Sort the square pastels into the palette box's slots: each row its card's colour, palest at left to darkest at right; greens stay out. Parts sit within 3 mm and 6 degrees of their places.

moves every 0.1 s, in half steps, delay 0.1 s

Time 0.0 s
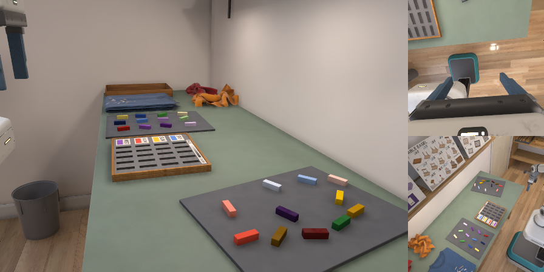C519 R424522371500600500525500403110e351418407

hold
B504500499
B514500496
B526500493
B534500489
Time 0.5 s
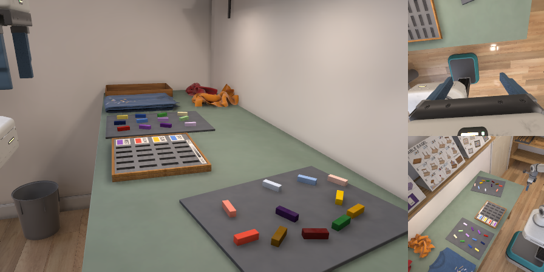C519 R428522372501600500525500403110e354418407

B534499486
B528500487
B517499491
hold
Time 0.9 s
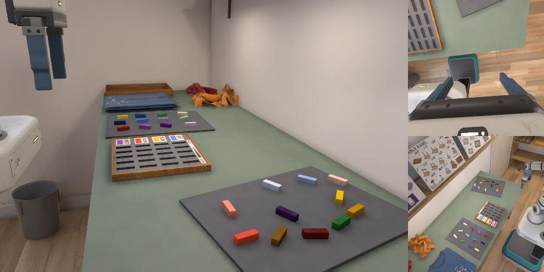C519 R440522373500600500523500403110e367418411

hold
hold
hold
hold
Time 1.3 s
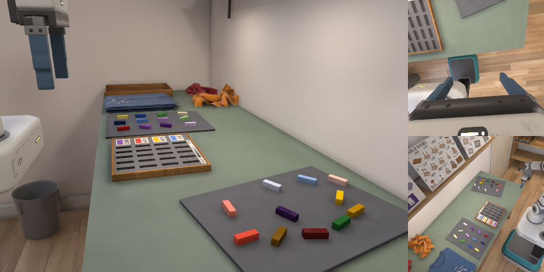C519 R441522373500600500523500403110e368418411

hold
hold
R502500502500500500460 B500500500
R503504515500500500460
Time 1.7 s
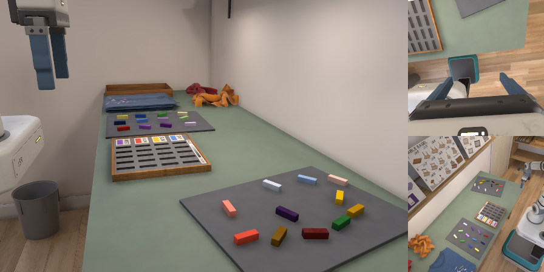C519 R440522373500600500523500403110e368418411

R509508530500500500460
R516512549500500500460
R521516567500500500460
R525522586500500500460
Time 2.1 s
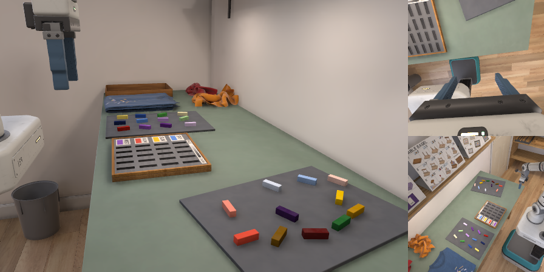C519 R443524381500600500523500403084e368418411

R529526599500500500460
R532528605500500500460
R532528607502500498468
R532528607502500498500
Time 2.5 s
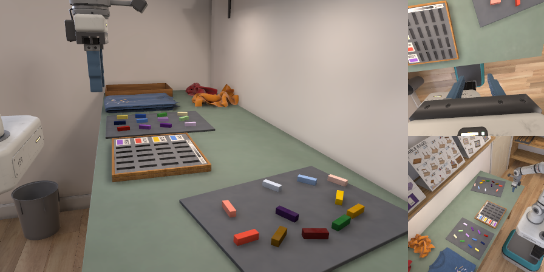C519 R449530402500600499523499403048e372418410

R530528607
R532528607
R532528607
R532530607
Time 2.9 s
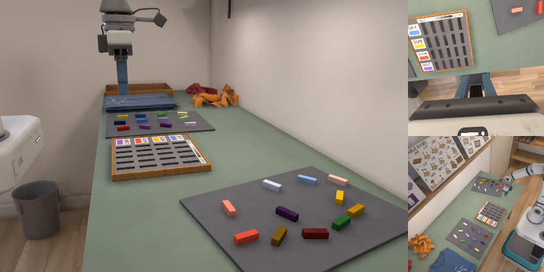C519 R455536425500600499523499403030e382419412

R532530607
R532530607
R532530607
R532530607
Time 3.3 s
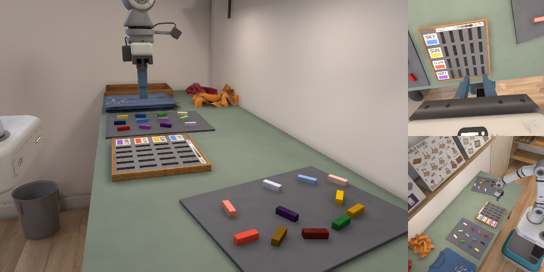C519 R462542447500600499523499403030e395422420

R532530607
R532530605
R532530605
R532532605
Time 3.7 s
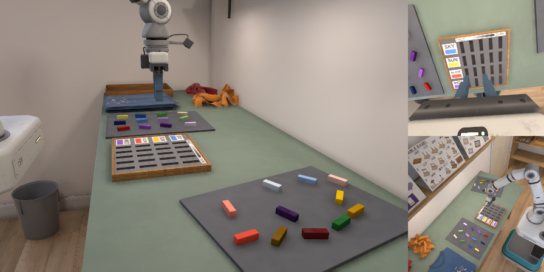C519 R467548467500600499523499403030e407428432

R530532605
R530534605
R532534605502502498500
R532536605
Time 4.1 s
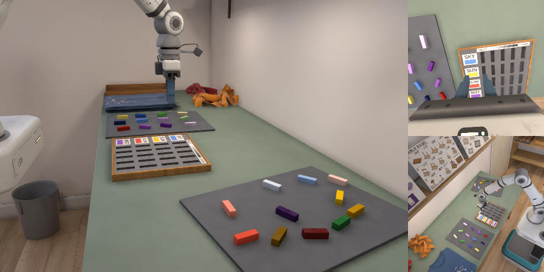C519 R474556492500600499523499403030e416437446

R530536603
R530536603
R530538603
R531542601
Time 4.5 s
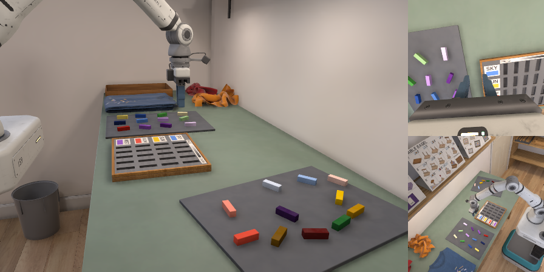C519 R481564514500600500522500402030e424450460

R530544597
R526544584
R522540569
R516534548
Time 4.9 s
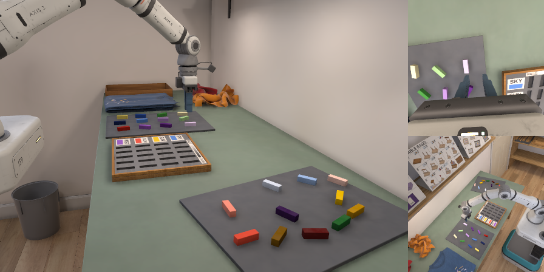C519 R486572531500600500522500402030e429468473

R509528528
R505520515
R503512507
R500506502500500500500
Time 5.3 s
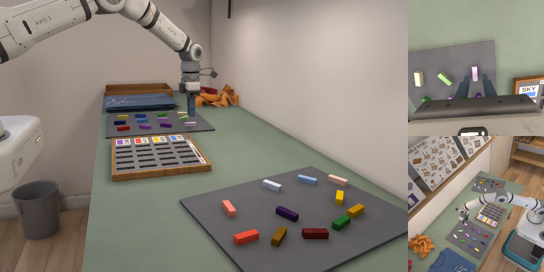C519 R488578539500600500522500402030e432477478

R500502500
hold
hold
R498510500500502500500
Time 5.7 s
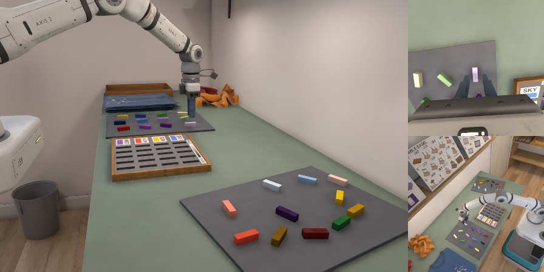C519 R488579539500600500522500402030e432478478

R494520501500504500500
R493526503500504500500
R496524501500504500500
R498522500
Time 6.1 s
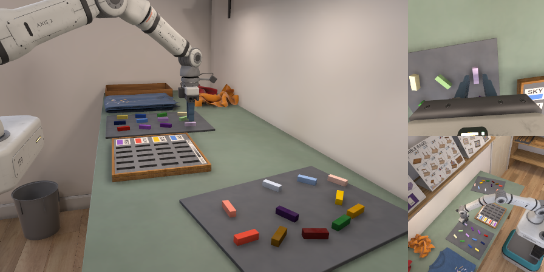C519 R487583539500600500519500402030e432480479

R500518500500500500478
R500512502
hold
hold
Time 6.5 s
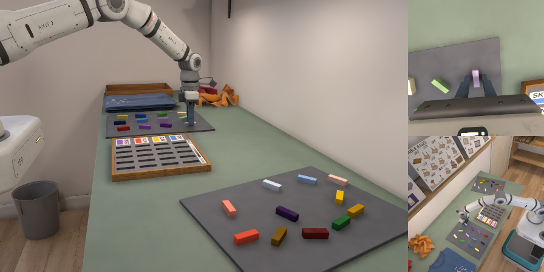C519 R487587540500600500519500402024e433482480

hold
R500500498
hold
R500500500500500500495
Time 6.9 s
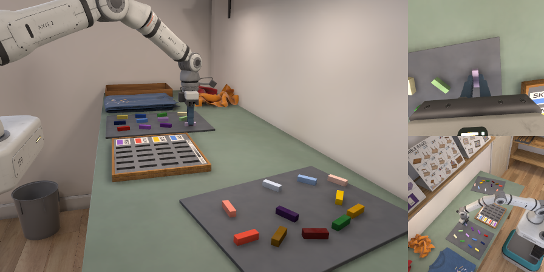C519 R487587539500600500519500402013e433482480

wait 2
R498486500
R497470495
R489456482
R476456465500498500500
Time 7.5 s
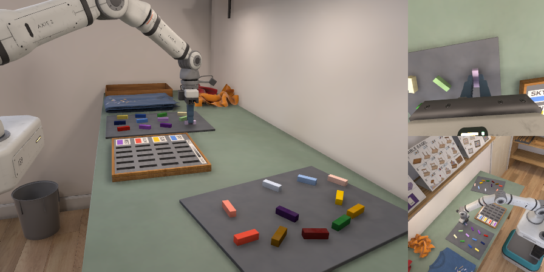C519 R487585539500600500519500402013e432480479

R459460444
R446468425500498500500
R442478416500498500500
R440486416
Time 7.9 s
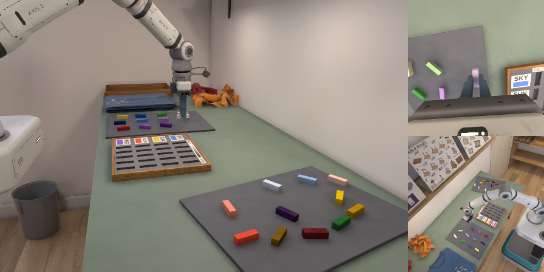C519 R479576528501600500520500402013e427464472

R440494416498498502500
R440498414498496502500
R440500414
R440500414500498500500
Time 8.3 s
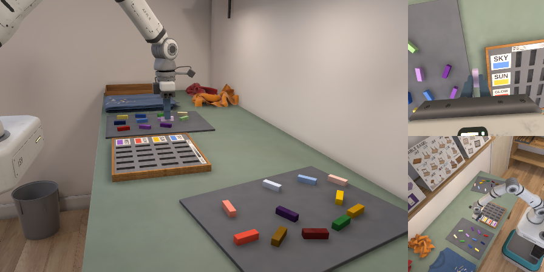C519 R466574510500600500522500402013e420449463

R440500414500498500500
R440500414500498502500
R440504416500498502500
R439510418
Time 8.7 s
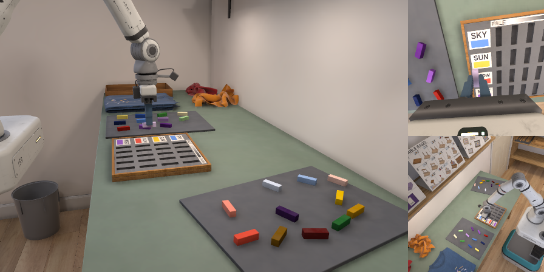C519 R453574491500600501524501403013e414439453

R448514428498498500500
R458516440498496500500
R469516456
R479516470
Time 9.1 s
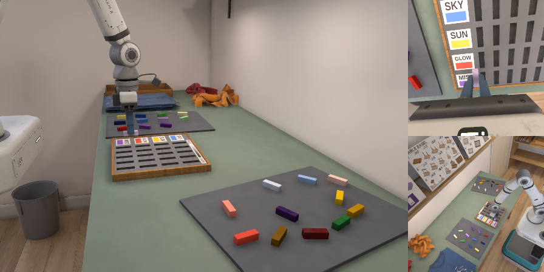C519 R442576476500600500525500403013e411435448

R491514484
R497510493
R498506498
hold
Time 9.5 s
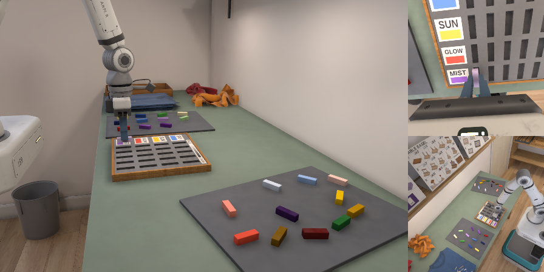C519 R439579472500600500526500403013e411435447

hold
hold
R498506500
R496512497
R496516497500498500500
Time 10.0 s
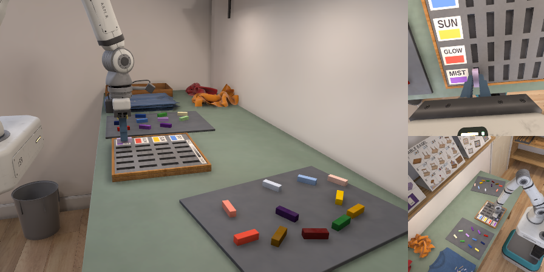C519 R439580471500600500526500403013e412435448

R498514498
R498514498
R498512500
R500506500
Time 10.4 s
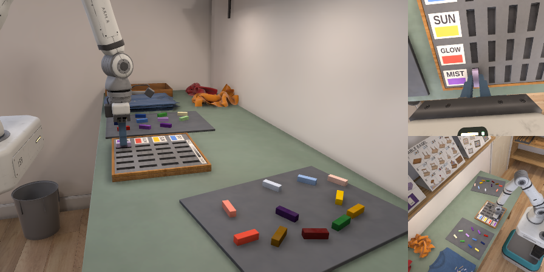C519 R438583471500600500527500404013e414437450

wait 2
R500500500
hold
R500504500
R500508500
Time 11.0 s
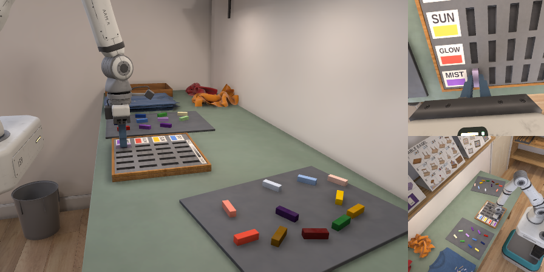C519 R438584471500600500527500404013e414438450

R500508500
hold
hold
R500500500
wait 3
R500500500500500500510
R500500500500500500506
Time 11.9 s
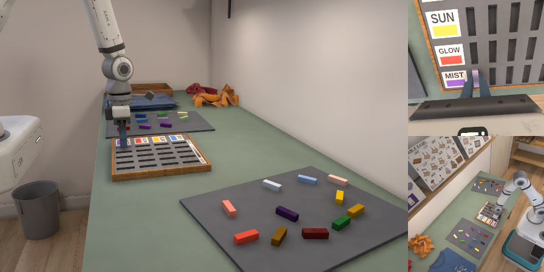C519 R439585471500600500527500404013e415438451

hold
hold
R500494500500500500511
R498482500
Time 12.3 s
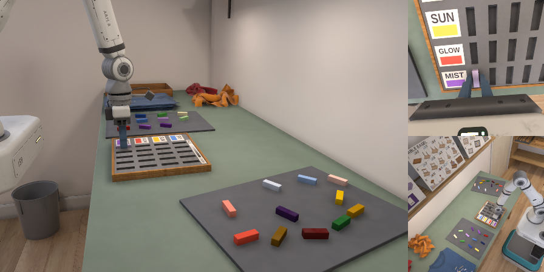C519 R439585471500600500527500404019e415439451

R501470508500502500500
R507462530500504500500
R513462555500506500500
R518468582500508500500
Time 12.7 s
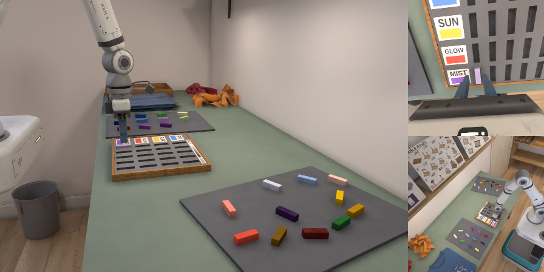C519 R439580474500600500525500403030e411436449

R523476600500508500500
R526484606500508500500
R526492606502506500500
R524496606502506500500
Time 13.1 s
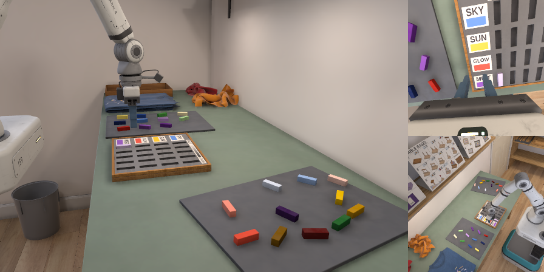C519 R444574493500600499520499402030e409438455

R524498606500508500500
R524498606500508500500
R524500606502508500500
R524500606502508500500
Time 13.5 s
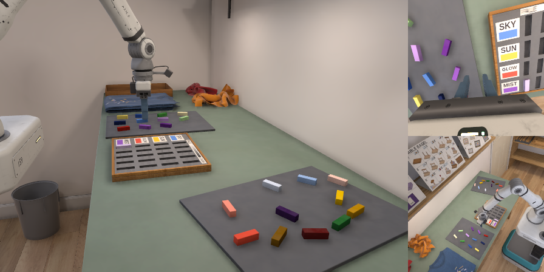C519 R449574516500600499514499401030e411446466

R526502606502508500500
R523506608502506500500
R523512600500506498500
R519516587500508498500
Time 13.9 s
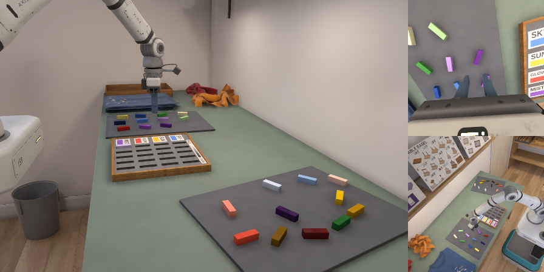C519 R454574539499600500509500400030e414459478

R516520568502508500500
R512522545502506500500
R507520528
R501514514502502498500
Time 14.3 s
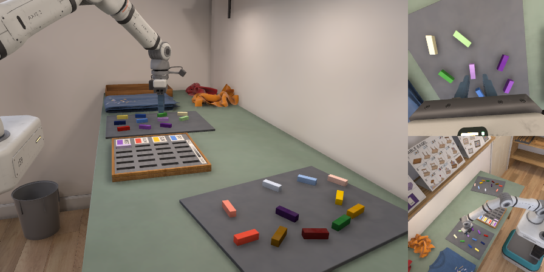C519 R458579554499600500504500400030e416472486

R501508506
R500504500500502500500
hold
hold
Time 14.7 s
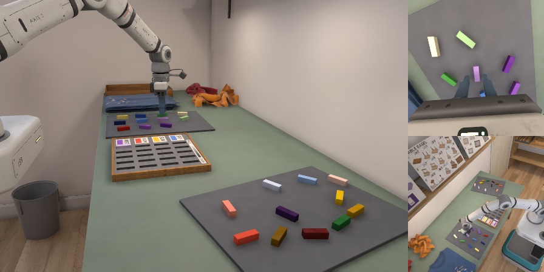C519 R458581556500600500502500400030e417475488

R500514498
R502528498500498500500
R502528498
R500518498500500500477
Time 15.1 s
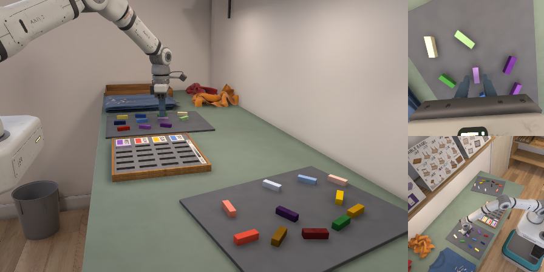C519 R458584556500600500503500400030e417476488

R498510498
R500506500
hold
R500500500
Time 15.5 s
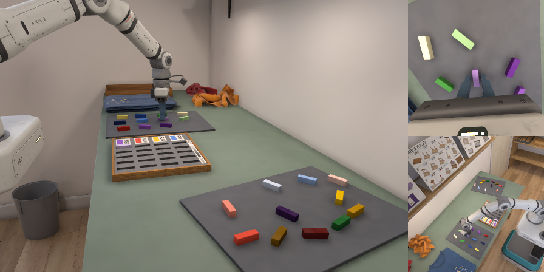C519 R459587556500600500503500400020e418478489

hold
hold
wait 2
R500486500
R499470496
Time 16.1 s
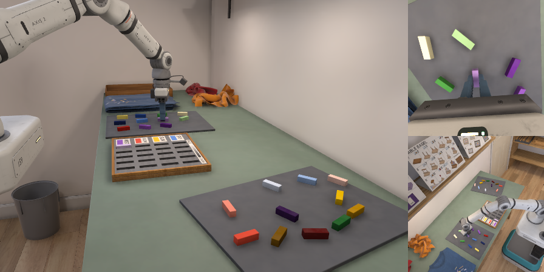C519 R459587556500600500503500400013e418478489

R496456479500496500500
R491452458500494500500
R486456430500494500500
R484466410500494500500
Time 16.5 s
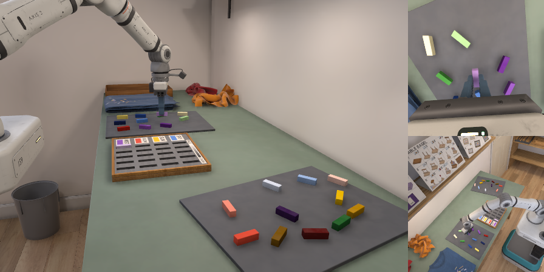C519 R458579551500600500505500400013e416470485

R482478397500494500500
R480486395498494500500
R480494395498494500500
R480496395498494502500
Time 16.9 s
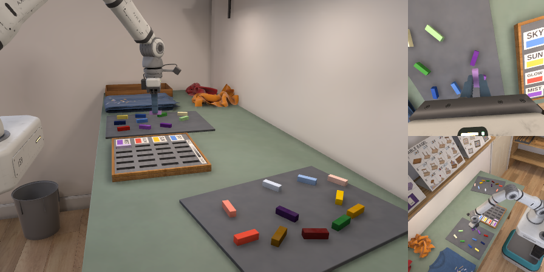C519 R454574530500600501509501400013e413453473

R480500393498494502500
R480500393500494500500
R480500393500494500500
R480500395498492500500
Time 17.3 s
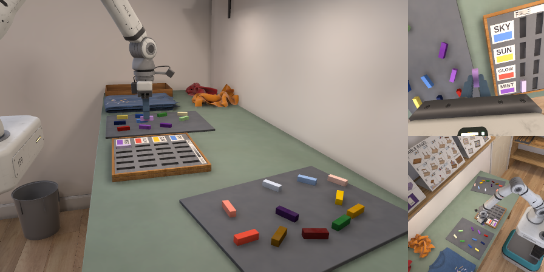C519 R450573508500600501514501401013e412443461

R480500395498492502500
R480502395498494502500
R480506393500494500500
R482512397500494500500
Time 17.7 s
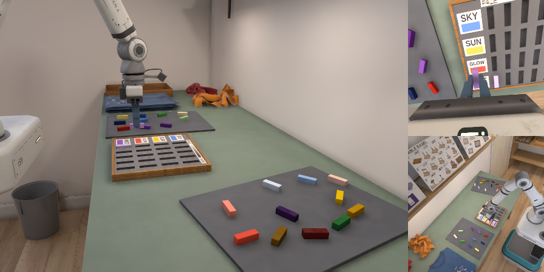C519 R446573488500600500519500402013e410436450

R484518410498494500500
R487522427498494500500
R491524450
R496522467500496500500
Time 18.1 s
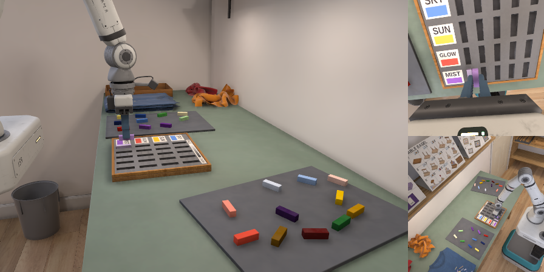C519 R442577466500600500524500403013e411433443

R497518483
R499512494500498500500
hold
hold
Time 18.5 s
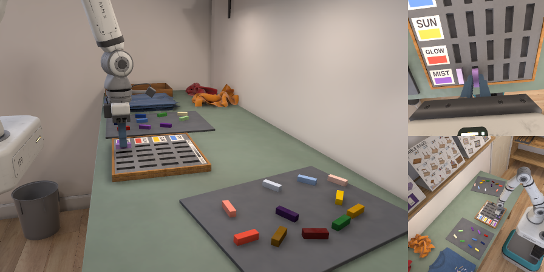C519 R441581461500600500526500403013e415435442

hold
R500508500
R500516500
R500516500
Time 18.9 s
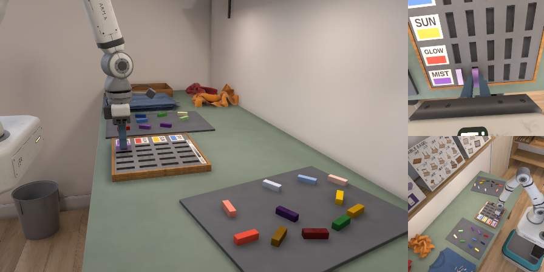C519 R441582461500600500526500403013e415435443

R500512500
R500508500
hold
hold
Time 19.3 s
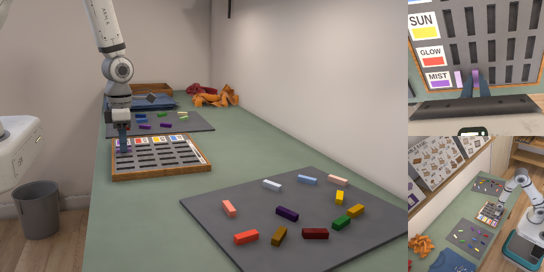C519 R441585461500600500526500403013e418437444

hold
R500502500
R500504500
hold
R498502500500500500510
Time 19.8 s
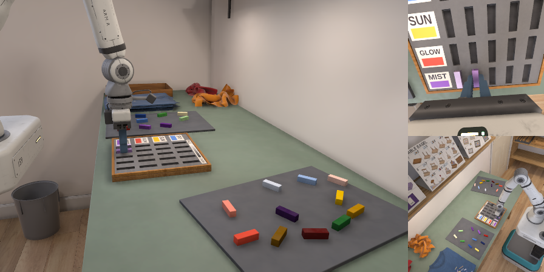C519 R441585461500600500526500403013e418437445

R498500500500500500506
hold
R500500500
R500498500500500500511
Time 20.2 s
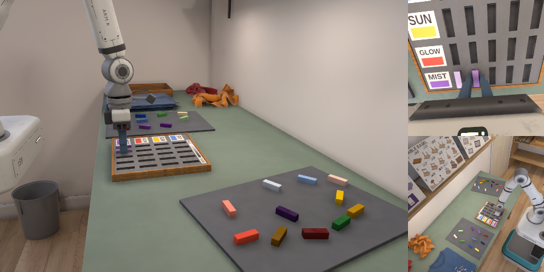C519 R441585461500600500526500403019e418438445

R500482500
R499466504
R501458527500508500500
R503460553500516500500
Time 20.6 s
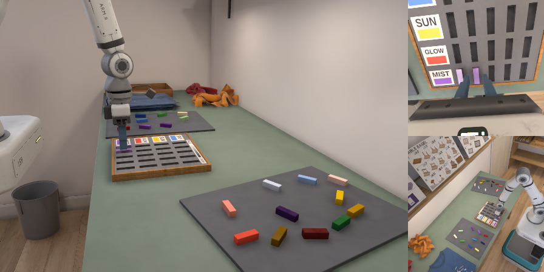C519 R441580462500600500525500403030e415435443

R505468584500522500500
R504476602500522500500
R504486613500522500500
R506492615500522500500
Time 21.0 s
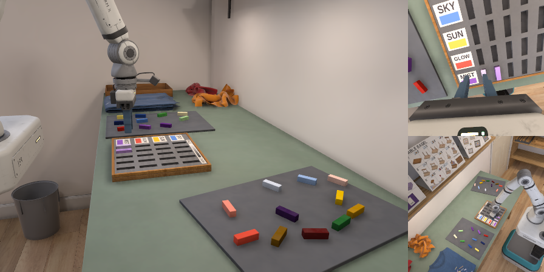C519 R442574481500600500510500400030e409434447

R506496615500520500500
R506500615502520500500
R506504615502522500500
R506510613502522500500
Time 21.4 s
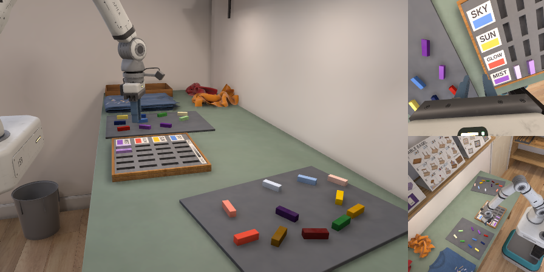C519 R443574505500600500494500400030e409440459

R505516598502520500500
R504520580500520500500
R502520555500518500500
R502520537502514500500
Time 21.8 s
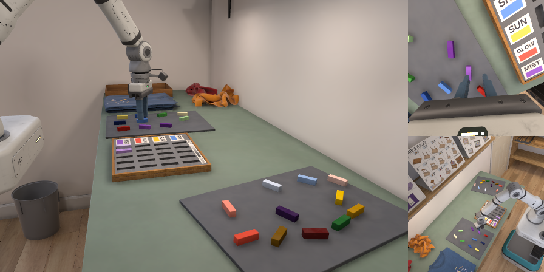C519 R444577525500600499479499402030e410449471

R500516520502510500500
R501512508502508500500
hold
R500502498
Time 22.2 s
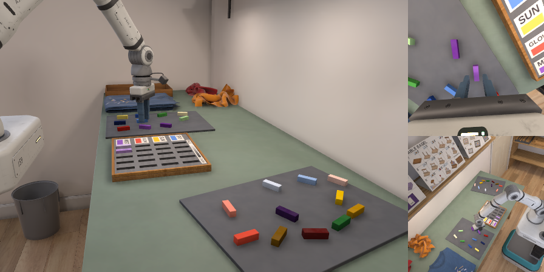C519 R444581529500600500472500404030e411454475

hold
R500500500
R500502500
R502514500
R502526498
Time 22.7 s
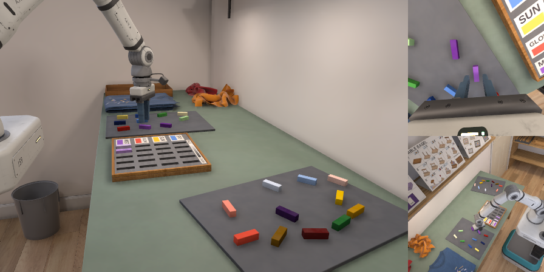C519 R444581529500600500472500404030e411454475

R502526498
R500518500500500498477
R500510500
R500506500
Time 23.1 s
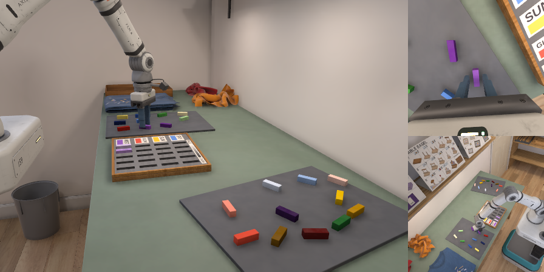C519 R445586528500600500472500404029e412457477

hold
R500500500
hold
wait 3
R500486500
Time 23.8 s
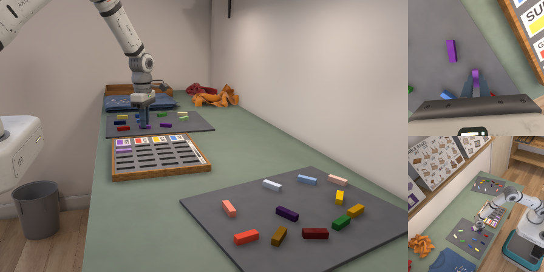C519 R445587528500600500472500404013e412457477

R499470496
R498456477500492500500
R498452453500484500500
R499456425500482502500
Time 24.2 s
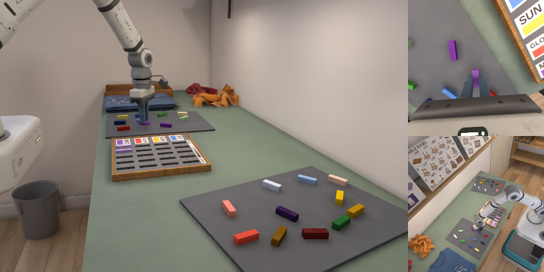C519 R445581527500600500474500403013e411453474

R499468402498482502500
R499480390498482500500
R498488386498482500500
R498492386500482500500
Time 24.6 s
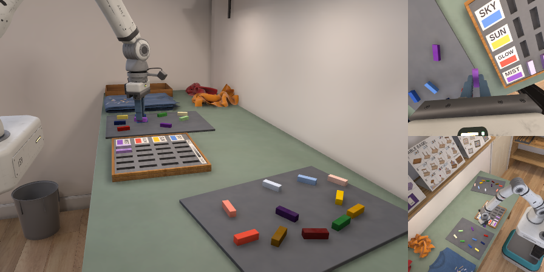C519 R445574507500600500487500401013e409442462

R498498386500482500500
R498500386498480500500
R500502388498480500500
R500506388498482500500
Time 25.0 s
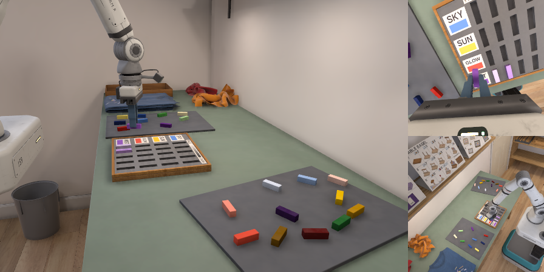C519 R444573483500600501501501400013e409435449

R499512390498482500500
R499518402498482500500
R500522421498482500500
R500524445498484500500
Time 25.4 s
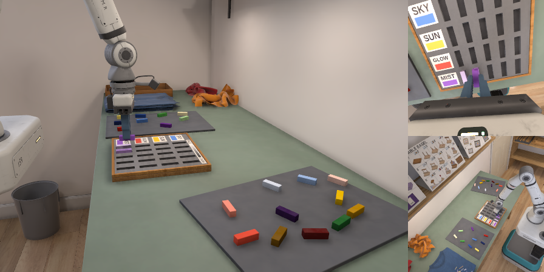C519 R444575460500600500515500401013e412432439

R500522465500488500500
R499518482500492500500
R499514492500494500500
hold
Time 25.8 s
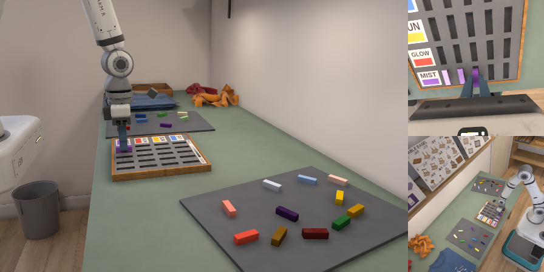C519 R444580452500600500524500403013e416434436

hold
hold
R500508500
R500516500500498500500
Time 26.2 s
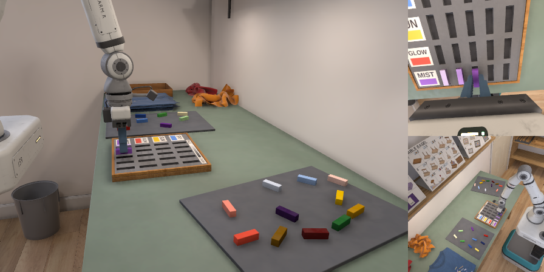C519 R444581451500600500526500403013e417434437

R502518502
R500514502
hold
hold
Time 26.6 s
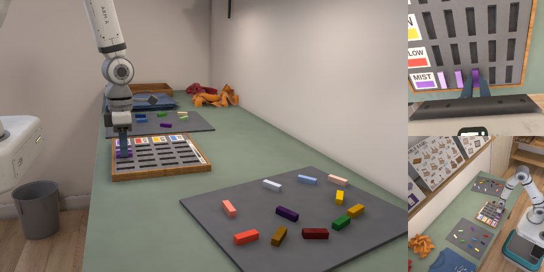C519 R444584452500600500527500404013e420436439

hold
R500502500
R500504500
R500504500
R500502500500500500510
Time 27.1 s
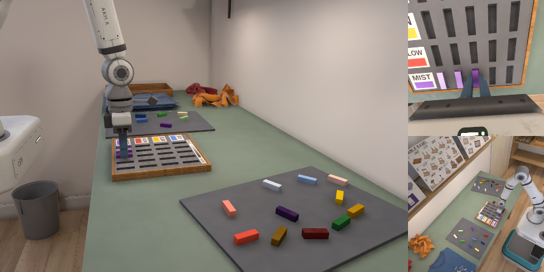C519 R444585452500600500527500404013e420437439

R500500498500500500506
hold
R500500500
R500496500500500500511
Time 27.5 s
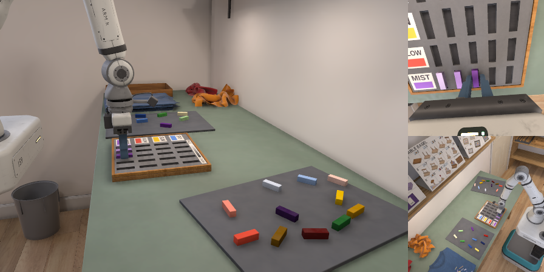C519 R444585451500600500527500404019e421437439

R500482500
R501466504500502500500
R504460523500508500500
R512462549500514500500
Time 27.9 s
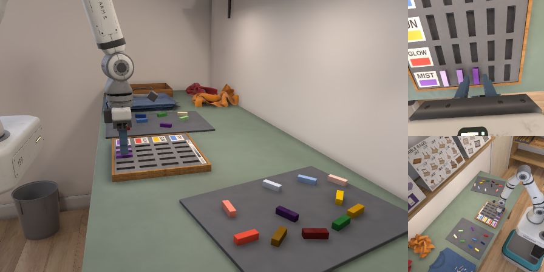C519 R444580452500600500525500403030e418435437

R519470576500518500500
R522478593500518500500
R525486602500518502500
R524490604500518500500
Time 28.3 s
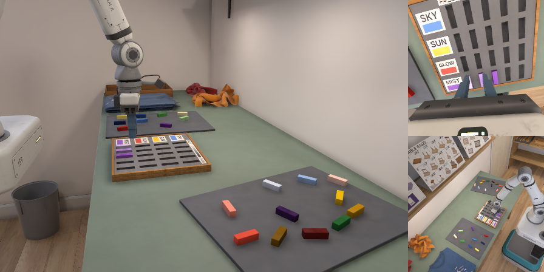C519 R448575469500600500513500401030e413433442

R524494604500518500500
R524498604502518500500
R526500604502518500500
R526500602500518500500
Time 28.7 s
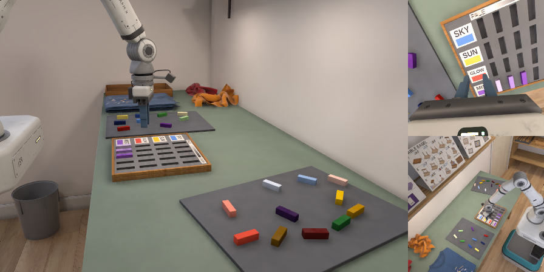C519 R453574489500600500501500400030e414439452

R525500602500518500500
R525500602502518498500
R525504602502518498500
R525510600502518500500
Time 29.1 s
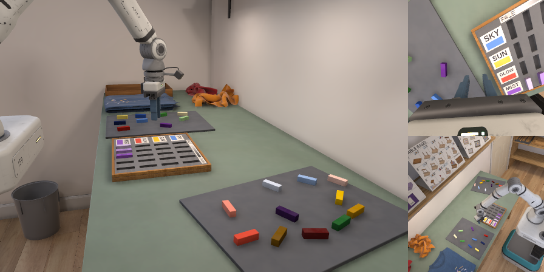C519 R458574511500600499487499401030e416447463

R521518589502518500500
R518520572500518498500
R511520551500516498500
R509520532502512500500
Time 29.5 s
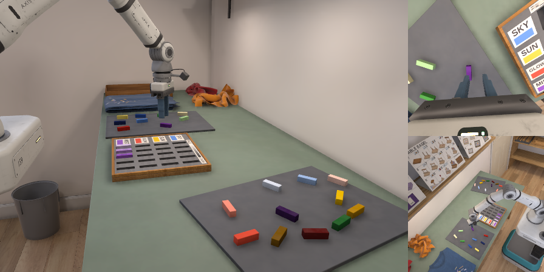C519 R463578531500600499472499404030e419458474

R505516517502508500500
R503510507500506500500
R500504502
hold
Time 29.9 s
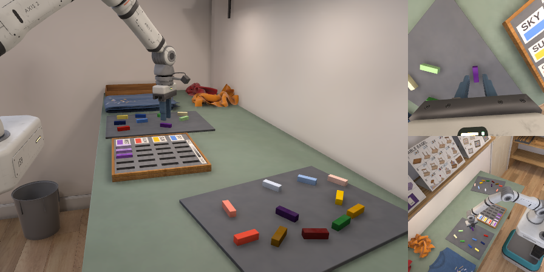C519 R464581535500600499467499406030e420463477

hold
hold
R498514502
R498526502
R500528502500498500500
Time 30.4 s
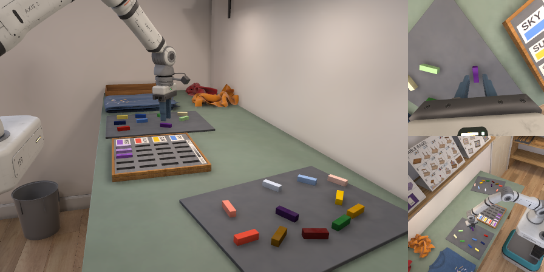C519 R464582534500600500467500406030e421464478

R500518502502498500478
R500510500
R500506500
R500502500
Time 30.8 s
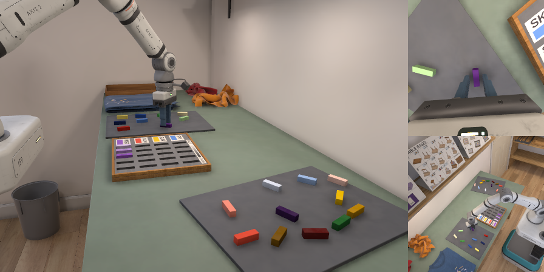C519 R464586535500600500468500405026e421466479

hold
hold
hold
R500500500500500498495
hold
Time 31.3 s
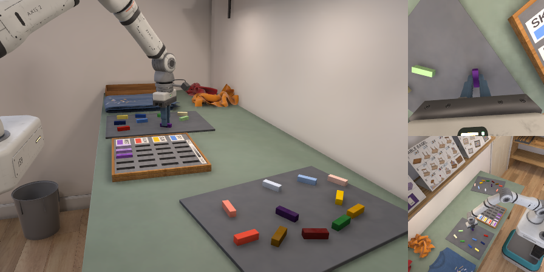C519 R464587535500600500467500405013e422467479

hold
R500486500
R499470496
R496456479500494500500
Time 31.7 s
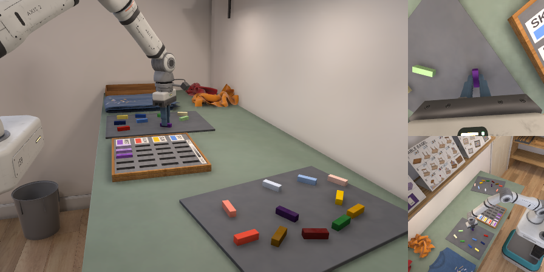C519 R464586535500600500467500405013e421466479

R491452458500488500500
R488458431500484502500
R484466410498484502500
R481478399498484500500
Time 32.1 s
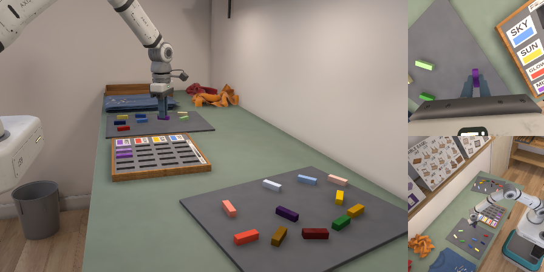C519 R462578529500600501473501404013e419456472

R480486397498484500500
R480492397500484502500
R480496395500484502500
R480500395498484500500
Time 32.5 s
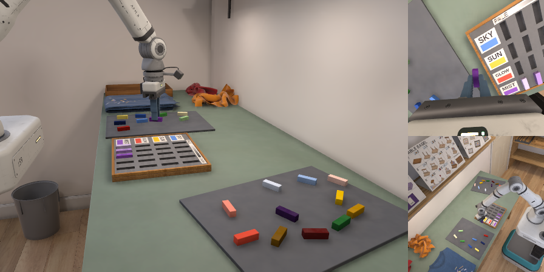C519 R458573507500600500485500401013e416444460

R480500397498484500500
R480500397500484500500
R480500395500484500500
R480500395498484500500
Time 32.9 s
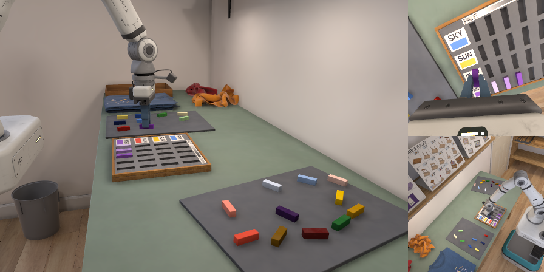C519 R454573485500600500497500400013e414437448

R482502395498484500500
R482508397498484502500
R481512399498484502500
R483518412498484500500
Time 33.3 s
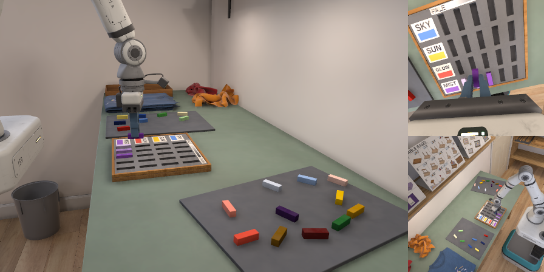C519 R449574460500600500510500401013e413432437

R486522428500484500500
R491524450500486500500
R496522467498490500500
R497516483498492500500
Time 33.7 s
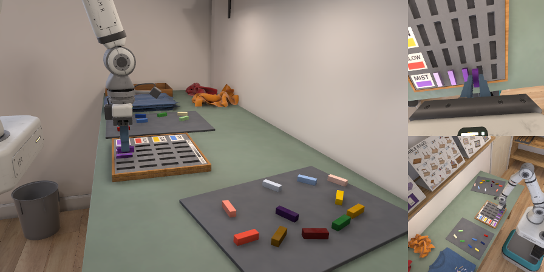C519 R447578445500600501521501402013e417432431

R499510494
R500506498500498500500
R500502500
hold
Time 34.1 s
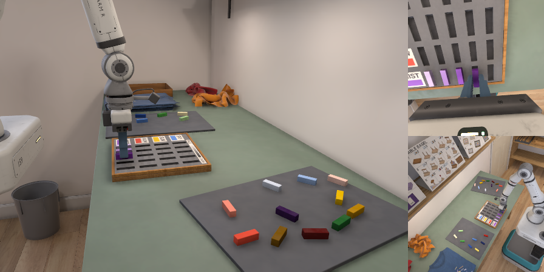C519 R446581442500600500526500403013e419434431

hold
R500508502
R502516502
R502516500
R500512500
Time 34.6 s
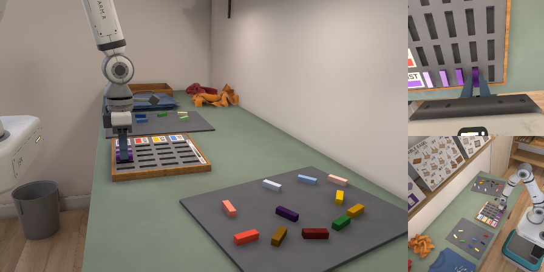C519 R446583442500600500526500403013e421435432

hold
R500502500
hold
hold
R500502500
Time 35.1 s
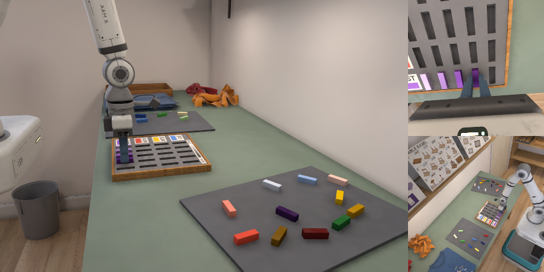C519 R446584442500600500526500403013e422436432

R500506500
hold
R500502500500498500510
R500500500500498500506
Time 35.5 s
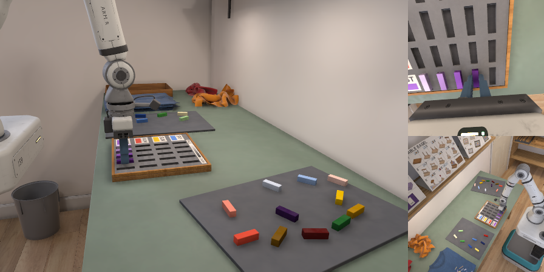C519 R446585442500600500526500403013e423437433

R500500500500500500500
hold
R498496500500500500511
R498480500
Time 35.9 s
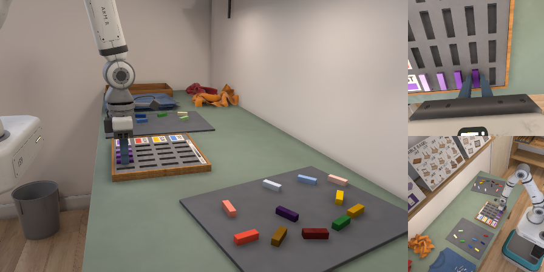C519 R446585442500600500526500403019e423437433

R502464498500502500500
R521458485500512500500
R544462471500522500500
R567470455500526500500
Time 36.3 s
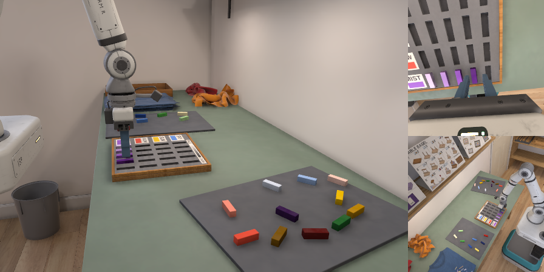C519 R449578440500600500521500402030e418433430

R583478446500526500500
R590486439500528500500
R590492439500528500500
R590496439498526500500
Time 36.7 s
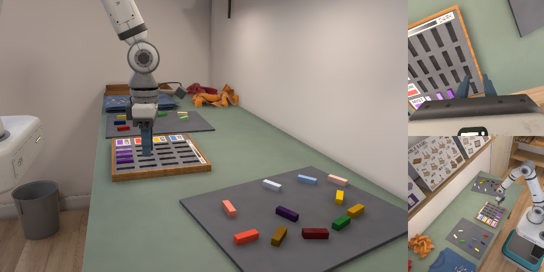C519 R467574429500600501500501400030e422433421

R592498439498526500500
R592500439498528498500
R590500439500528498500
R588498439500526500500
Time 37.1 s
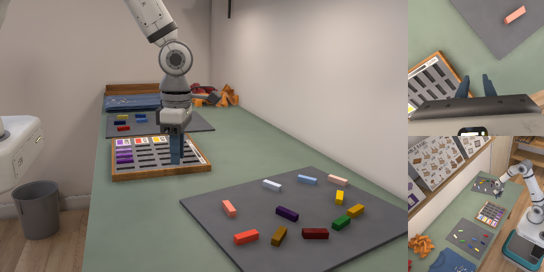C519 R486574416500600500481500402030e431439414

R590498439498526500500
R592500441498526500500
R590500441500526498500
R590500439500528498500
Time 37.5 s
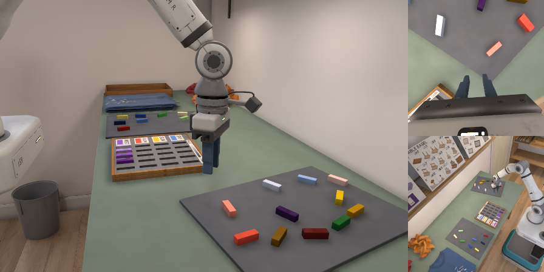C519 R506574403499600500462500408030e440447408

R590500439498528500500
R590504441498526500500
R587510442500526498500
R576516449500526498500
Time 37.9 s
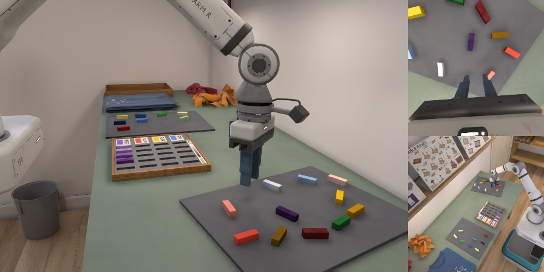C519 R525574390499600500444500417030e450459401

R562520458498526498500
R544522471498524498500
R528520481500518500500
R514516490500512500500
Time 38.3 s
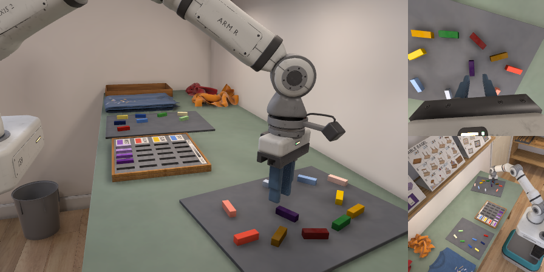C519 R537579382500600500430500429030e458472396

R507512497500508498500
hold
R500500500500502500500
hold
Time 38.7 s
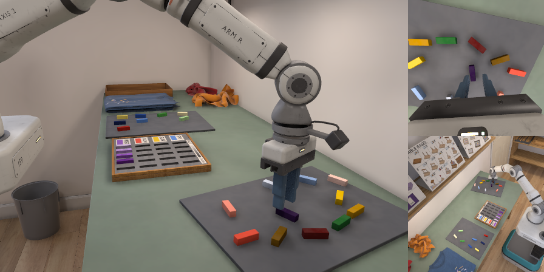C519 R539581381500600500427500432030e459476395

hold
R506502503500498500500
R511508506500496500500
R511516506
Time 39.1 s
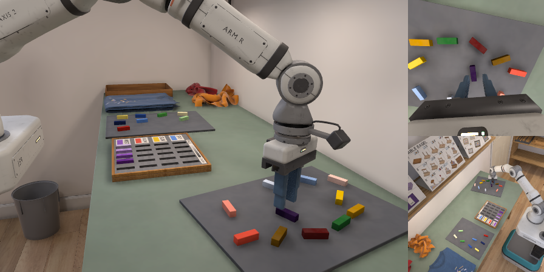C519 R540581382500600500427500432030e460477395

R506520503500498500500
R502520502
R502518500500500500478
R500512500
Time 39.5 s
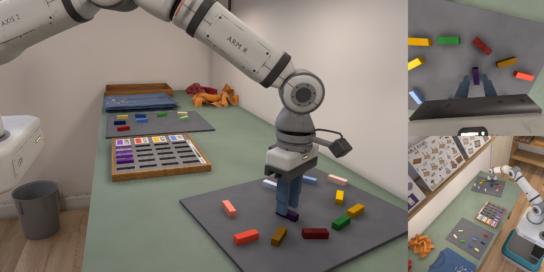C519 R541585383500600500428500431030e461480396

hold
R500500500
hold
hold
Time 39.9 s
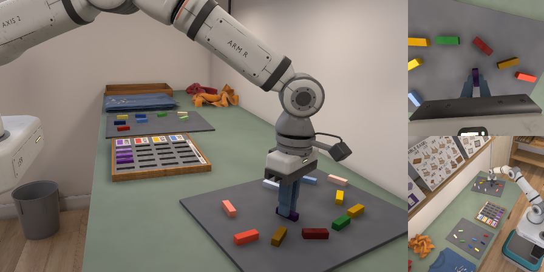C519 R541587383500600500428500431013e462481396

R500500500500500498495
hold
hold
hold
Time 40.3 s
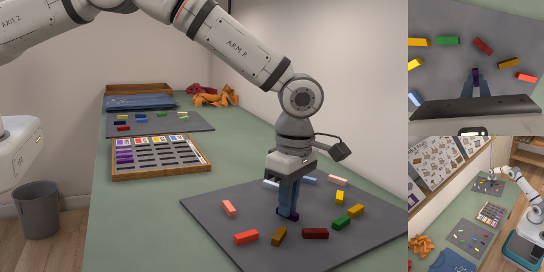C519 R541587383500600500428501431013e462481396

R500484500
R496470501498498500500
R480456509498488500500
R462454520500478502500
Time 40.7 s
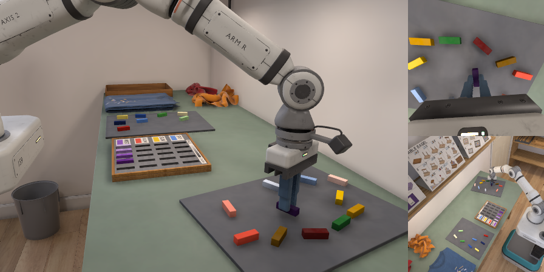C519 R540583383500600500429500430013e461479396

R439458532500474502500
R421468543500474500500
R410476549502474500500
R408484551502474502500
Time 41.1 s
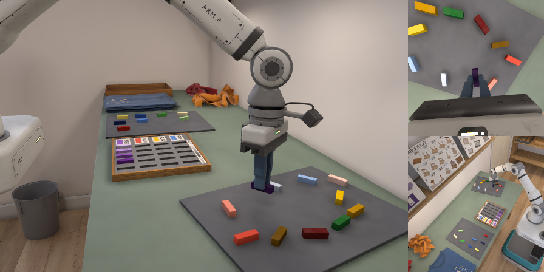C519 R527575390501600500443500418013e453463400

R408494551500474502500
R408498551500474502500
R408498551500474502500
R408500551502474500500
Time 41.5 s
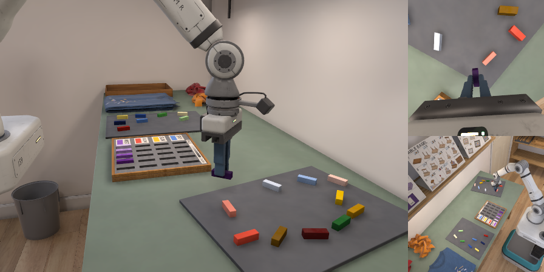C519 R507573401500600500460500408013e442450405

R408500551502474500500
R408500551500474500500
R408500551500474502500
R408500551500474502500
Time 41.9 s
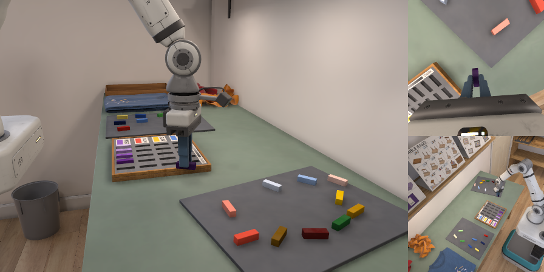C519 R487573412501600500479500402013e432440411

R408500549500474502500
R408502549502474500500
R408508551502474500500
R410512549500474502500
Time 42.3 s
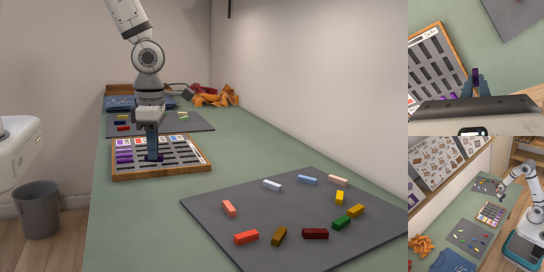C519 R467574422501600500498500400013e423434416

R423518543500474502500
R437522535502474500500
R455524524502478500500
R473522515500482500500
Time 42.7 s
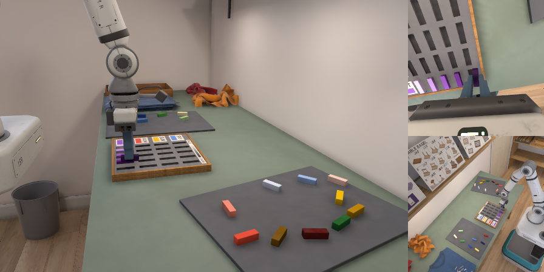C519 R451578431500600500517500401013e419432422

R486516508500488500500
R493512503500492502500
hold
R500502500500498500500
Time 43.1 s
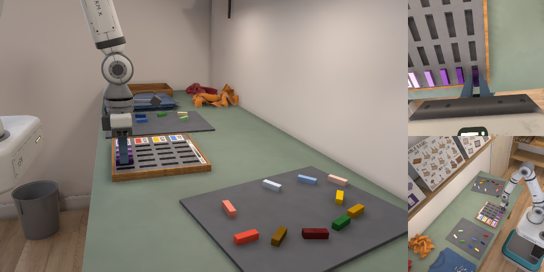C519 R448581432500600500525500403013e421433425

hold
hold
R502508502
R502516502
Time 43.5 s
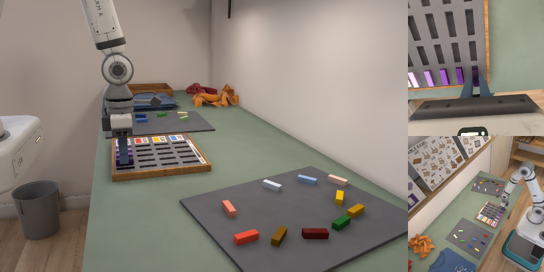C519 R448581432500600500526500403013e421434425

R502516502
R500512500
R500506500
hold
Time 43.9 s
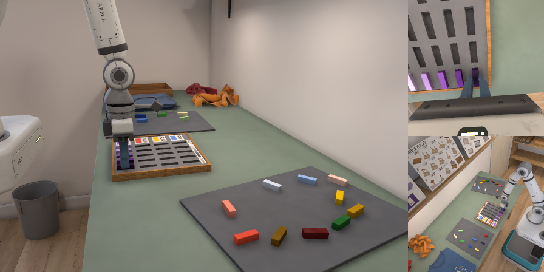C519 R449584433500600500526500403013e424436426

hold
R500504500
R500510500
hold
hold
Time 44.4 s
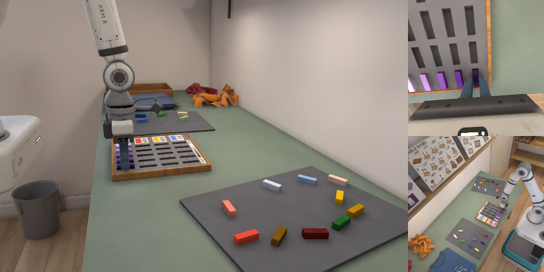C519 R449585433500600500526500403013e425436426

R500500500
hold
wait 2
R500500500500500500510
R500500500500500500506
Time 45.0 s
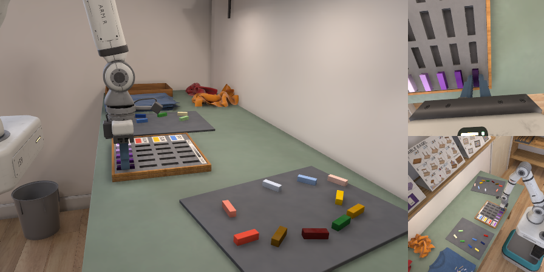C519 R449585433500600500526500403013e425436426

hold
hold
hold
hold
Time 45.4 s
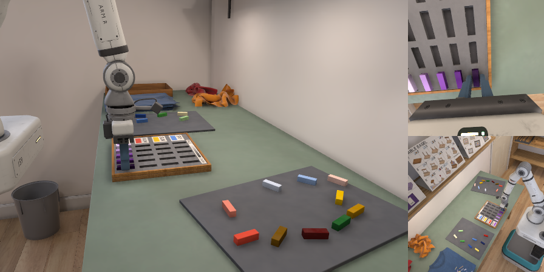C519 R449585433500600500526500403019e425436426

R500498500500500500511
R500490500
R500478498
R510468492500512500500
R521464483500528500500
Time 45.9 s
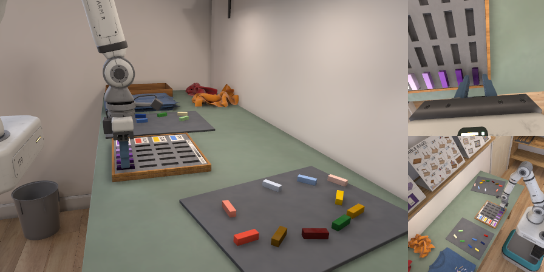C519 R449582432500600500525500403030e423435426

R539468472500536500500
R554474461500538500500
R561480454500538500500
R563484454500538500500
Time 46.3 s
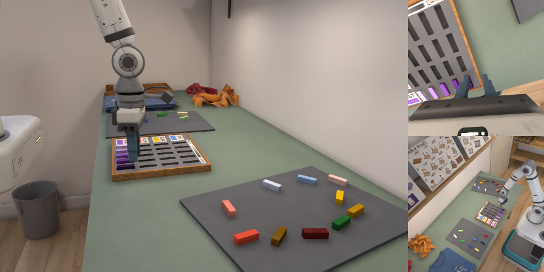C519 R458576426500600500499500400030e420432420

R563490454500538500500
R565494455500538500500
R565496453498538500500
R563498454498536500500
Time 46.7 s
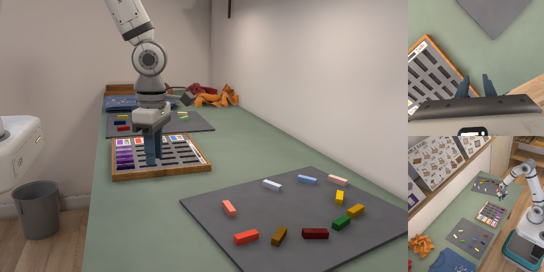C519 R472574416499600501471500404030e424434414

R563498454500536498500
R565498455500538498500
R563500454498538500500
R563500454498538500500
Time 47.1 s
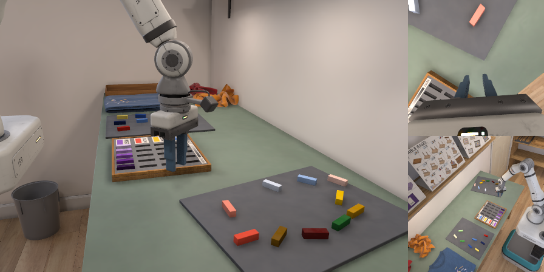C519 R486574406500600500446500416030e430439409

R565502453500538500500
R563504452500538498500
R563508454500536498500
R563512456498536500500
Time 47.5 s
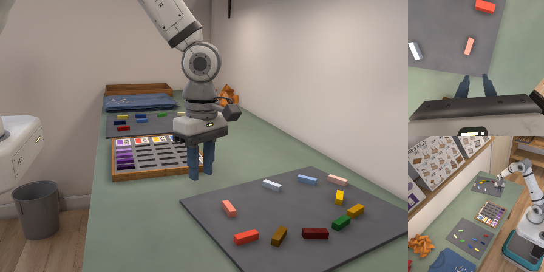C519 R498574398500600500427500432030e438445404

R556516461498538500500
R546518468500538500500
R531518477500532498500
R521518485500526498500
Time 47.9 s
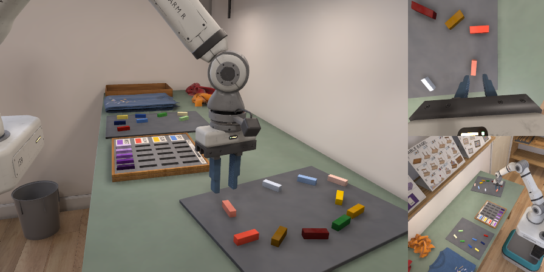C519 R511578389499600500409500458030e445453399

R512514492500520500500
R505508497498514500500
R500504500
R500500500500502498500
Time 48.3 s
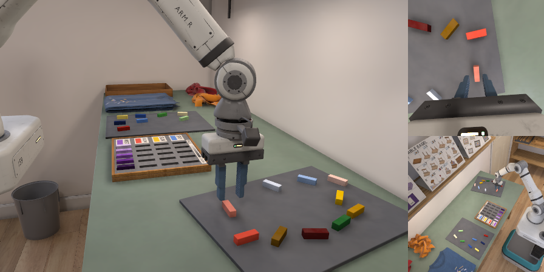C519 R513581387500600500405500470030e448457398

R500500500
R500500500500500500500
hold
R500500500
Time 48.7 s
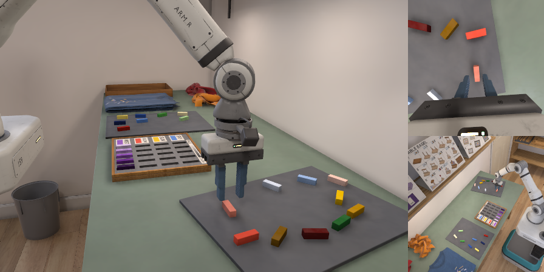C519 R513581387500600500404500470030e448456398

R498510498
R498524498500502500500
R498528500
R498522500500502500477
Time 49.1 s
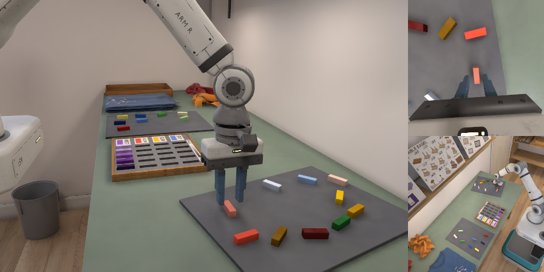C519 R513584387500600500404500471030e449458398

R498512500
R500506500
hold
R500500500
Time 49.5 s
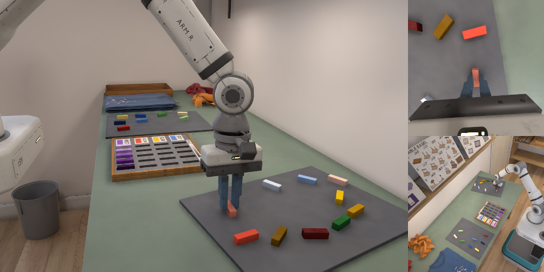C519 R513587387500600500404500472014e450460398

hold
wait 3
R500486500
R498470502500496500500
R489458514500484500500
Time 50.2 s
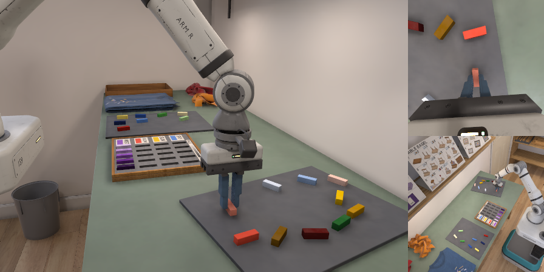C519 R513586387500600500404500472013e449459398

R476456532500470500500
R462460552500464500500
R449468568500462502500
R444478575500462502500
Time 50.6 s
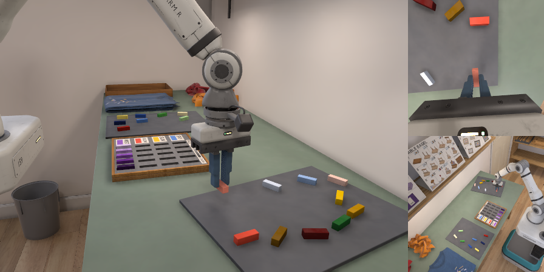C519 R507576395500600500412500452013e443451402

R443486579500462500500
R443492579502462500500
R441496579502462502500
R441498579502462502500
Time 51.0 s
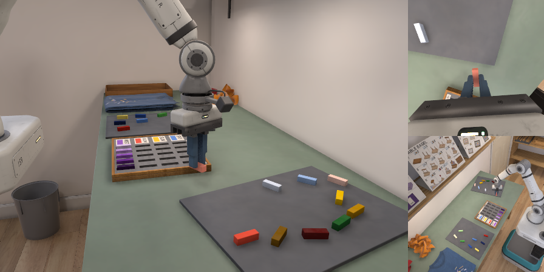C519 R494573412500600500430500429013e436443410

R441500579500462500500
R443500579500462500500
R443500579502462500500
R443500579502462500500
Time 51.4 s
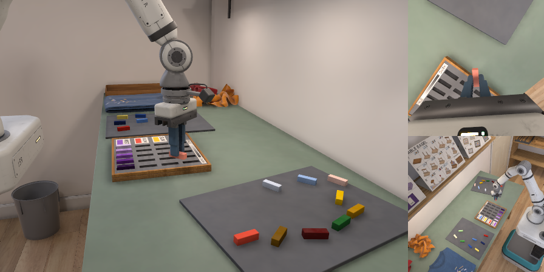C519 R482573429500600499453500412013e430439419

R441500579500462500500
R441500579500462502500
R441504579502462502500
R442508577502464500500
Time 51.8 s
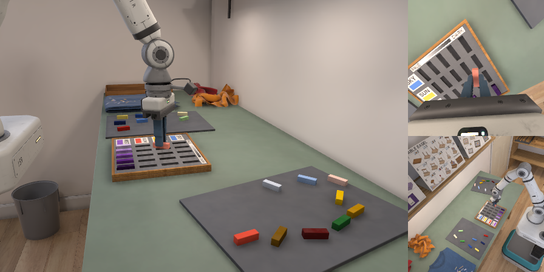C519 R469574446500600499479499402013e424436428

R444512575502464500500
R451516569500462500500
R460522556500462502500
R473522538502468500500
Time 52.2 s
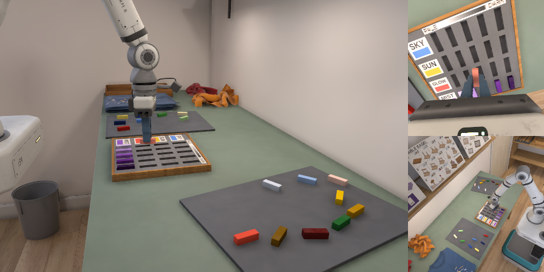C519 R458577461500600499507499400013e419436438

R484522523502474500500
R492516511500482500500
R497510506500488500500
hold
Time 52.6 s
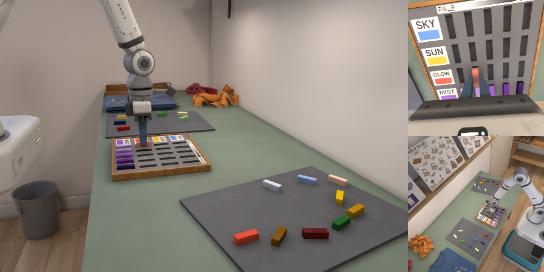C519 R455581465500600500524500403013e420438443

R498502500
hold
hold
R500508498
R500516498
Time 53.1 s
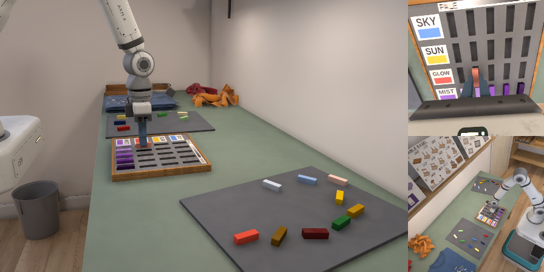C519 R455581465500600500526500403013e420438443

R500518500
R500514500
hold
hold
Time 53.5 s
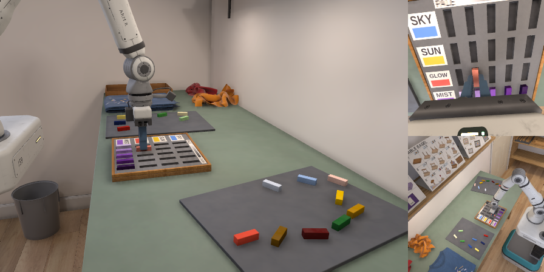C519 R455584465500600500526500403013e423441445

hold
R500502500
R500504500
hold
R500502500500498500510
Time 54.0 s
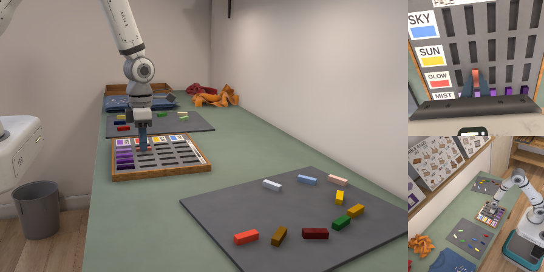C519 R455585465500600500526500403013e423441445

R500502500500498500506
hold
hold
R500496500500500500509
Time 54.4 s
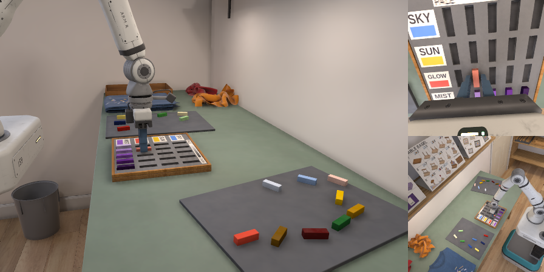C519 R455585465500600500526500404021e423441445

R500482500
R503466496
R512458478
R526460458500498500500
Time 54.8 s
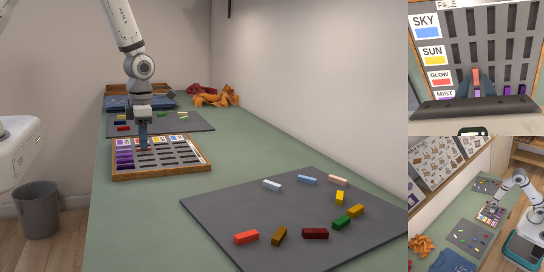C519 R455582465500600500527500404030e421439443

R540468434500496502500
R551476418500496500500
R555486410500496500500
R557490409498496500500
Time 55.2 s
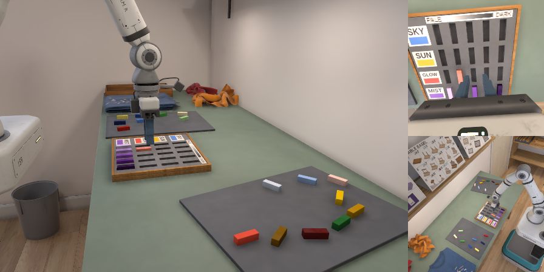C519 R463575452500600500529500404030e421435433

R557496409498496500500
R557498409498496500500
R555500406500496500500
R557500409500496500500
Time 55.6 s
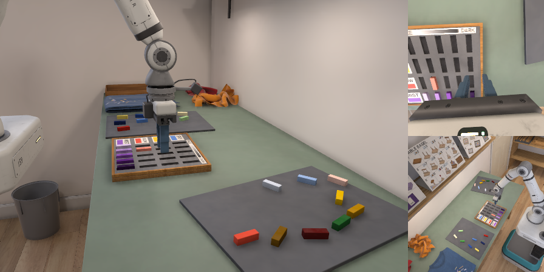C519 R475574433500600500531500405030e426436423

R557500409498496500500
R557500409498496500500
R557500409498496500500
R557500409498496498500
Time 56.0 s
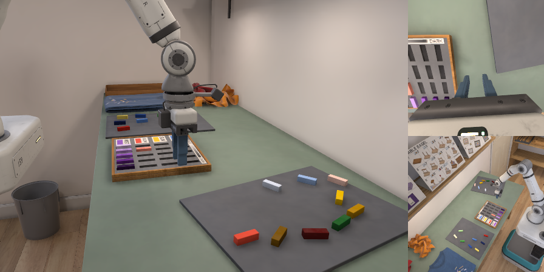C519 R485574416499600500534501406030e432440412

R555500408498496498500
R555498408500496500500
R557498409500496500500
R557502411498496500500
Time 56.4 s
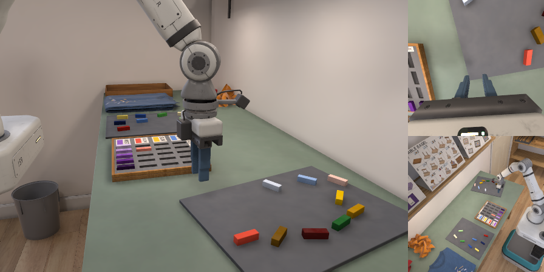C519 R499574394500600501537501407030e438445402

R555506410498496500500
R554510412498496500500
R548516423500496500500
R538520438500496498500
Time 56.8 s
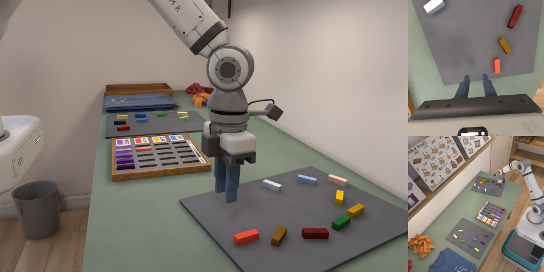C519 R511575375499600500540500408030e444454392

R526520456
R517520471498498500500
R511516486498498500500
R505512495
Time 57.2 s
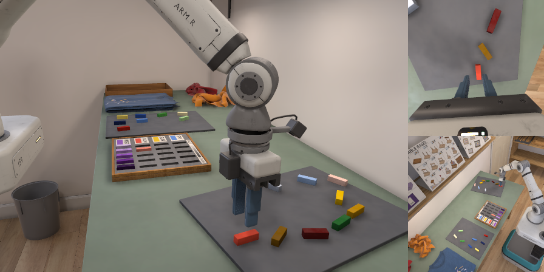C519 R518579365500600500542500409030e449462386

hold
hold
hold
R498514500
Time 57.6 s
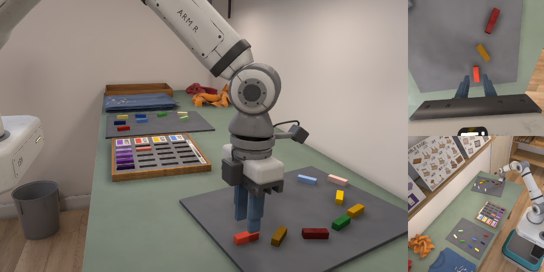C519 R518581364500600500543500410030e450463386

R498526498500502500500
R500528498
R500520498500502500478
R500510500
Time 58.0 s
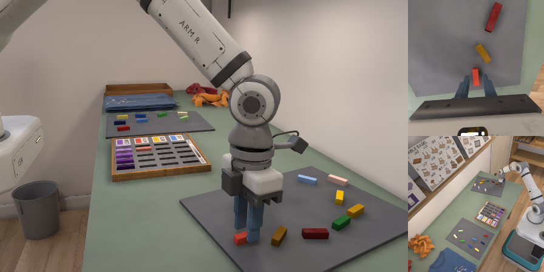C519 R518586364500600500542500409030e451465385

R500506500
hold
hold
hold
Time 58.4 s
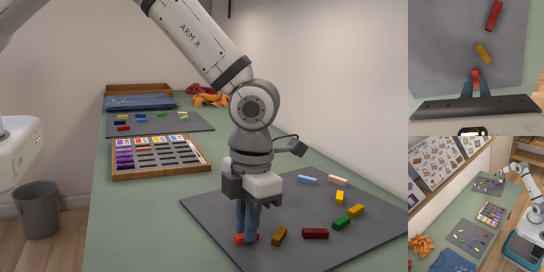C519 R518587364500600500541500409013e452466385

hold
R498486500
R497470504
R489456518500502500500
R475454538
R459458562500504500500
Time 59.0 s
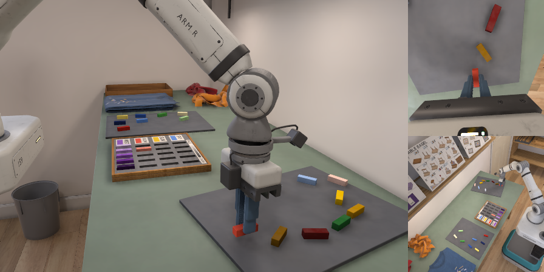C519 R517581365500600500541500409013e449462386

R447466580
R441478589500504500500
R441488591502504500500
R441494591502504502500
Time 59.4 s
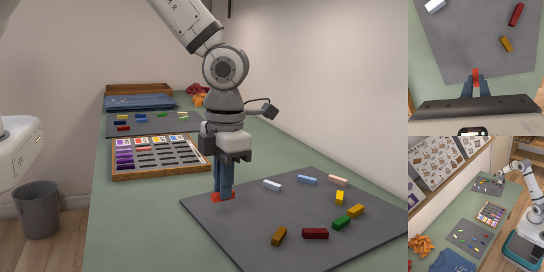C519 R507574381501600499538499408013e442450395

R441496591502504502500
R439500593500504500500
R439500593500504500500
R439500593502504500500
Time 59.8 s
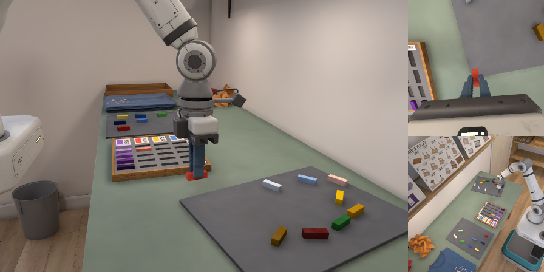C519 R494573400500600500535500407013e435443405

R441500593502504500500
R441500593502504500500
R439500593500504500500
R439500591500504500500
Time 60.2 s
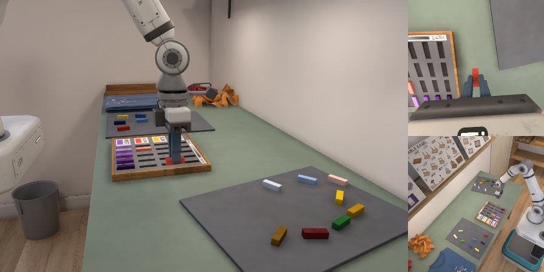C519 R481573420500600500533500405013e429438416

R441500591502504500500
R441506593502504502500
R441512591502504502500
R447518580502504500500
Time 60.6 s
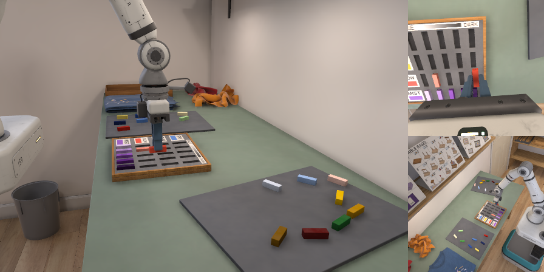C519 R468574439500600500530499404013e423435426

R458520564502504500500
R472524546
R483522529500502500500
R491518515500502500500
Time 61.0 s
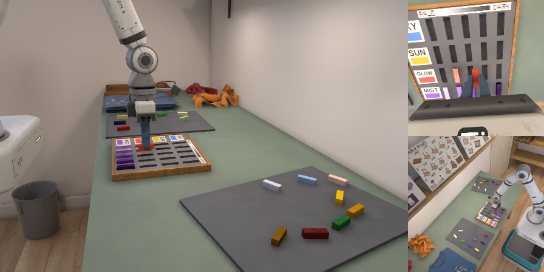C519 R459578453500600500527500404013e421436435

R495512505
R500506502
hold
hold
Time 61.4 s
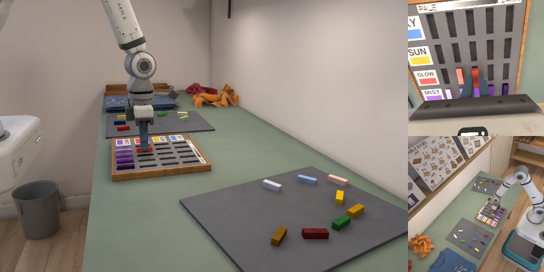C519 R457581455500600500526500404013e423438438

hold
R502508500500502500500
R502514502
R500516502
R500514500
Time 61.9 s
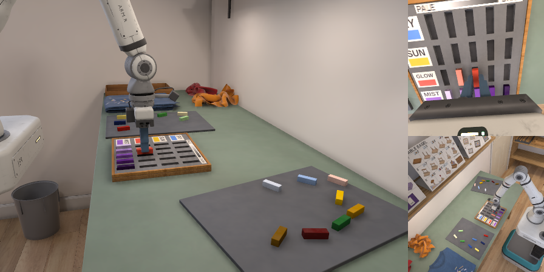C519 R458583456500600500525500403013e424439438

hold
hold
hold
R500502500
R500506500
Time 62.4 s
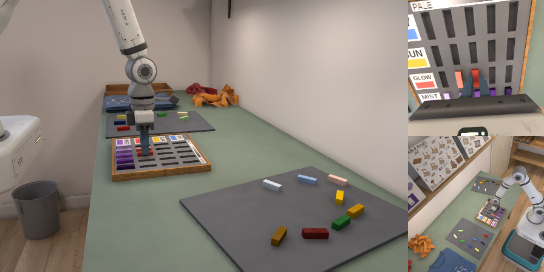C519 R458584456500600500525500403013e425440439

hold
R500502500500500500510
R500502500500500500506
hold
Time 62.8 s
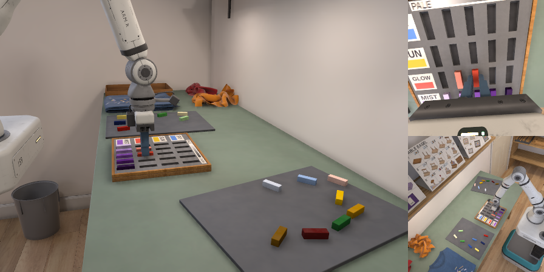C519 R458585456500600500525500403013e426440439

hold
R498496500500500500511
R498480500
R497464504
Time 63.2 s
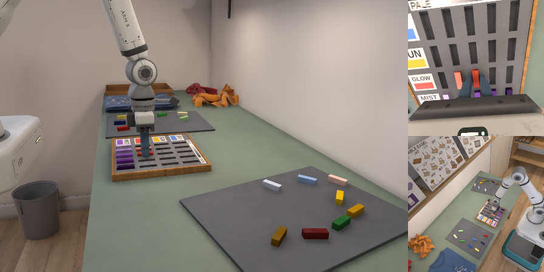C519 R458585456500600500525500403019e426440439

R490458523500496500500
R478462545500494500500
R467468571500492500500
R458476588500492500500
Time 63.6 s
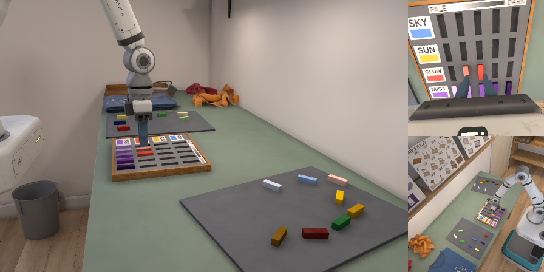C519 R455577460500600500528500404030e419436439

R454484597500492500500
R454492599502492500500
R454496597502492500500
R452500597500492500500
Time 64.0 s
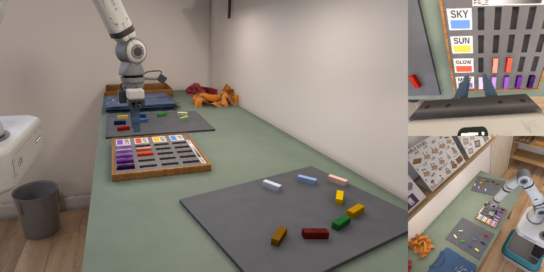C519 R446574480500600500533500406030e411435448

R452500599500492500500
R454502599502492500500
R454506597502492502500
R455510596502492502500
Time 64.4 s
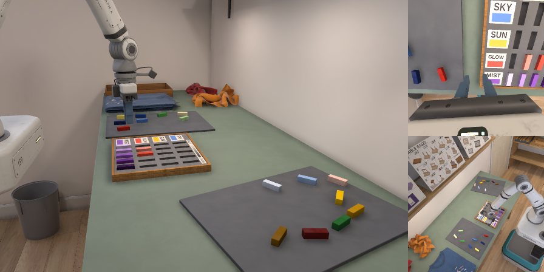C519 R436574501501600499539499408030e405438459

R461516584502492500500
R468520567502492500500
R477522547500494500500
R486520532500494500500
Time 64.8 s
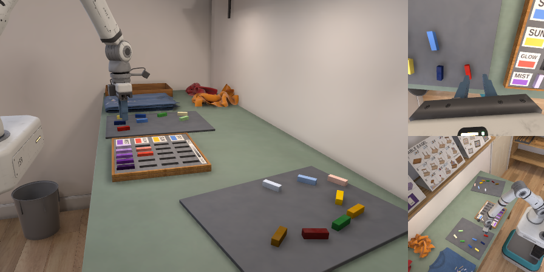C519 R428577519500600500544500410030e401444469

R493516517
R497510506502498500500
R498506502
R500502500
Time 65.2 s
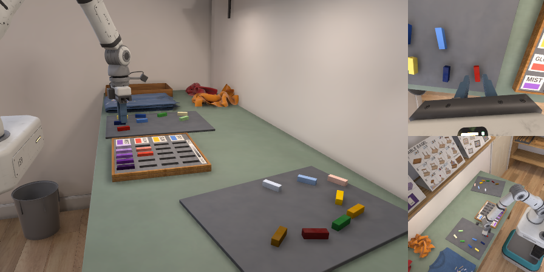C519 R426580523500600500547500412030e401447474

hold
hold
R500506498
R501514496
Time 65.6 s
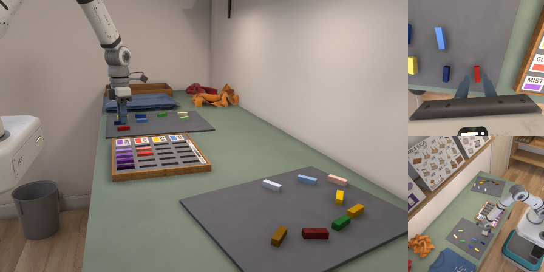C519 R426581523500600500547500412030e401447474

R501516494
R501516496
R500516498
R500516500500500500477
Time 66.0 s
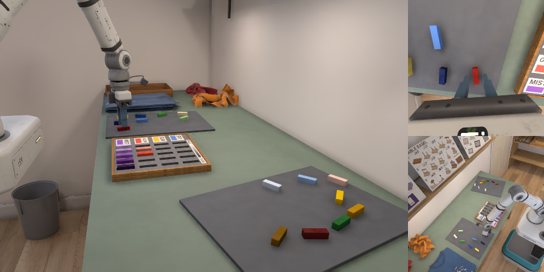C519 R426584522500600500547500412030e402449475

R500512500
R500506500
hold
hold
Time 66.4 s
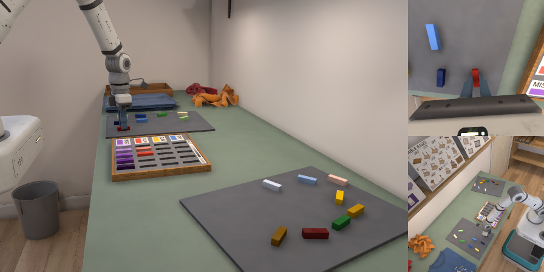C519 R426587522500600500547500412014e403450476

hold
hold
R500484498
R501470496
R507458481500504500500
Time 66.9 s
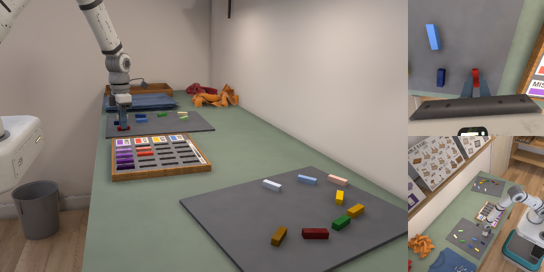C519 R426586522500600500547500412013e402450476

R517456460500506500500
R530458434500506500500
R537468415498506500500
R541478406498508500500
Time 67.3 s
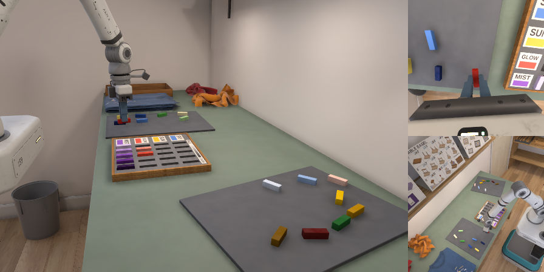C519 R430577514500600501544500410013e402442467

R543486404500508500500
R544494402500506500500
R544498402498506500500
R544500402498508500500
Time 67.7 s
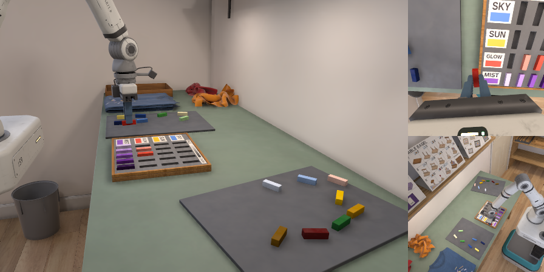C519 R439573494500600501539501408013e406436455

R544500402498508500500
R544500402500506500500
R544502402498506500500
R544506402498508500500
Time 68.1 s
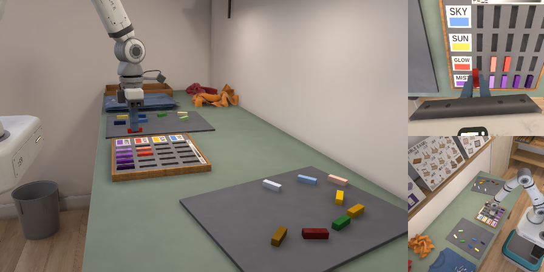C519 R448573473500600501534501406013e412434444

R543512404498508500500
R537518415498506500500
R530522432498506500500
R521524453500506498500
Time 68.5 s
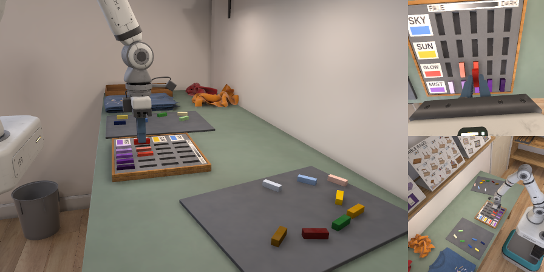C519 R457576453499600500529500404013e418434434

R513522470500504498500
R507518485
R505512495498502500500
R502506498
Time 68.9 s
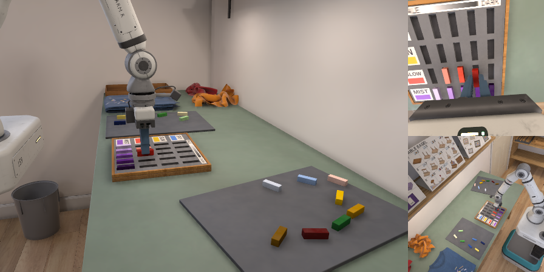C519 R460580446500600500527500404013e424437432

hold
hold
R500508502
R500516502
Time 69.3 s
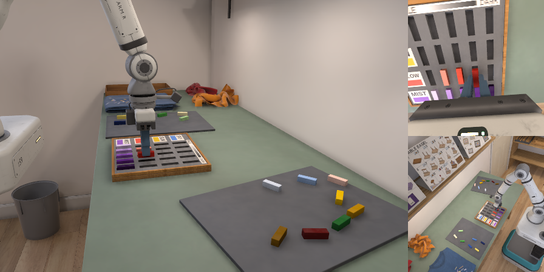C519 R460581446500600500526500403013e424437432

R502518500
R500514500
hold
R500502500
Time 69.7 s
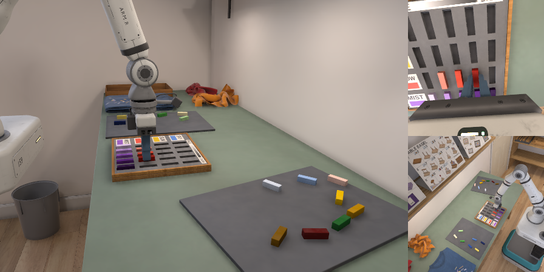C519 R460585446500600500526500403013e427439433

hold
hold
R500502500
R498504500
hold
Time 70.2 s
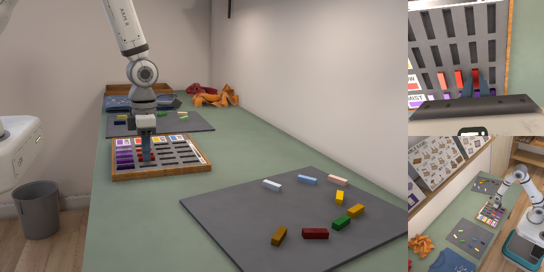C519 R460585446500600500526500403013e428440433

R500502500500500500510
R500500500500500500506
hold
hold
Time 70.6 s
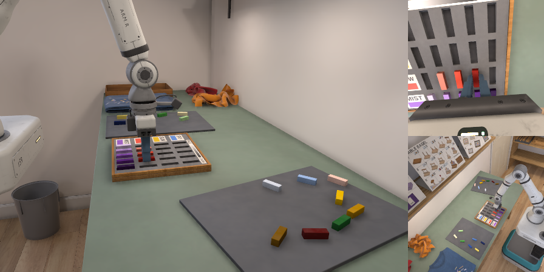C519 R460585446500600500526500403018e428440434

R500496500500500500508
R500482500
R503466496
R517460483500502500500
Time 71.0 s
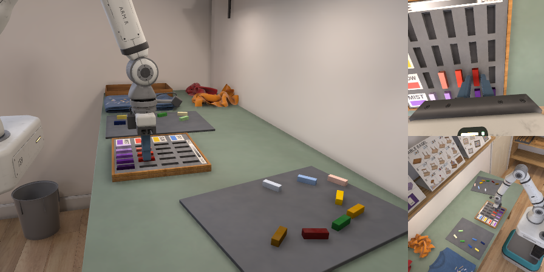C519 R460583446500600500526500403027e427439433

R537462466500506500500
R558470447500506500500
R570476435500506500500
R578484429500506500500
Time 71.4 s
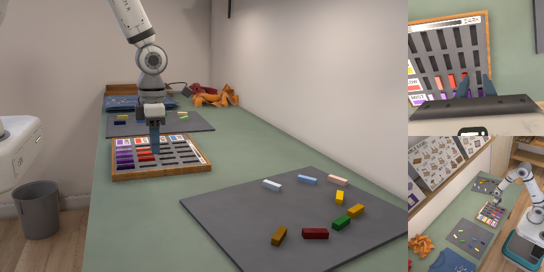C519 R469576438500600500523500403031e424436427

R578490429500508500500
R578496429500508500500
R578498429498506500500
R580500427498506500500
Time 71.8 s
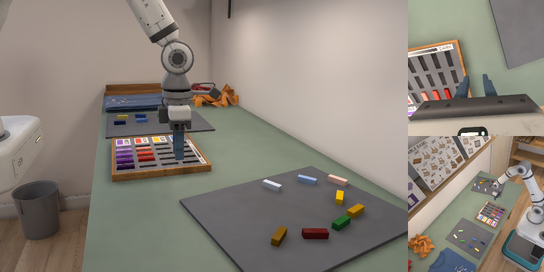C519 R486574423500600501517501401031e431439418

R580500427500506500500
R578500429500506500500
R578498429498506498500
R578498429498508498500
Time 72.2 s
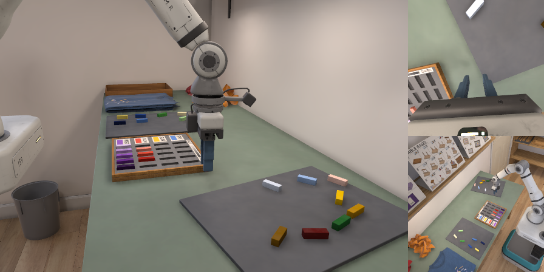C519 R503574407499600500513501401031e439446410

R578500429500508500500
R578500429500506500500
R580500429498506500500
R578500429498506498500
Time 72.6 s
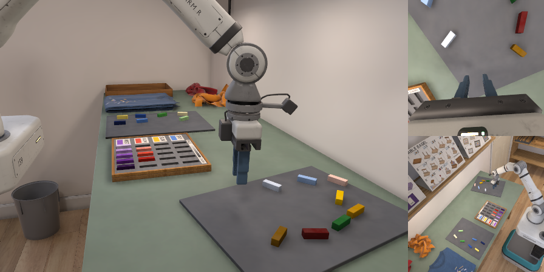C519 R518574394499600501509501400031e447456402

R578502429500506498500
R578504429500506500500
R575510430498508500500
R565516441498508498500
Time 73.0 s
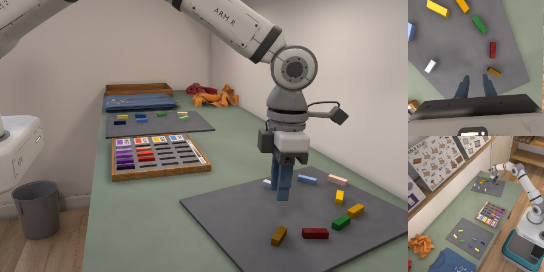C519 R537575377499600500503500400031e456470394

R553520451500506498500
R539520464500506498500
R526520478
R514516490498502500500
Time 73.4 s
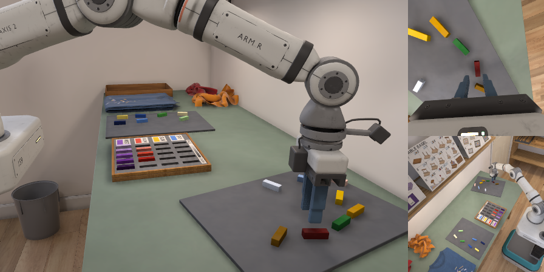C519 R547579368500600501499501400031e462487388

R505512497498502500500
hold
R500500500
hold
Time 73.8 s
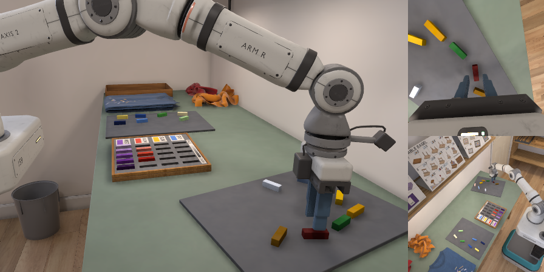C519 R549581366500600500498500400031e464492388

hold
R502514500500498500500
R502526500500494500500
R502528500
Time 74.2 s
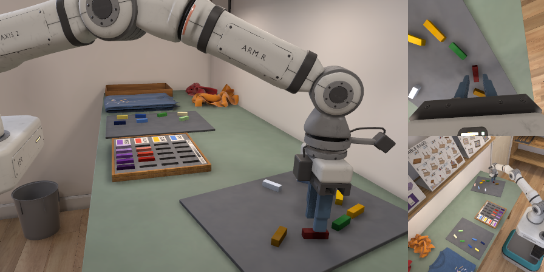C519 R549583366500600500499500400031e464493388

R502518500500498500477
R500510500
R500506500
hold
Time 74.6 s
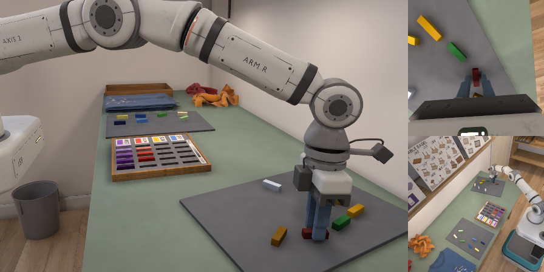C519 R550587366500600500500500400020e465496387

hold
hold
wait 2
R500484500
R496470501
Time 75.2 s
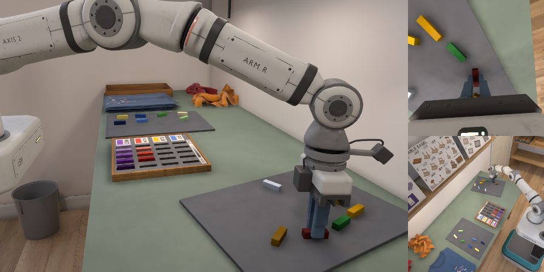C519 R550587366500600500500500400013e465496387

R481456513500498500500
R465452528500496500500
R443456547500494500500
R424466560500494500500
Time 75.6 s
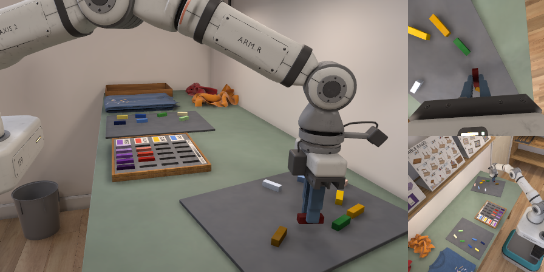C519 R546579369500600500502500400013e462485389

R415478568502494500500
R412486570502492502500
R410494569500492502500
R412498570500494502500
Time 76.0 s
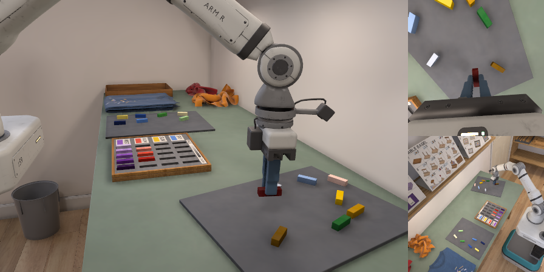C519 R529574383500600500507500400013e452463396

R412498570502494500500
R412500570502494500500
R412500570500494502500
R412500572500494502500
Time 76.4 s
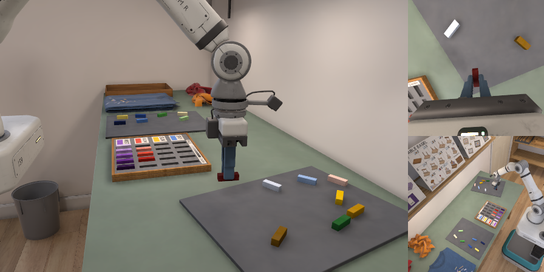C519 R510573398501600500512500401013e443450404

R412500570502494500500
R412500570502494500500
R412500570500494502500
R412502572500492502500
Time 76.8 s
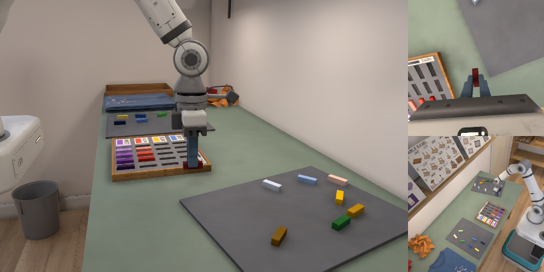C519 R491573413501600500516500401013e433441412

R412506570502492500500
R415512568502494500500
R426518560500494500500
R441522548500494500500
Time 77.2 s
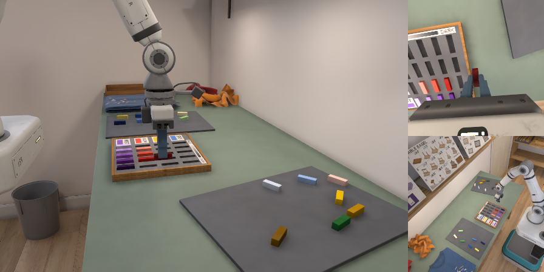C519 R472575428500600500521500402013e425436420

R458524533502494502500
R472522521502496502500
R488518512
R495512505500498500500
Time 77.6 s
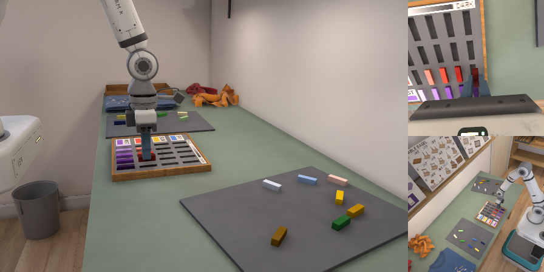C519 R462579435500600500525500403013e425436425

R498506502
hold
hold
hold
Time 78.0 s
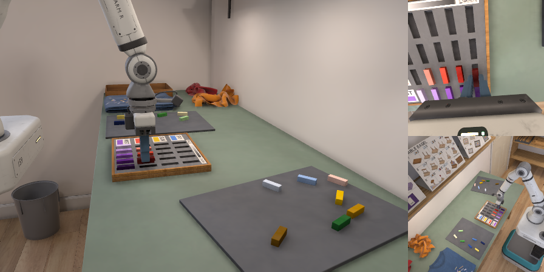C519 R461581436500600500526500403013e426437426

R502508500
R502516500
R502518500
R500514500
hold
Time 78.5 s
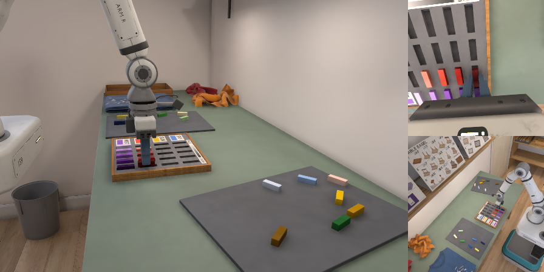C519 R462583436500600500526500403013e428439427

hold
R498502500
R498496500
hold
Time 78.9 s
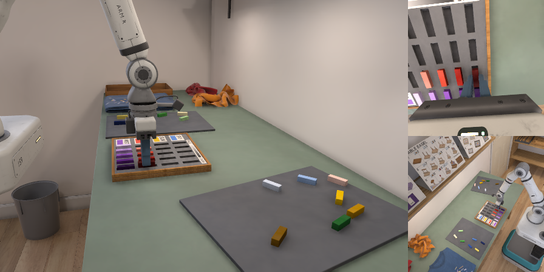C519 R462584436500600500526500403013e428439427

R498500502
R498510502
R500520500
R500518500
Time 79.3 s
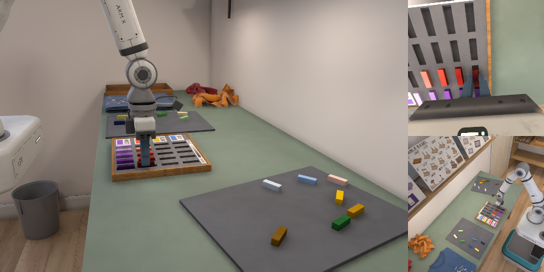C519 R461584436500600500526500403013e428439427

hold
hold
R498504500
R498498500
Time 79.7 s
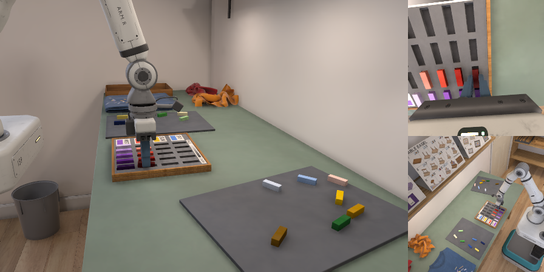C519 R461585436500600500526500403013e429439427

R496496499
R494498499
R496506499
R498514500
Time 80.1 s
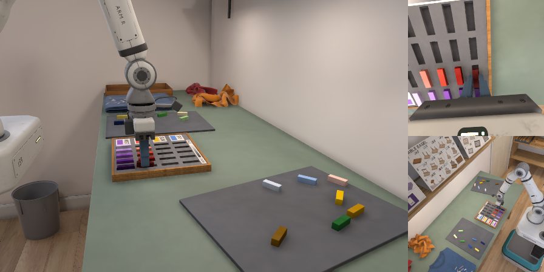C519 R461585436500600500526500403013e428439427

hold
hold
R498508500
R498506500
hold
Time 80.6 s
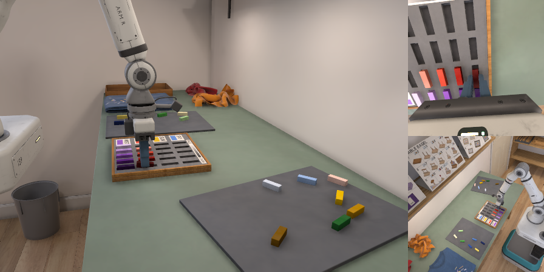C519 R461585436500600500526500403013e429439427

R498506500500500500510
R498506500500500500506
hold
hold
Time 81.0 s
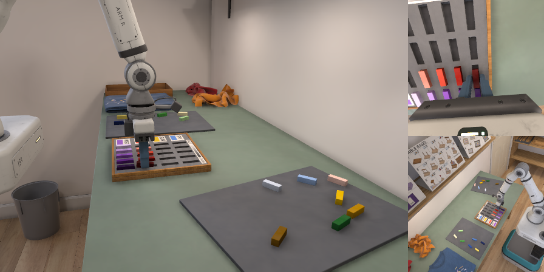C519 R461585436500600500526500403023e429439427

R500496500500500500511
R500488500
R499476504
R492464521
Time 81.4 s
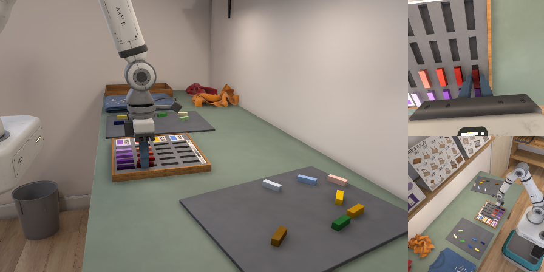C519 R461585436500600500526500403019e428439427

R484460544500502500500
R475464573
R467472594
R463480603500502500500
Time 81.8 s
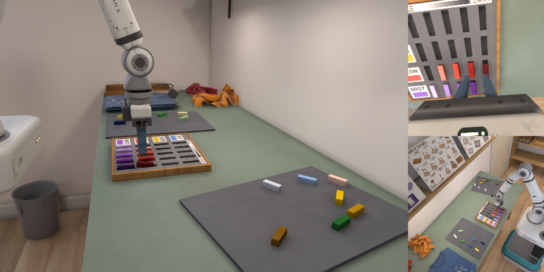C519 R457577445500600500525500403030e420434431

R463488605
R463494605502502500500
R463498607
R461500607502502500500
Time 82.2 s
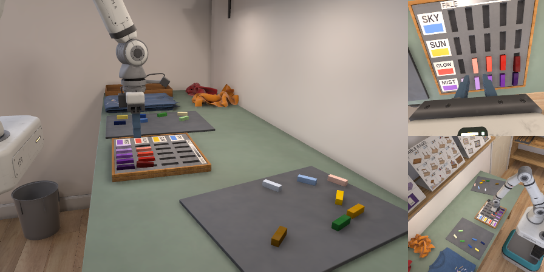C519 R450574467500600499524499403030e413434441

R463500607
R463502605
R463502605502502500500
R463500607
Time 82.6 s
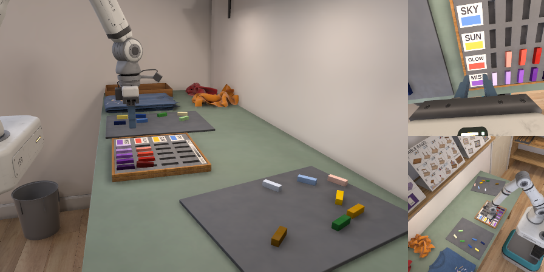C519 R442574489500600499523499403030e408436453

R463500607
R463500605502502500500
R461500605
R461500605500502500500
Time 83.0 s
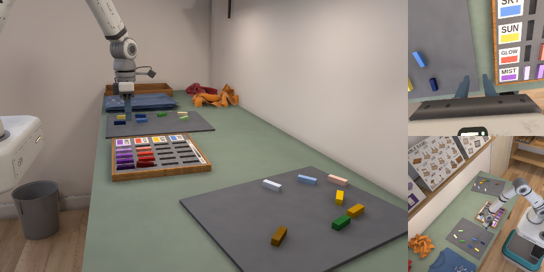C519 R434574512500600500521500402030e404441464

R463500603
R463500603502502500500
R463500603
R463504603
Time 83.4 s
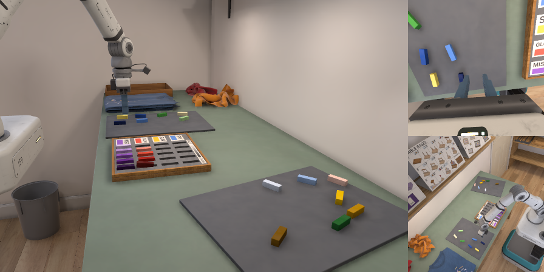C519 R426574534500600499520499402030e399448476

R464510601500502500500
R468516590
R475520573502502500500
R483520550
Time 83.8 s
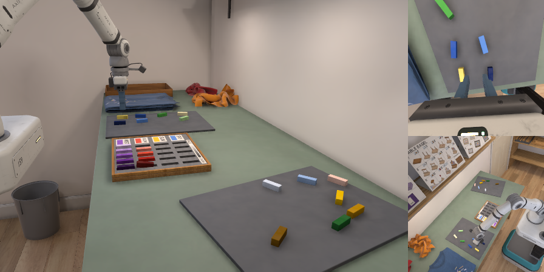C519 R418576555500600499519499402030e395459487

R488520532
R493516517
R497512508
hold
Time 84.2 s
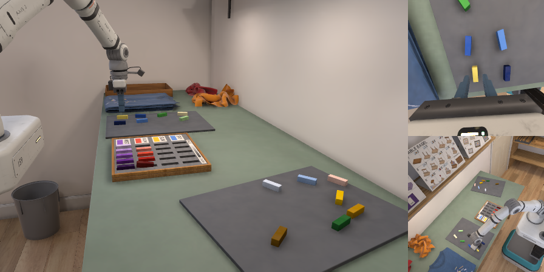C519 R415580563500600500518500402030e394465492

R500502500
hold
hold
R498514500500502500500
R498526500500504500500
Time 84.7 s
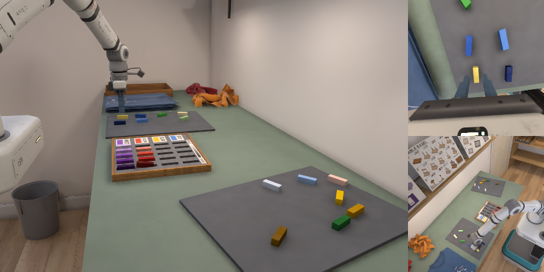C519 R415581563500600500518500402030e394466492

R498528500
R500518500500500500477
R500510500500500500500
R500506500
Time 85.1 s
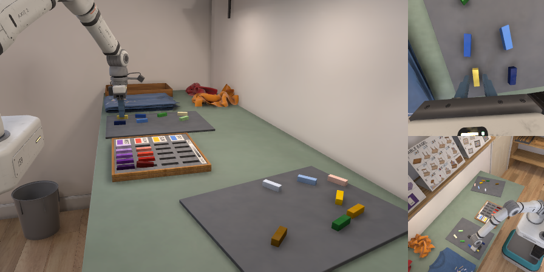C519 R415586563500600500517500401030e394469494

hold
hold
hold
hold
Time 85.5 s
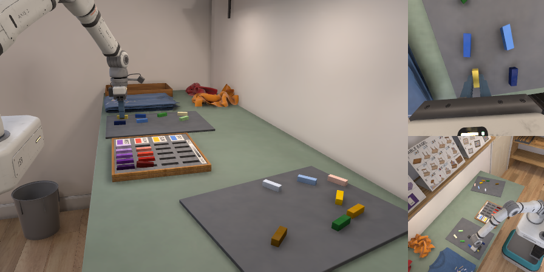C519 R415587563500600500517500401013e394469494

hold
R500484500
R501468496
R510458479
R521454461500498500500
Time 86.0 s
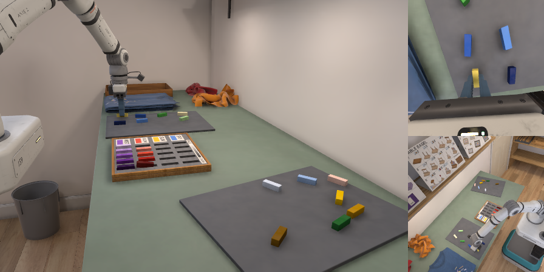C519 R415584563500600500517500401013e394467493

R538458438
R547468419500498500500
R553480408
R553486406498498500500
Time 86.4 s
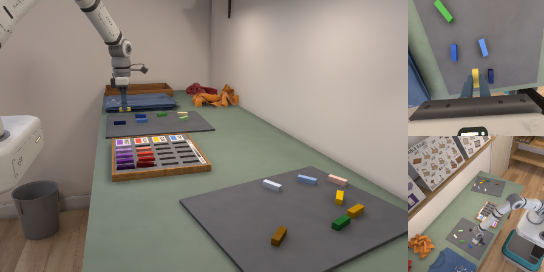C519 R421576553500600501518501402013e397456484

R553492406498496500500
R555496406
R555500406
R553500406498498500500
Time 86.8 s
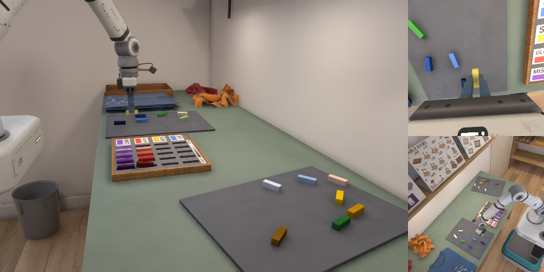C519 R434573531500600501520501402013e403448473

R553500406
R555500406500498500500
R556500404500498500500
R555500406498498500500
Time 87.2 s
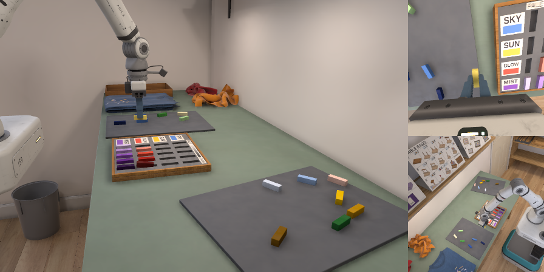C519 R445574511500600501521501402013e410443463

R553500406498496500500
R553502406
R553506406
R553512408498498500500
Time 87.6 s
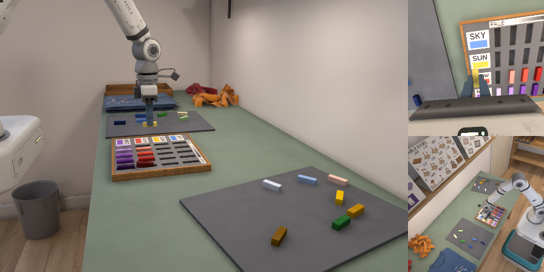C519 R457574490500600500523500403013e416440453

R547518419
R538522434500498500500
R526524456
R515522472498498500500
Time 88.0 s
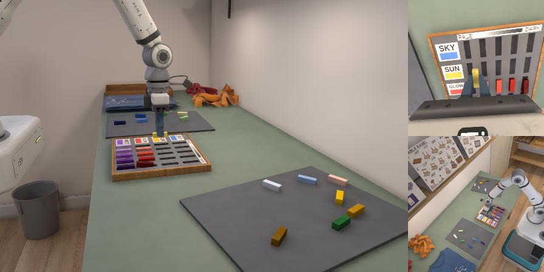C519 R466577475500600500524500403013e423441445

R507516485498498500500
R503512494
hold
hold
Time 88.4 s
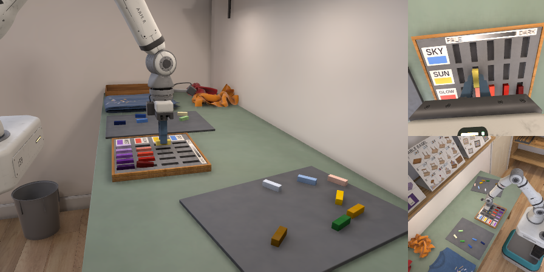C519 R469581469500600500526500403013e427443444

hold
R500508500
R498516500500498500500
R498516500
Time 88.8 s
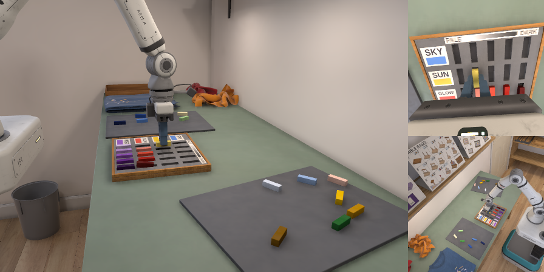C519 R469583469500600500526500403013e427444445

R500514500
R500508500
hold
hold
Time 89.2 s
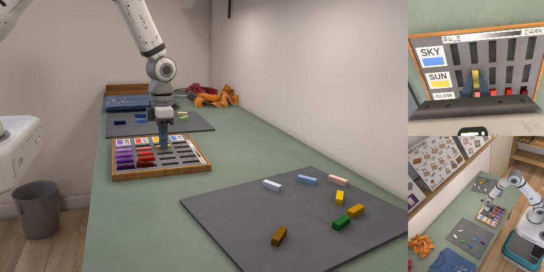C519 R469585469500600500526500404013e429446446

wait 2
R500502500
R500504500
hold
R500502498500500500510
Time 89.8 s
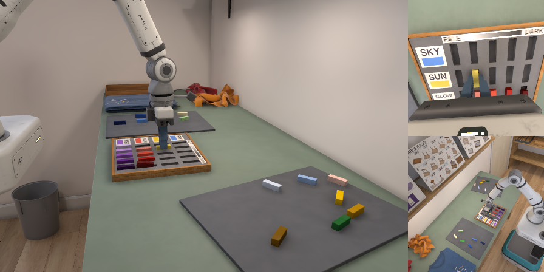C519 R469585469500600500526500404013e429446446

R500500498500500500506
hold
hold
R498496500500500500511
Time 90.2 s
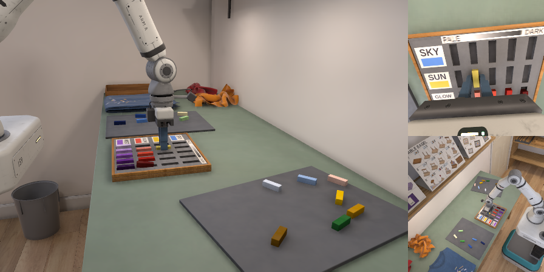C519 R469586469500600500526500404019e429446446

R498482500
R503466496
R514458480500494498500
R526460458500488500500
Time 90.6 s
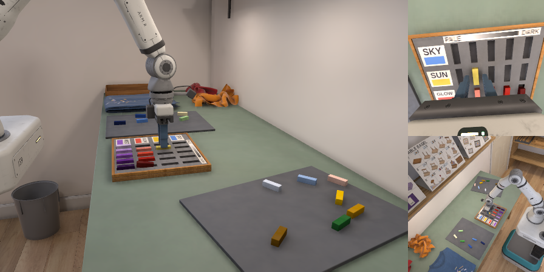C519 R469582469500600500526500404030e427444444

R541468432500484500500
R552476414500484500500
R555484406500484500500
R555490406500484500500
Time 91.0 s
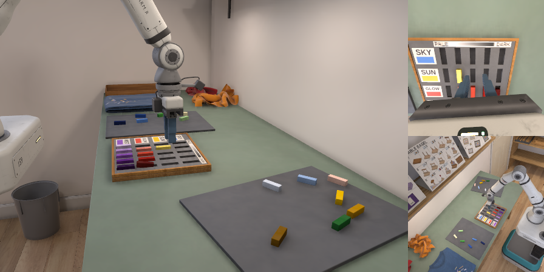C519 R477575456500600500536500407030e428440435

R557496407498484500500
R557500407498484500500
R557500407498484500500
R558500405500486500500
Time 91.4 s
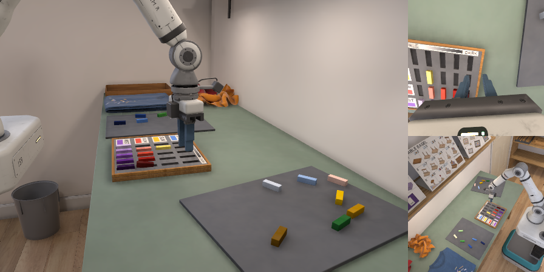C519 R489574436500600500547500412030e433442424

R556500404500486500500
R557498407498484500500
R555498406498484500500
R555500406498484500500
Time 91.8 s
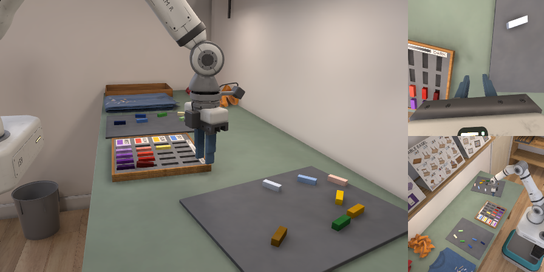C519 R502574416500600500557501418030e439446413

R557500407500484498500
R557500407500484498500
R555500406498486500500
R555500406498486500500
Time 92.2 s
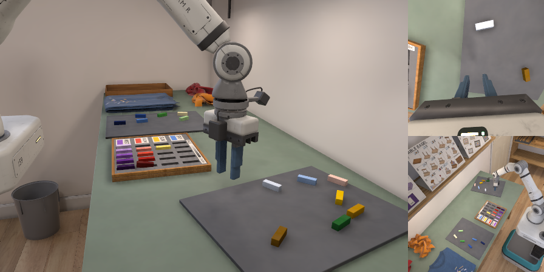C519 R512574399500600501565501424030e445453403

R555504406500484500500
R555510408500484500500
R549516421498484500500
R540520436498484498500
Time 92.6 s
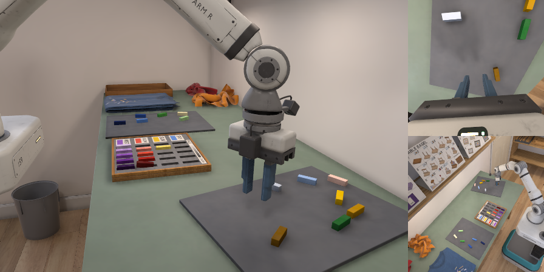C519 R526575376499600501575501434030e452463392

R526520454500488498500
R518520469500490500500
R509516485498492500500
R503512496
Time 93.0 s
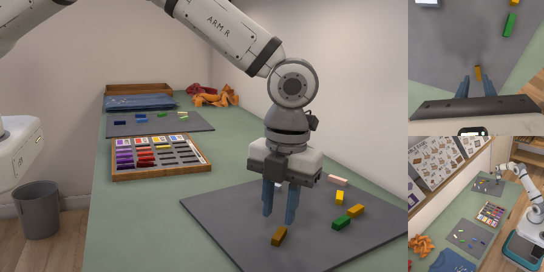C519 R533579365499600501581501441030e456473387

R500504500500498498500
R500502500
R500500500500500500500
R500500500
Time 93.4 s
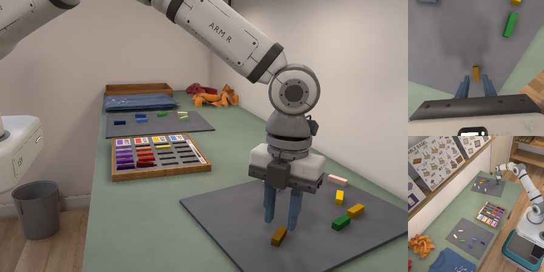C519 R533581365500600500582500443030e456474386

R500502500
R498512498500498500500
R498524498500494500500
R498526498
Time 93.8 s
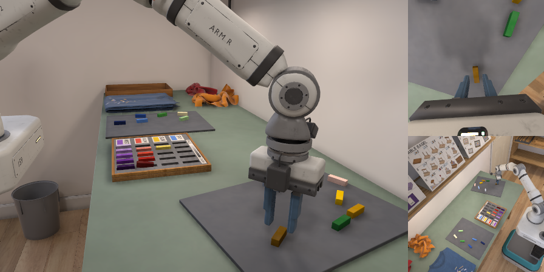C519 R533583364500600500583500444030e457475386

R500520498500498500478
R500510500
R500504500
R500502500
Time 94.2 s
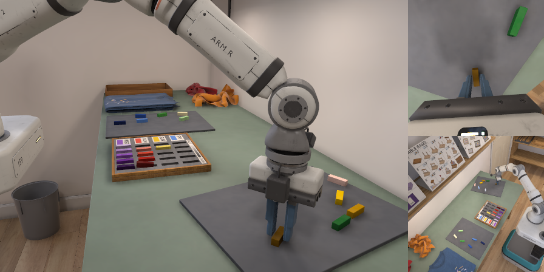C519 R533587364500600500584500445014e458477386

hold
hold
R500500500500500500495
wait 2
R500486500
R497470504500502500500
R487458516500508500500
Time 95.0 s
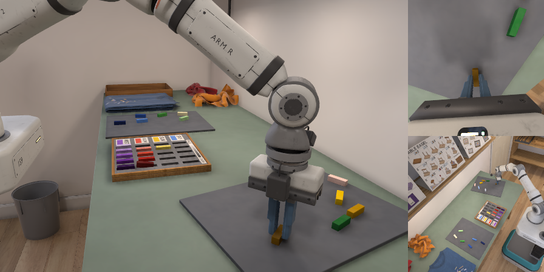C519 R533585364500600500584500445013e457477386

R474454534500516500500
R457458557500520500500
R446466574500520500500
R441478583500520500500
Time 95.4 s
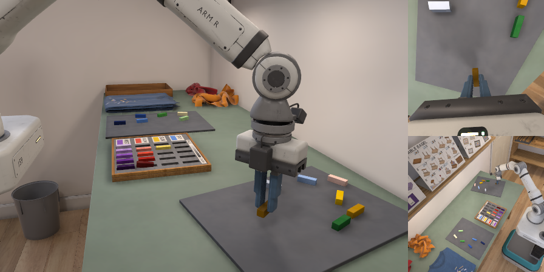C519 R528577371500600500578500437013e453466390

R438486584500520502500
R436492584502518502500
R438496584502518500500
R438500584500520500500
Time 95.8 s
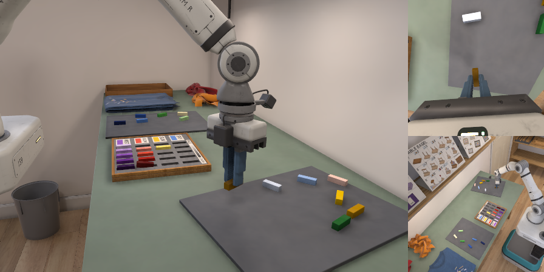C519 R513573391500600500567500426013e445453399

R438500586500520500500
R438500586500520500500
R436500584502520500500
R436500584502520500500
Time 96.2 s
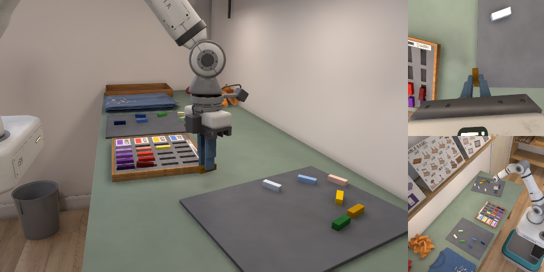C519 R499573410500600499555499416013e438445409

R438502586502520502500
R438506586500518502500
R439512583500518500500
R447516572502520500500
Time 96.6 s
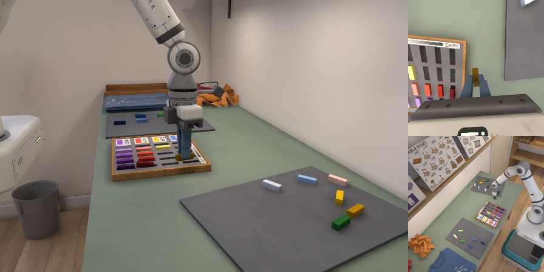C519 R486574428500600499542499409013e432441419

R457520559502520500500
R470524541502516500500
R479522527500512500500
R490516512500510500500
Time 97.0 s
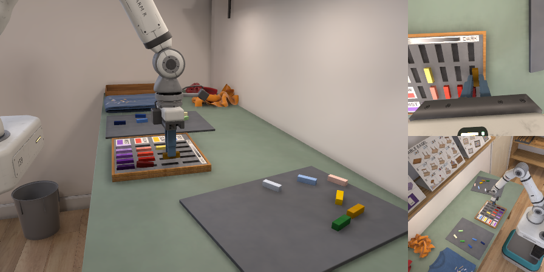C519 R477579439500600500530500405013e430440426

R497512506500506500500
hold
hold
hold
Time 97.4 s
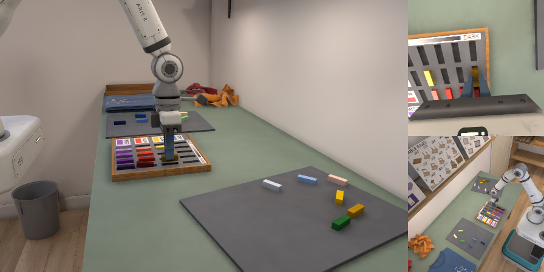C519 R477581440500600500526500403013e432442428

R500508502500502500500
R501516504
R502516502
R500512500
R500506500
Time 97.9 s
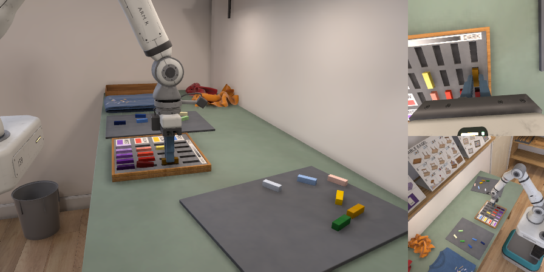C519 R477584441500600500525500403013e433443429

hold
hold
hold
R500502500
R500506500
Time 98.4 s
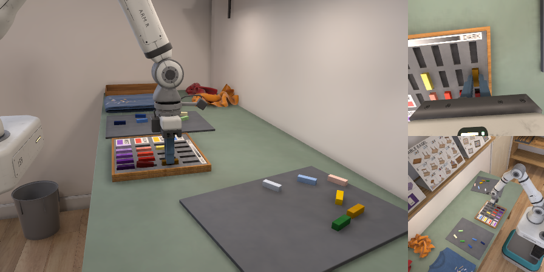C519 R477584441500600500525500403013e434444429

hold
R500502500500500500510
R500502500500500500506
hold
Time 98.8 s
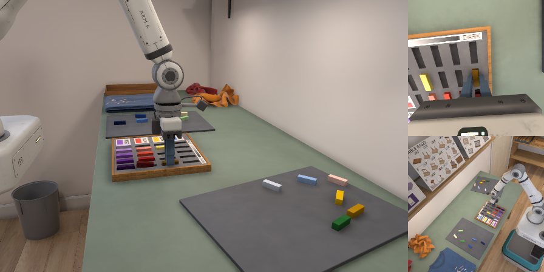C519 R477585441500600500525500403015e435444429

hold
R500496500500500500511
R498480500
R503464496500502500500
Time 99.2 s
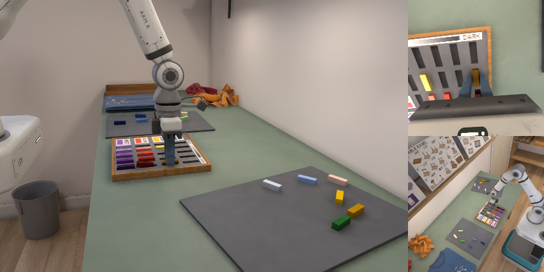C519 R477585441500600500525500403019e435444429

R520458489500514500500
R542462479500528500500
R566472469500534500500
R582478462500536500500
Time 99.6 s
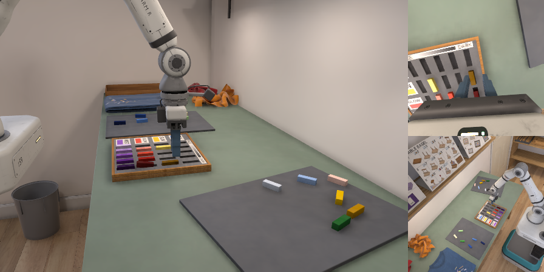C519 R483577438500600500512500401030e431441426

R591486459500534500500
R591490457500534500500
R591494457500536498500
R591498457500536498500
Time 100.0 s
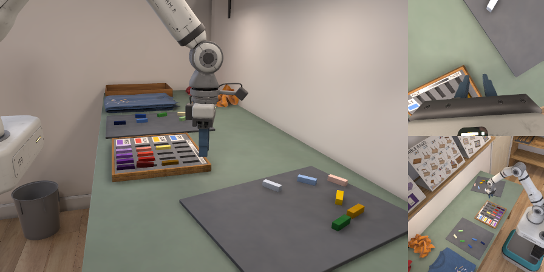C519 R502574429499600500486500401030e438446421

R593500458500534500500
R593502458498534500500
R591506457498534498500
R586510461500534498500
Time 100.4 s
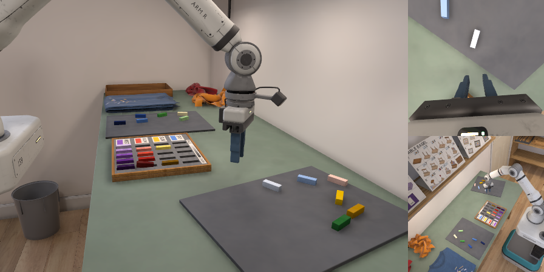C519 R522574420499600500461500408030e448456416

R575516465500536498500
R564520471500534500500
R544520479500530500500
R529520487498524498500
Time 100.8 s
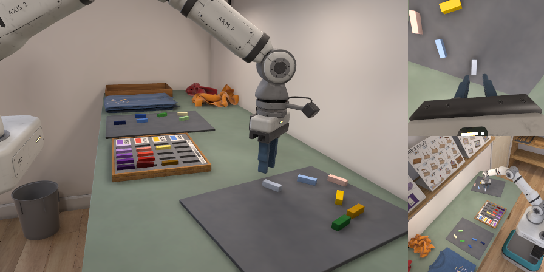C519 R538578413499600500439500421030e457470412

R513516494498516498500
R506510499500510498500
hold
R500500500500502500500
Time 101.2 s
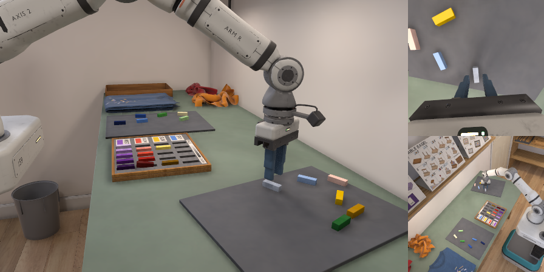C519 R540581412500600500431500428030e460475411

hold
R500500500
R500502500
R498514502
R497524504
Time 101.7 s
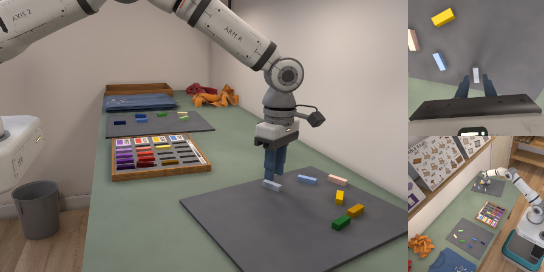C519 R540581412500600500430500428030e460475411

R497526504500498500500
R498520502500498500477
R498512500
R500506500
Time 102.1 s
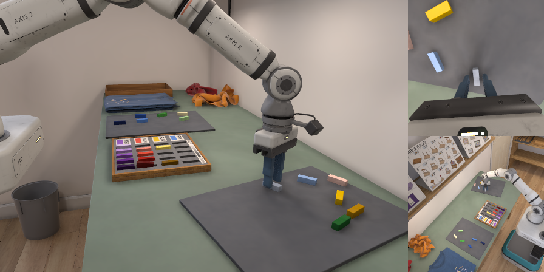C519 R540586412500600500431500428030e461478412

hold
hold
hold
hold
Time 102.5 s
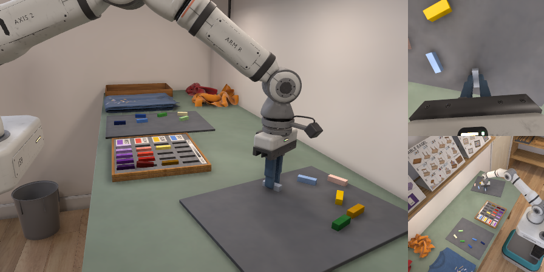C519 R540587412500600500431500428013e462478412

hold
R500484500
R498468502
R485458514500490500500
R472456532500478500500
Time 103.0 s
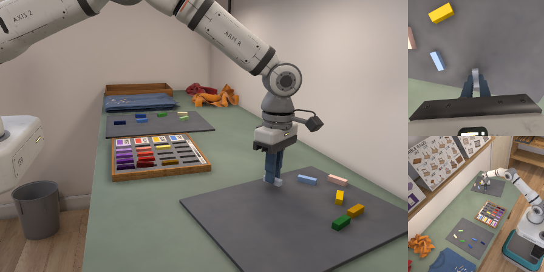C519 R540583413500600500431500427013e461476412

R456460555500472500500
R443468569500472500500
R435478578500472500500
R433486579500472502500
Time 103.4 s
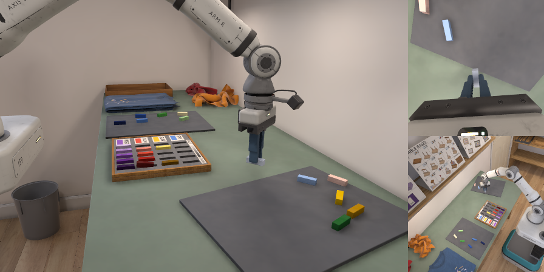C519 R529575425501600500447500415013e454465417

R433492579500472502500
R433496578500472500500
R433498579502472500500
R433500579502472502500
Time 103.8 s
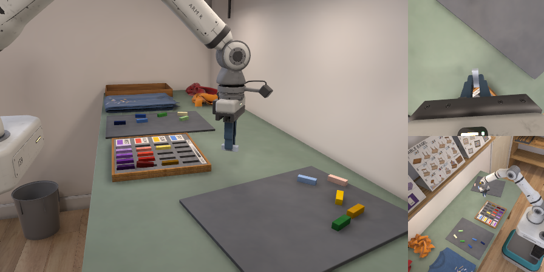C519 R515574442501600500466500406013e446455426

R435500580500472502500
R433500579500472500500
R433500579500472500500
R433502579502472500500
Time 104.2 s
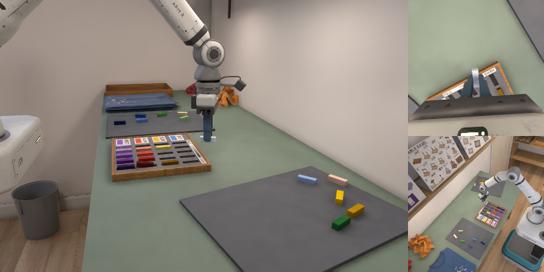C519 R501574459500600500487500401013e439450435

R435506580502474500500
R435512578500474502500
R443518567500472502500
R454522555500472500500
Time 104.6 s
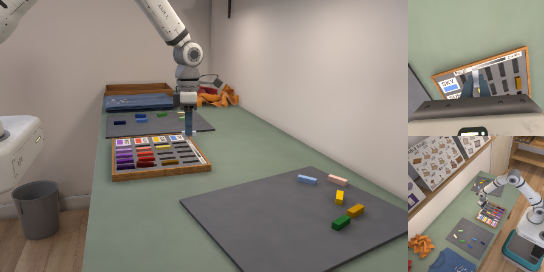C519 R487576475500600499507499400013e433448444

R467524537502476500500
R479522525502482500500
R492518513500486500500
R497510506500490500500
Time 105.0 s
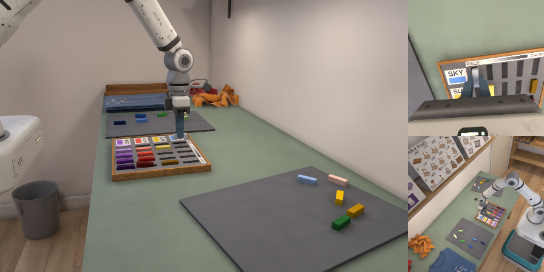C519 R481580482500600500522500402013e431450450

hold
hold
R498508498
R498516498
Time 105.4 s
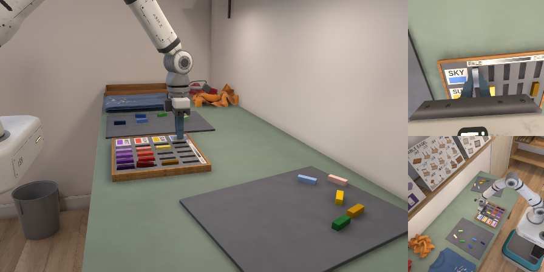C519 R480582483500600500526500403013e431450451

R498518498
R500514500
R500508500
hold
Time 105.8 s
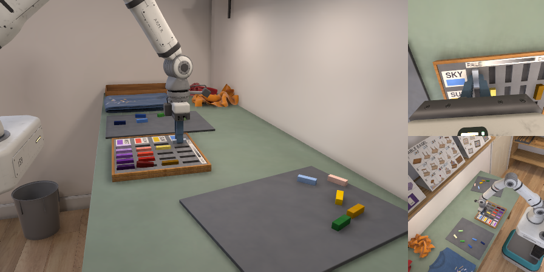C519 R480585483500600500526500403013e433452452

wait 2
R500502500
R500504500
hold
R500500500500500500510
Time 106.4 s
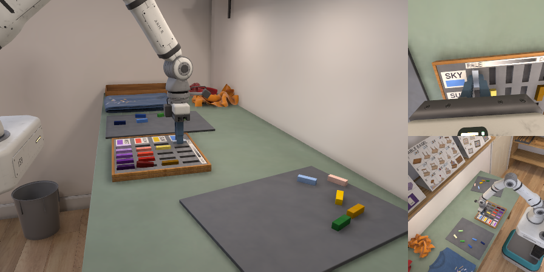C519 R480586483500600500526500403013e433453452

R500500500500500500506
hold
hold
R498498500500500500511
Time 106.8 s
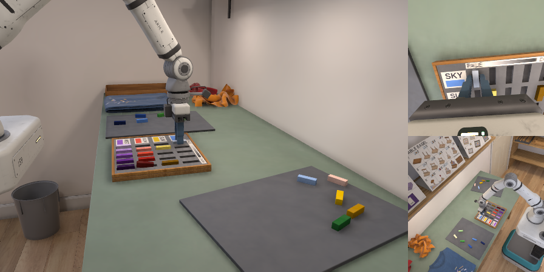C519 R480586483500600500526500403019e433453452

R498484500
R497466504
R486456522500498500500
R472458544500494500500
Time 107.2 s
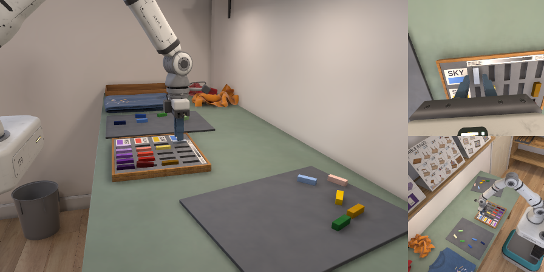C519 R480581483500600500526500403030e431451451

R457466570500494500500
R446476588500494500500
R440484597500494500500
R438490597500494500500
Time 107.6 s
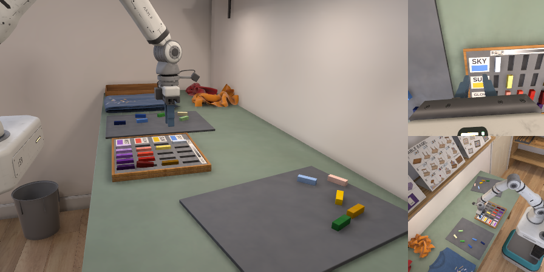C519 R470575499500600500530500405030e424447456

R438496597
R440498597502496500500
R438500597502494500500
R438502597500494500500
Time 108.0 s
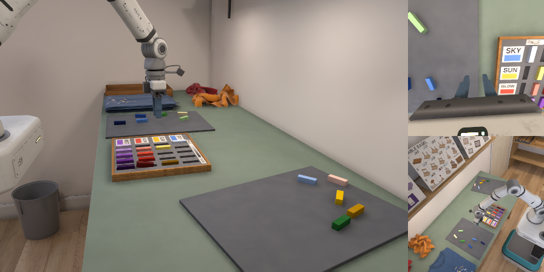C519 R457574520500600500534500406030e416449467

R438506597500494502500
R440510595502494502500
R449514582502494500500
R457518568502494500500
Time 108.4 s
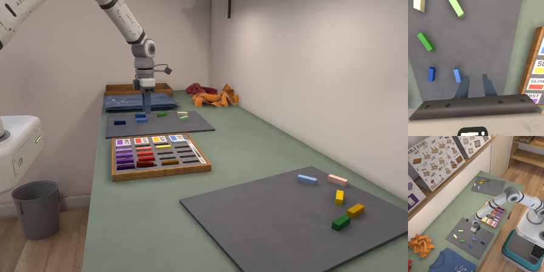C519 R444575540500600500538500407030e410455478

R469522547500496500500
R480522531500496500500
R491516517
R497512508502498500500
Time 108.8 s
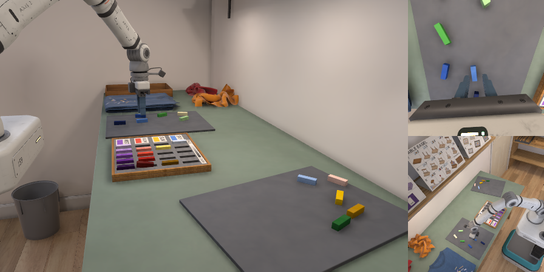C519 R438580549500600499541499409030e406462485

hold
hold
hold
R500514500
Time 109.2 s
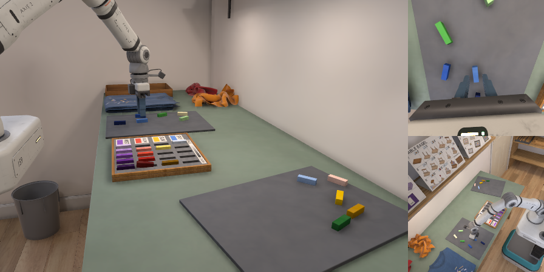C519 R438581550500600500541500409030e406463486

R498526502500498500500
R498528502
R500518500500500500478
R500510500500500500500
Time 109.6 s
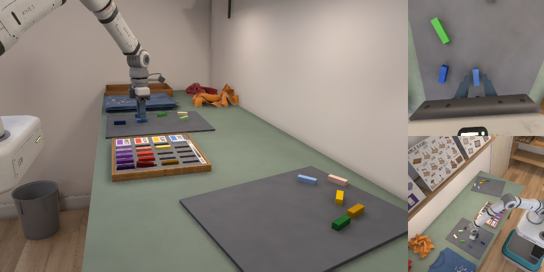C519 R438586550500600500542500409030e407465487

R500506500
hold
hold
hold
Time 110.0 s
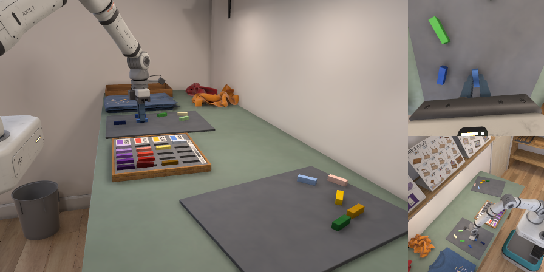C519 R438587550500600500542500409013e407466488

R500500500500500500495
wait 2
R500486500
R501470496
R510456479500502500500
R522454459500504500500
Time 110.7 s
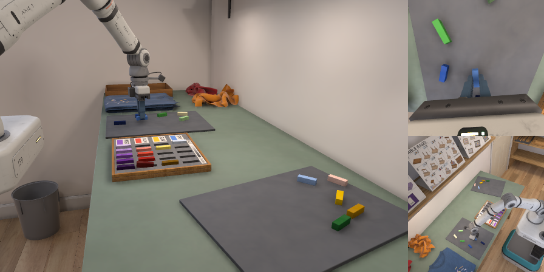C519 R438583549500600500542500409013e407465486

R536460435500504500500
R548468415500504500500
R551478406500506500500
R552486404498506500500
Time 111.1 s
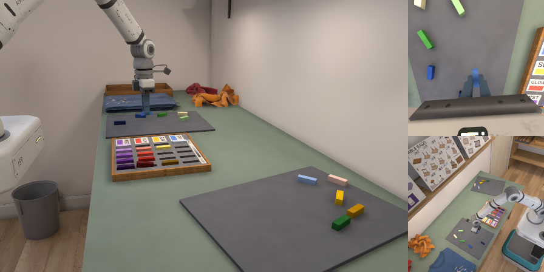C519 R445576537500600501540501408013e409455477

R554494404498504500500
R554498402498504500500
R554500402500504500500
R552500402500504500500
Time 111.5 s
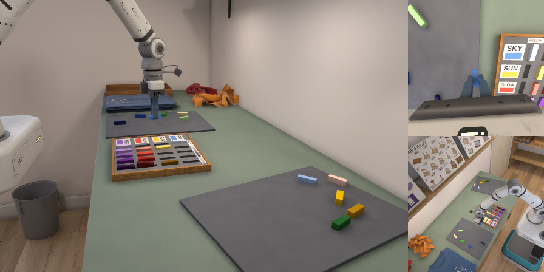C519 R458574514500600500536500407013e415448466

R552498404498506500500
R552500402498506500500
R554500404500504500500
R554500402500504500500
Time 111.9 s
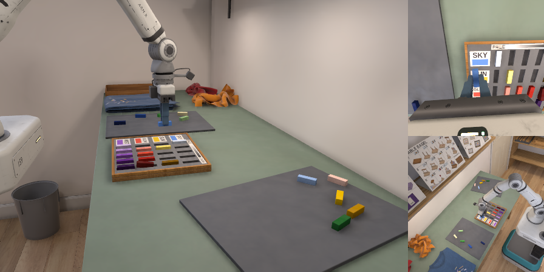C519 R469574493500600500532500405013e421445455

R552506402498506500500
R551512406
R545518419498504500500
R536522433500504500500
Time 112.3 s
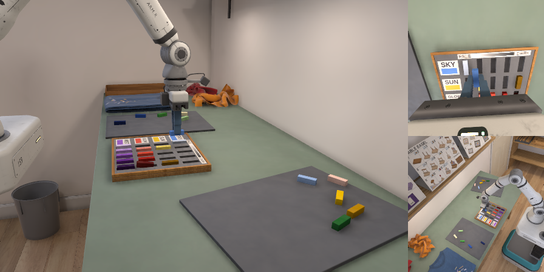C519 R480575473500600500529500404013e428444445

R525522452500504498500
R516520468498504498500
R507516485
R503512494500502500500
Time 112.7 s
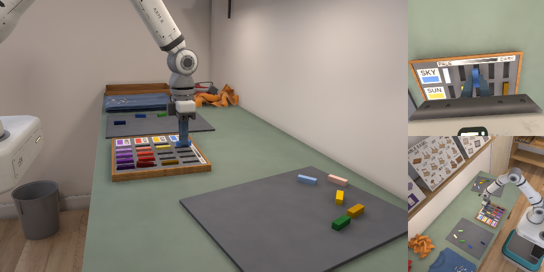C519 R485580464500600500526500404013e433447440

R502506498
hold
hold
hold
R500508502
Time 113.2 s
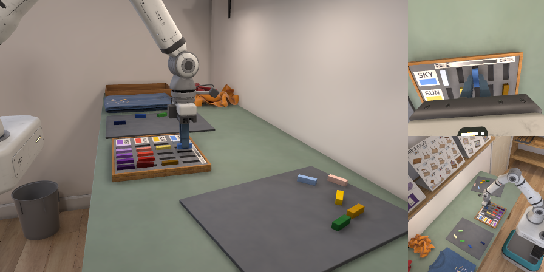C519 R485581463500600500526500403013e435448440

R500516502
R500516502
R500512500
hold
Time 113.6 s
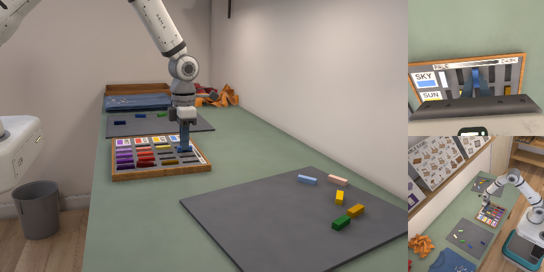C519 R485584464500600500526500403013e436449441

R500502500
hold
hold
R500502500
R500504500
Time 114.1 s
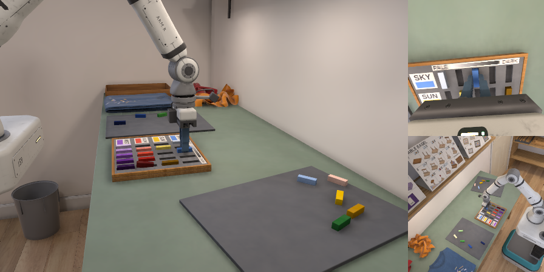C519 R485585464500600500526500403013e436450441

R500504500
R500502500500500500510
R500500500500500500506
hold
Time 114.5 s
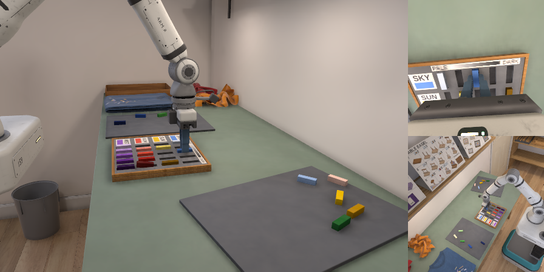C519 R485585464500600500526500403018e437451441

hold
hold
hold
R498498500500500500511
R498482498
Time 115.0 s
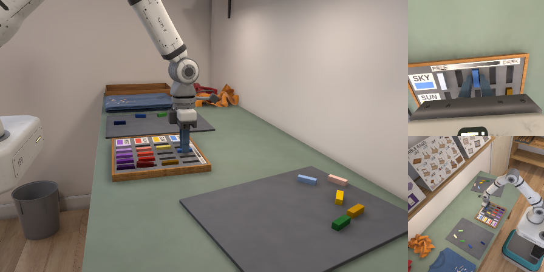C519 R486585464500600500526500403019e437451441

R498466502
R490458521500502500500
R478462545500504500500
R465468569500506500500
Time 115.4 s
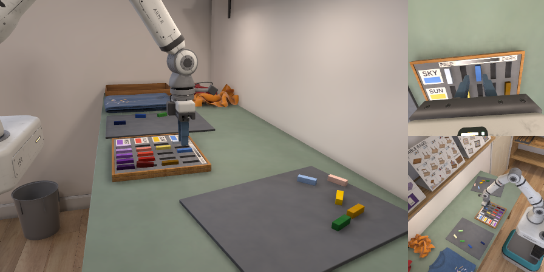C519 R484579466500600500525500403030e433447441

R456478586500506500500
R455484594500506500500
R453490595
R453496595500504500500
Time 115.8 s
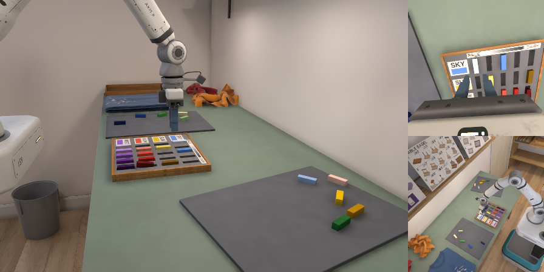C519 R475574485500600500521500402030e426445449

R453498595500506500500
R453500595502506500500
R453500595502506500500
R453500593500506502500
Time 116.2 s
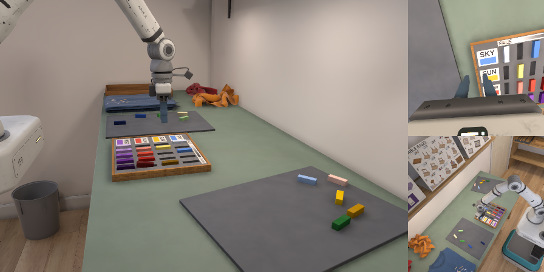C519 R465574505501600500517500401030e420447459

R453500595500506502500
R453500595502506500500
R453498595502506500500
R453498593502506500500
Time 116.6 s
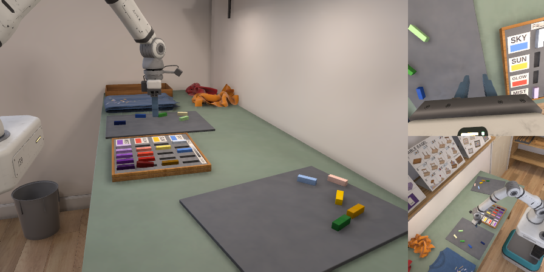C519 R455574525500600500512500401030e415451470

R453500593
R453500593500504500500
R453500593500506500500
R453506593502506500500
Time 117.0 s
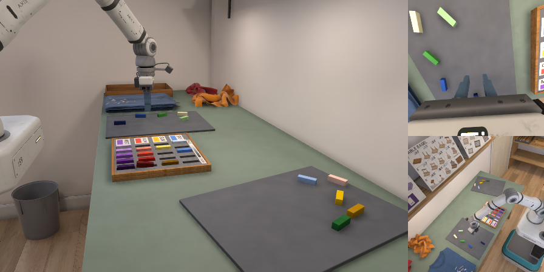C519 R445574545500600499509499400030e409458480

R455512592502506500500
R461516580500506500500
R468520565500506500500
R475520546502504500500
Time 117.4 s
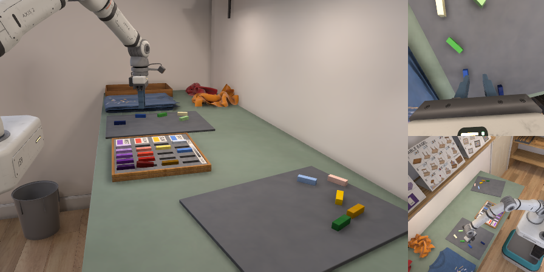C519 R436577564500600499504499400030e405468490

R485520530502504500500
R493516515
R497512506
hold
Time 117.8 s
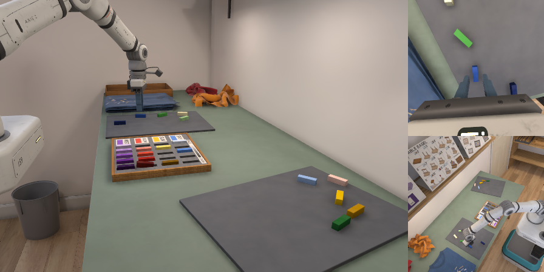C519 R433581569500600499502499400030e403475495

R500500500
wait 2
R500512500500502500500
R500524502
R500528502
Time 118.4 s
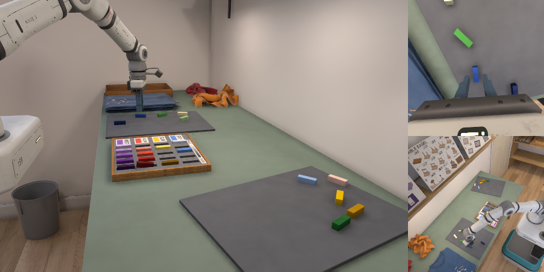C519 R433582569500600500501500400030e403476495

R500520500500500500477
R500512498
hold
R500502500
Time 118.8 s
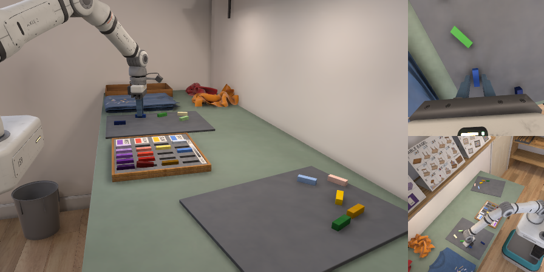C519 R433587570500600500501500400022e404479496

hold
hold
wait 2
R500486500
R501470496
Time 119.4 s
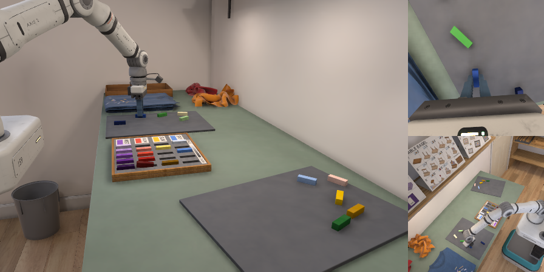C519 R433587569500600500501500400013e404479496

R510456479500498500500
R520452457500496500500
R535456429500494500500
R543466408500494500500
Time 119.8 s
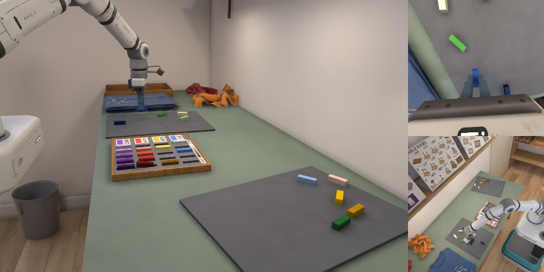C519 R436578563500600500503500400013e404471492

R548480399500494500500
R549488397498494500500
R549494397498494500500
R551498395500494500500
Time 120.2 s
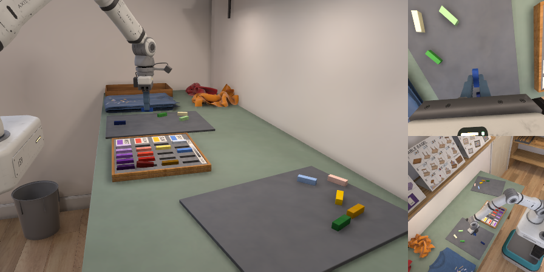C519 R446574542500600500508500400013e409458480

R551500395500494500500
R551500395498496500500
R549498395498496500500
R549500395498494500500
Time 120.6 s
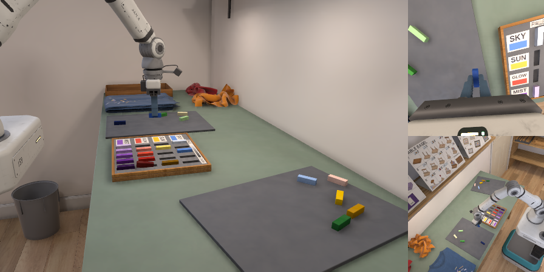C519 R456574522500600501511501401013e415450469

R549500397500494500500
R549500397500494500500
R549498395498494500500
R550500393498494500500
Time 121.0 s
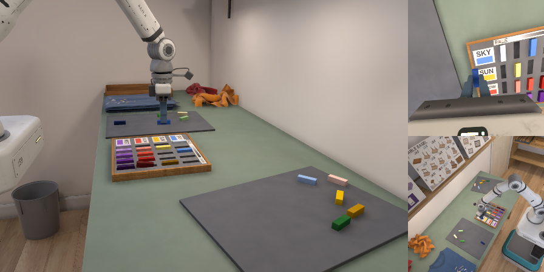C519 R467574497500600501516501401013e420446457

R551500395498494500500
R551502395
R549506397500496500500
R546510399500494500500
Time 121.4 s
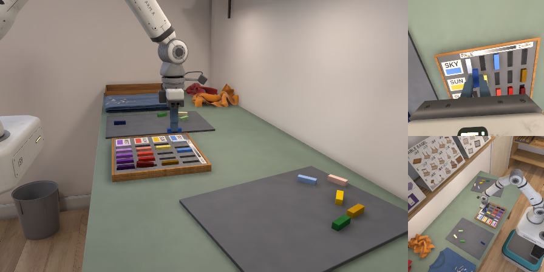C519 R478574475500600500519500402013e426444446

R542516410498494500500
R535522427498494500500
R525524450
R516522468500496498500
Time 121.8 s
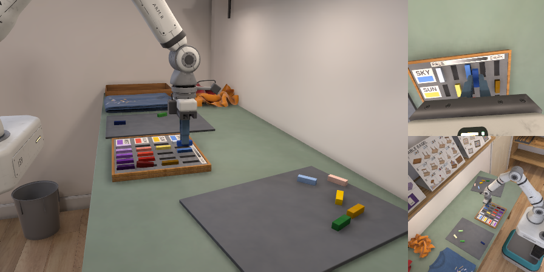C519 R487578457499600500524500403013e433445437

R507516483
R501512494
R500506498
hold
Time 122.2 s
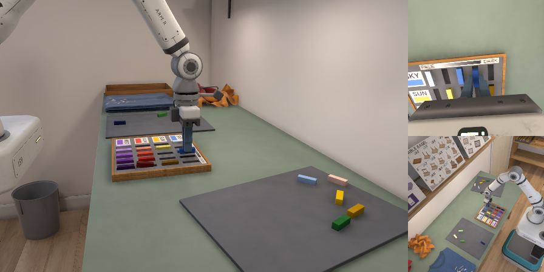C519 R488581454500600500525500403013e436447435

hold
hold
R502508502500498500500
R502516502
R502518500
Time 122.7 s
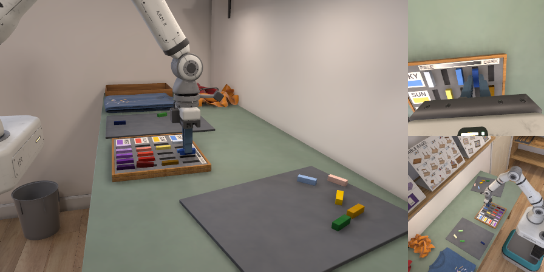C519 R488582454500600500526500403013e437448435

R500514500
hold
hold
hold
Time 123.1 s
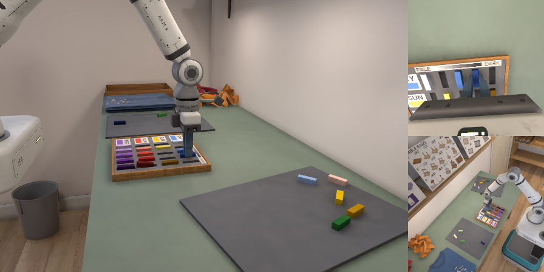C519 R488585454500600500526500403013e438450436

R500502500
R500504500
hold
R500502500500500500510
R500500500500500500506
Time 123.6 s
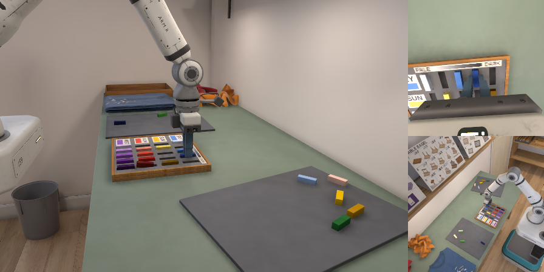C519 R488585454500600500526500403013e439450436

R500500500
hold
R498498500500500500511
R500482500
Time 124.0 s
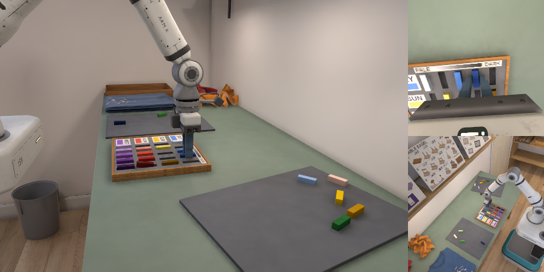C519 R488586454500600500526500403019e439450436

R498466502
R485458518
R467460539
R450466564500502500500
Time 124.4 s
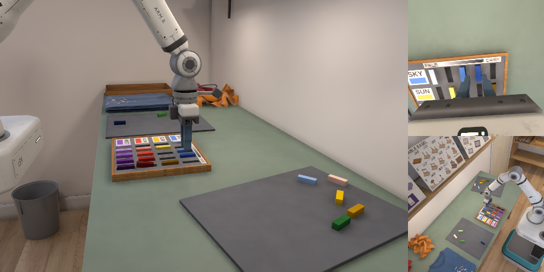C519 R486579457500600500526500403030e435447436

R435476578
R430484587
R430490587500502500500
R432496587
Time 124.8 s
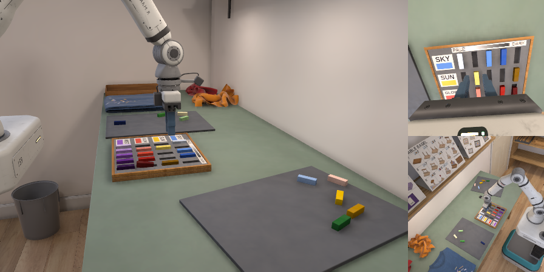C519 R473574473500600500525500403030e425442443

R430498587
R430500587500502502500
R430500587
R430500587
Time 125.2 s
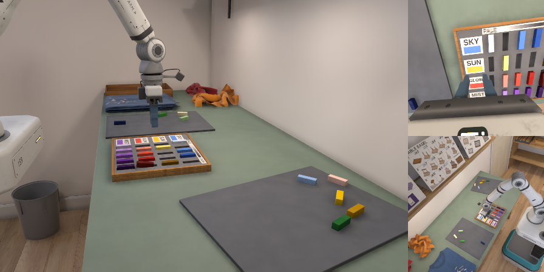C519 R458574492500600499523499403030e417441453

R430500587502502500500
R429498589
R429500589
R430500587
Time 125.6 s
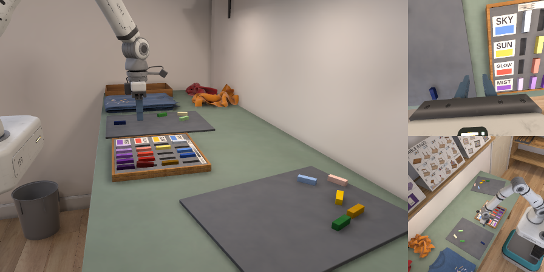C519 R443574511500600500522500403030e409442462

R430502585502502500500
R432504587
R432510585
R440516575500502500500
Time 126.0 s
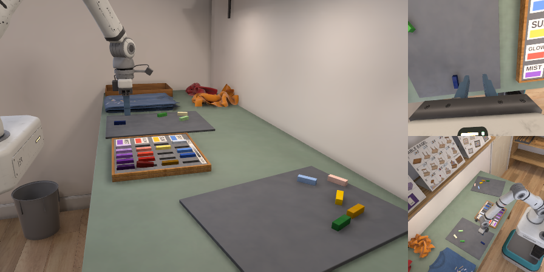C519 R430574527500600500522500402030e401446472

R451520560
R466520543
R479520527
R490516512502502502500
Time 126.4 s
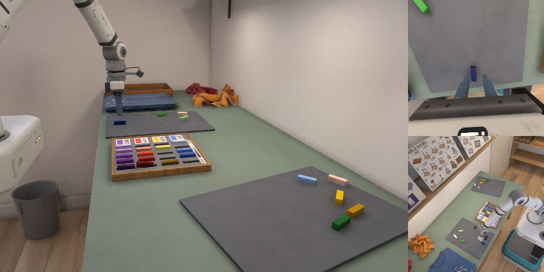C519 R419579541501600499521499402030e396452481

R495510507
R500506502
hold
hold
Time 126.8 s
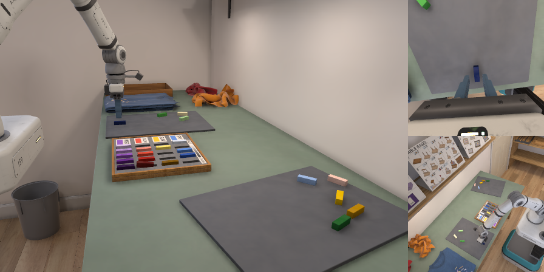C519 R418581542500600500520500402030e396454483

hold
R500512498
R500526498
R500528498
R500520500500500500478
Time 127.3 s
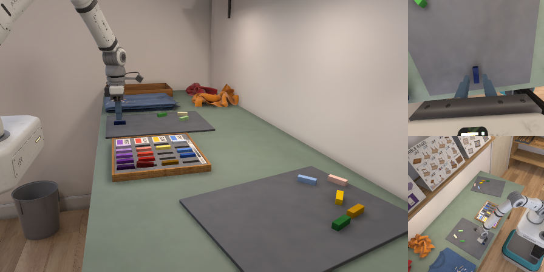C519 R418584542500600500520500402030e396455484

hold
R500504500
R500502500
hold
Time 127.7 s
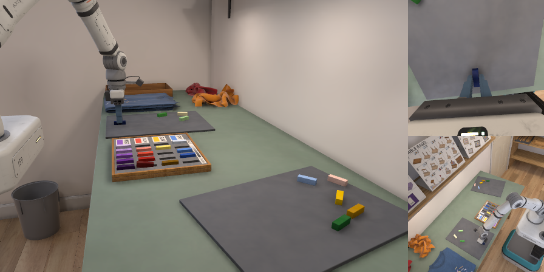C519 R418586542500600500520500402014e397457485

hold
R500502500500500500495
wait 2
R500488500
R501472496
R511458482
R527454462
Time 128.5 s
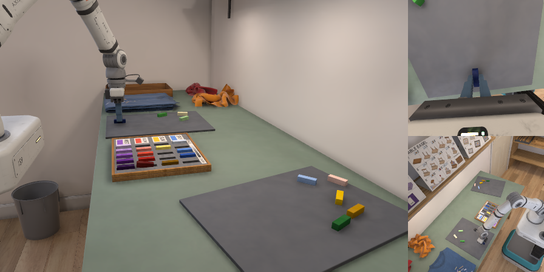C519 R418584541500600500520500402013e397455483

R545458441
R558468423500498500500
R564480414
R566488412
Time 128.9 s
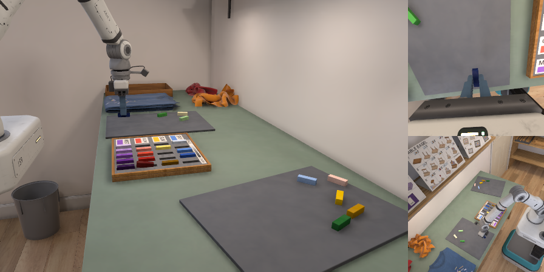C519 R427575530499600501520501402013e400447474

R566494412498498500500
R566498412
R566498412
R566500412
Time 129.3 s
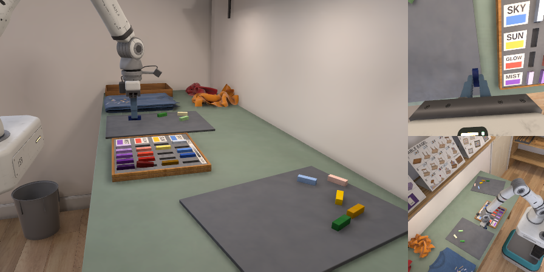C519 R441574511499600500521501402013e407442463

R566500412498498498500
R566500412
R566500412
R567500410500498500500
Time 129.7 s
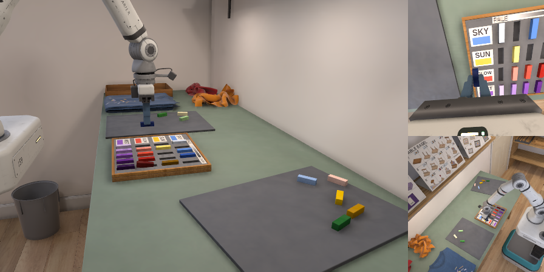C519 R453574495500600500522500403013e415440454

R565500410
R564498412
R566500412498498500500
R566502412
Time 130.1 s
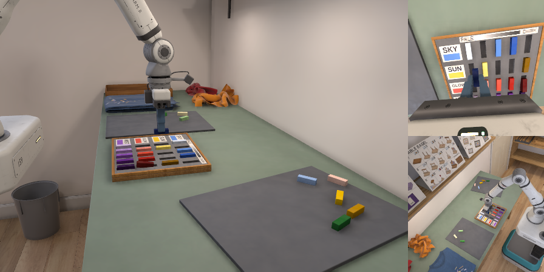C519 R469574473500600501523501403013e422440444

R566506412
R564510416
R556516425498498498500
R545520439
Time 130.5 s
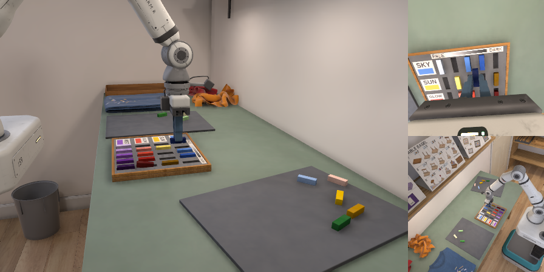C519 R481574457499600500524500403013e430442434

R532522457500498500500
R521520473
R511516486
R503512494
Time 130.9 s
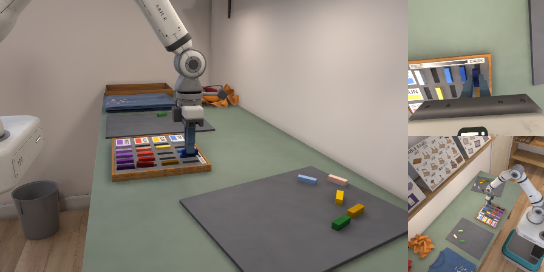C519 R490579445499600500526500403013e437446430

hold
hold
hold
hold
hold
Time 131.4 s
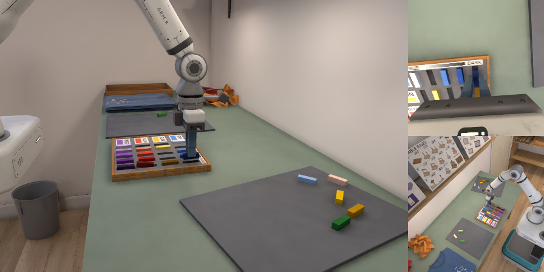C519 R491581444500600500526500403013e438447430

R502508500
R502516500
R502518500
R500512500
R498506500
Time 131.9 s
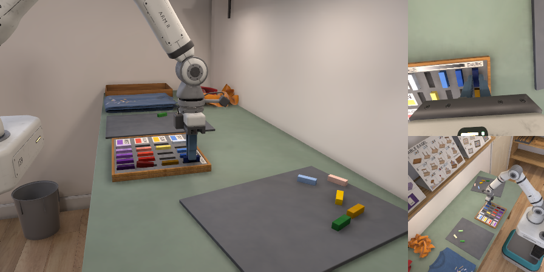C519 R491584444500600500526500403013e439449430

hold
hold
R498500500
R498496500
hold
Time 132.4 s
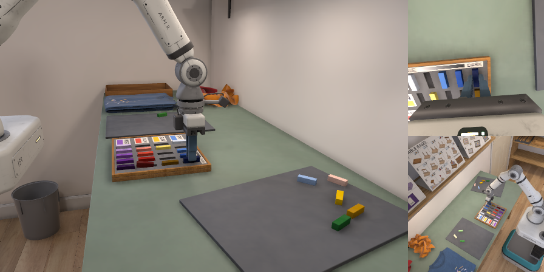C519 R491584444500600500526500403013e439449430

R498498500
R500510500
R500520500
R500516500
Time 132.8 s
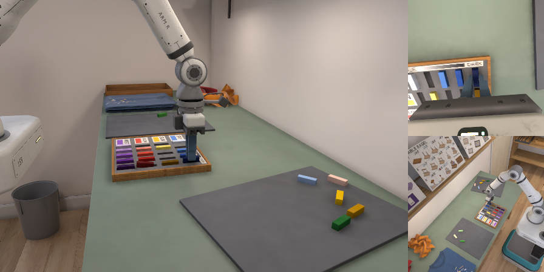C519 R491584444500600500526500403013e440449430

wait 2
R500504500
R500500500
hold
R500500500500500500510
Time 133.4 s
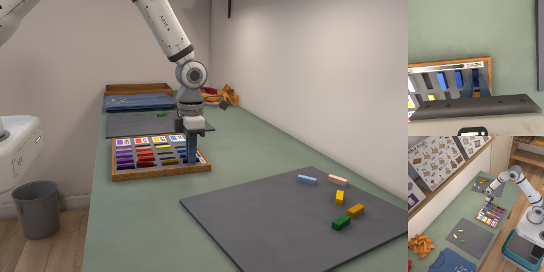C519 R491585444500600500526500403013e440450430

R500500500500500500506
hold
hold
R500498500500500500511
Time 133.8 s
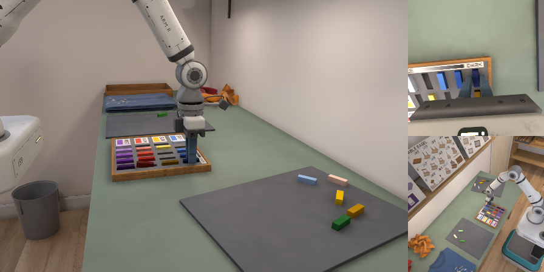C519 R491585444500600500526500403019e440450430

R500488500
R500472500
R498448500
R498430500
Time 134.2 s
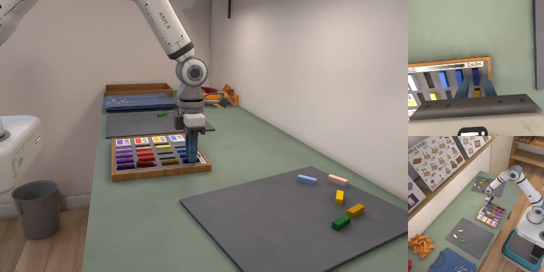C519 R491583444500600500526500403030e439448430

R498428500
R500440500
R500466500
R500488500
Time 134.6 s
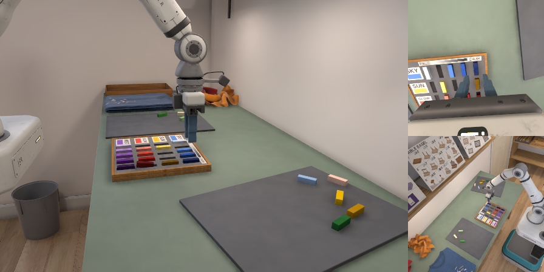C519 R491570444500600500526500403030e431441428

hold
hold
R500496500
R500484500e500484500
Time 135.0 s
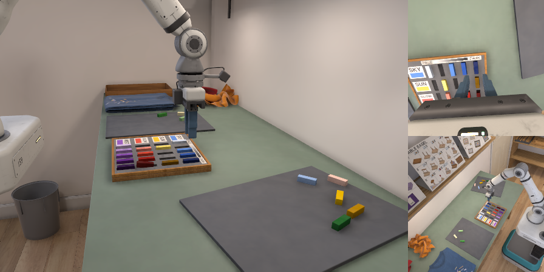C519 R491567444500600500526500403030e430440427

R500474500e500472500
R500476500e502472500
R500490500
hold
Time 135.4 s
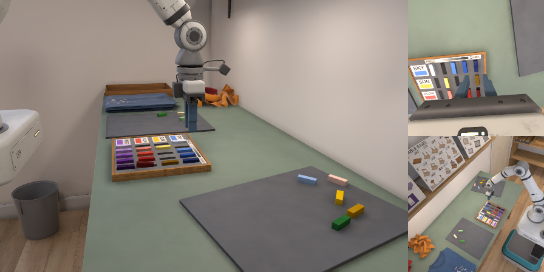C519 R491563445500600500526500403030e430436427

hold
hold
hold
hold
B506500498
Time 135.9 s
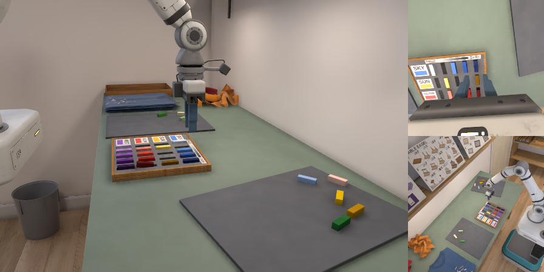C519 R491563445500600500526500403030e430436428

B516500496
B526500492
R502502500 B534500488
B538499485
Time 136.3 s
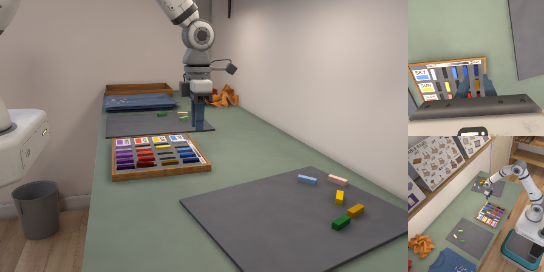C519 R497563446500600500526500403030e436436429

B539499484
B536498485
B530498488
B521497493
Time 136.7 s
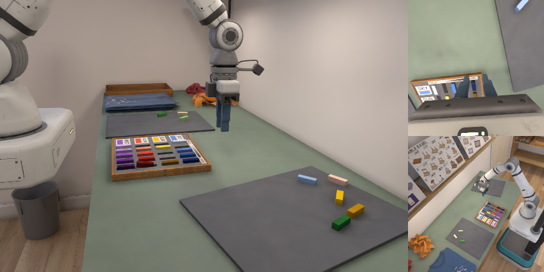C519 R514563445499600500522500403030e452436430

hold
R496496500
hold
hold
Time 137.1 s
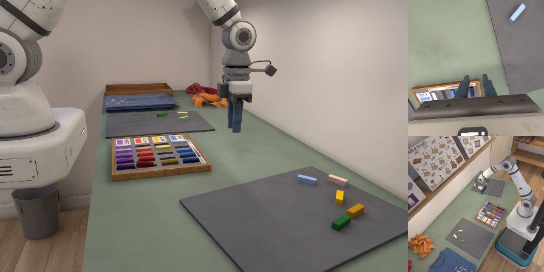C519 R519563444500600500521500402030e458436430

hold
hold
R513502496500510500500 B500500500
R528506489500522498500
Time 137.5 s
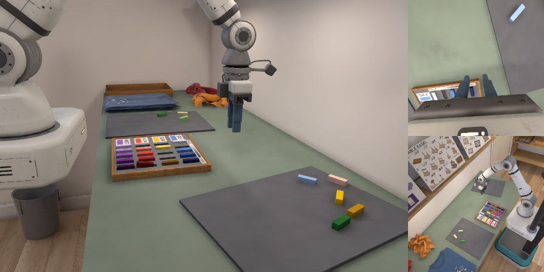C519 R519563444500600500521500402030e458436430

R547512480500530498500
R561512475500536500500
R577518467500538500500
R589522465500538500500
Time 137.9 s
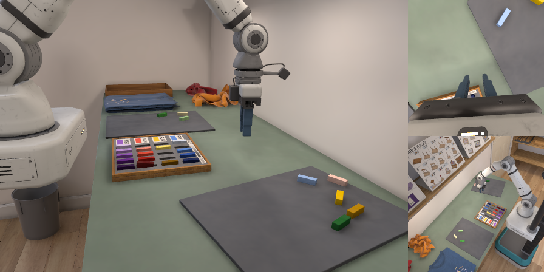C519 R528565440500600500500500400030e464440429

R593522461500540500500
R595522461500540500500
R593524461500538498500
R593524461498538498500
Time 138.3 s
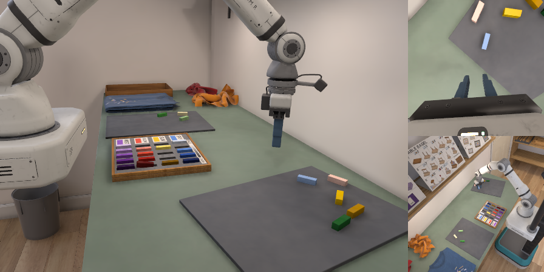C519 R548569433499600500471500404030e476453425

R593526461498538498500
R591526463500538498500
R581526468500538498500
R566524474500538500500
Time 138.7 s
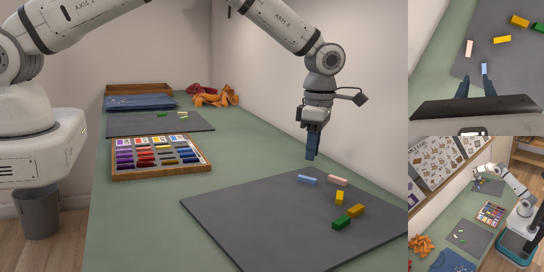C519 R568575424500600500445500416030e487471421

R549520480500534500500
R534518486500526498500
R519512494500518498500
R508508497498512498500
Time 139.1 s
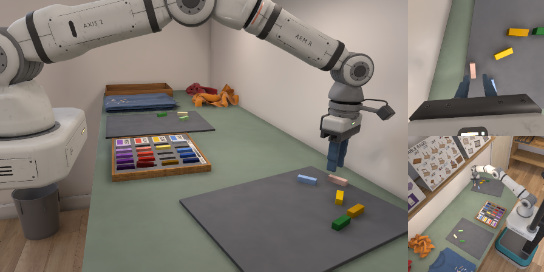C519 R580580420499600500427500432030e493487418

R502504498
R500502500500502500500
hold
hold
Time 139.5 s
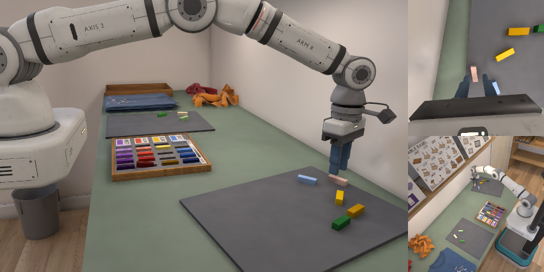C519 R581581420500600500423500436030e494489418

R502506502500496500500
R504512502500492500500
R504516502
R502516502500496500500
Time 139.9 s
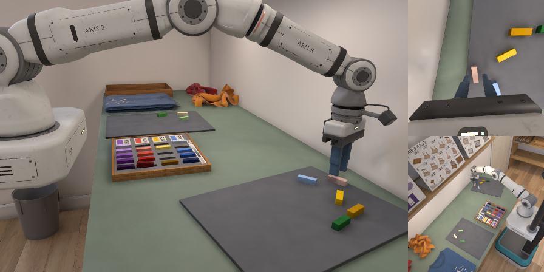C519 R581583420500600500425500434030e494491418

R502516502
R502516500500498498477
R500512500
R498504500500500500500
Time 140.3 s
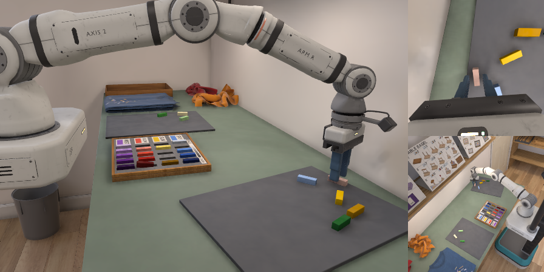C519 R582586420500600500426500433030e495494419

hold
hold
hold
hold
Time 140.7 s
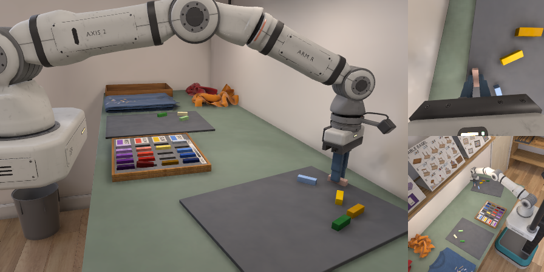C519 R582587420500600500426500433013e495494419

hold
R500486500
R498470502
R479454507500492500500
R457450519500482500500
R432454532500478500500
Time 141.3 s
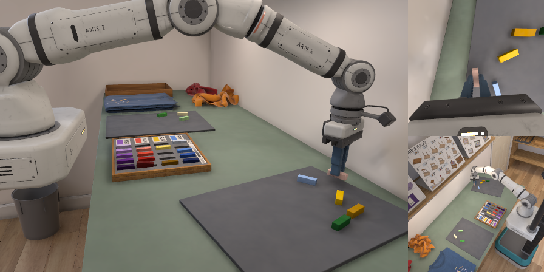C519 R580582421500600500427500431013e494488419

R409466539500476500500
R396476544500476502500
R394484545500478502500
R396494546500478502500
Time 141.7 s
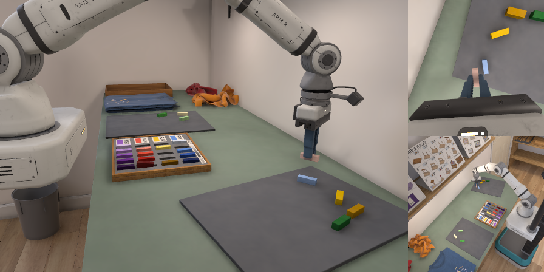C519 R562574429501600500440501420013e484465423

R396500546500476502500
R394500545500476502500
R394500545502478502500
R394500545502478502500
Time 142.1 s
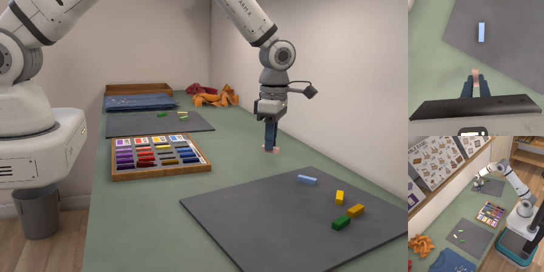C519 R540573438501600500455500411013e473450428

R396500546500478500500
R395500548500478500500
R393500547500476502500
R394500545500476502500
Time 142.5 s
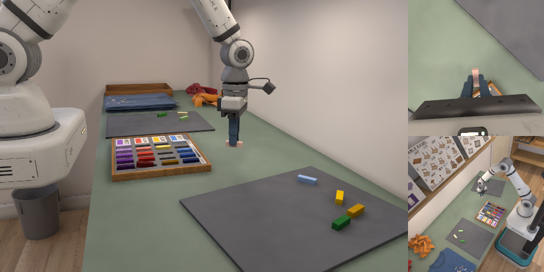C519 R517573448501600500470500405013e462440434

R396500546500478502500
R395500548502478502500
R393500547502478500500
R394500545500476500500
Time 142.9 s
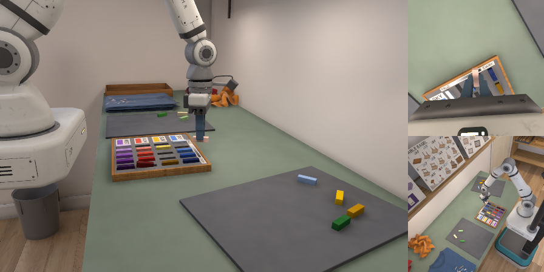C519 R494573458500600500487500401013e452433440

R394500545500476502500
R395504548500478502500
R398508546502478502500
R408512541502478500500
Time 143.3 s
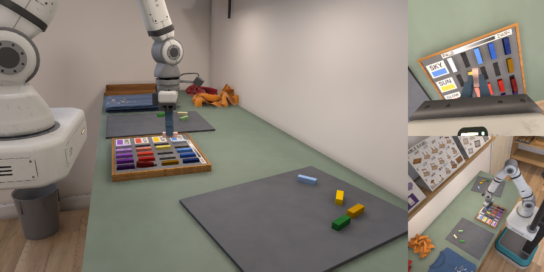C519 R472573467500600499504499400013e441429447

R425516533502478500500
R446518526500480502500
R464518518500484502500
R481514510500490500500
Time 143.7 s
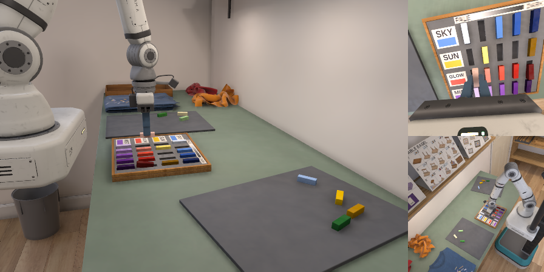C519 R455576474500600500520500402013e435429454

R492510503500494500500
R496506501
hold
R500500500
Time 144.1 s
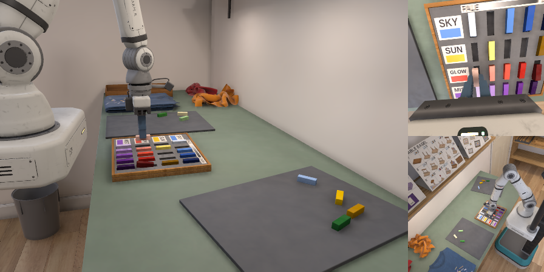C519 R453579476500600500526500403013e435430457

hold
hold
hold
R499508496500498500500
R497514494
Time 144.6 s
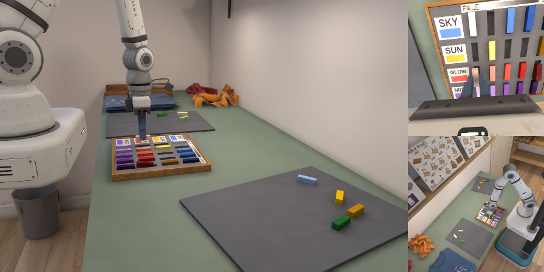C519 R453579476500600500526500403013e435431457

R499518496
R498518498
R500516498
R500514498
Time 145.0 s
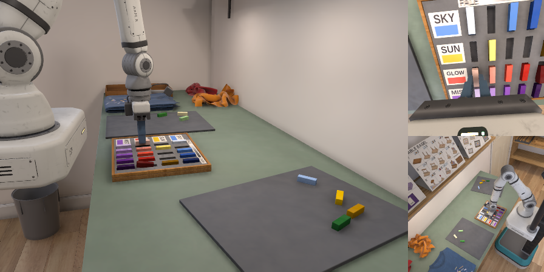C519 R452583474500600500526500404013e437433460

R500508500
hold
hold
hold
R500502500
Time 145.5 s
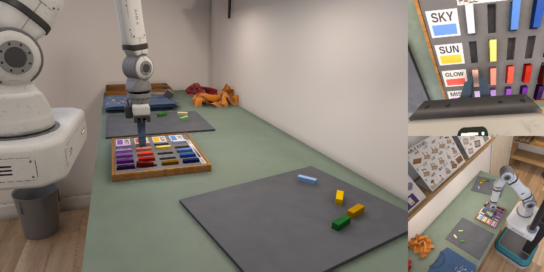C519 R452584474500600500526500404013e439434461

R500504500
hold
R500502500502500500510
R500502500502500500506
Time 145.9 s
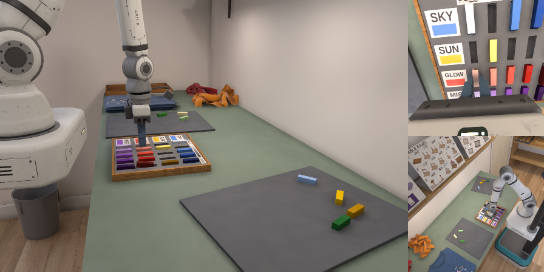C519 R452585475500600500526500404013e439435461

R500500500500500500500
hold
R500496500500500500511
R500482500
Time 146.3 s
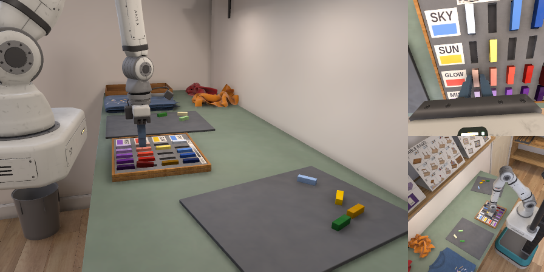C519 R452585475500600500526500404019e439435461

R500466502
R505460523500504500500
R512464550500506500500
R519472577498508500500
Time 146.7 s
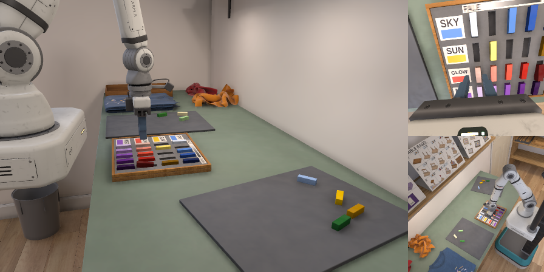C519 R453578478500600500525500403030e435431458

R523478593500508500500
R524484602500508500500
R525490604500508500500
R525496604500508500500
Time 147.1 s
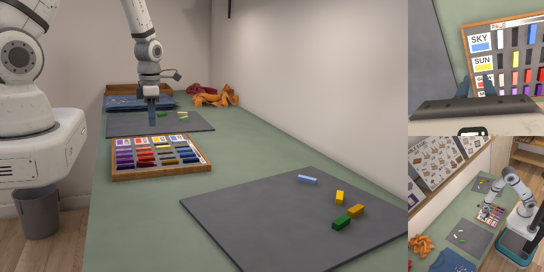C519 R458574498500600500519500402030e432432463

R525498604502508500500
R525498604502508500500
R525498604502506500500
R526500602500506500500
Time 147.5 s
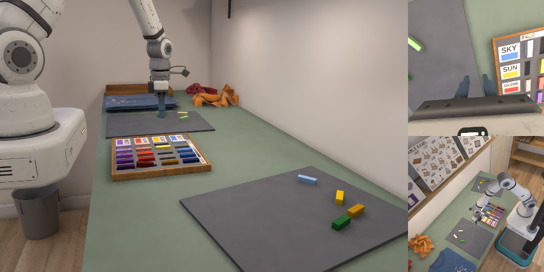C519 R463574520500600500513500401030e433439473

R526500602500508500500
R525500604502508498500
R523498604502508498500
R524498602500508500500
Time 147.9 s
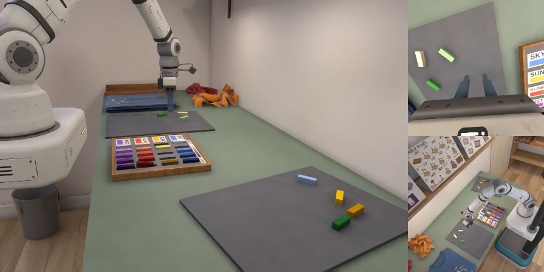C519 R469574542500600500508500400030e435449483

R526502602500508500500
R525506604502508500500
R526510600502508498500
R521516587502508498500
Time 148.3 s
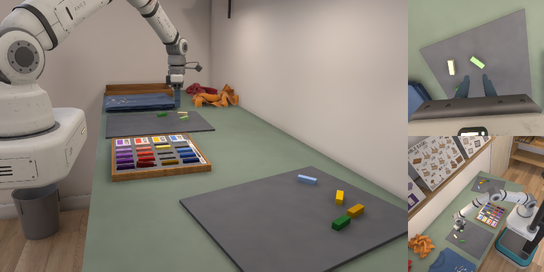C519 R474575565500600499501499400030e437464494

R517520573502508500500
R512520552502506500500
R508520533502506498500
R506516517
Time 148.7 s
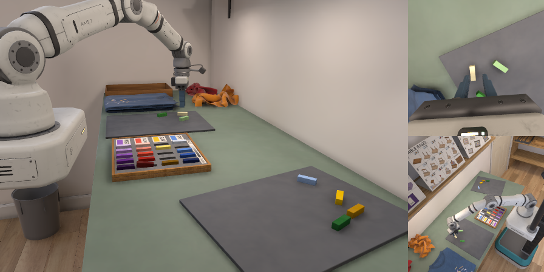C519 R477578578500600500497500400030e439482502

R503510506500502500500
R502506502
R500502500
hold
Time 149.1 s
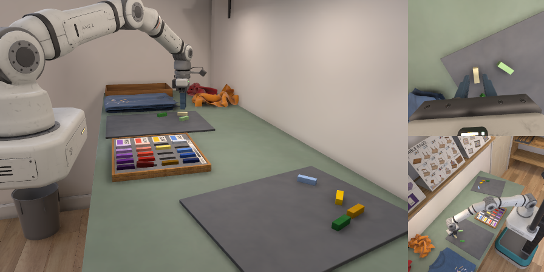C519 R478581580500600500495500400030e440487503

hold
hold
R498506500
R494514499
R494518499500498500500
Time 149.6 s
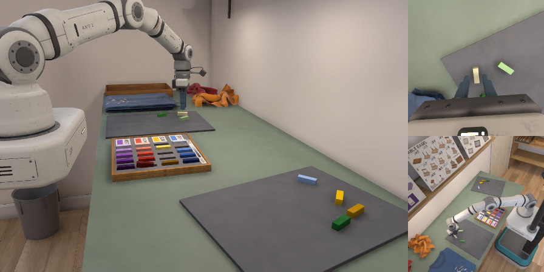C519 R478581580500600500495500400030e440487503

R496518500
R498516500
R500516500500500500478
R500510500
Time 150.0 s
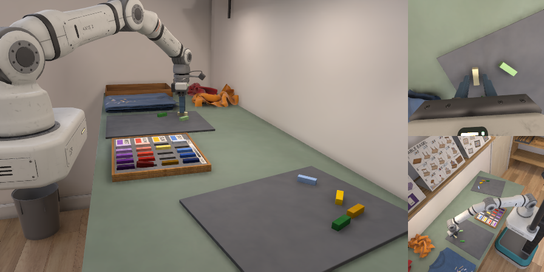C519 R477585580500600500496500400030e439489504

R500506500
hold
hold
hold
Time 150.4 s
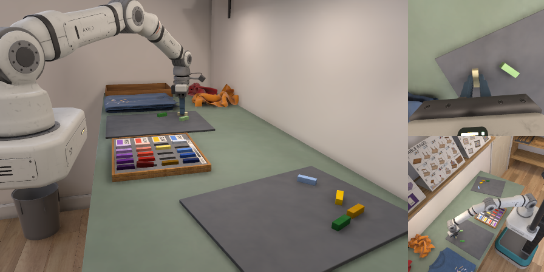C519 R477587580500600500496500400014e440490504

hold
R500500500500500500495
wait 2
R500484500
R499468496
R497456477500498500500
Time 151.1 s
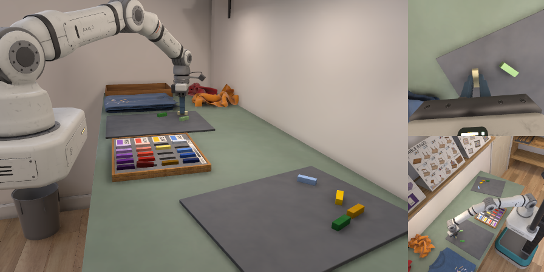C519 R477585580500600500496500400013e439489504

R496452453500494500500
R493456425500492500500
R490464402500490500500
R487476390500490500500
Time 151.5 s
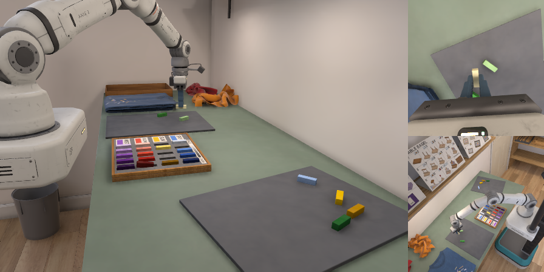C519 R476576568500600500500500400013e439473498

R488486388498492502500
R488494386498492502500
R488500388498492500500
R488500386498492500500
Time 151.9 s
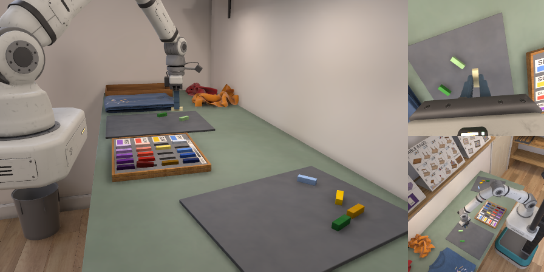C519 R473573544500600501507501400013e437454486

R488500388498492500500
R488500386500492500500
R488500386500492500500
R488500386498492502500
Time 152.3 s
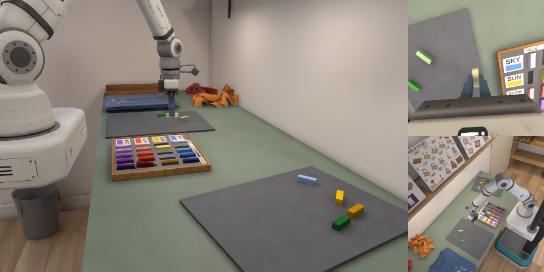C519 R471573519501600501512501401013e437442474

R488502388498492502500
R490506388498492500500
R489512390500492500500
R490518404500492500500
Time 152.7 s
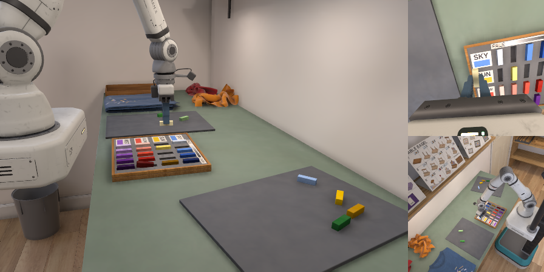C519 R468574495500600500518500402013e437435463

R492522420498492500500
R495522445498492500500
R496522465498494500500
R498518482500496500500
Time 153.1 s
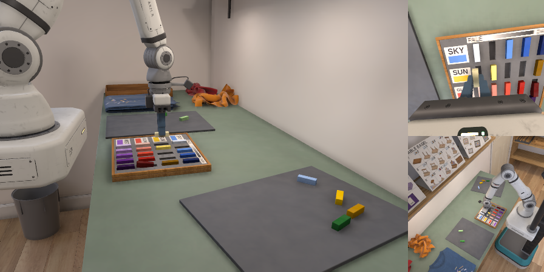C519 R467578481500600500524500403013e440433457

R499514492500498500500
hold
hold
hold
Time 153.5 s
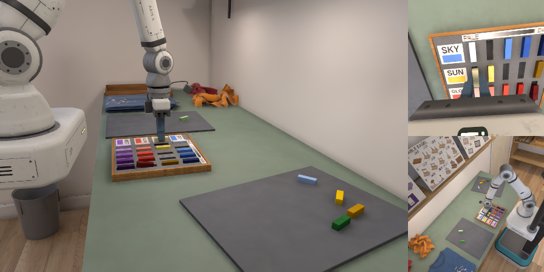C519 R466581478500600500525500403013e443435457

hold
R500508502500498500500
R500516502
R500516502
R500512500
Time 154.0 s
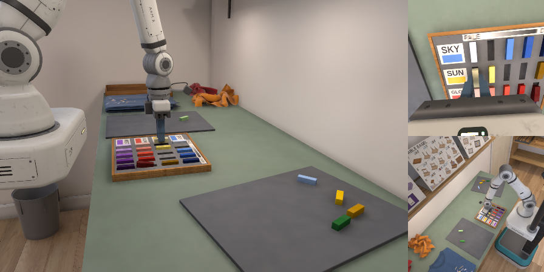C519 R466583478500600500526500404013e444436458

R500506500
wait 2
R500500500
hold
R500504500
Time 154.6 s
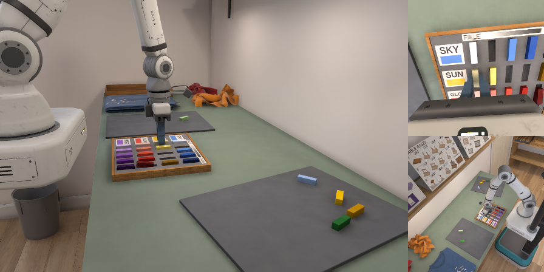C519 R466584479500600500526500404013e445437459

R500506500
hold
R500502500500500500510
R500500498500500500506
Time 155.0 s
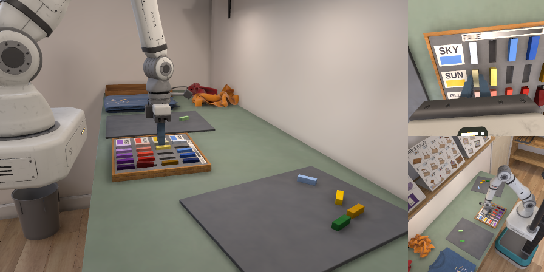C519 R466585479500600500526500404013e445438460

hold
R500500500
R498498500500500500511
R498482500
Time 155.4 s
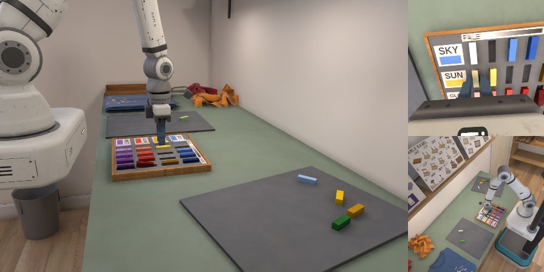C519 R466585479500600500526500403019e445438460

R502464496500498500500
R520458484500492500500
R542462469500486500500
R566470454500484500500
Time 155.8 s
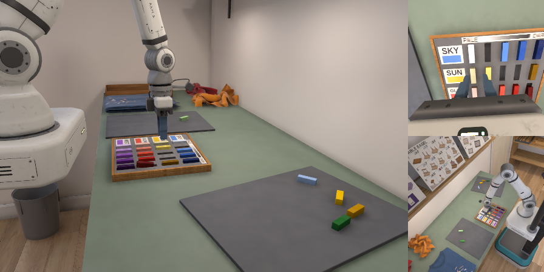C519 R469578476500600500530500405030e442434456

R580478441500484500500
R585486434500484500500
R587492434498482500500
R589496434498482500500
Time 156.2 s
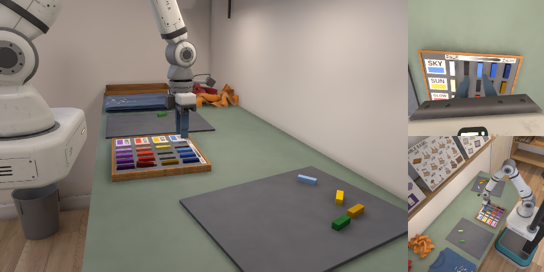C519 R486574464500600501541501409030e447432445

R589498434498482500500
R589500434500484500500
R589500434500484498500
R587500434498482498500
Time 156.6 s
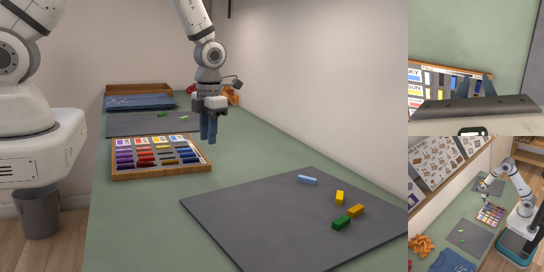C519 R505574450499600501553501415030e456436436

R587498434498482500500
R586500436498482500500
R588500436500484498500
R586500436500484498500
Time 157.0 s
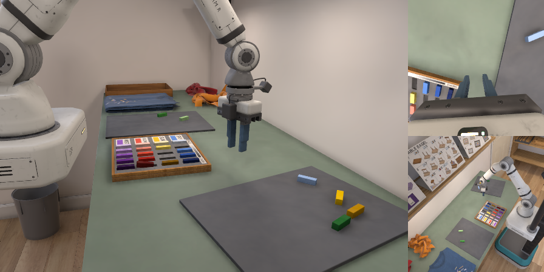C519 R524574437500600500564500423030e465442428

R587498434498482500500
R587498434498482500500
R586500436500484498500
R586500436500484498500
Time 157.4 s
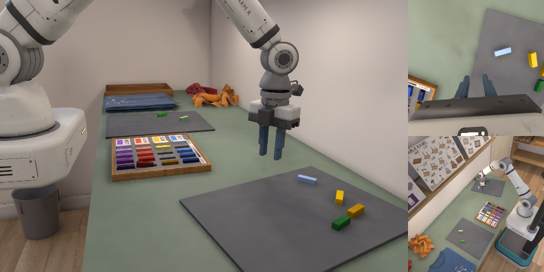C519 R542574423500600500573500432030e474450421

R587500434500482500500
R587506434498482500500
R584510438498484498500
R573516447500484498500
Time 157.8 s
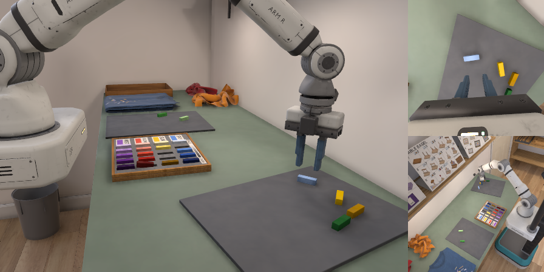C519 R561575409499600500581500442030e483463413

R560518455500484498500
R542522469500486500500
R527520479498488500500
R513516490498492498500
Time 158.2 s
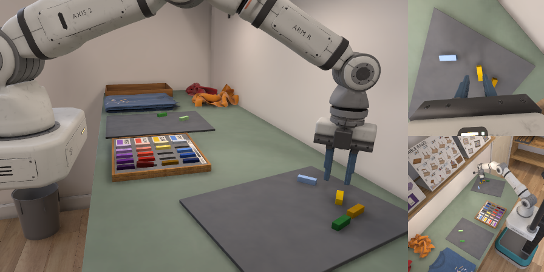C519 R573579400499600500587501451030e490477408

R506510497500494498500
R502506500
hold
hold
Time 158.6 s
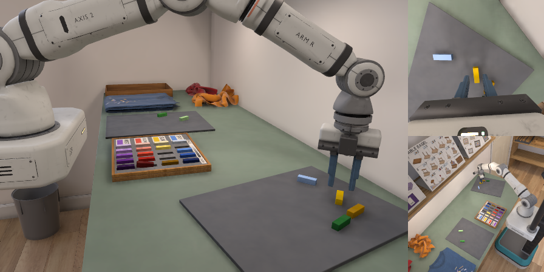C519 R574581399500600500589500455030e491481408

R498498500
R498500500
R499506496
R499512494500498500500
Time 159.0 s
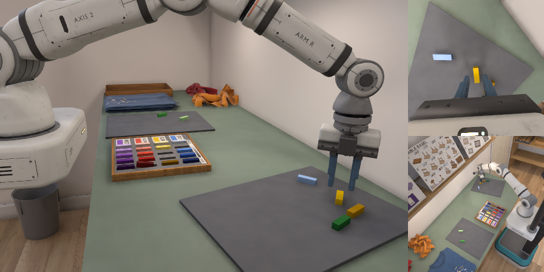C519 R574581399500600500589500455030e491481408

R500516496
R500516498
R500516498
R500514498500500500477
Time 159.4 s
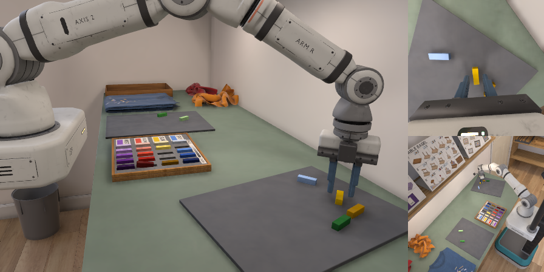C519 R574585399500600500589500455030e492483407

R500510500
R500506502
hold
hold
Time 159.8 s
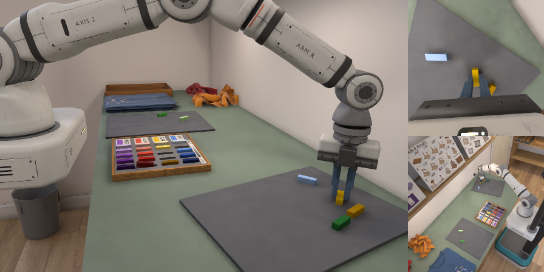C519 R574587398500600500589500455013e492485407

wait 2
R498486500
R496470501
R483456510500508500500
R463452522500516500500
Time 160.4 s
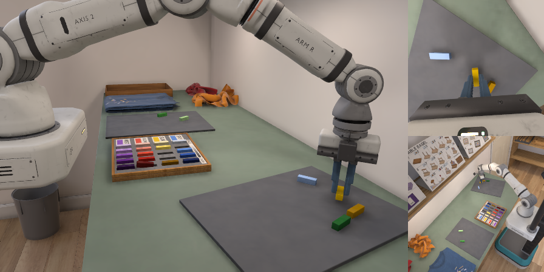C519 R573583399500600500589500455013e491482407

R439456537500518500500
R420466547500518500500
R411478552500520500500
R409486555500520502500
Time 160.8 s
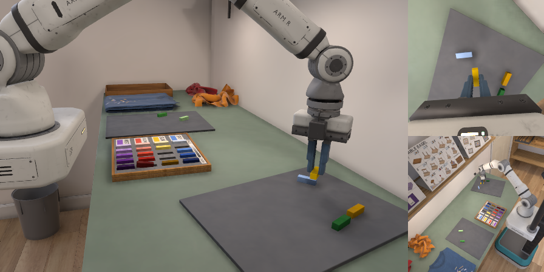C519 R559575407501600500582499443013e484465411

R409492555500518502500
R407496555500518502500
R407498555502520500500
R409500555502520500500
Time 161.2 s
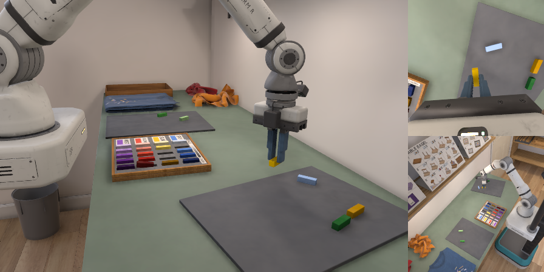C519 R539573419500600500573499432013e474450417

R409500555500518502500
R409500555500518502500
R407500555502518500500
R407500555502520500500
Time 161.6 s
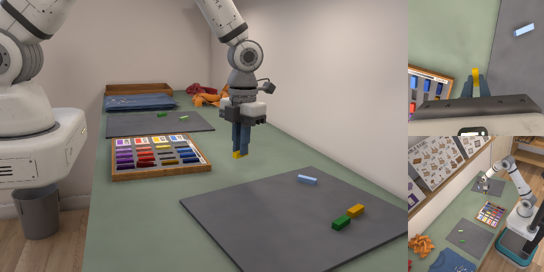C519 R520573431500600500563499422013e465441424

R407500555500520502500
R408502557500518502500
R409502555500518500500
R409502555502518500500
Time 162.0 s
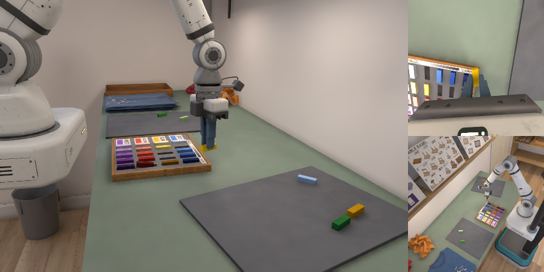C519 R500573442500600500551499414013e456434430

R407506555502520500500
R411512553502520500500
R421516549500518502500
R435520540500518502500
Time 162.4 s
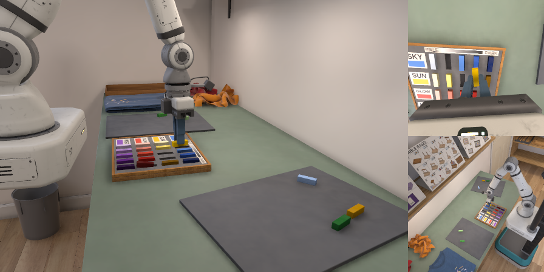C519 R480575453501600500538500407013e448430438

R454522529502516500500
R472522517502514500500
R485516508
R494512503500506500500
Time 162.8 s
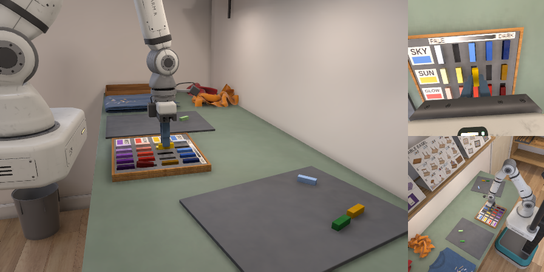C519 R472579459500600500527500404013e447432445

hold
hold
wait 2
R502508502
R501516504
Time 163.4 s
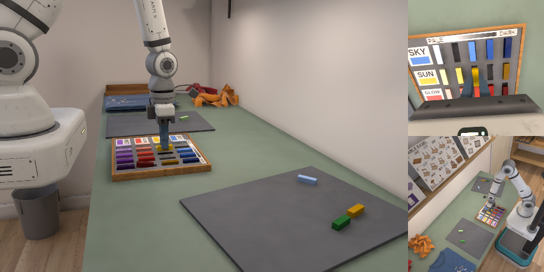C519 R471581459500600500526500403013e448433446

R500518502
R500514500
R500508500
hold
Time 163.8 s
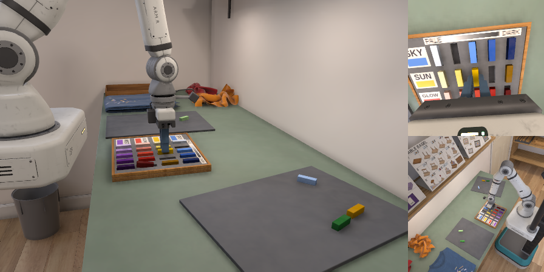C519 R471584459500600500526500403013e450435448

hold
hold
R498502500
R500504500
hold
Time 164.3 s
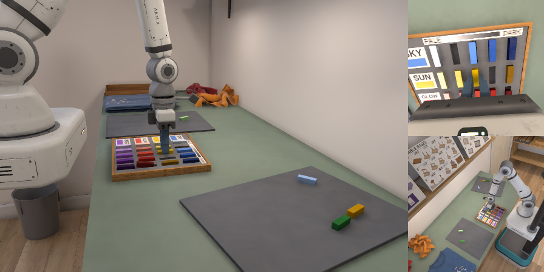C519 R471585459500600500526500403013e451435448

R500502500500500500510
R500502500500500500506
hold
R500500500
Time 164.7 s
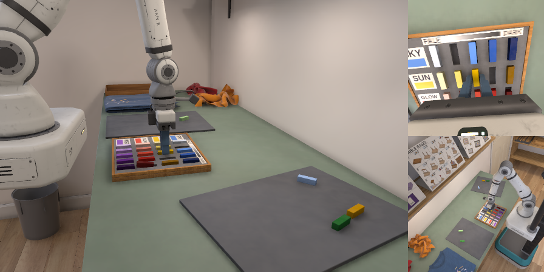C519 R471585459500600500526500403019e451436448

R498496498500500500511
R498482498
R502466496500498500500
R522458485500496500500
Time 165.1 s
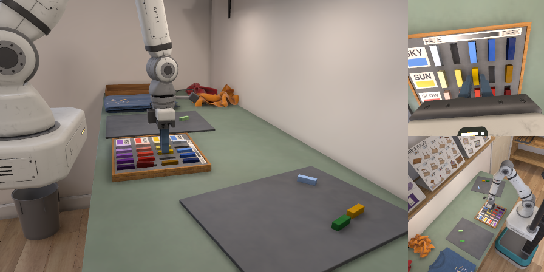C519 R471583459500600500526500403024e450435447

R544462467500494500500
R571470450500492500500
R586478440500492500500
R593486433500492500500
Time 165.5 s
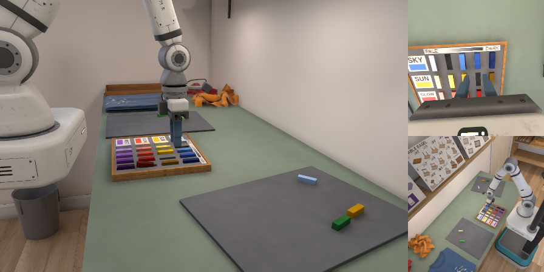C519 R482575452500600500531500405030e448431439

R593492431500492500500
R593496433498492500500
R593500433498492500500
R593500433498492498500
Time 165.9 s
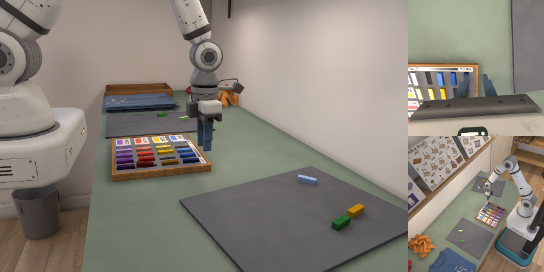C519 R502574437500600500536500407030e456434429

R595500433498492498500
R593498433500492500500
R593500433500492500500
R593500433498492498500
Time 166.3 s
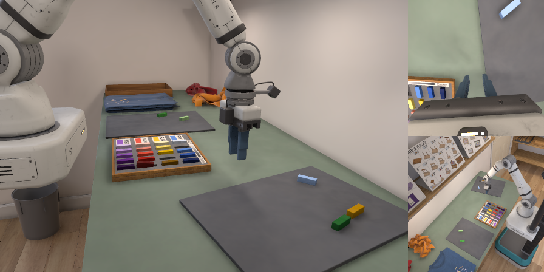C519 R522574423499600501542501409030e465440421

R593500433498492498500
R593498433500494500500
R591498433500494500500
R591500435498492498500
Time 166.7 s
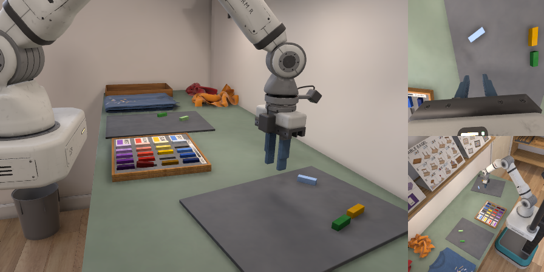C519 R543574409499600501547501412030e474450413

R591500435498492498500
R593504435500492500500
R591510435500492500500
R580516443500492498500
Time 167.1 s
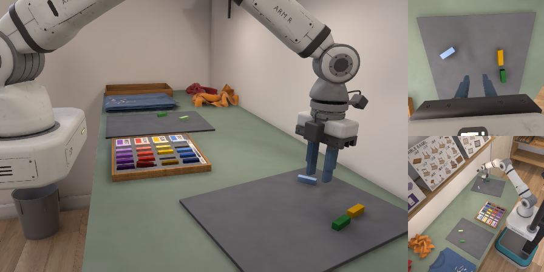C519 R562574395499600500552501415030e483464406

R564520455498492498500
R544522467498494498500
R529522479500494498500
R515516490
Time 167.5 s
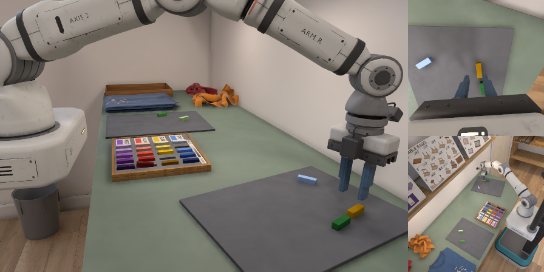C519 R575579386500600500557500418030e490482401

R509510495500498500500
hold
R500502500
hold
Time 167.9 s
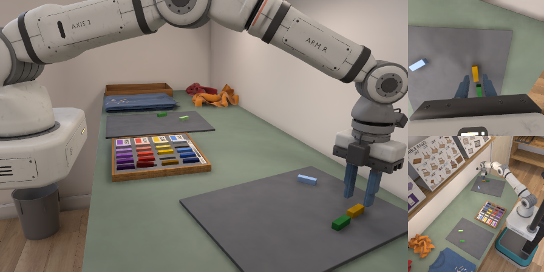C519 R576581385500600500558501418030e492487400

hold
R500512500500498500500
R500526502
R500528502
R500518500498498498478
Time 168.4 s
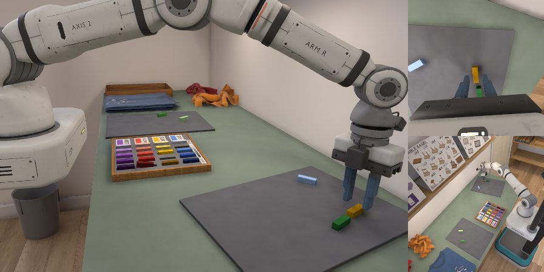C519 R576584385500600500559501419030e492489400

R500510500
R500504500500500500500
R500502500
hold
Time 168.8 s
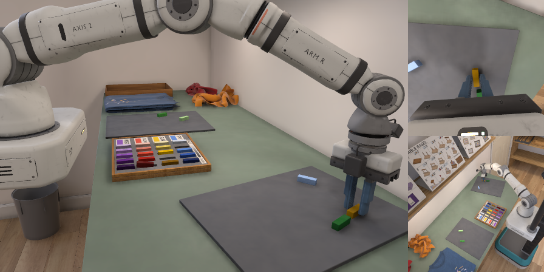C519 R576587385501600500559499419020e493490400

hold
hold
R500500500500500500495
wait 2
R500486500
R496470501
R480456512500504500500
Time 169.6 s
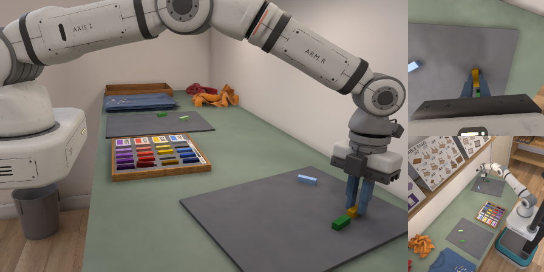C519 R577586385500600500559500419013e492490400

R463452524500506500500
R441456539500508500500
R421466551500508500500
R411476555500508502500
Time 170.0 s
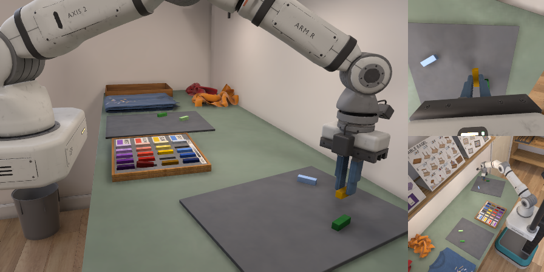C519 R569577390501600500556500417013e488474403

R408484557502508502500
R408494559502508502500
R408498559500508500500
R408500559500508500500
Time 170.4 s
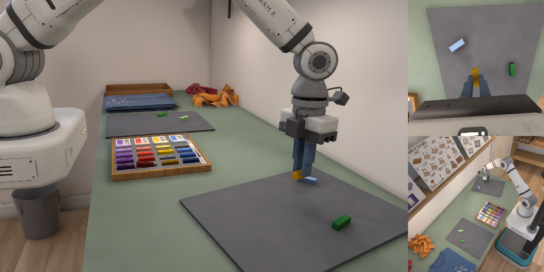C519 R550573402500600500550500414013e478455409

R408500559500510502500
R408500559502508502500
R408500559502508500500
R408500557500508500500
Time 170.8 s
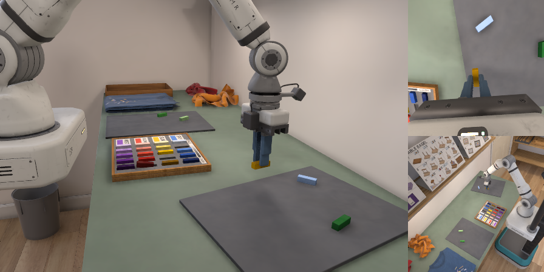C519 R530573415500600500545500411013e469444416

R408500559500508502500
R408500559500508502500
R408500559502508500500
R408500559502508500500
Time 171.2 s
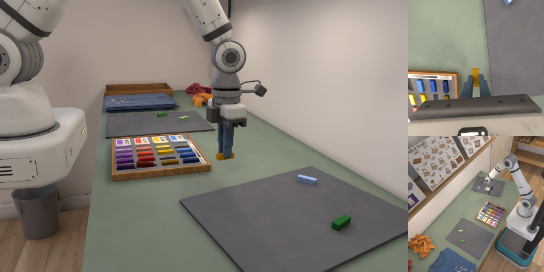C519 R510573427500600499539499408013e460436423

R408502559500508500500
R408506559500508502500
R412512558502508502500
R423518551502508500500
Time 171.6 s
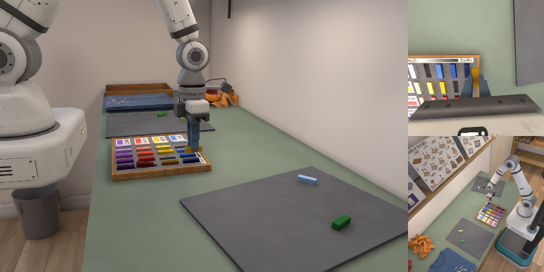C519 R490574440500600499533499406013e451431430

R436520543502508500500
R454522529500508500500
R472522519500506500500
R487518510502504500500
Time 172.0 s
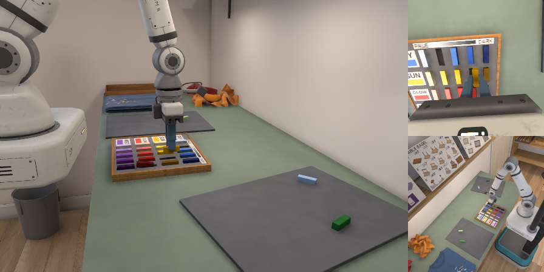C519 R476578448501600500528499404013e449431438

R494512503
R498506500500502502500
hold
R500500500500500500500
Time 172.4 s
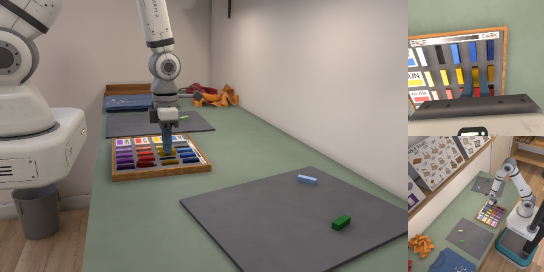C519 R474581450500600500525500403013e450432440

hold
hold
R500506502
R500514502
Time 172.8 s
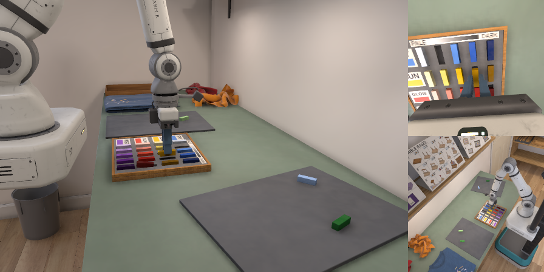C519 R474581450500600500525500403013e451433440

R500516502
R500514500
hold
hold
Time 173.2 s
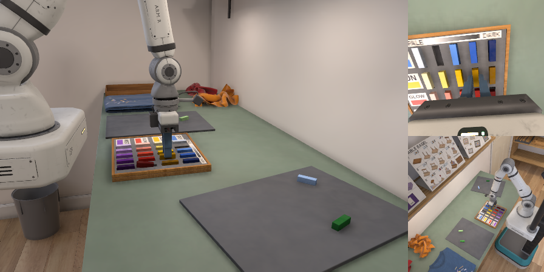C519 R474584450500600500526500403013e453435441

hold
R500502500
R500506500
hold
R500502500500498500510
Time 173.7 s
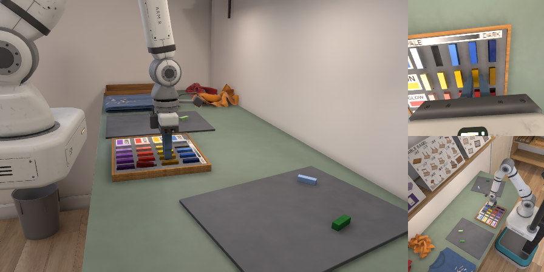C519 R474584450500600500525500403013e454435441

R500502500500498500506
R500502500500500500500
hold
R500496500500500500511
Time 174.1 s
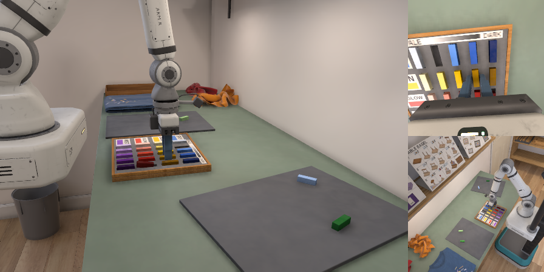C519 R474585450500600500526500403019e454436441

R500480500
R504464499500502500500
R521460493500510500500
R546464484500518500500
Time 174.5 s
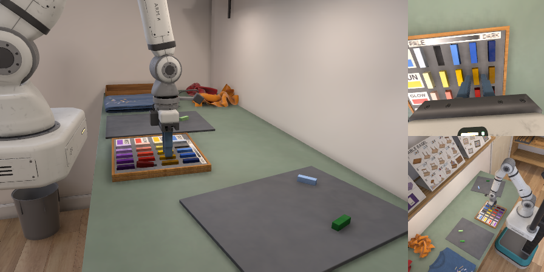C519 R475581450500600500526500403029e451433440

R574472475500522500500
R589478469500524500500
R595486465500524500500
R597492466498522500500
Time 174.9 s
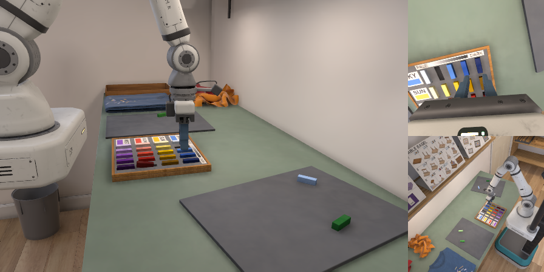C519 R488575445500600501511501401030e451432434

R599494466498522500500
R599496466500524500500
R597498466500524498500
R597500466498522498500
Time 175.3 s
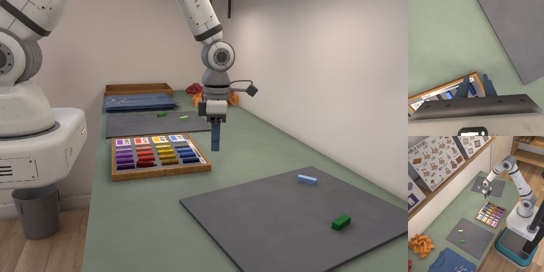C519 R509574438499600500493500400030e460437429

R597500466498522498500
R599500466500524500500
R597500466500524500500
R597500466500522498500
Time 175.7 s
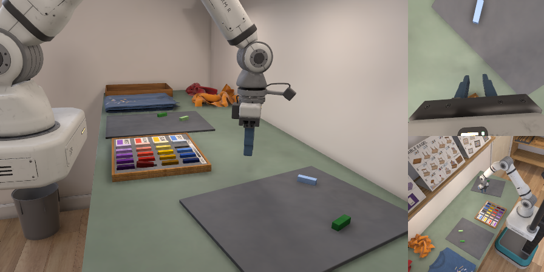C519 R531574431500600500476500403030e469445424

R597504468500522498500
R595510467500522500500
R582518472500524500500
R567520476498522498500
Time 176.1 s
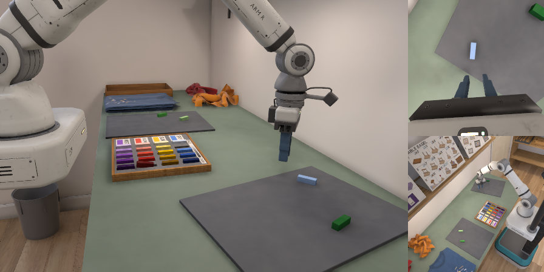C519 R551575424499600500461500408030e480458420

R546520484498520498500
R531518490500516498500
R517516494500510498500
R506510497500506498500
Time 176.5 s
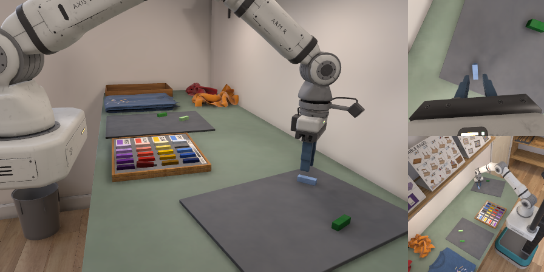C519 R563579420500600500447500415030e486468418

R500504500
R498502502500502500500
hold
R500500500
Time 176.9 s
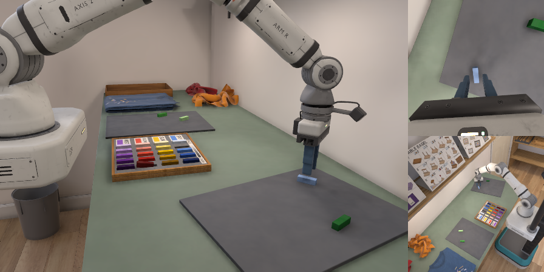C519 R563581420500600500445500417030e487470418

R500502500
R498512502
R498524504
R498526502
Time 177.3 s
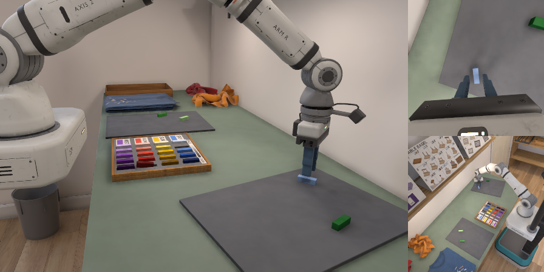C519 R563583420500600500444500417030e487470418

R500518500500498500477
R500510500
R500506500
hold
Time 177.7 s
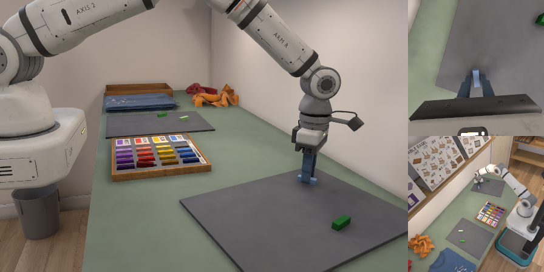C519 R563587420500600500445500416019e488473419

hold
hold
hold
R498486500
R496470501
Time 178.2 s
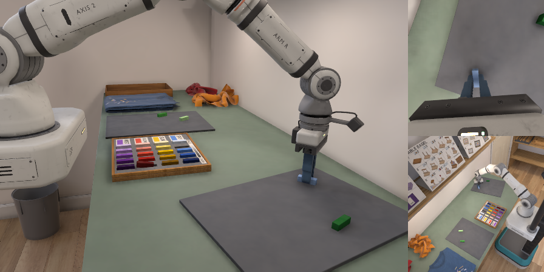C519 R563587420500600500445500416013e488473419

R482456512500492500500
R465452524500482500500
R441458539500478500500
R423466551500476500500
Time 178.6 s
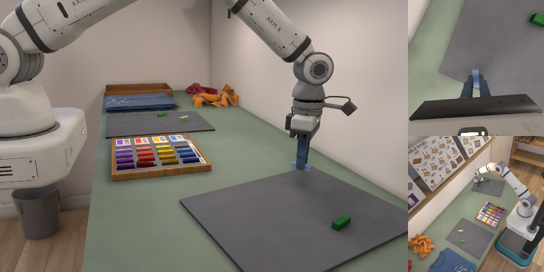C519 R558578424500600500452500412013e484465420

R414478558500476500500
R412486560500478502500
R410494559500478502500
R410496559500478502500
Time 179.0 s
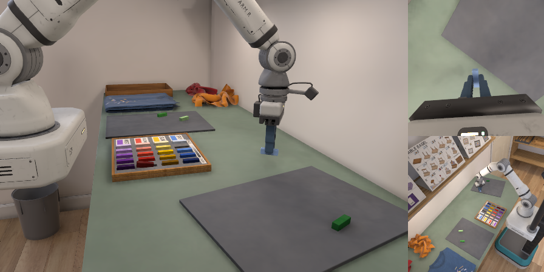C519 R542574434501600500466500406013e474451426

R410498559500478500500
R412500560502476500500
R412500562502476502500
R412500562500478502500
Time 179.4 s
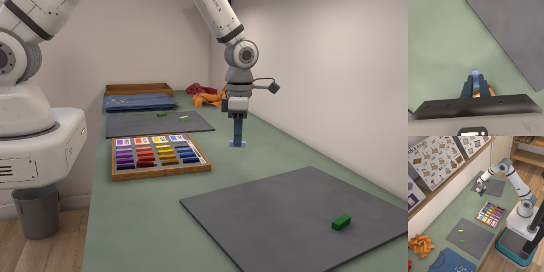C519 R520573448501600500485500401013e465442433

R410500559500478500500
R410502559500478500500
R412506560502478502500
R414512560502476502500
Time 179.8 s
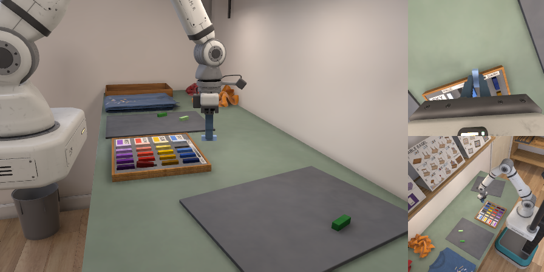C519 R501574461501600500501500400013e456437441

R423518551500476500500
R437522541500478500500
R456522529502482502500
R473522519502484502500
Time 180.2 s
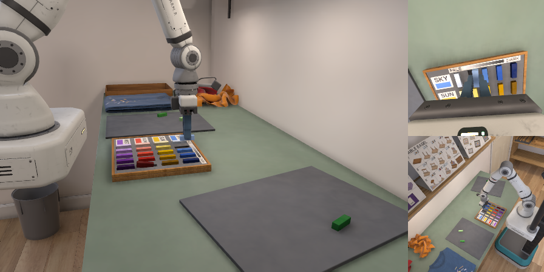C519 R486578471500600500518500402013e450435449

R487518510500488500500
R495512505500494500500
R498504500500498500500
hold
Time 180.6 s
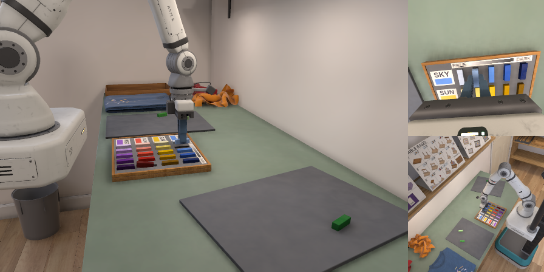C519 R483581473500600500525500403013e451437452

R500500500
hold
hold
R500508500500498500500
R498516500
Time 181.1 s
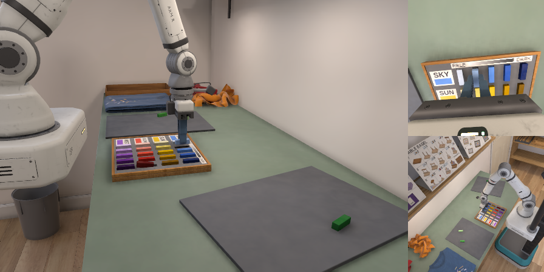C519 R483581473500600500525500403013e451437452

R500518500
R500512500
R500506500
hold
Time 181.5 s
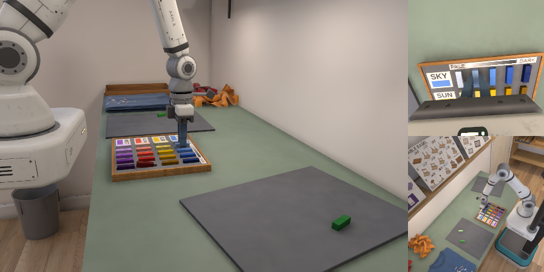C519 R483584473500600500526500403013e453440454

hold
hold
R500502500
R500504500
hold
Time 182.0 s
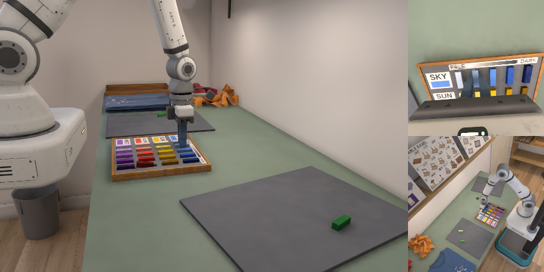C519 R483585473500600500526500403013e453440454

R500502500500500500510
R500500500500500500506
hold
hold
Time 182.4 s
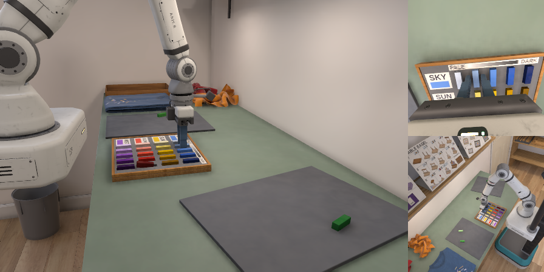C519 R483585473500600500526500403022e454440454

R500498500500500500511
R498486500
R498470498
R493454495
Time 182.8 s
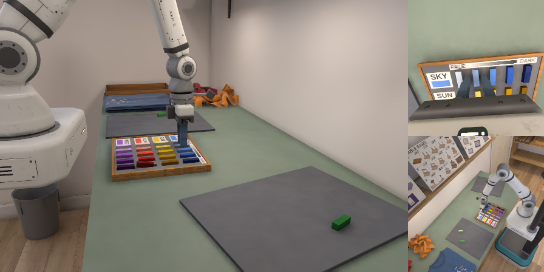C519 R483583473500600500526500403030e453440454

R489444493
R479432487
R470422480
R457418473
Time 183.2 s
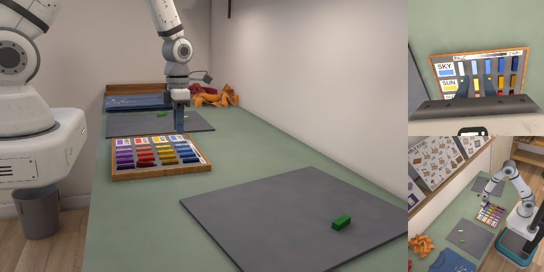C519 R480570471500600500526500403030e444431448

R450422468
R453436470
R461452475
R478476485
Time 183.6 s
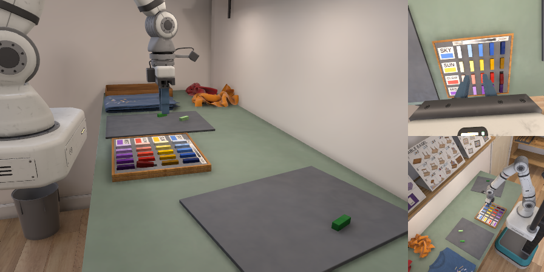C519 R470555465500600500526500403030e428421437

R493492495
hold
hold
B499500500
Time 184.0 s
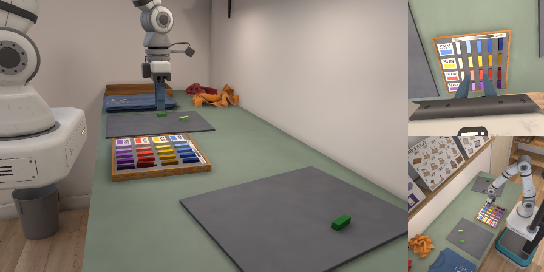C519 R468553464500600500526500403030e423419434

B492500500
B480500500
B470500500
B468500500
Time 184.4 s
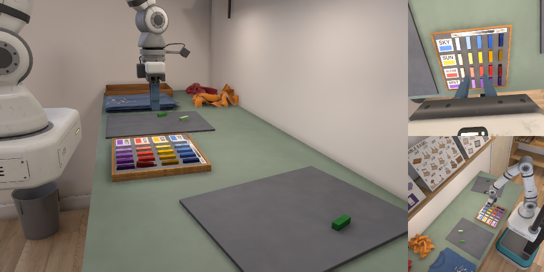C519 R463553463500600500526500403030e419419433

B473500500
B484500500
hold
hold
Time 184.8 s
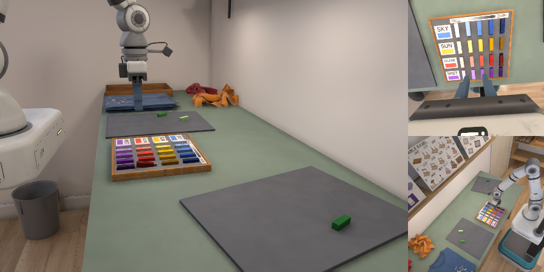C519 R453553461500600500526500403030e409419431

hold
hold
hold
hold
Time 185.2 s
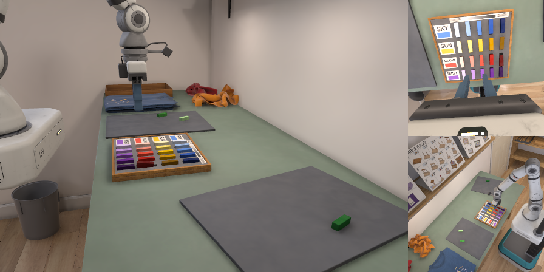C519 R453553461500600500526500403030e408419431

R503508488
R507518475
R511532459
R515544447
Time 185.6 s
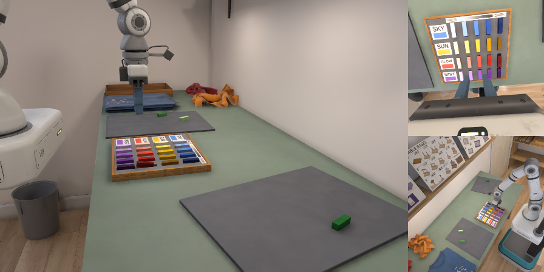C519 R455556457500600500526500403030e410419431

R518556434
R521564426
R518564432
R515558445
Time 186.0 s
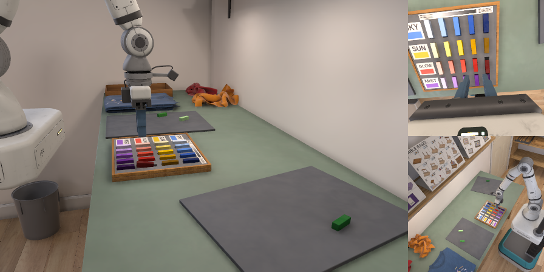C519 R458566445500600500526500403030e422423430

R511546463
R507534477
R503522488
R500512496
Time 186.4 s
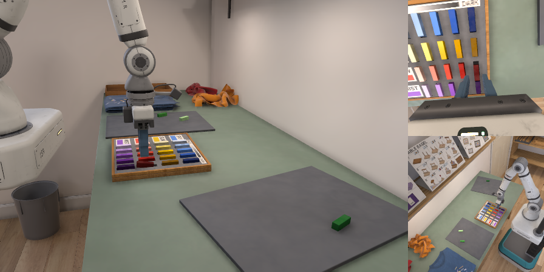C519 R461577436500600500526500403030e433429429

R500506500
hold
hold
R500498500
hold
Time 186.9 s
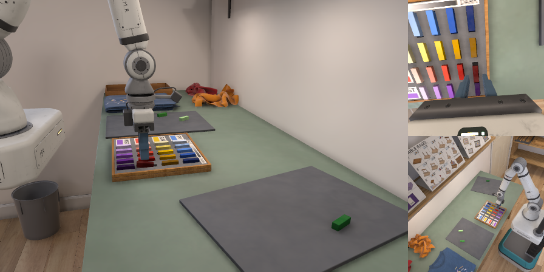C519 R461579436500600500526500403030e435430429

hold
R502514500500500500494
R504526500
R504526500
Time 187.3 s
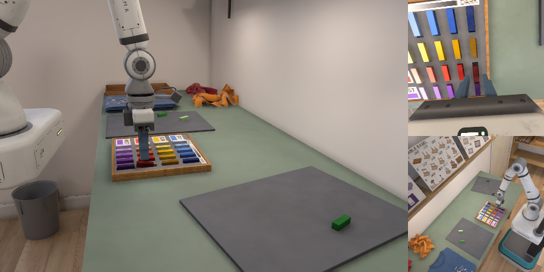C519 R461579436500600500526500403030e436431429

R502520500500500500483
R500512500
hold
hold
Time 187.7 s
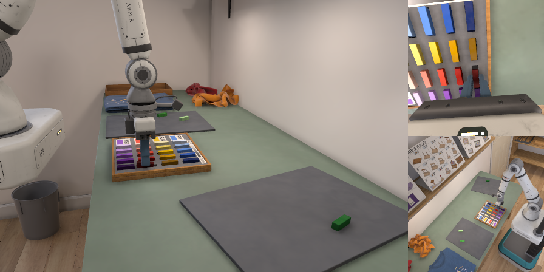C519 R461584436500600500526500403014e441434431

R502502500
R504500500
R510500501
R514500504
R510502503
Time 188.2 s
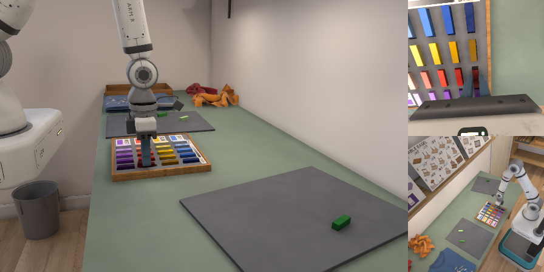C519 R462584436500600500526500403013e441435430

R502506500
R502510500
R502514500
hold
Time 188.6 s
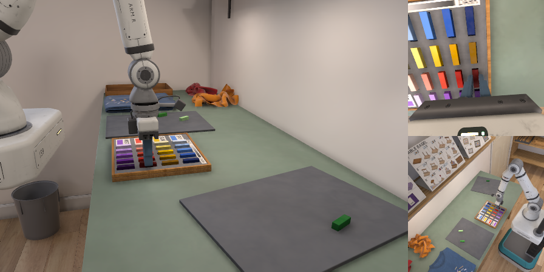C519 R463584437500600500526500403013e441435431

hold
R502504500
R502498500
R502496500
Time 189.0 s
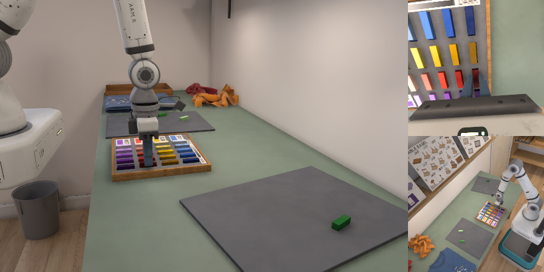C519 R463584437500600500526500403013e441435431

hold
R500500500
R500506500
R500510500
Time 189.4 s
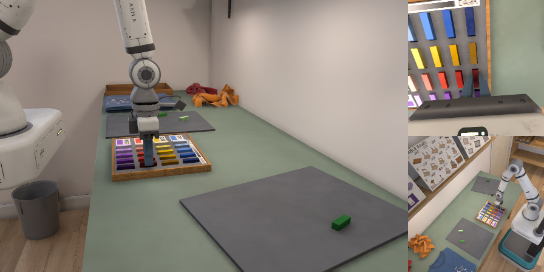C519 R463584437500600500526500403013e441435431

R500512500
hold
hold
hold
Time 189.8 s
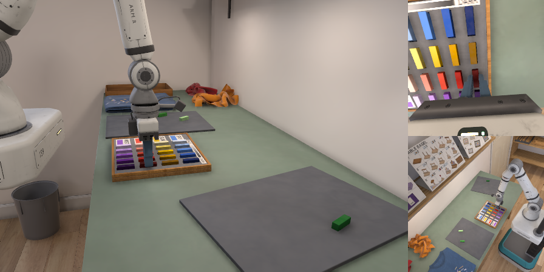C519 R463584437500600500526500403013e442435431

hold
R502510500
hold
R502506500
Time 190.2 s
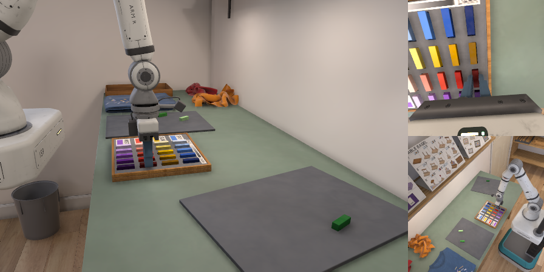C519 R463585437500600500526500403013e442436431

R502500500
hold
R498500500500502500510
R498500500500502500506
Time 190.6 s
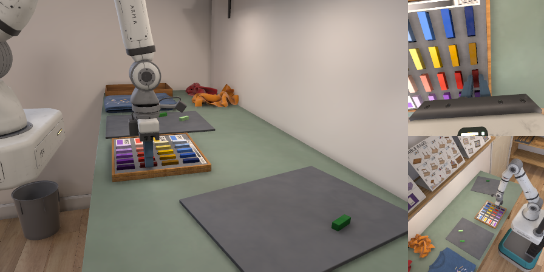C519 R463585437500600500526500403013e442436431

hold
hold
R500496500500498500511
R500484500
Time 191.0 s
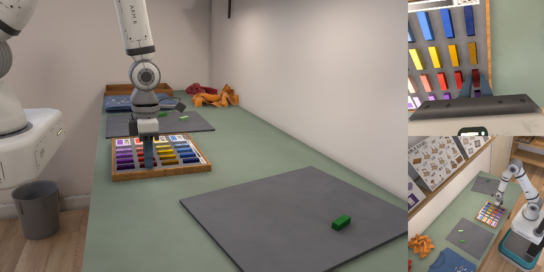C519 R463585437500600500525500403019e442436431

R500466500500500500500
R502444502
R501424506
R503406510
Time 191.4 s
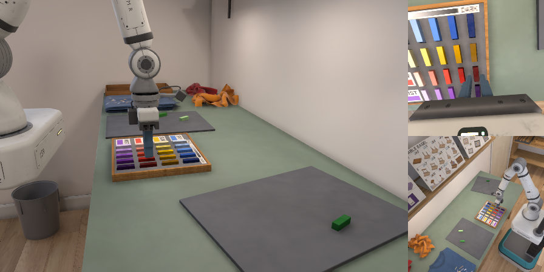C519 R463578437500600500526500403019e436431429

R504396515
R506408517
R506430515
R503462508
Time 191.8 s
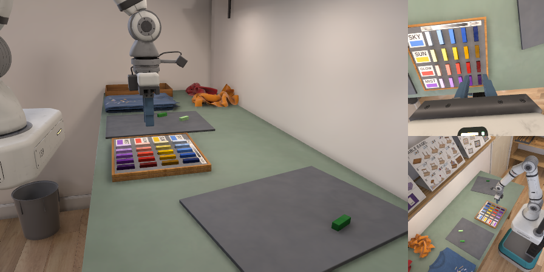C519 R464556440500600500526500403030e417421425

R501488504
hold
hold
hold
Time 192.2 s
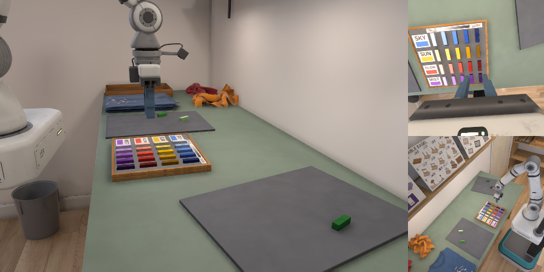C519 R465553441500600500526500403030e413419424

hold
hold
hold
hold
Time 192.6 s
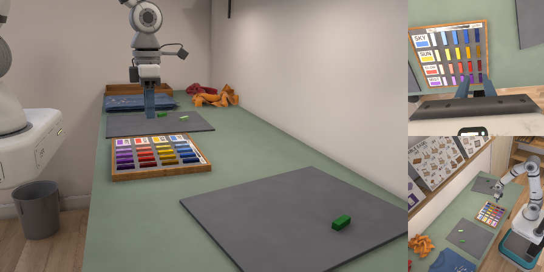C519 R465553441500600500526500403030e413419424

hold
hold
hold
hold
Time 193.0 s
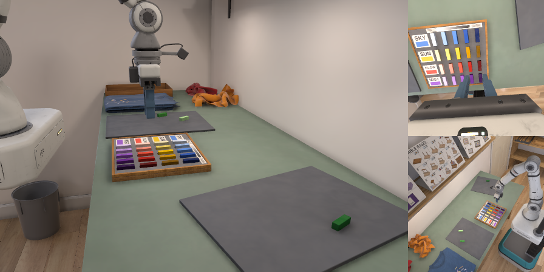C519 R465553441500600500526500403030e413419424

done
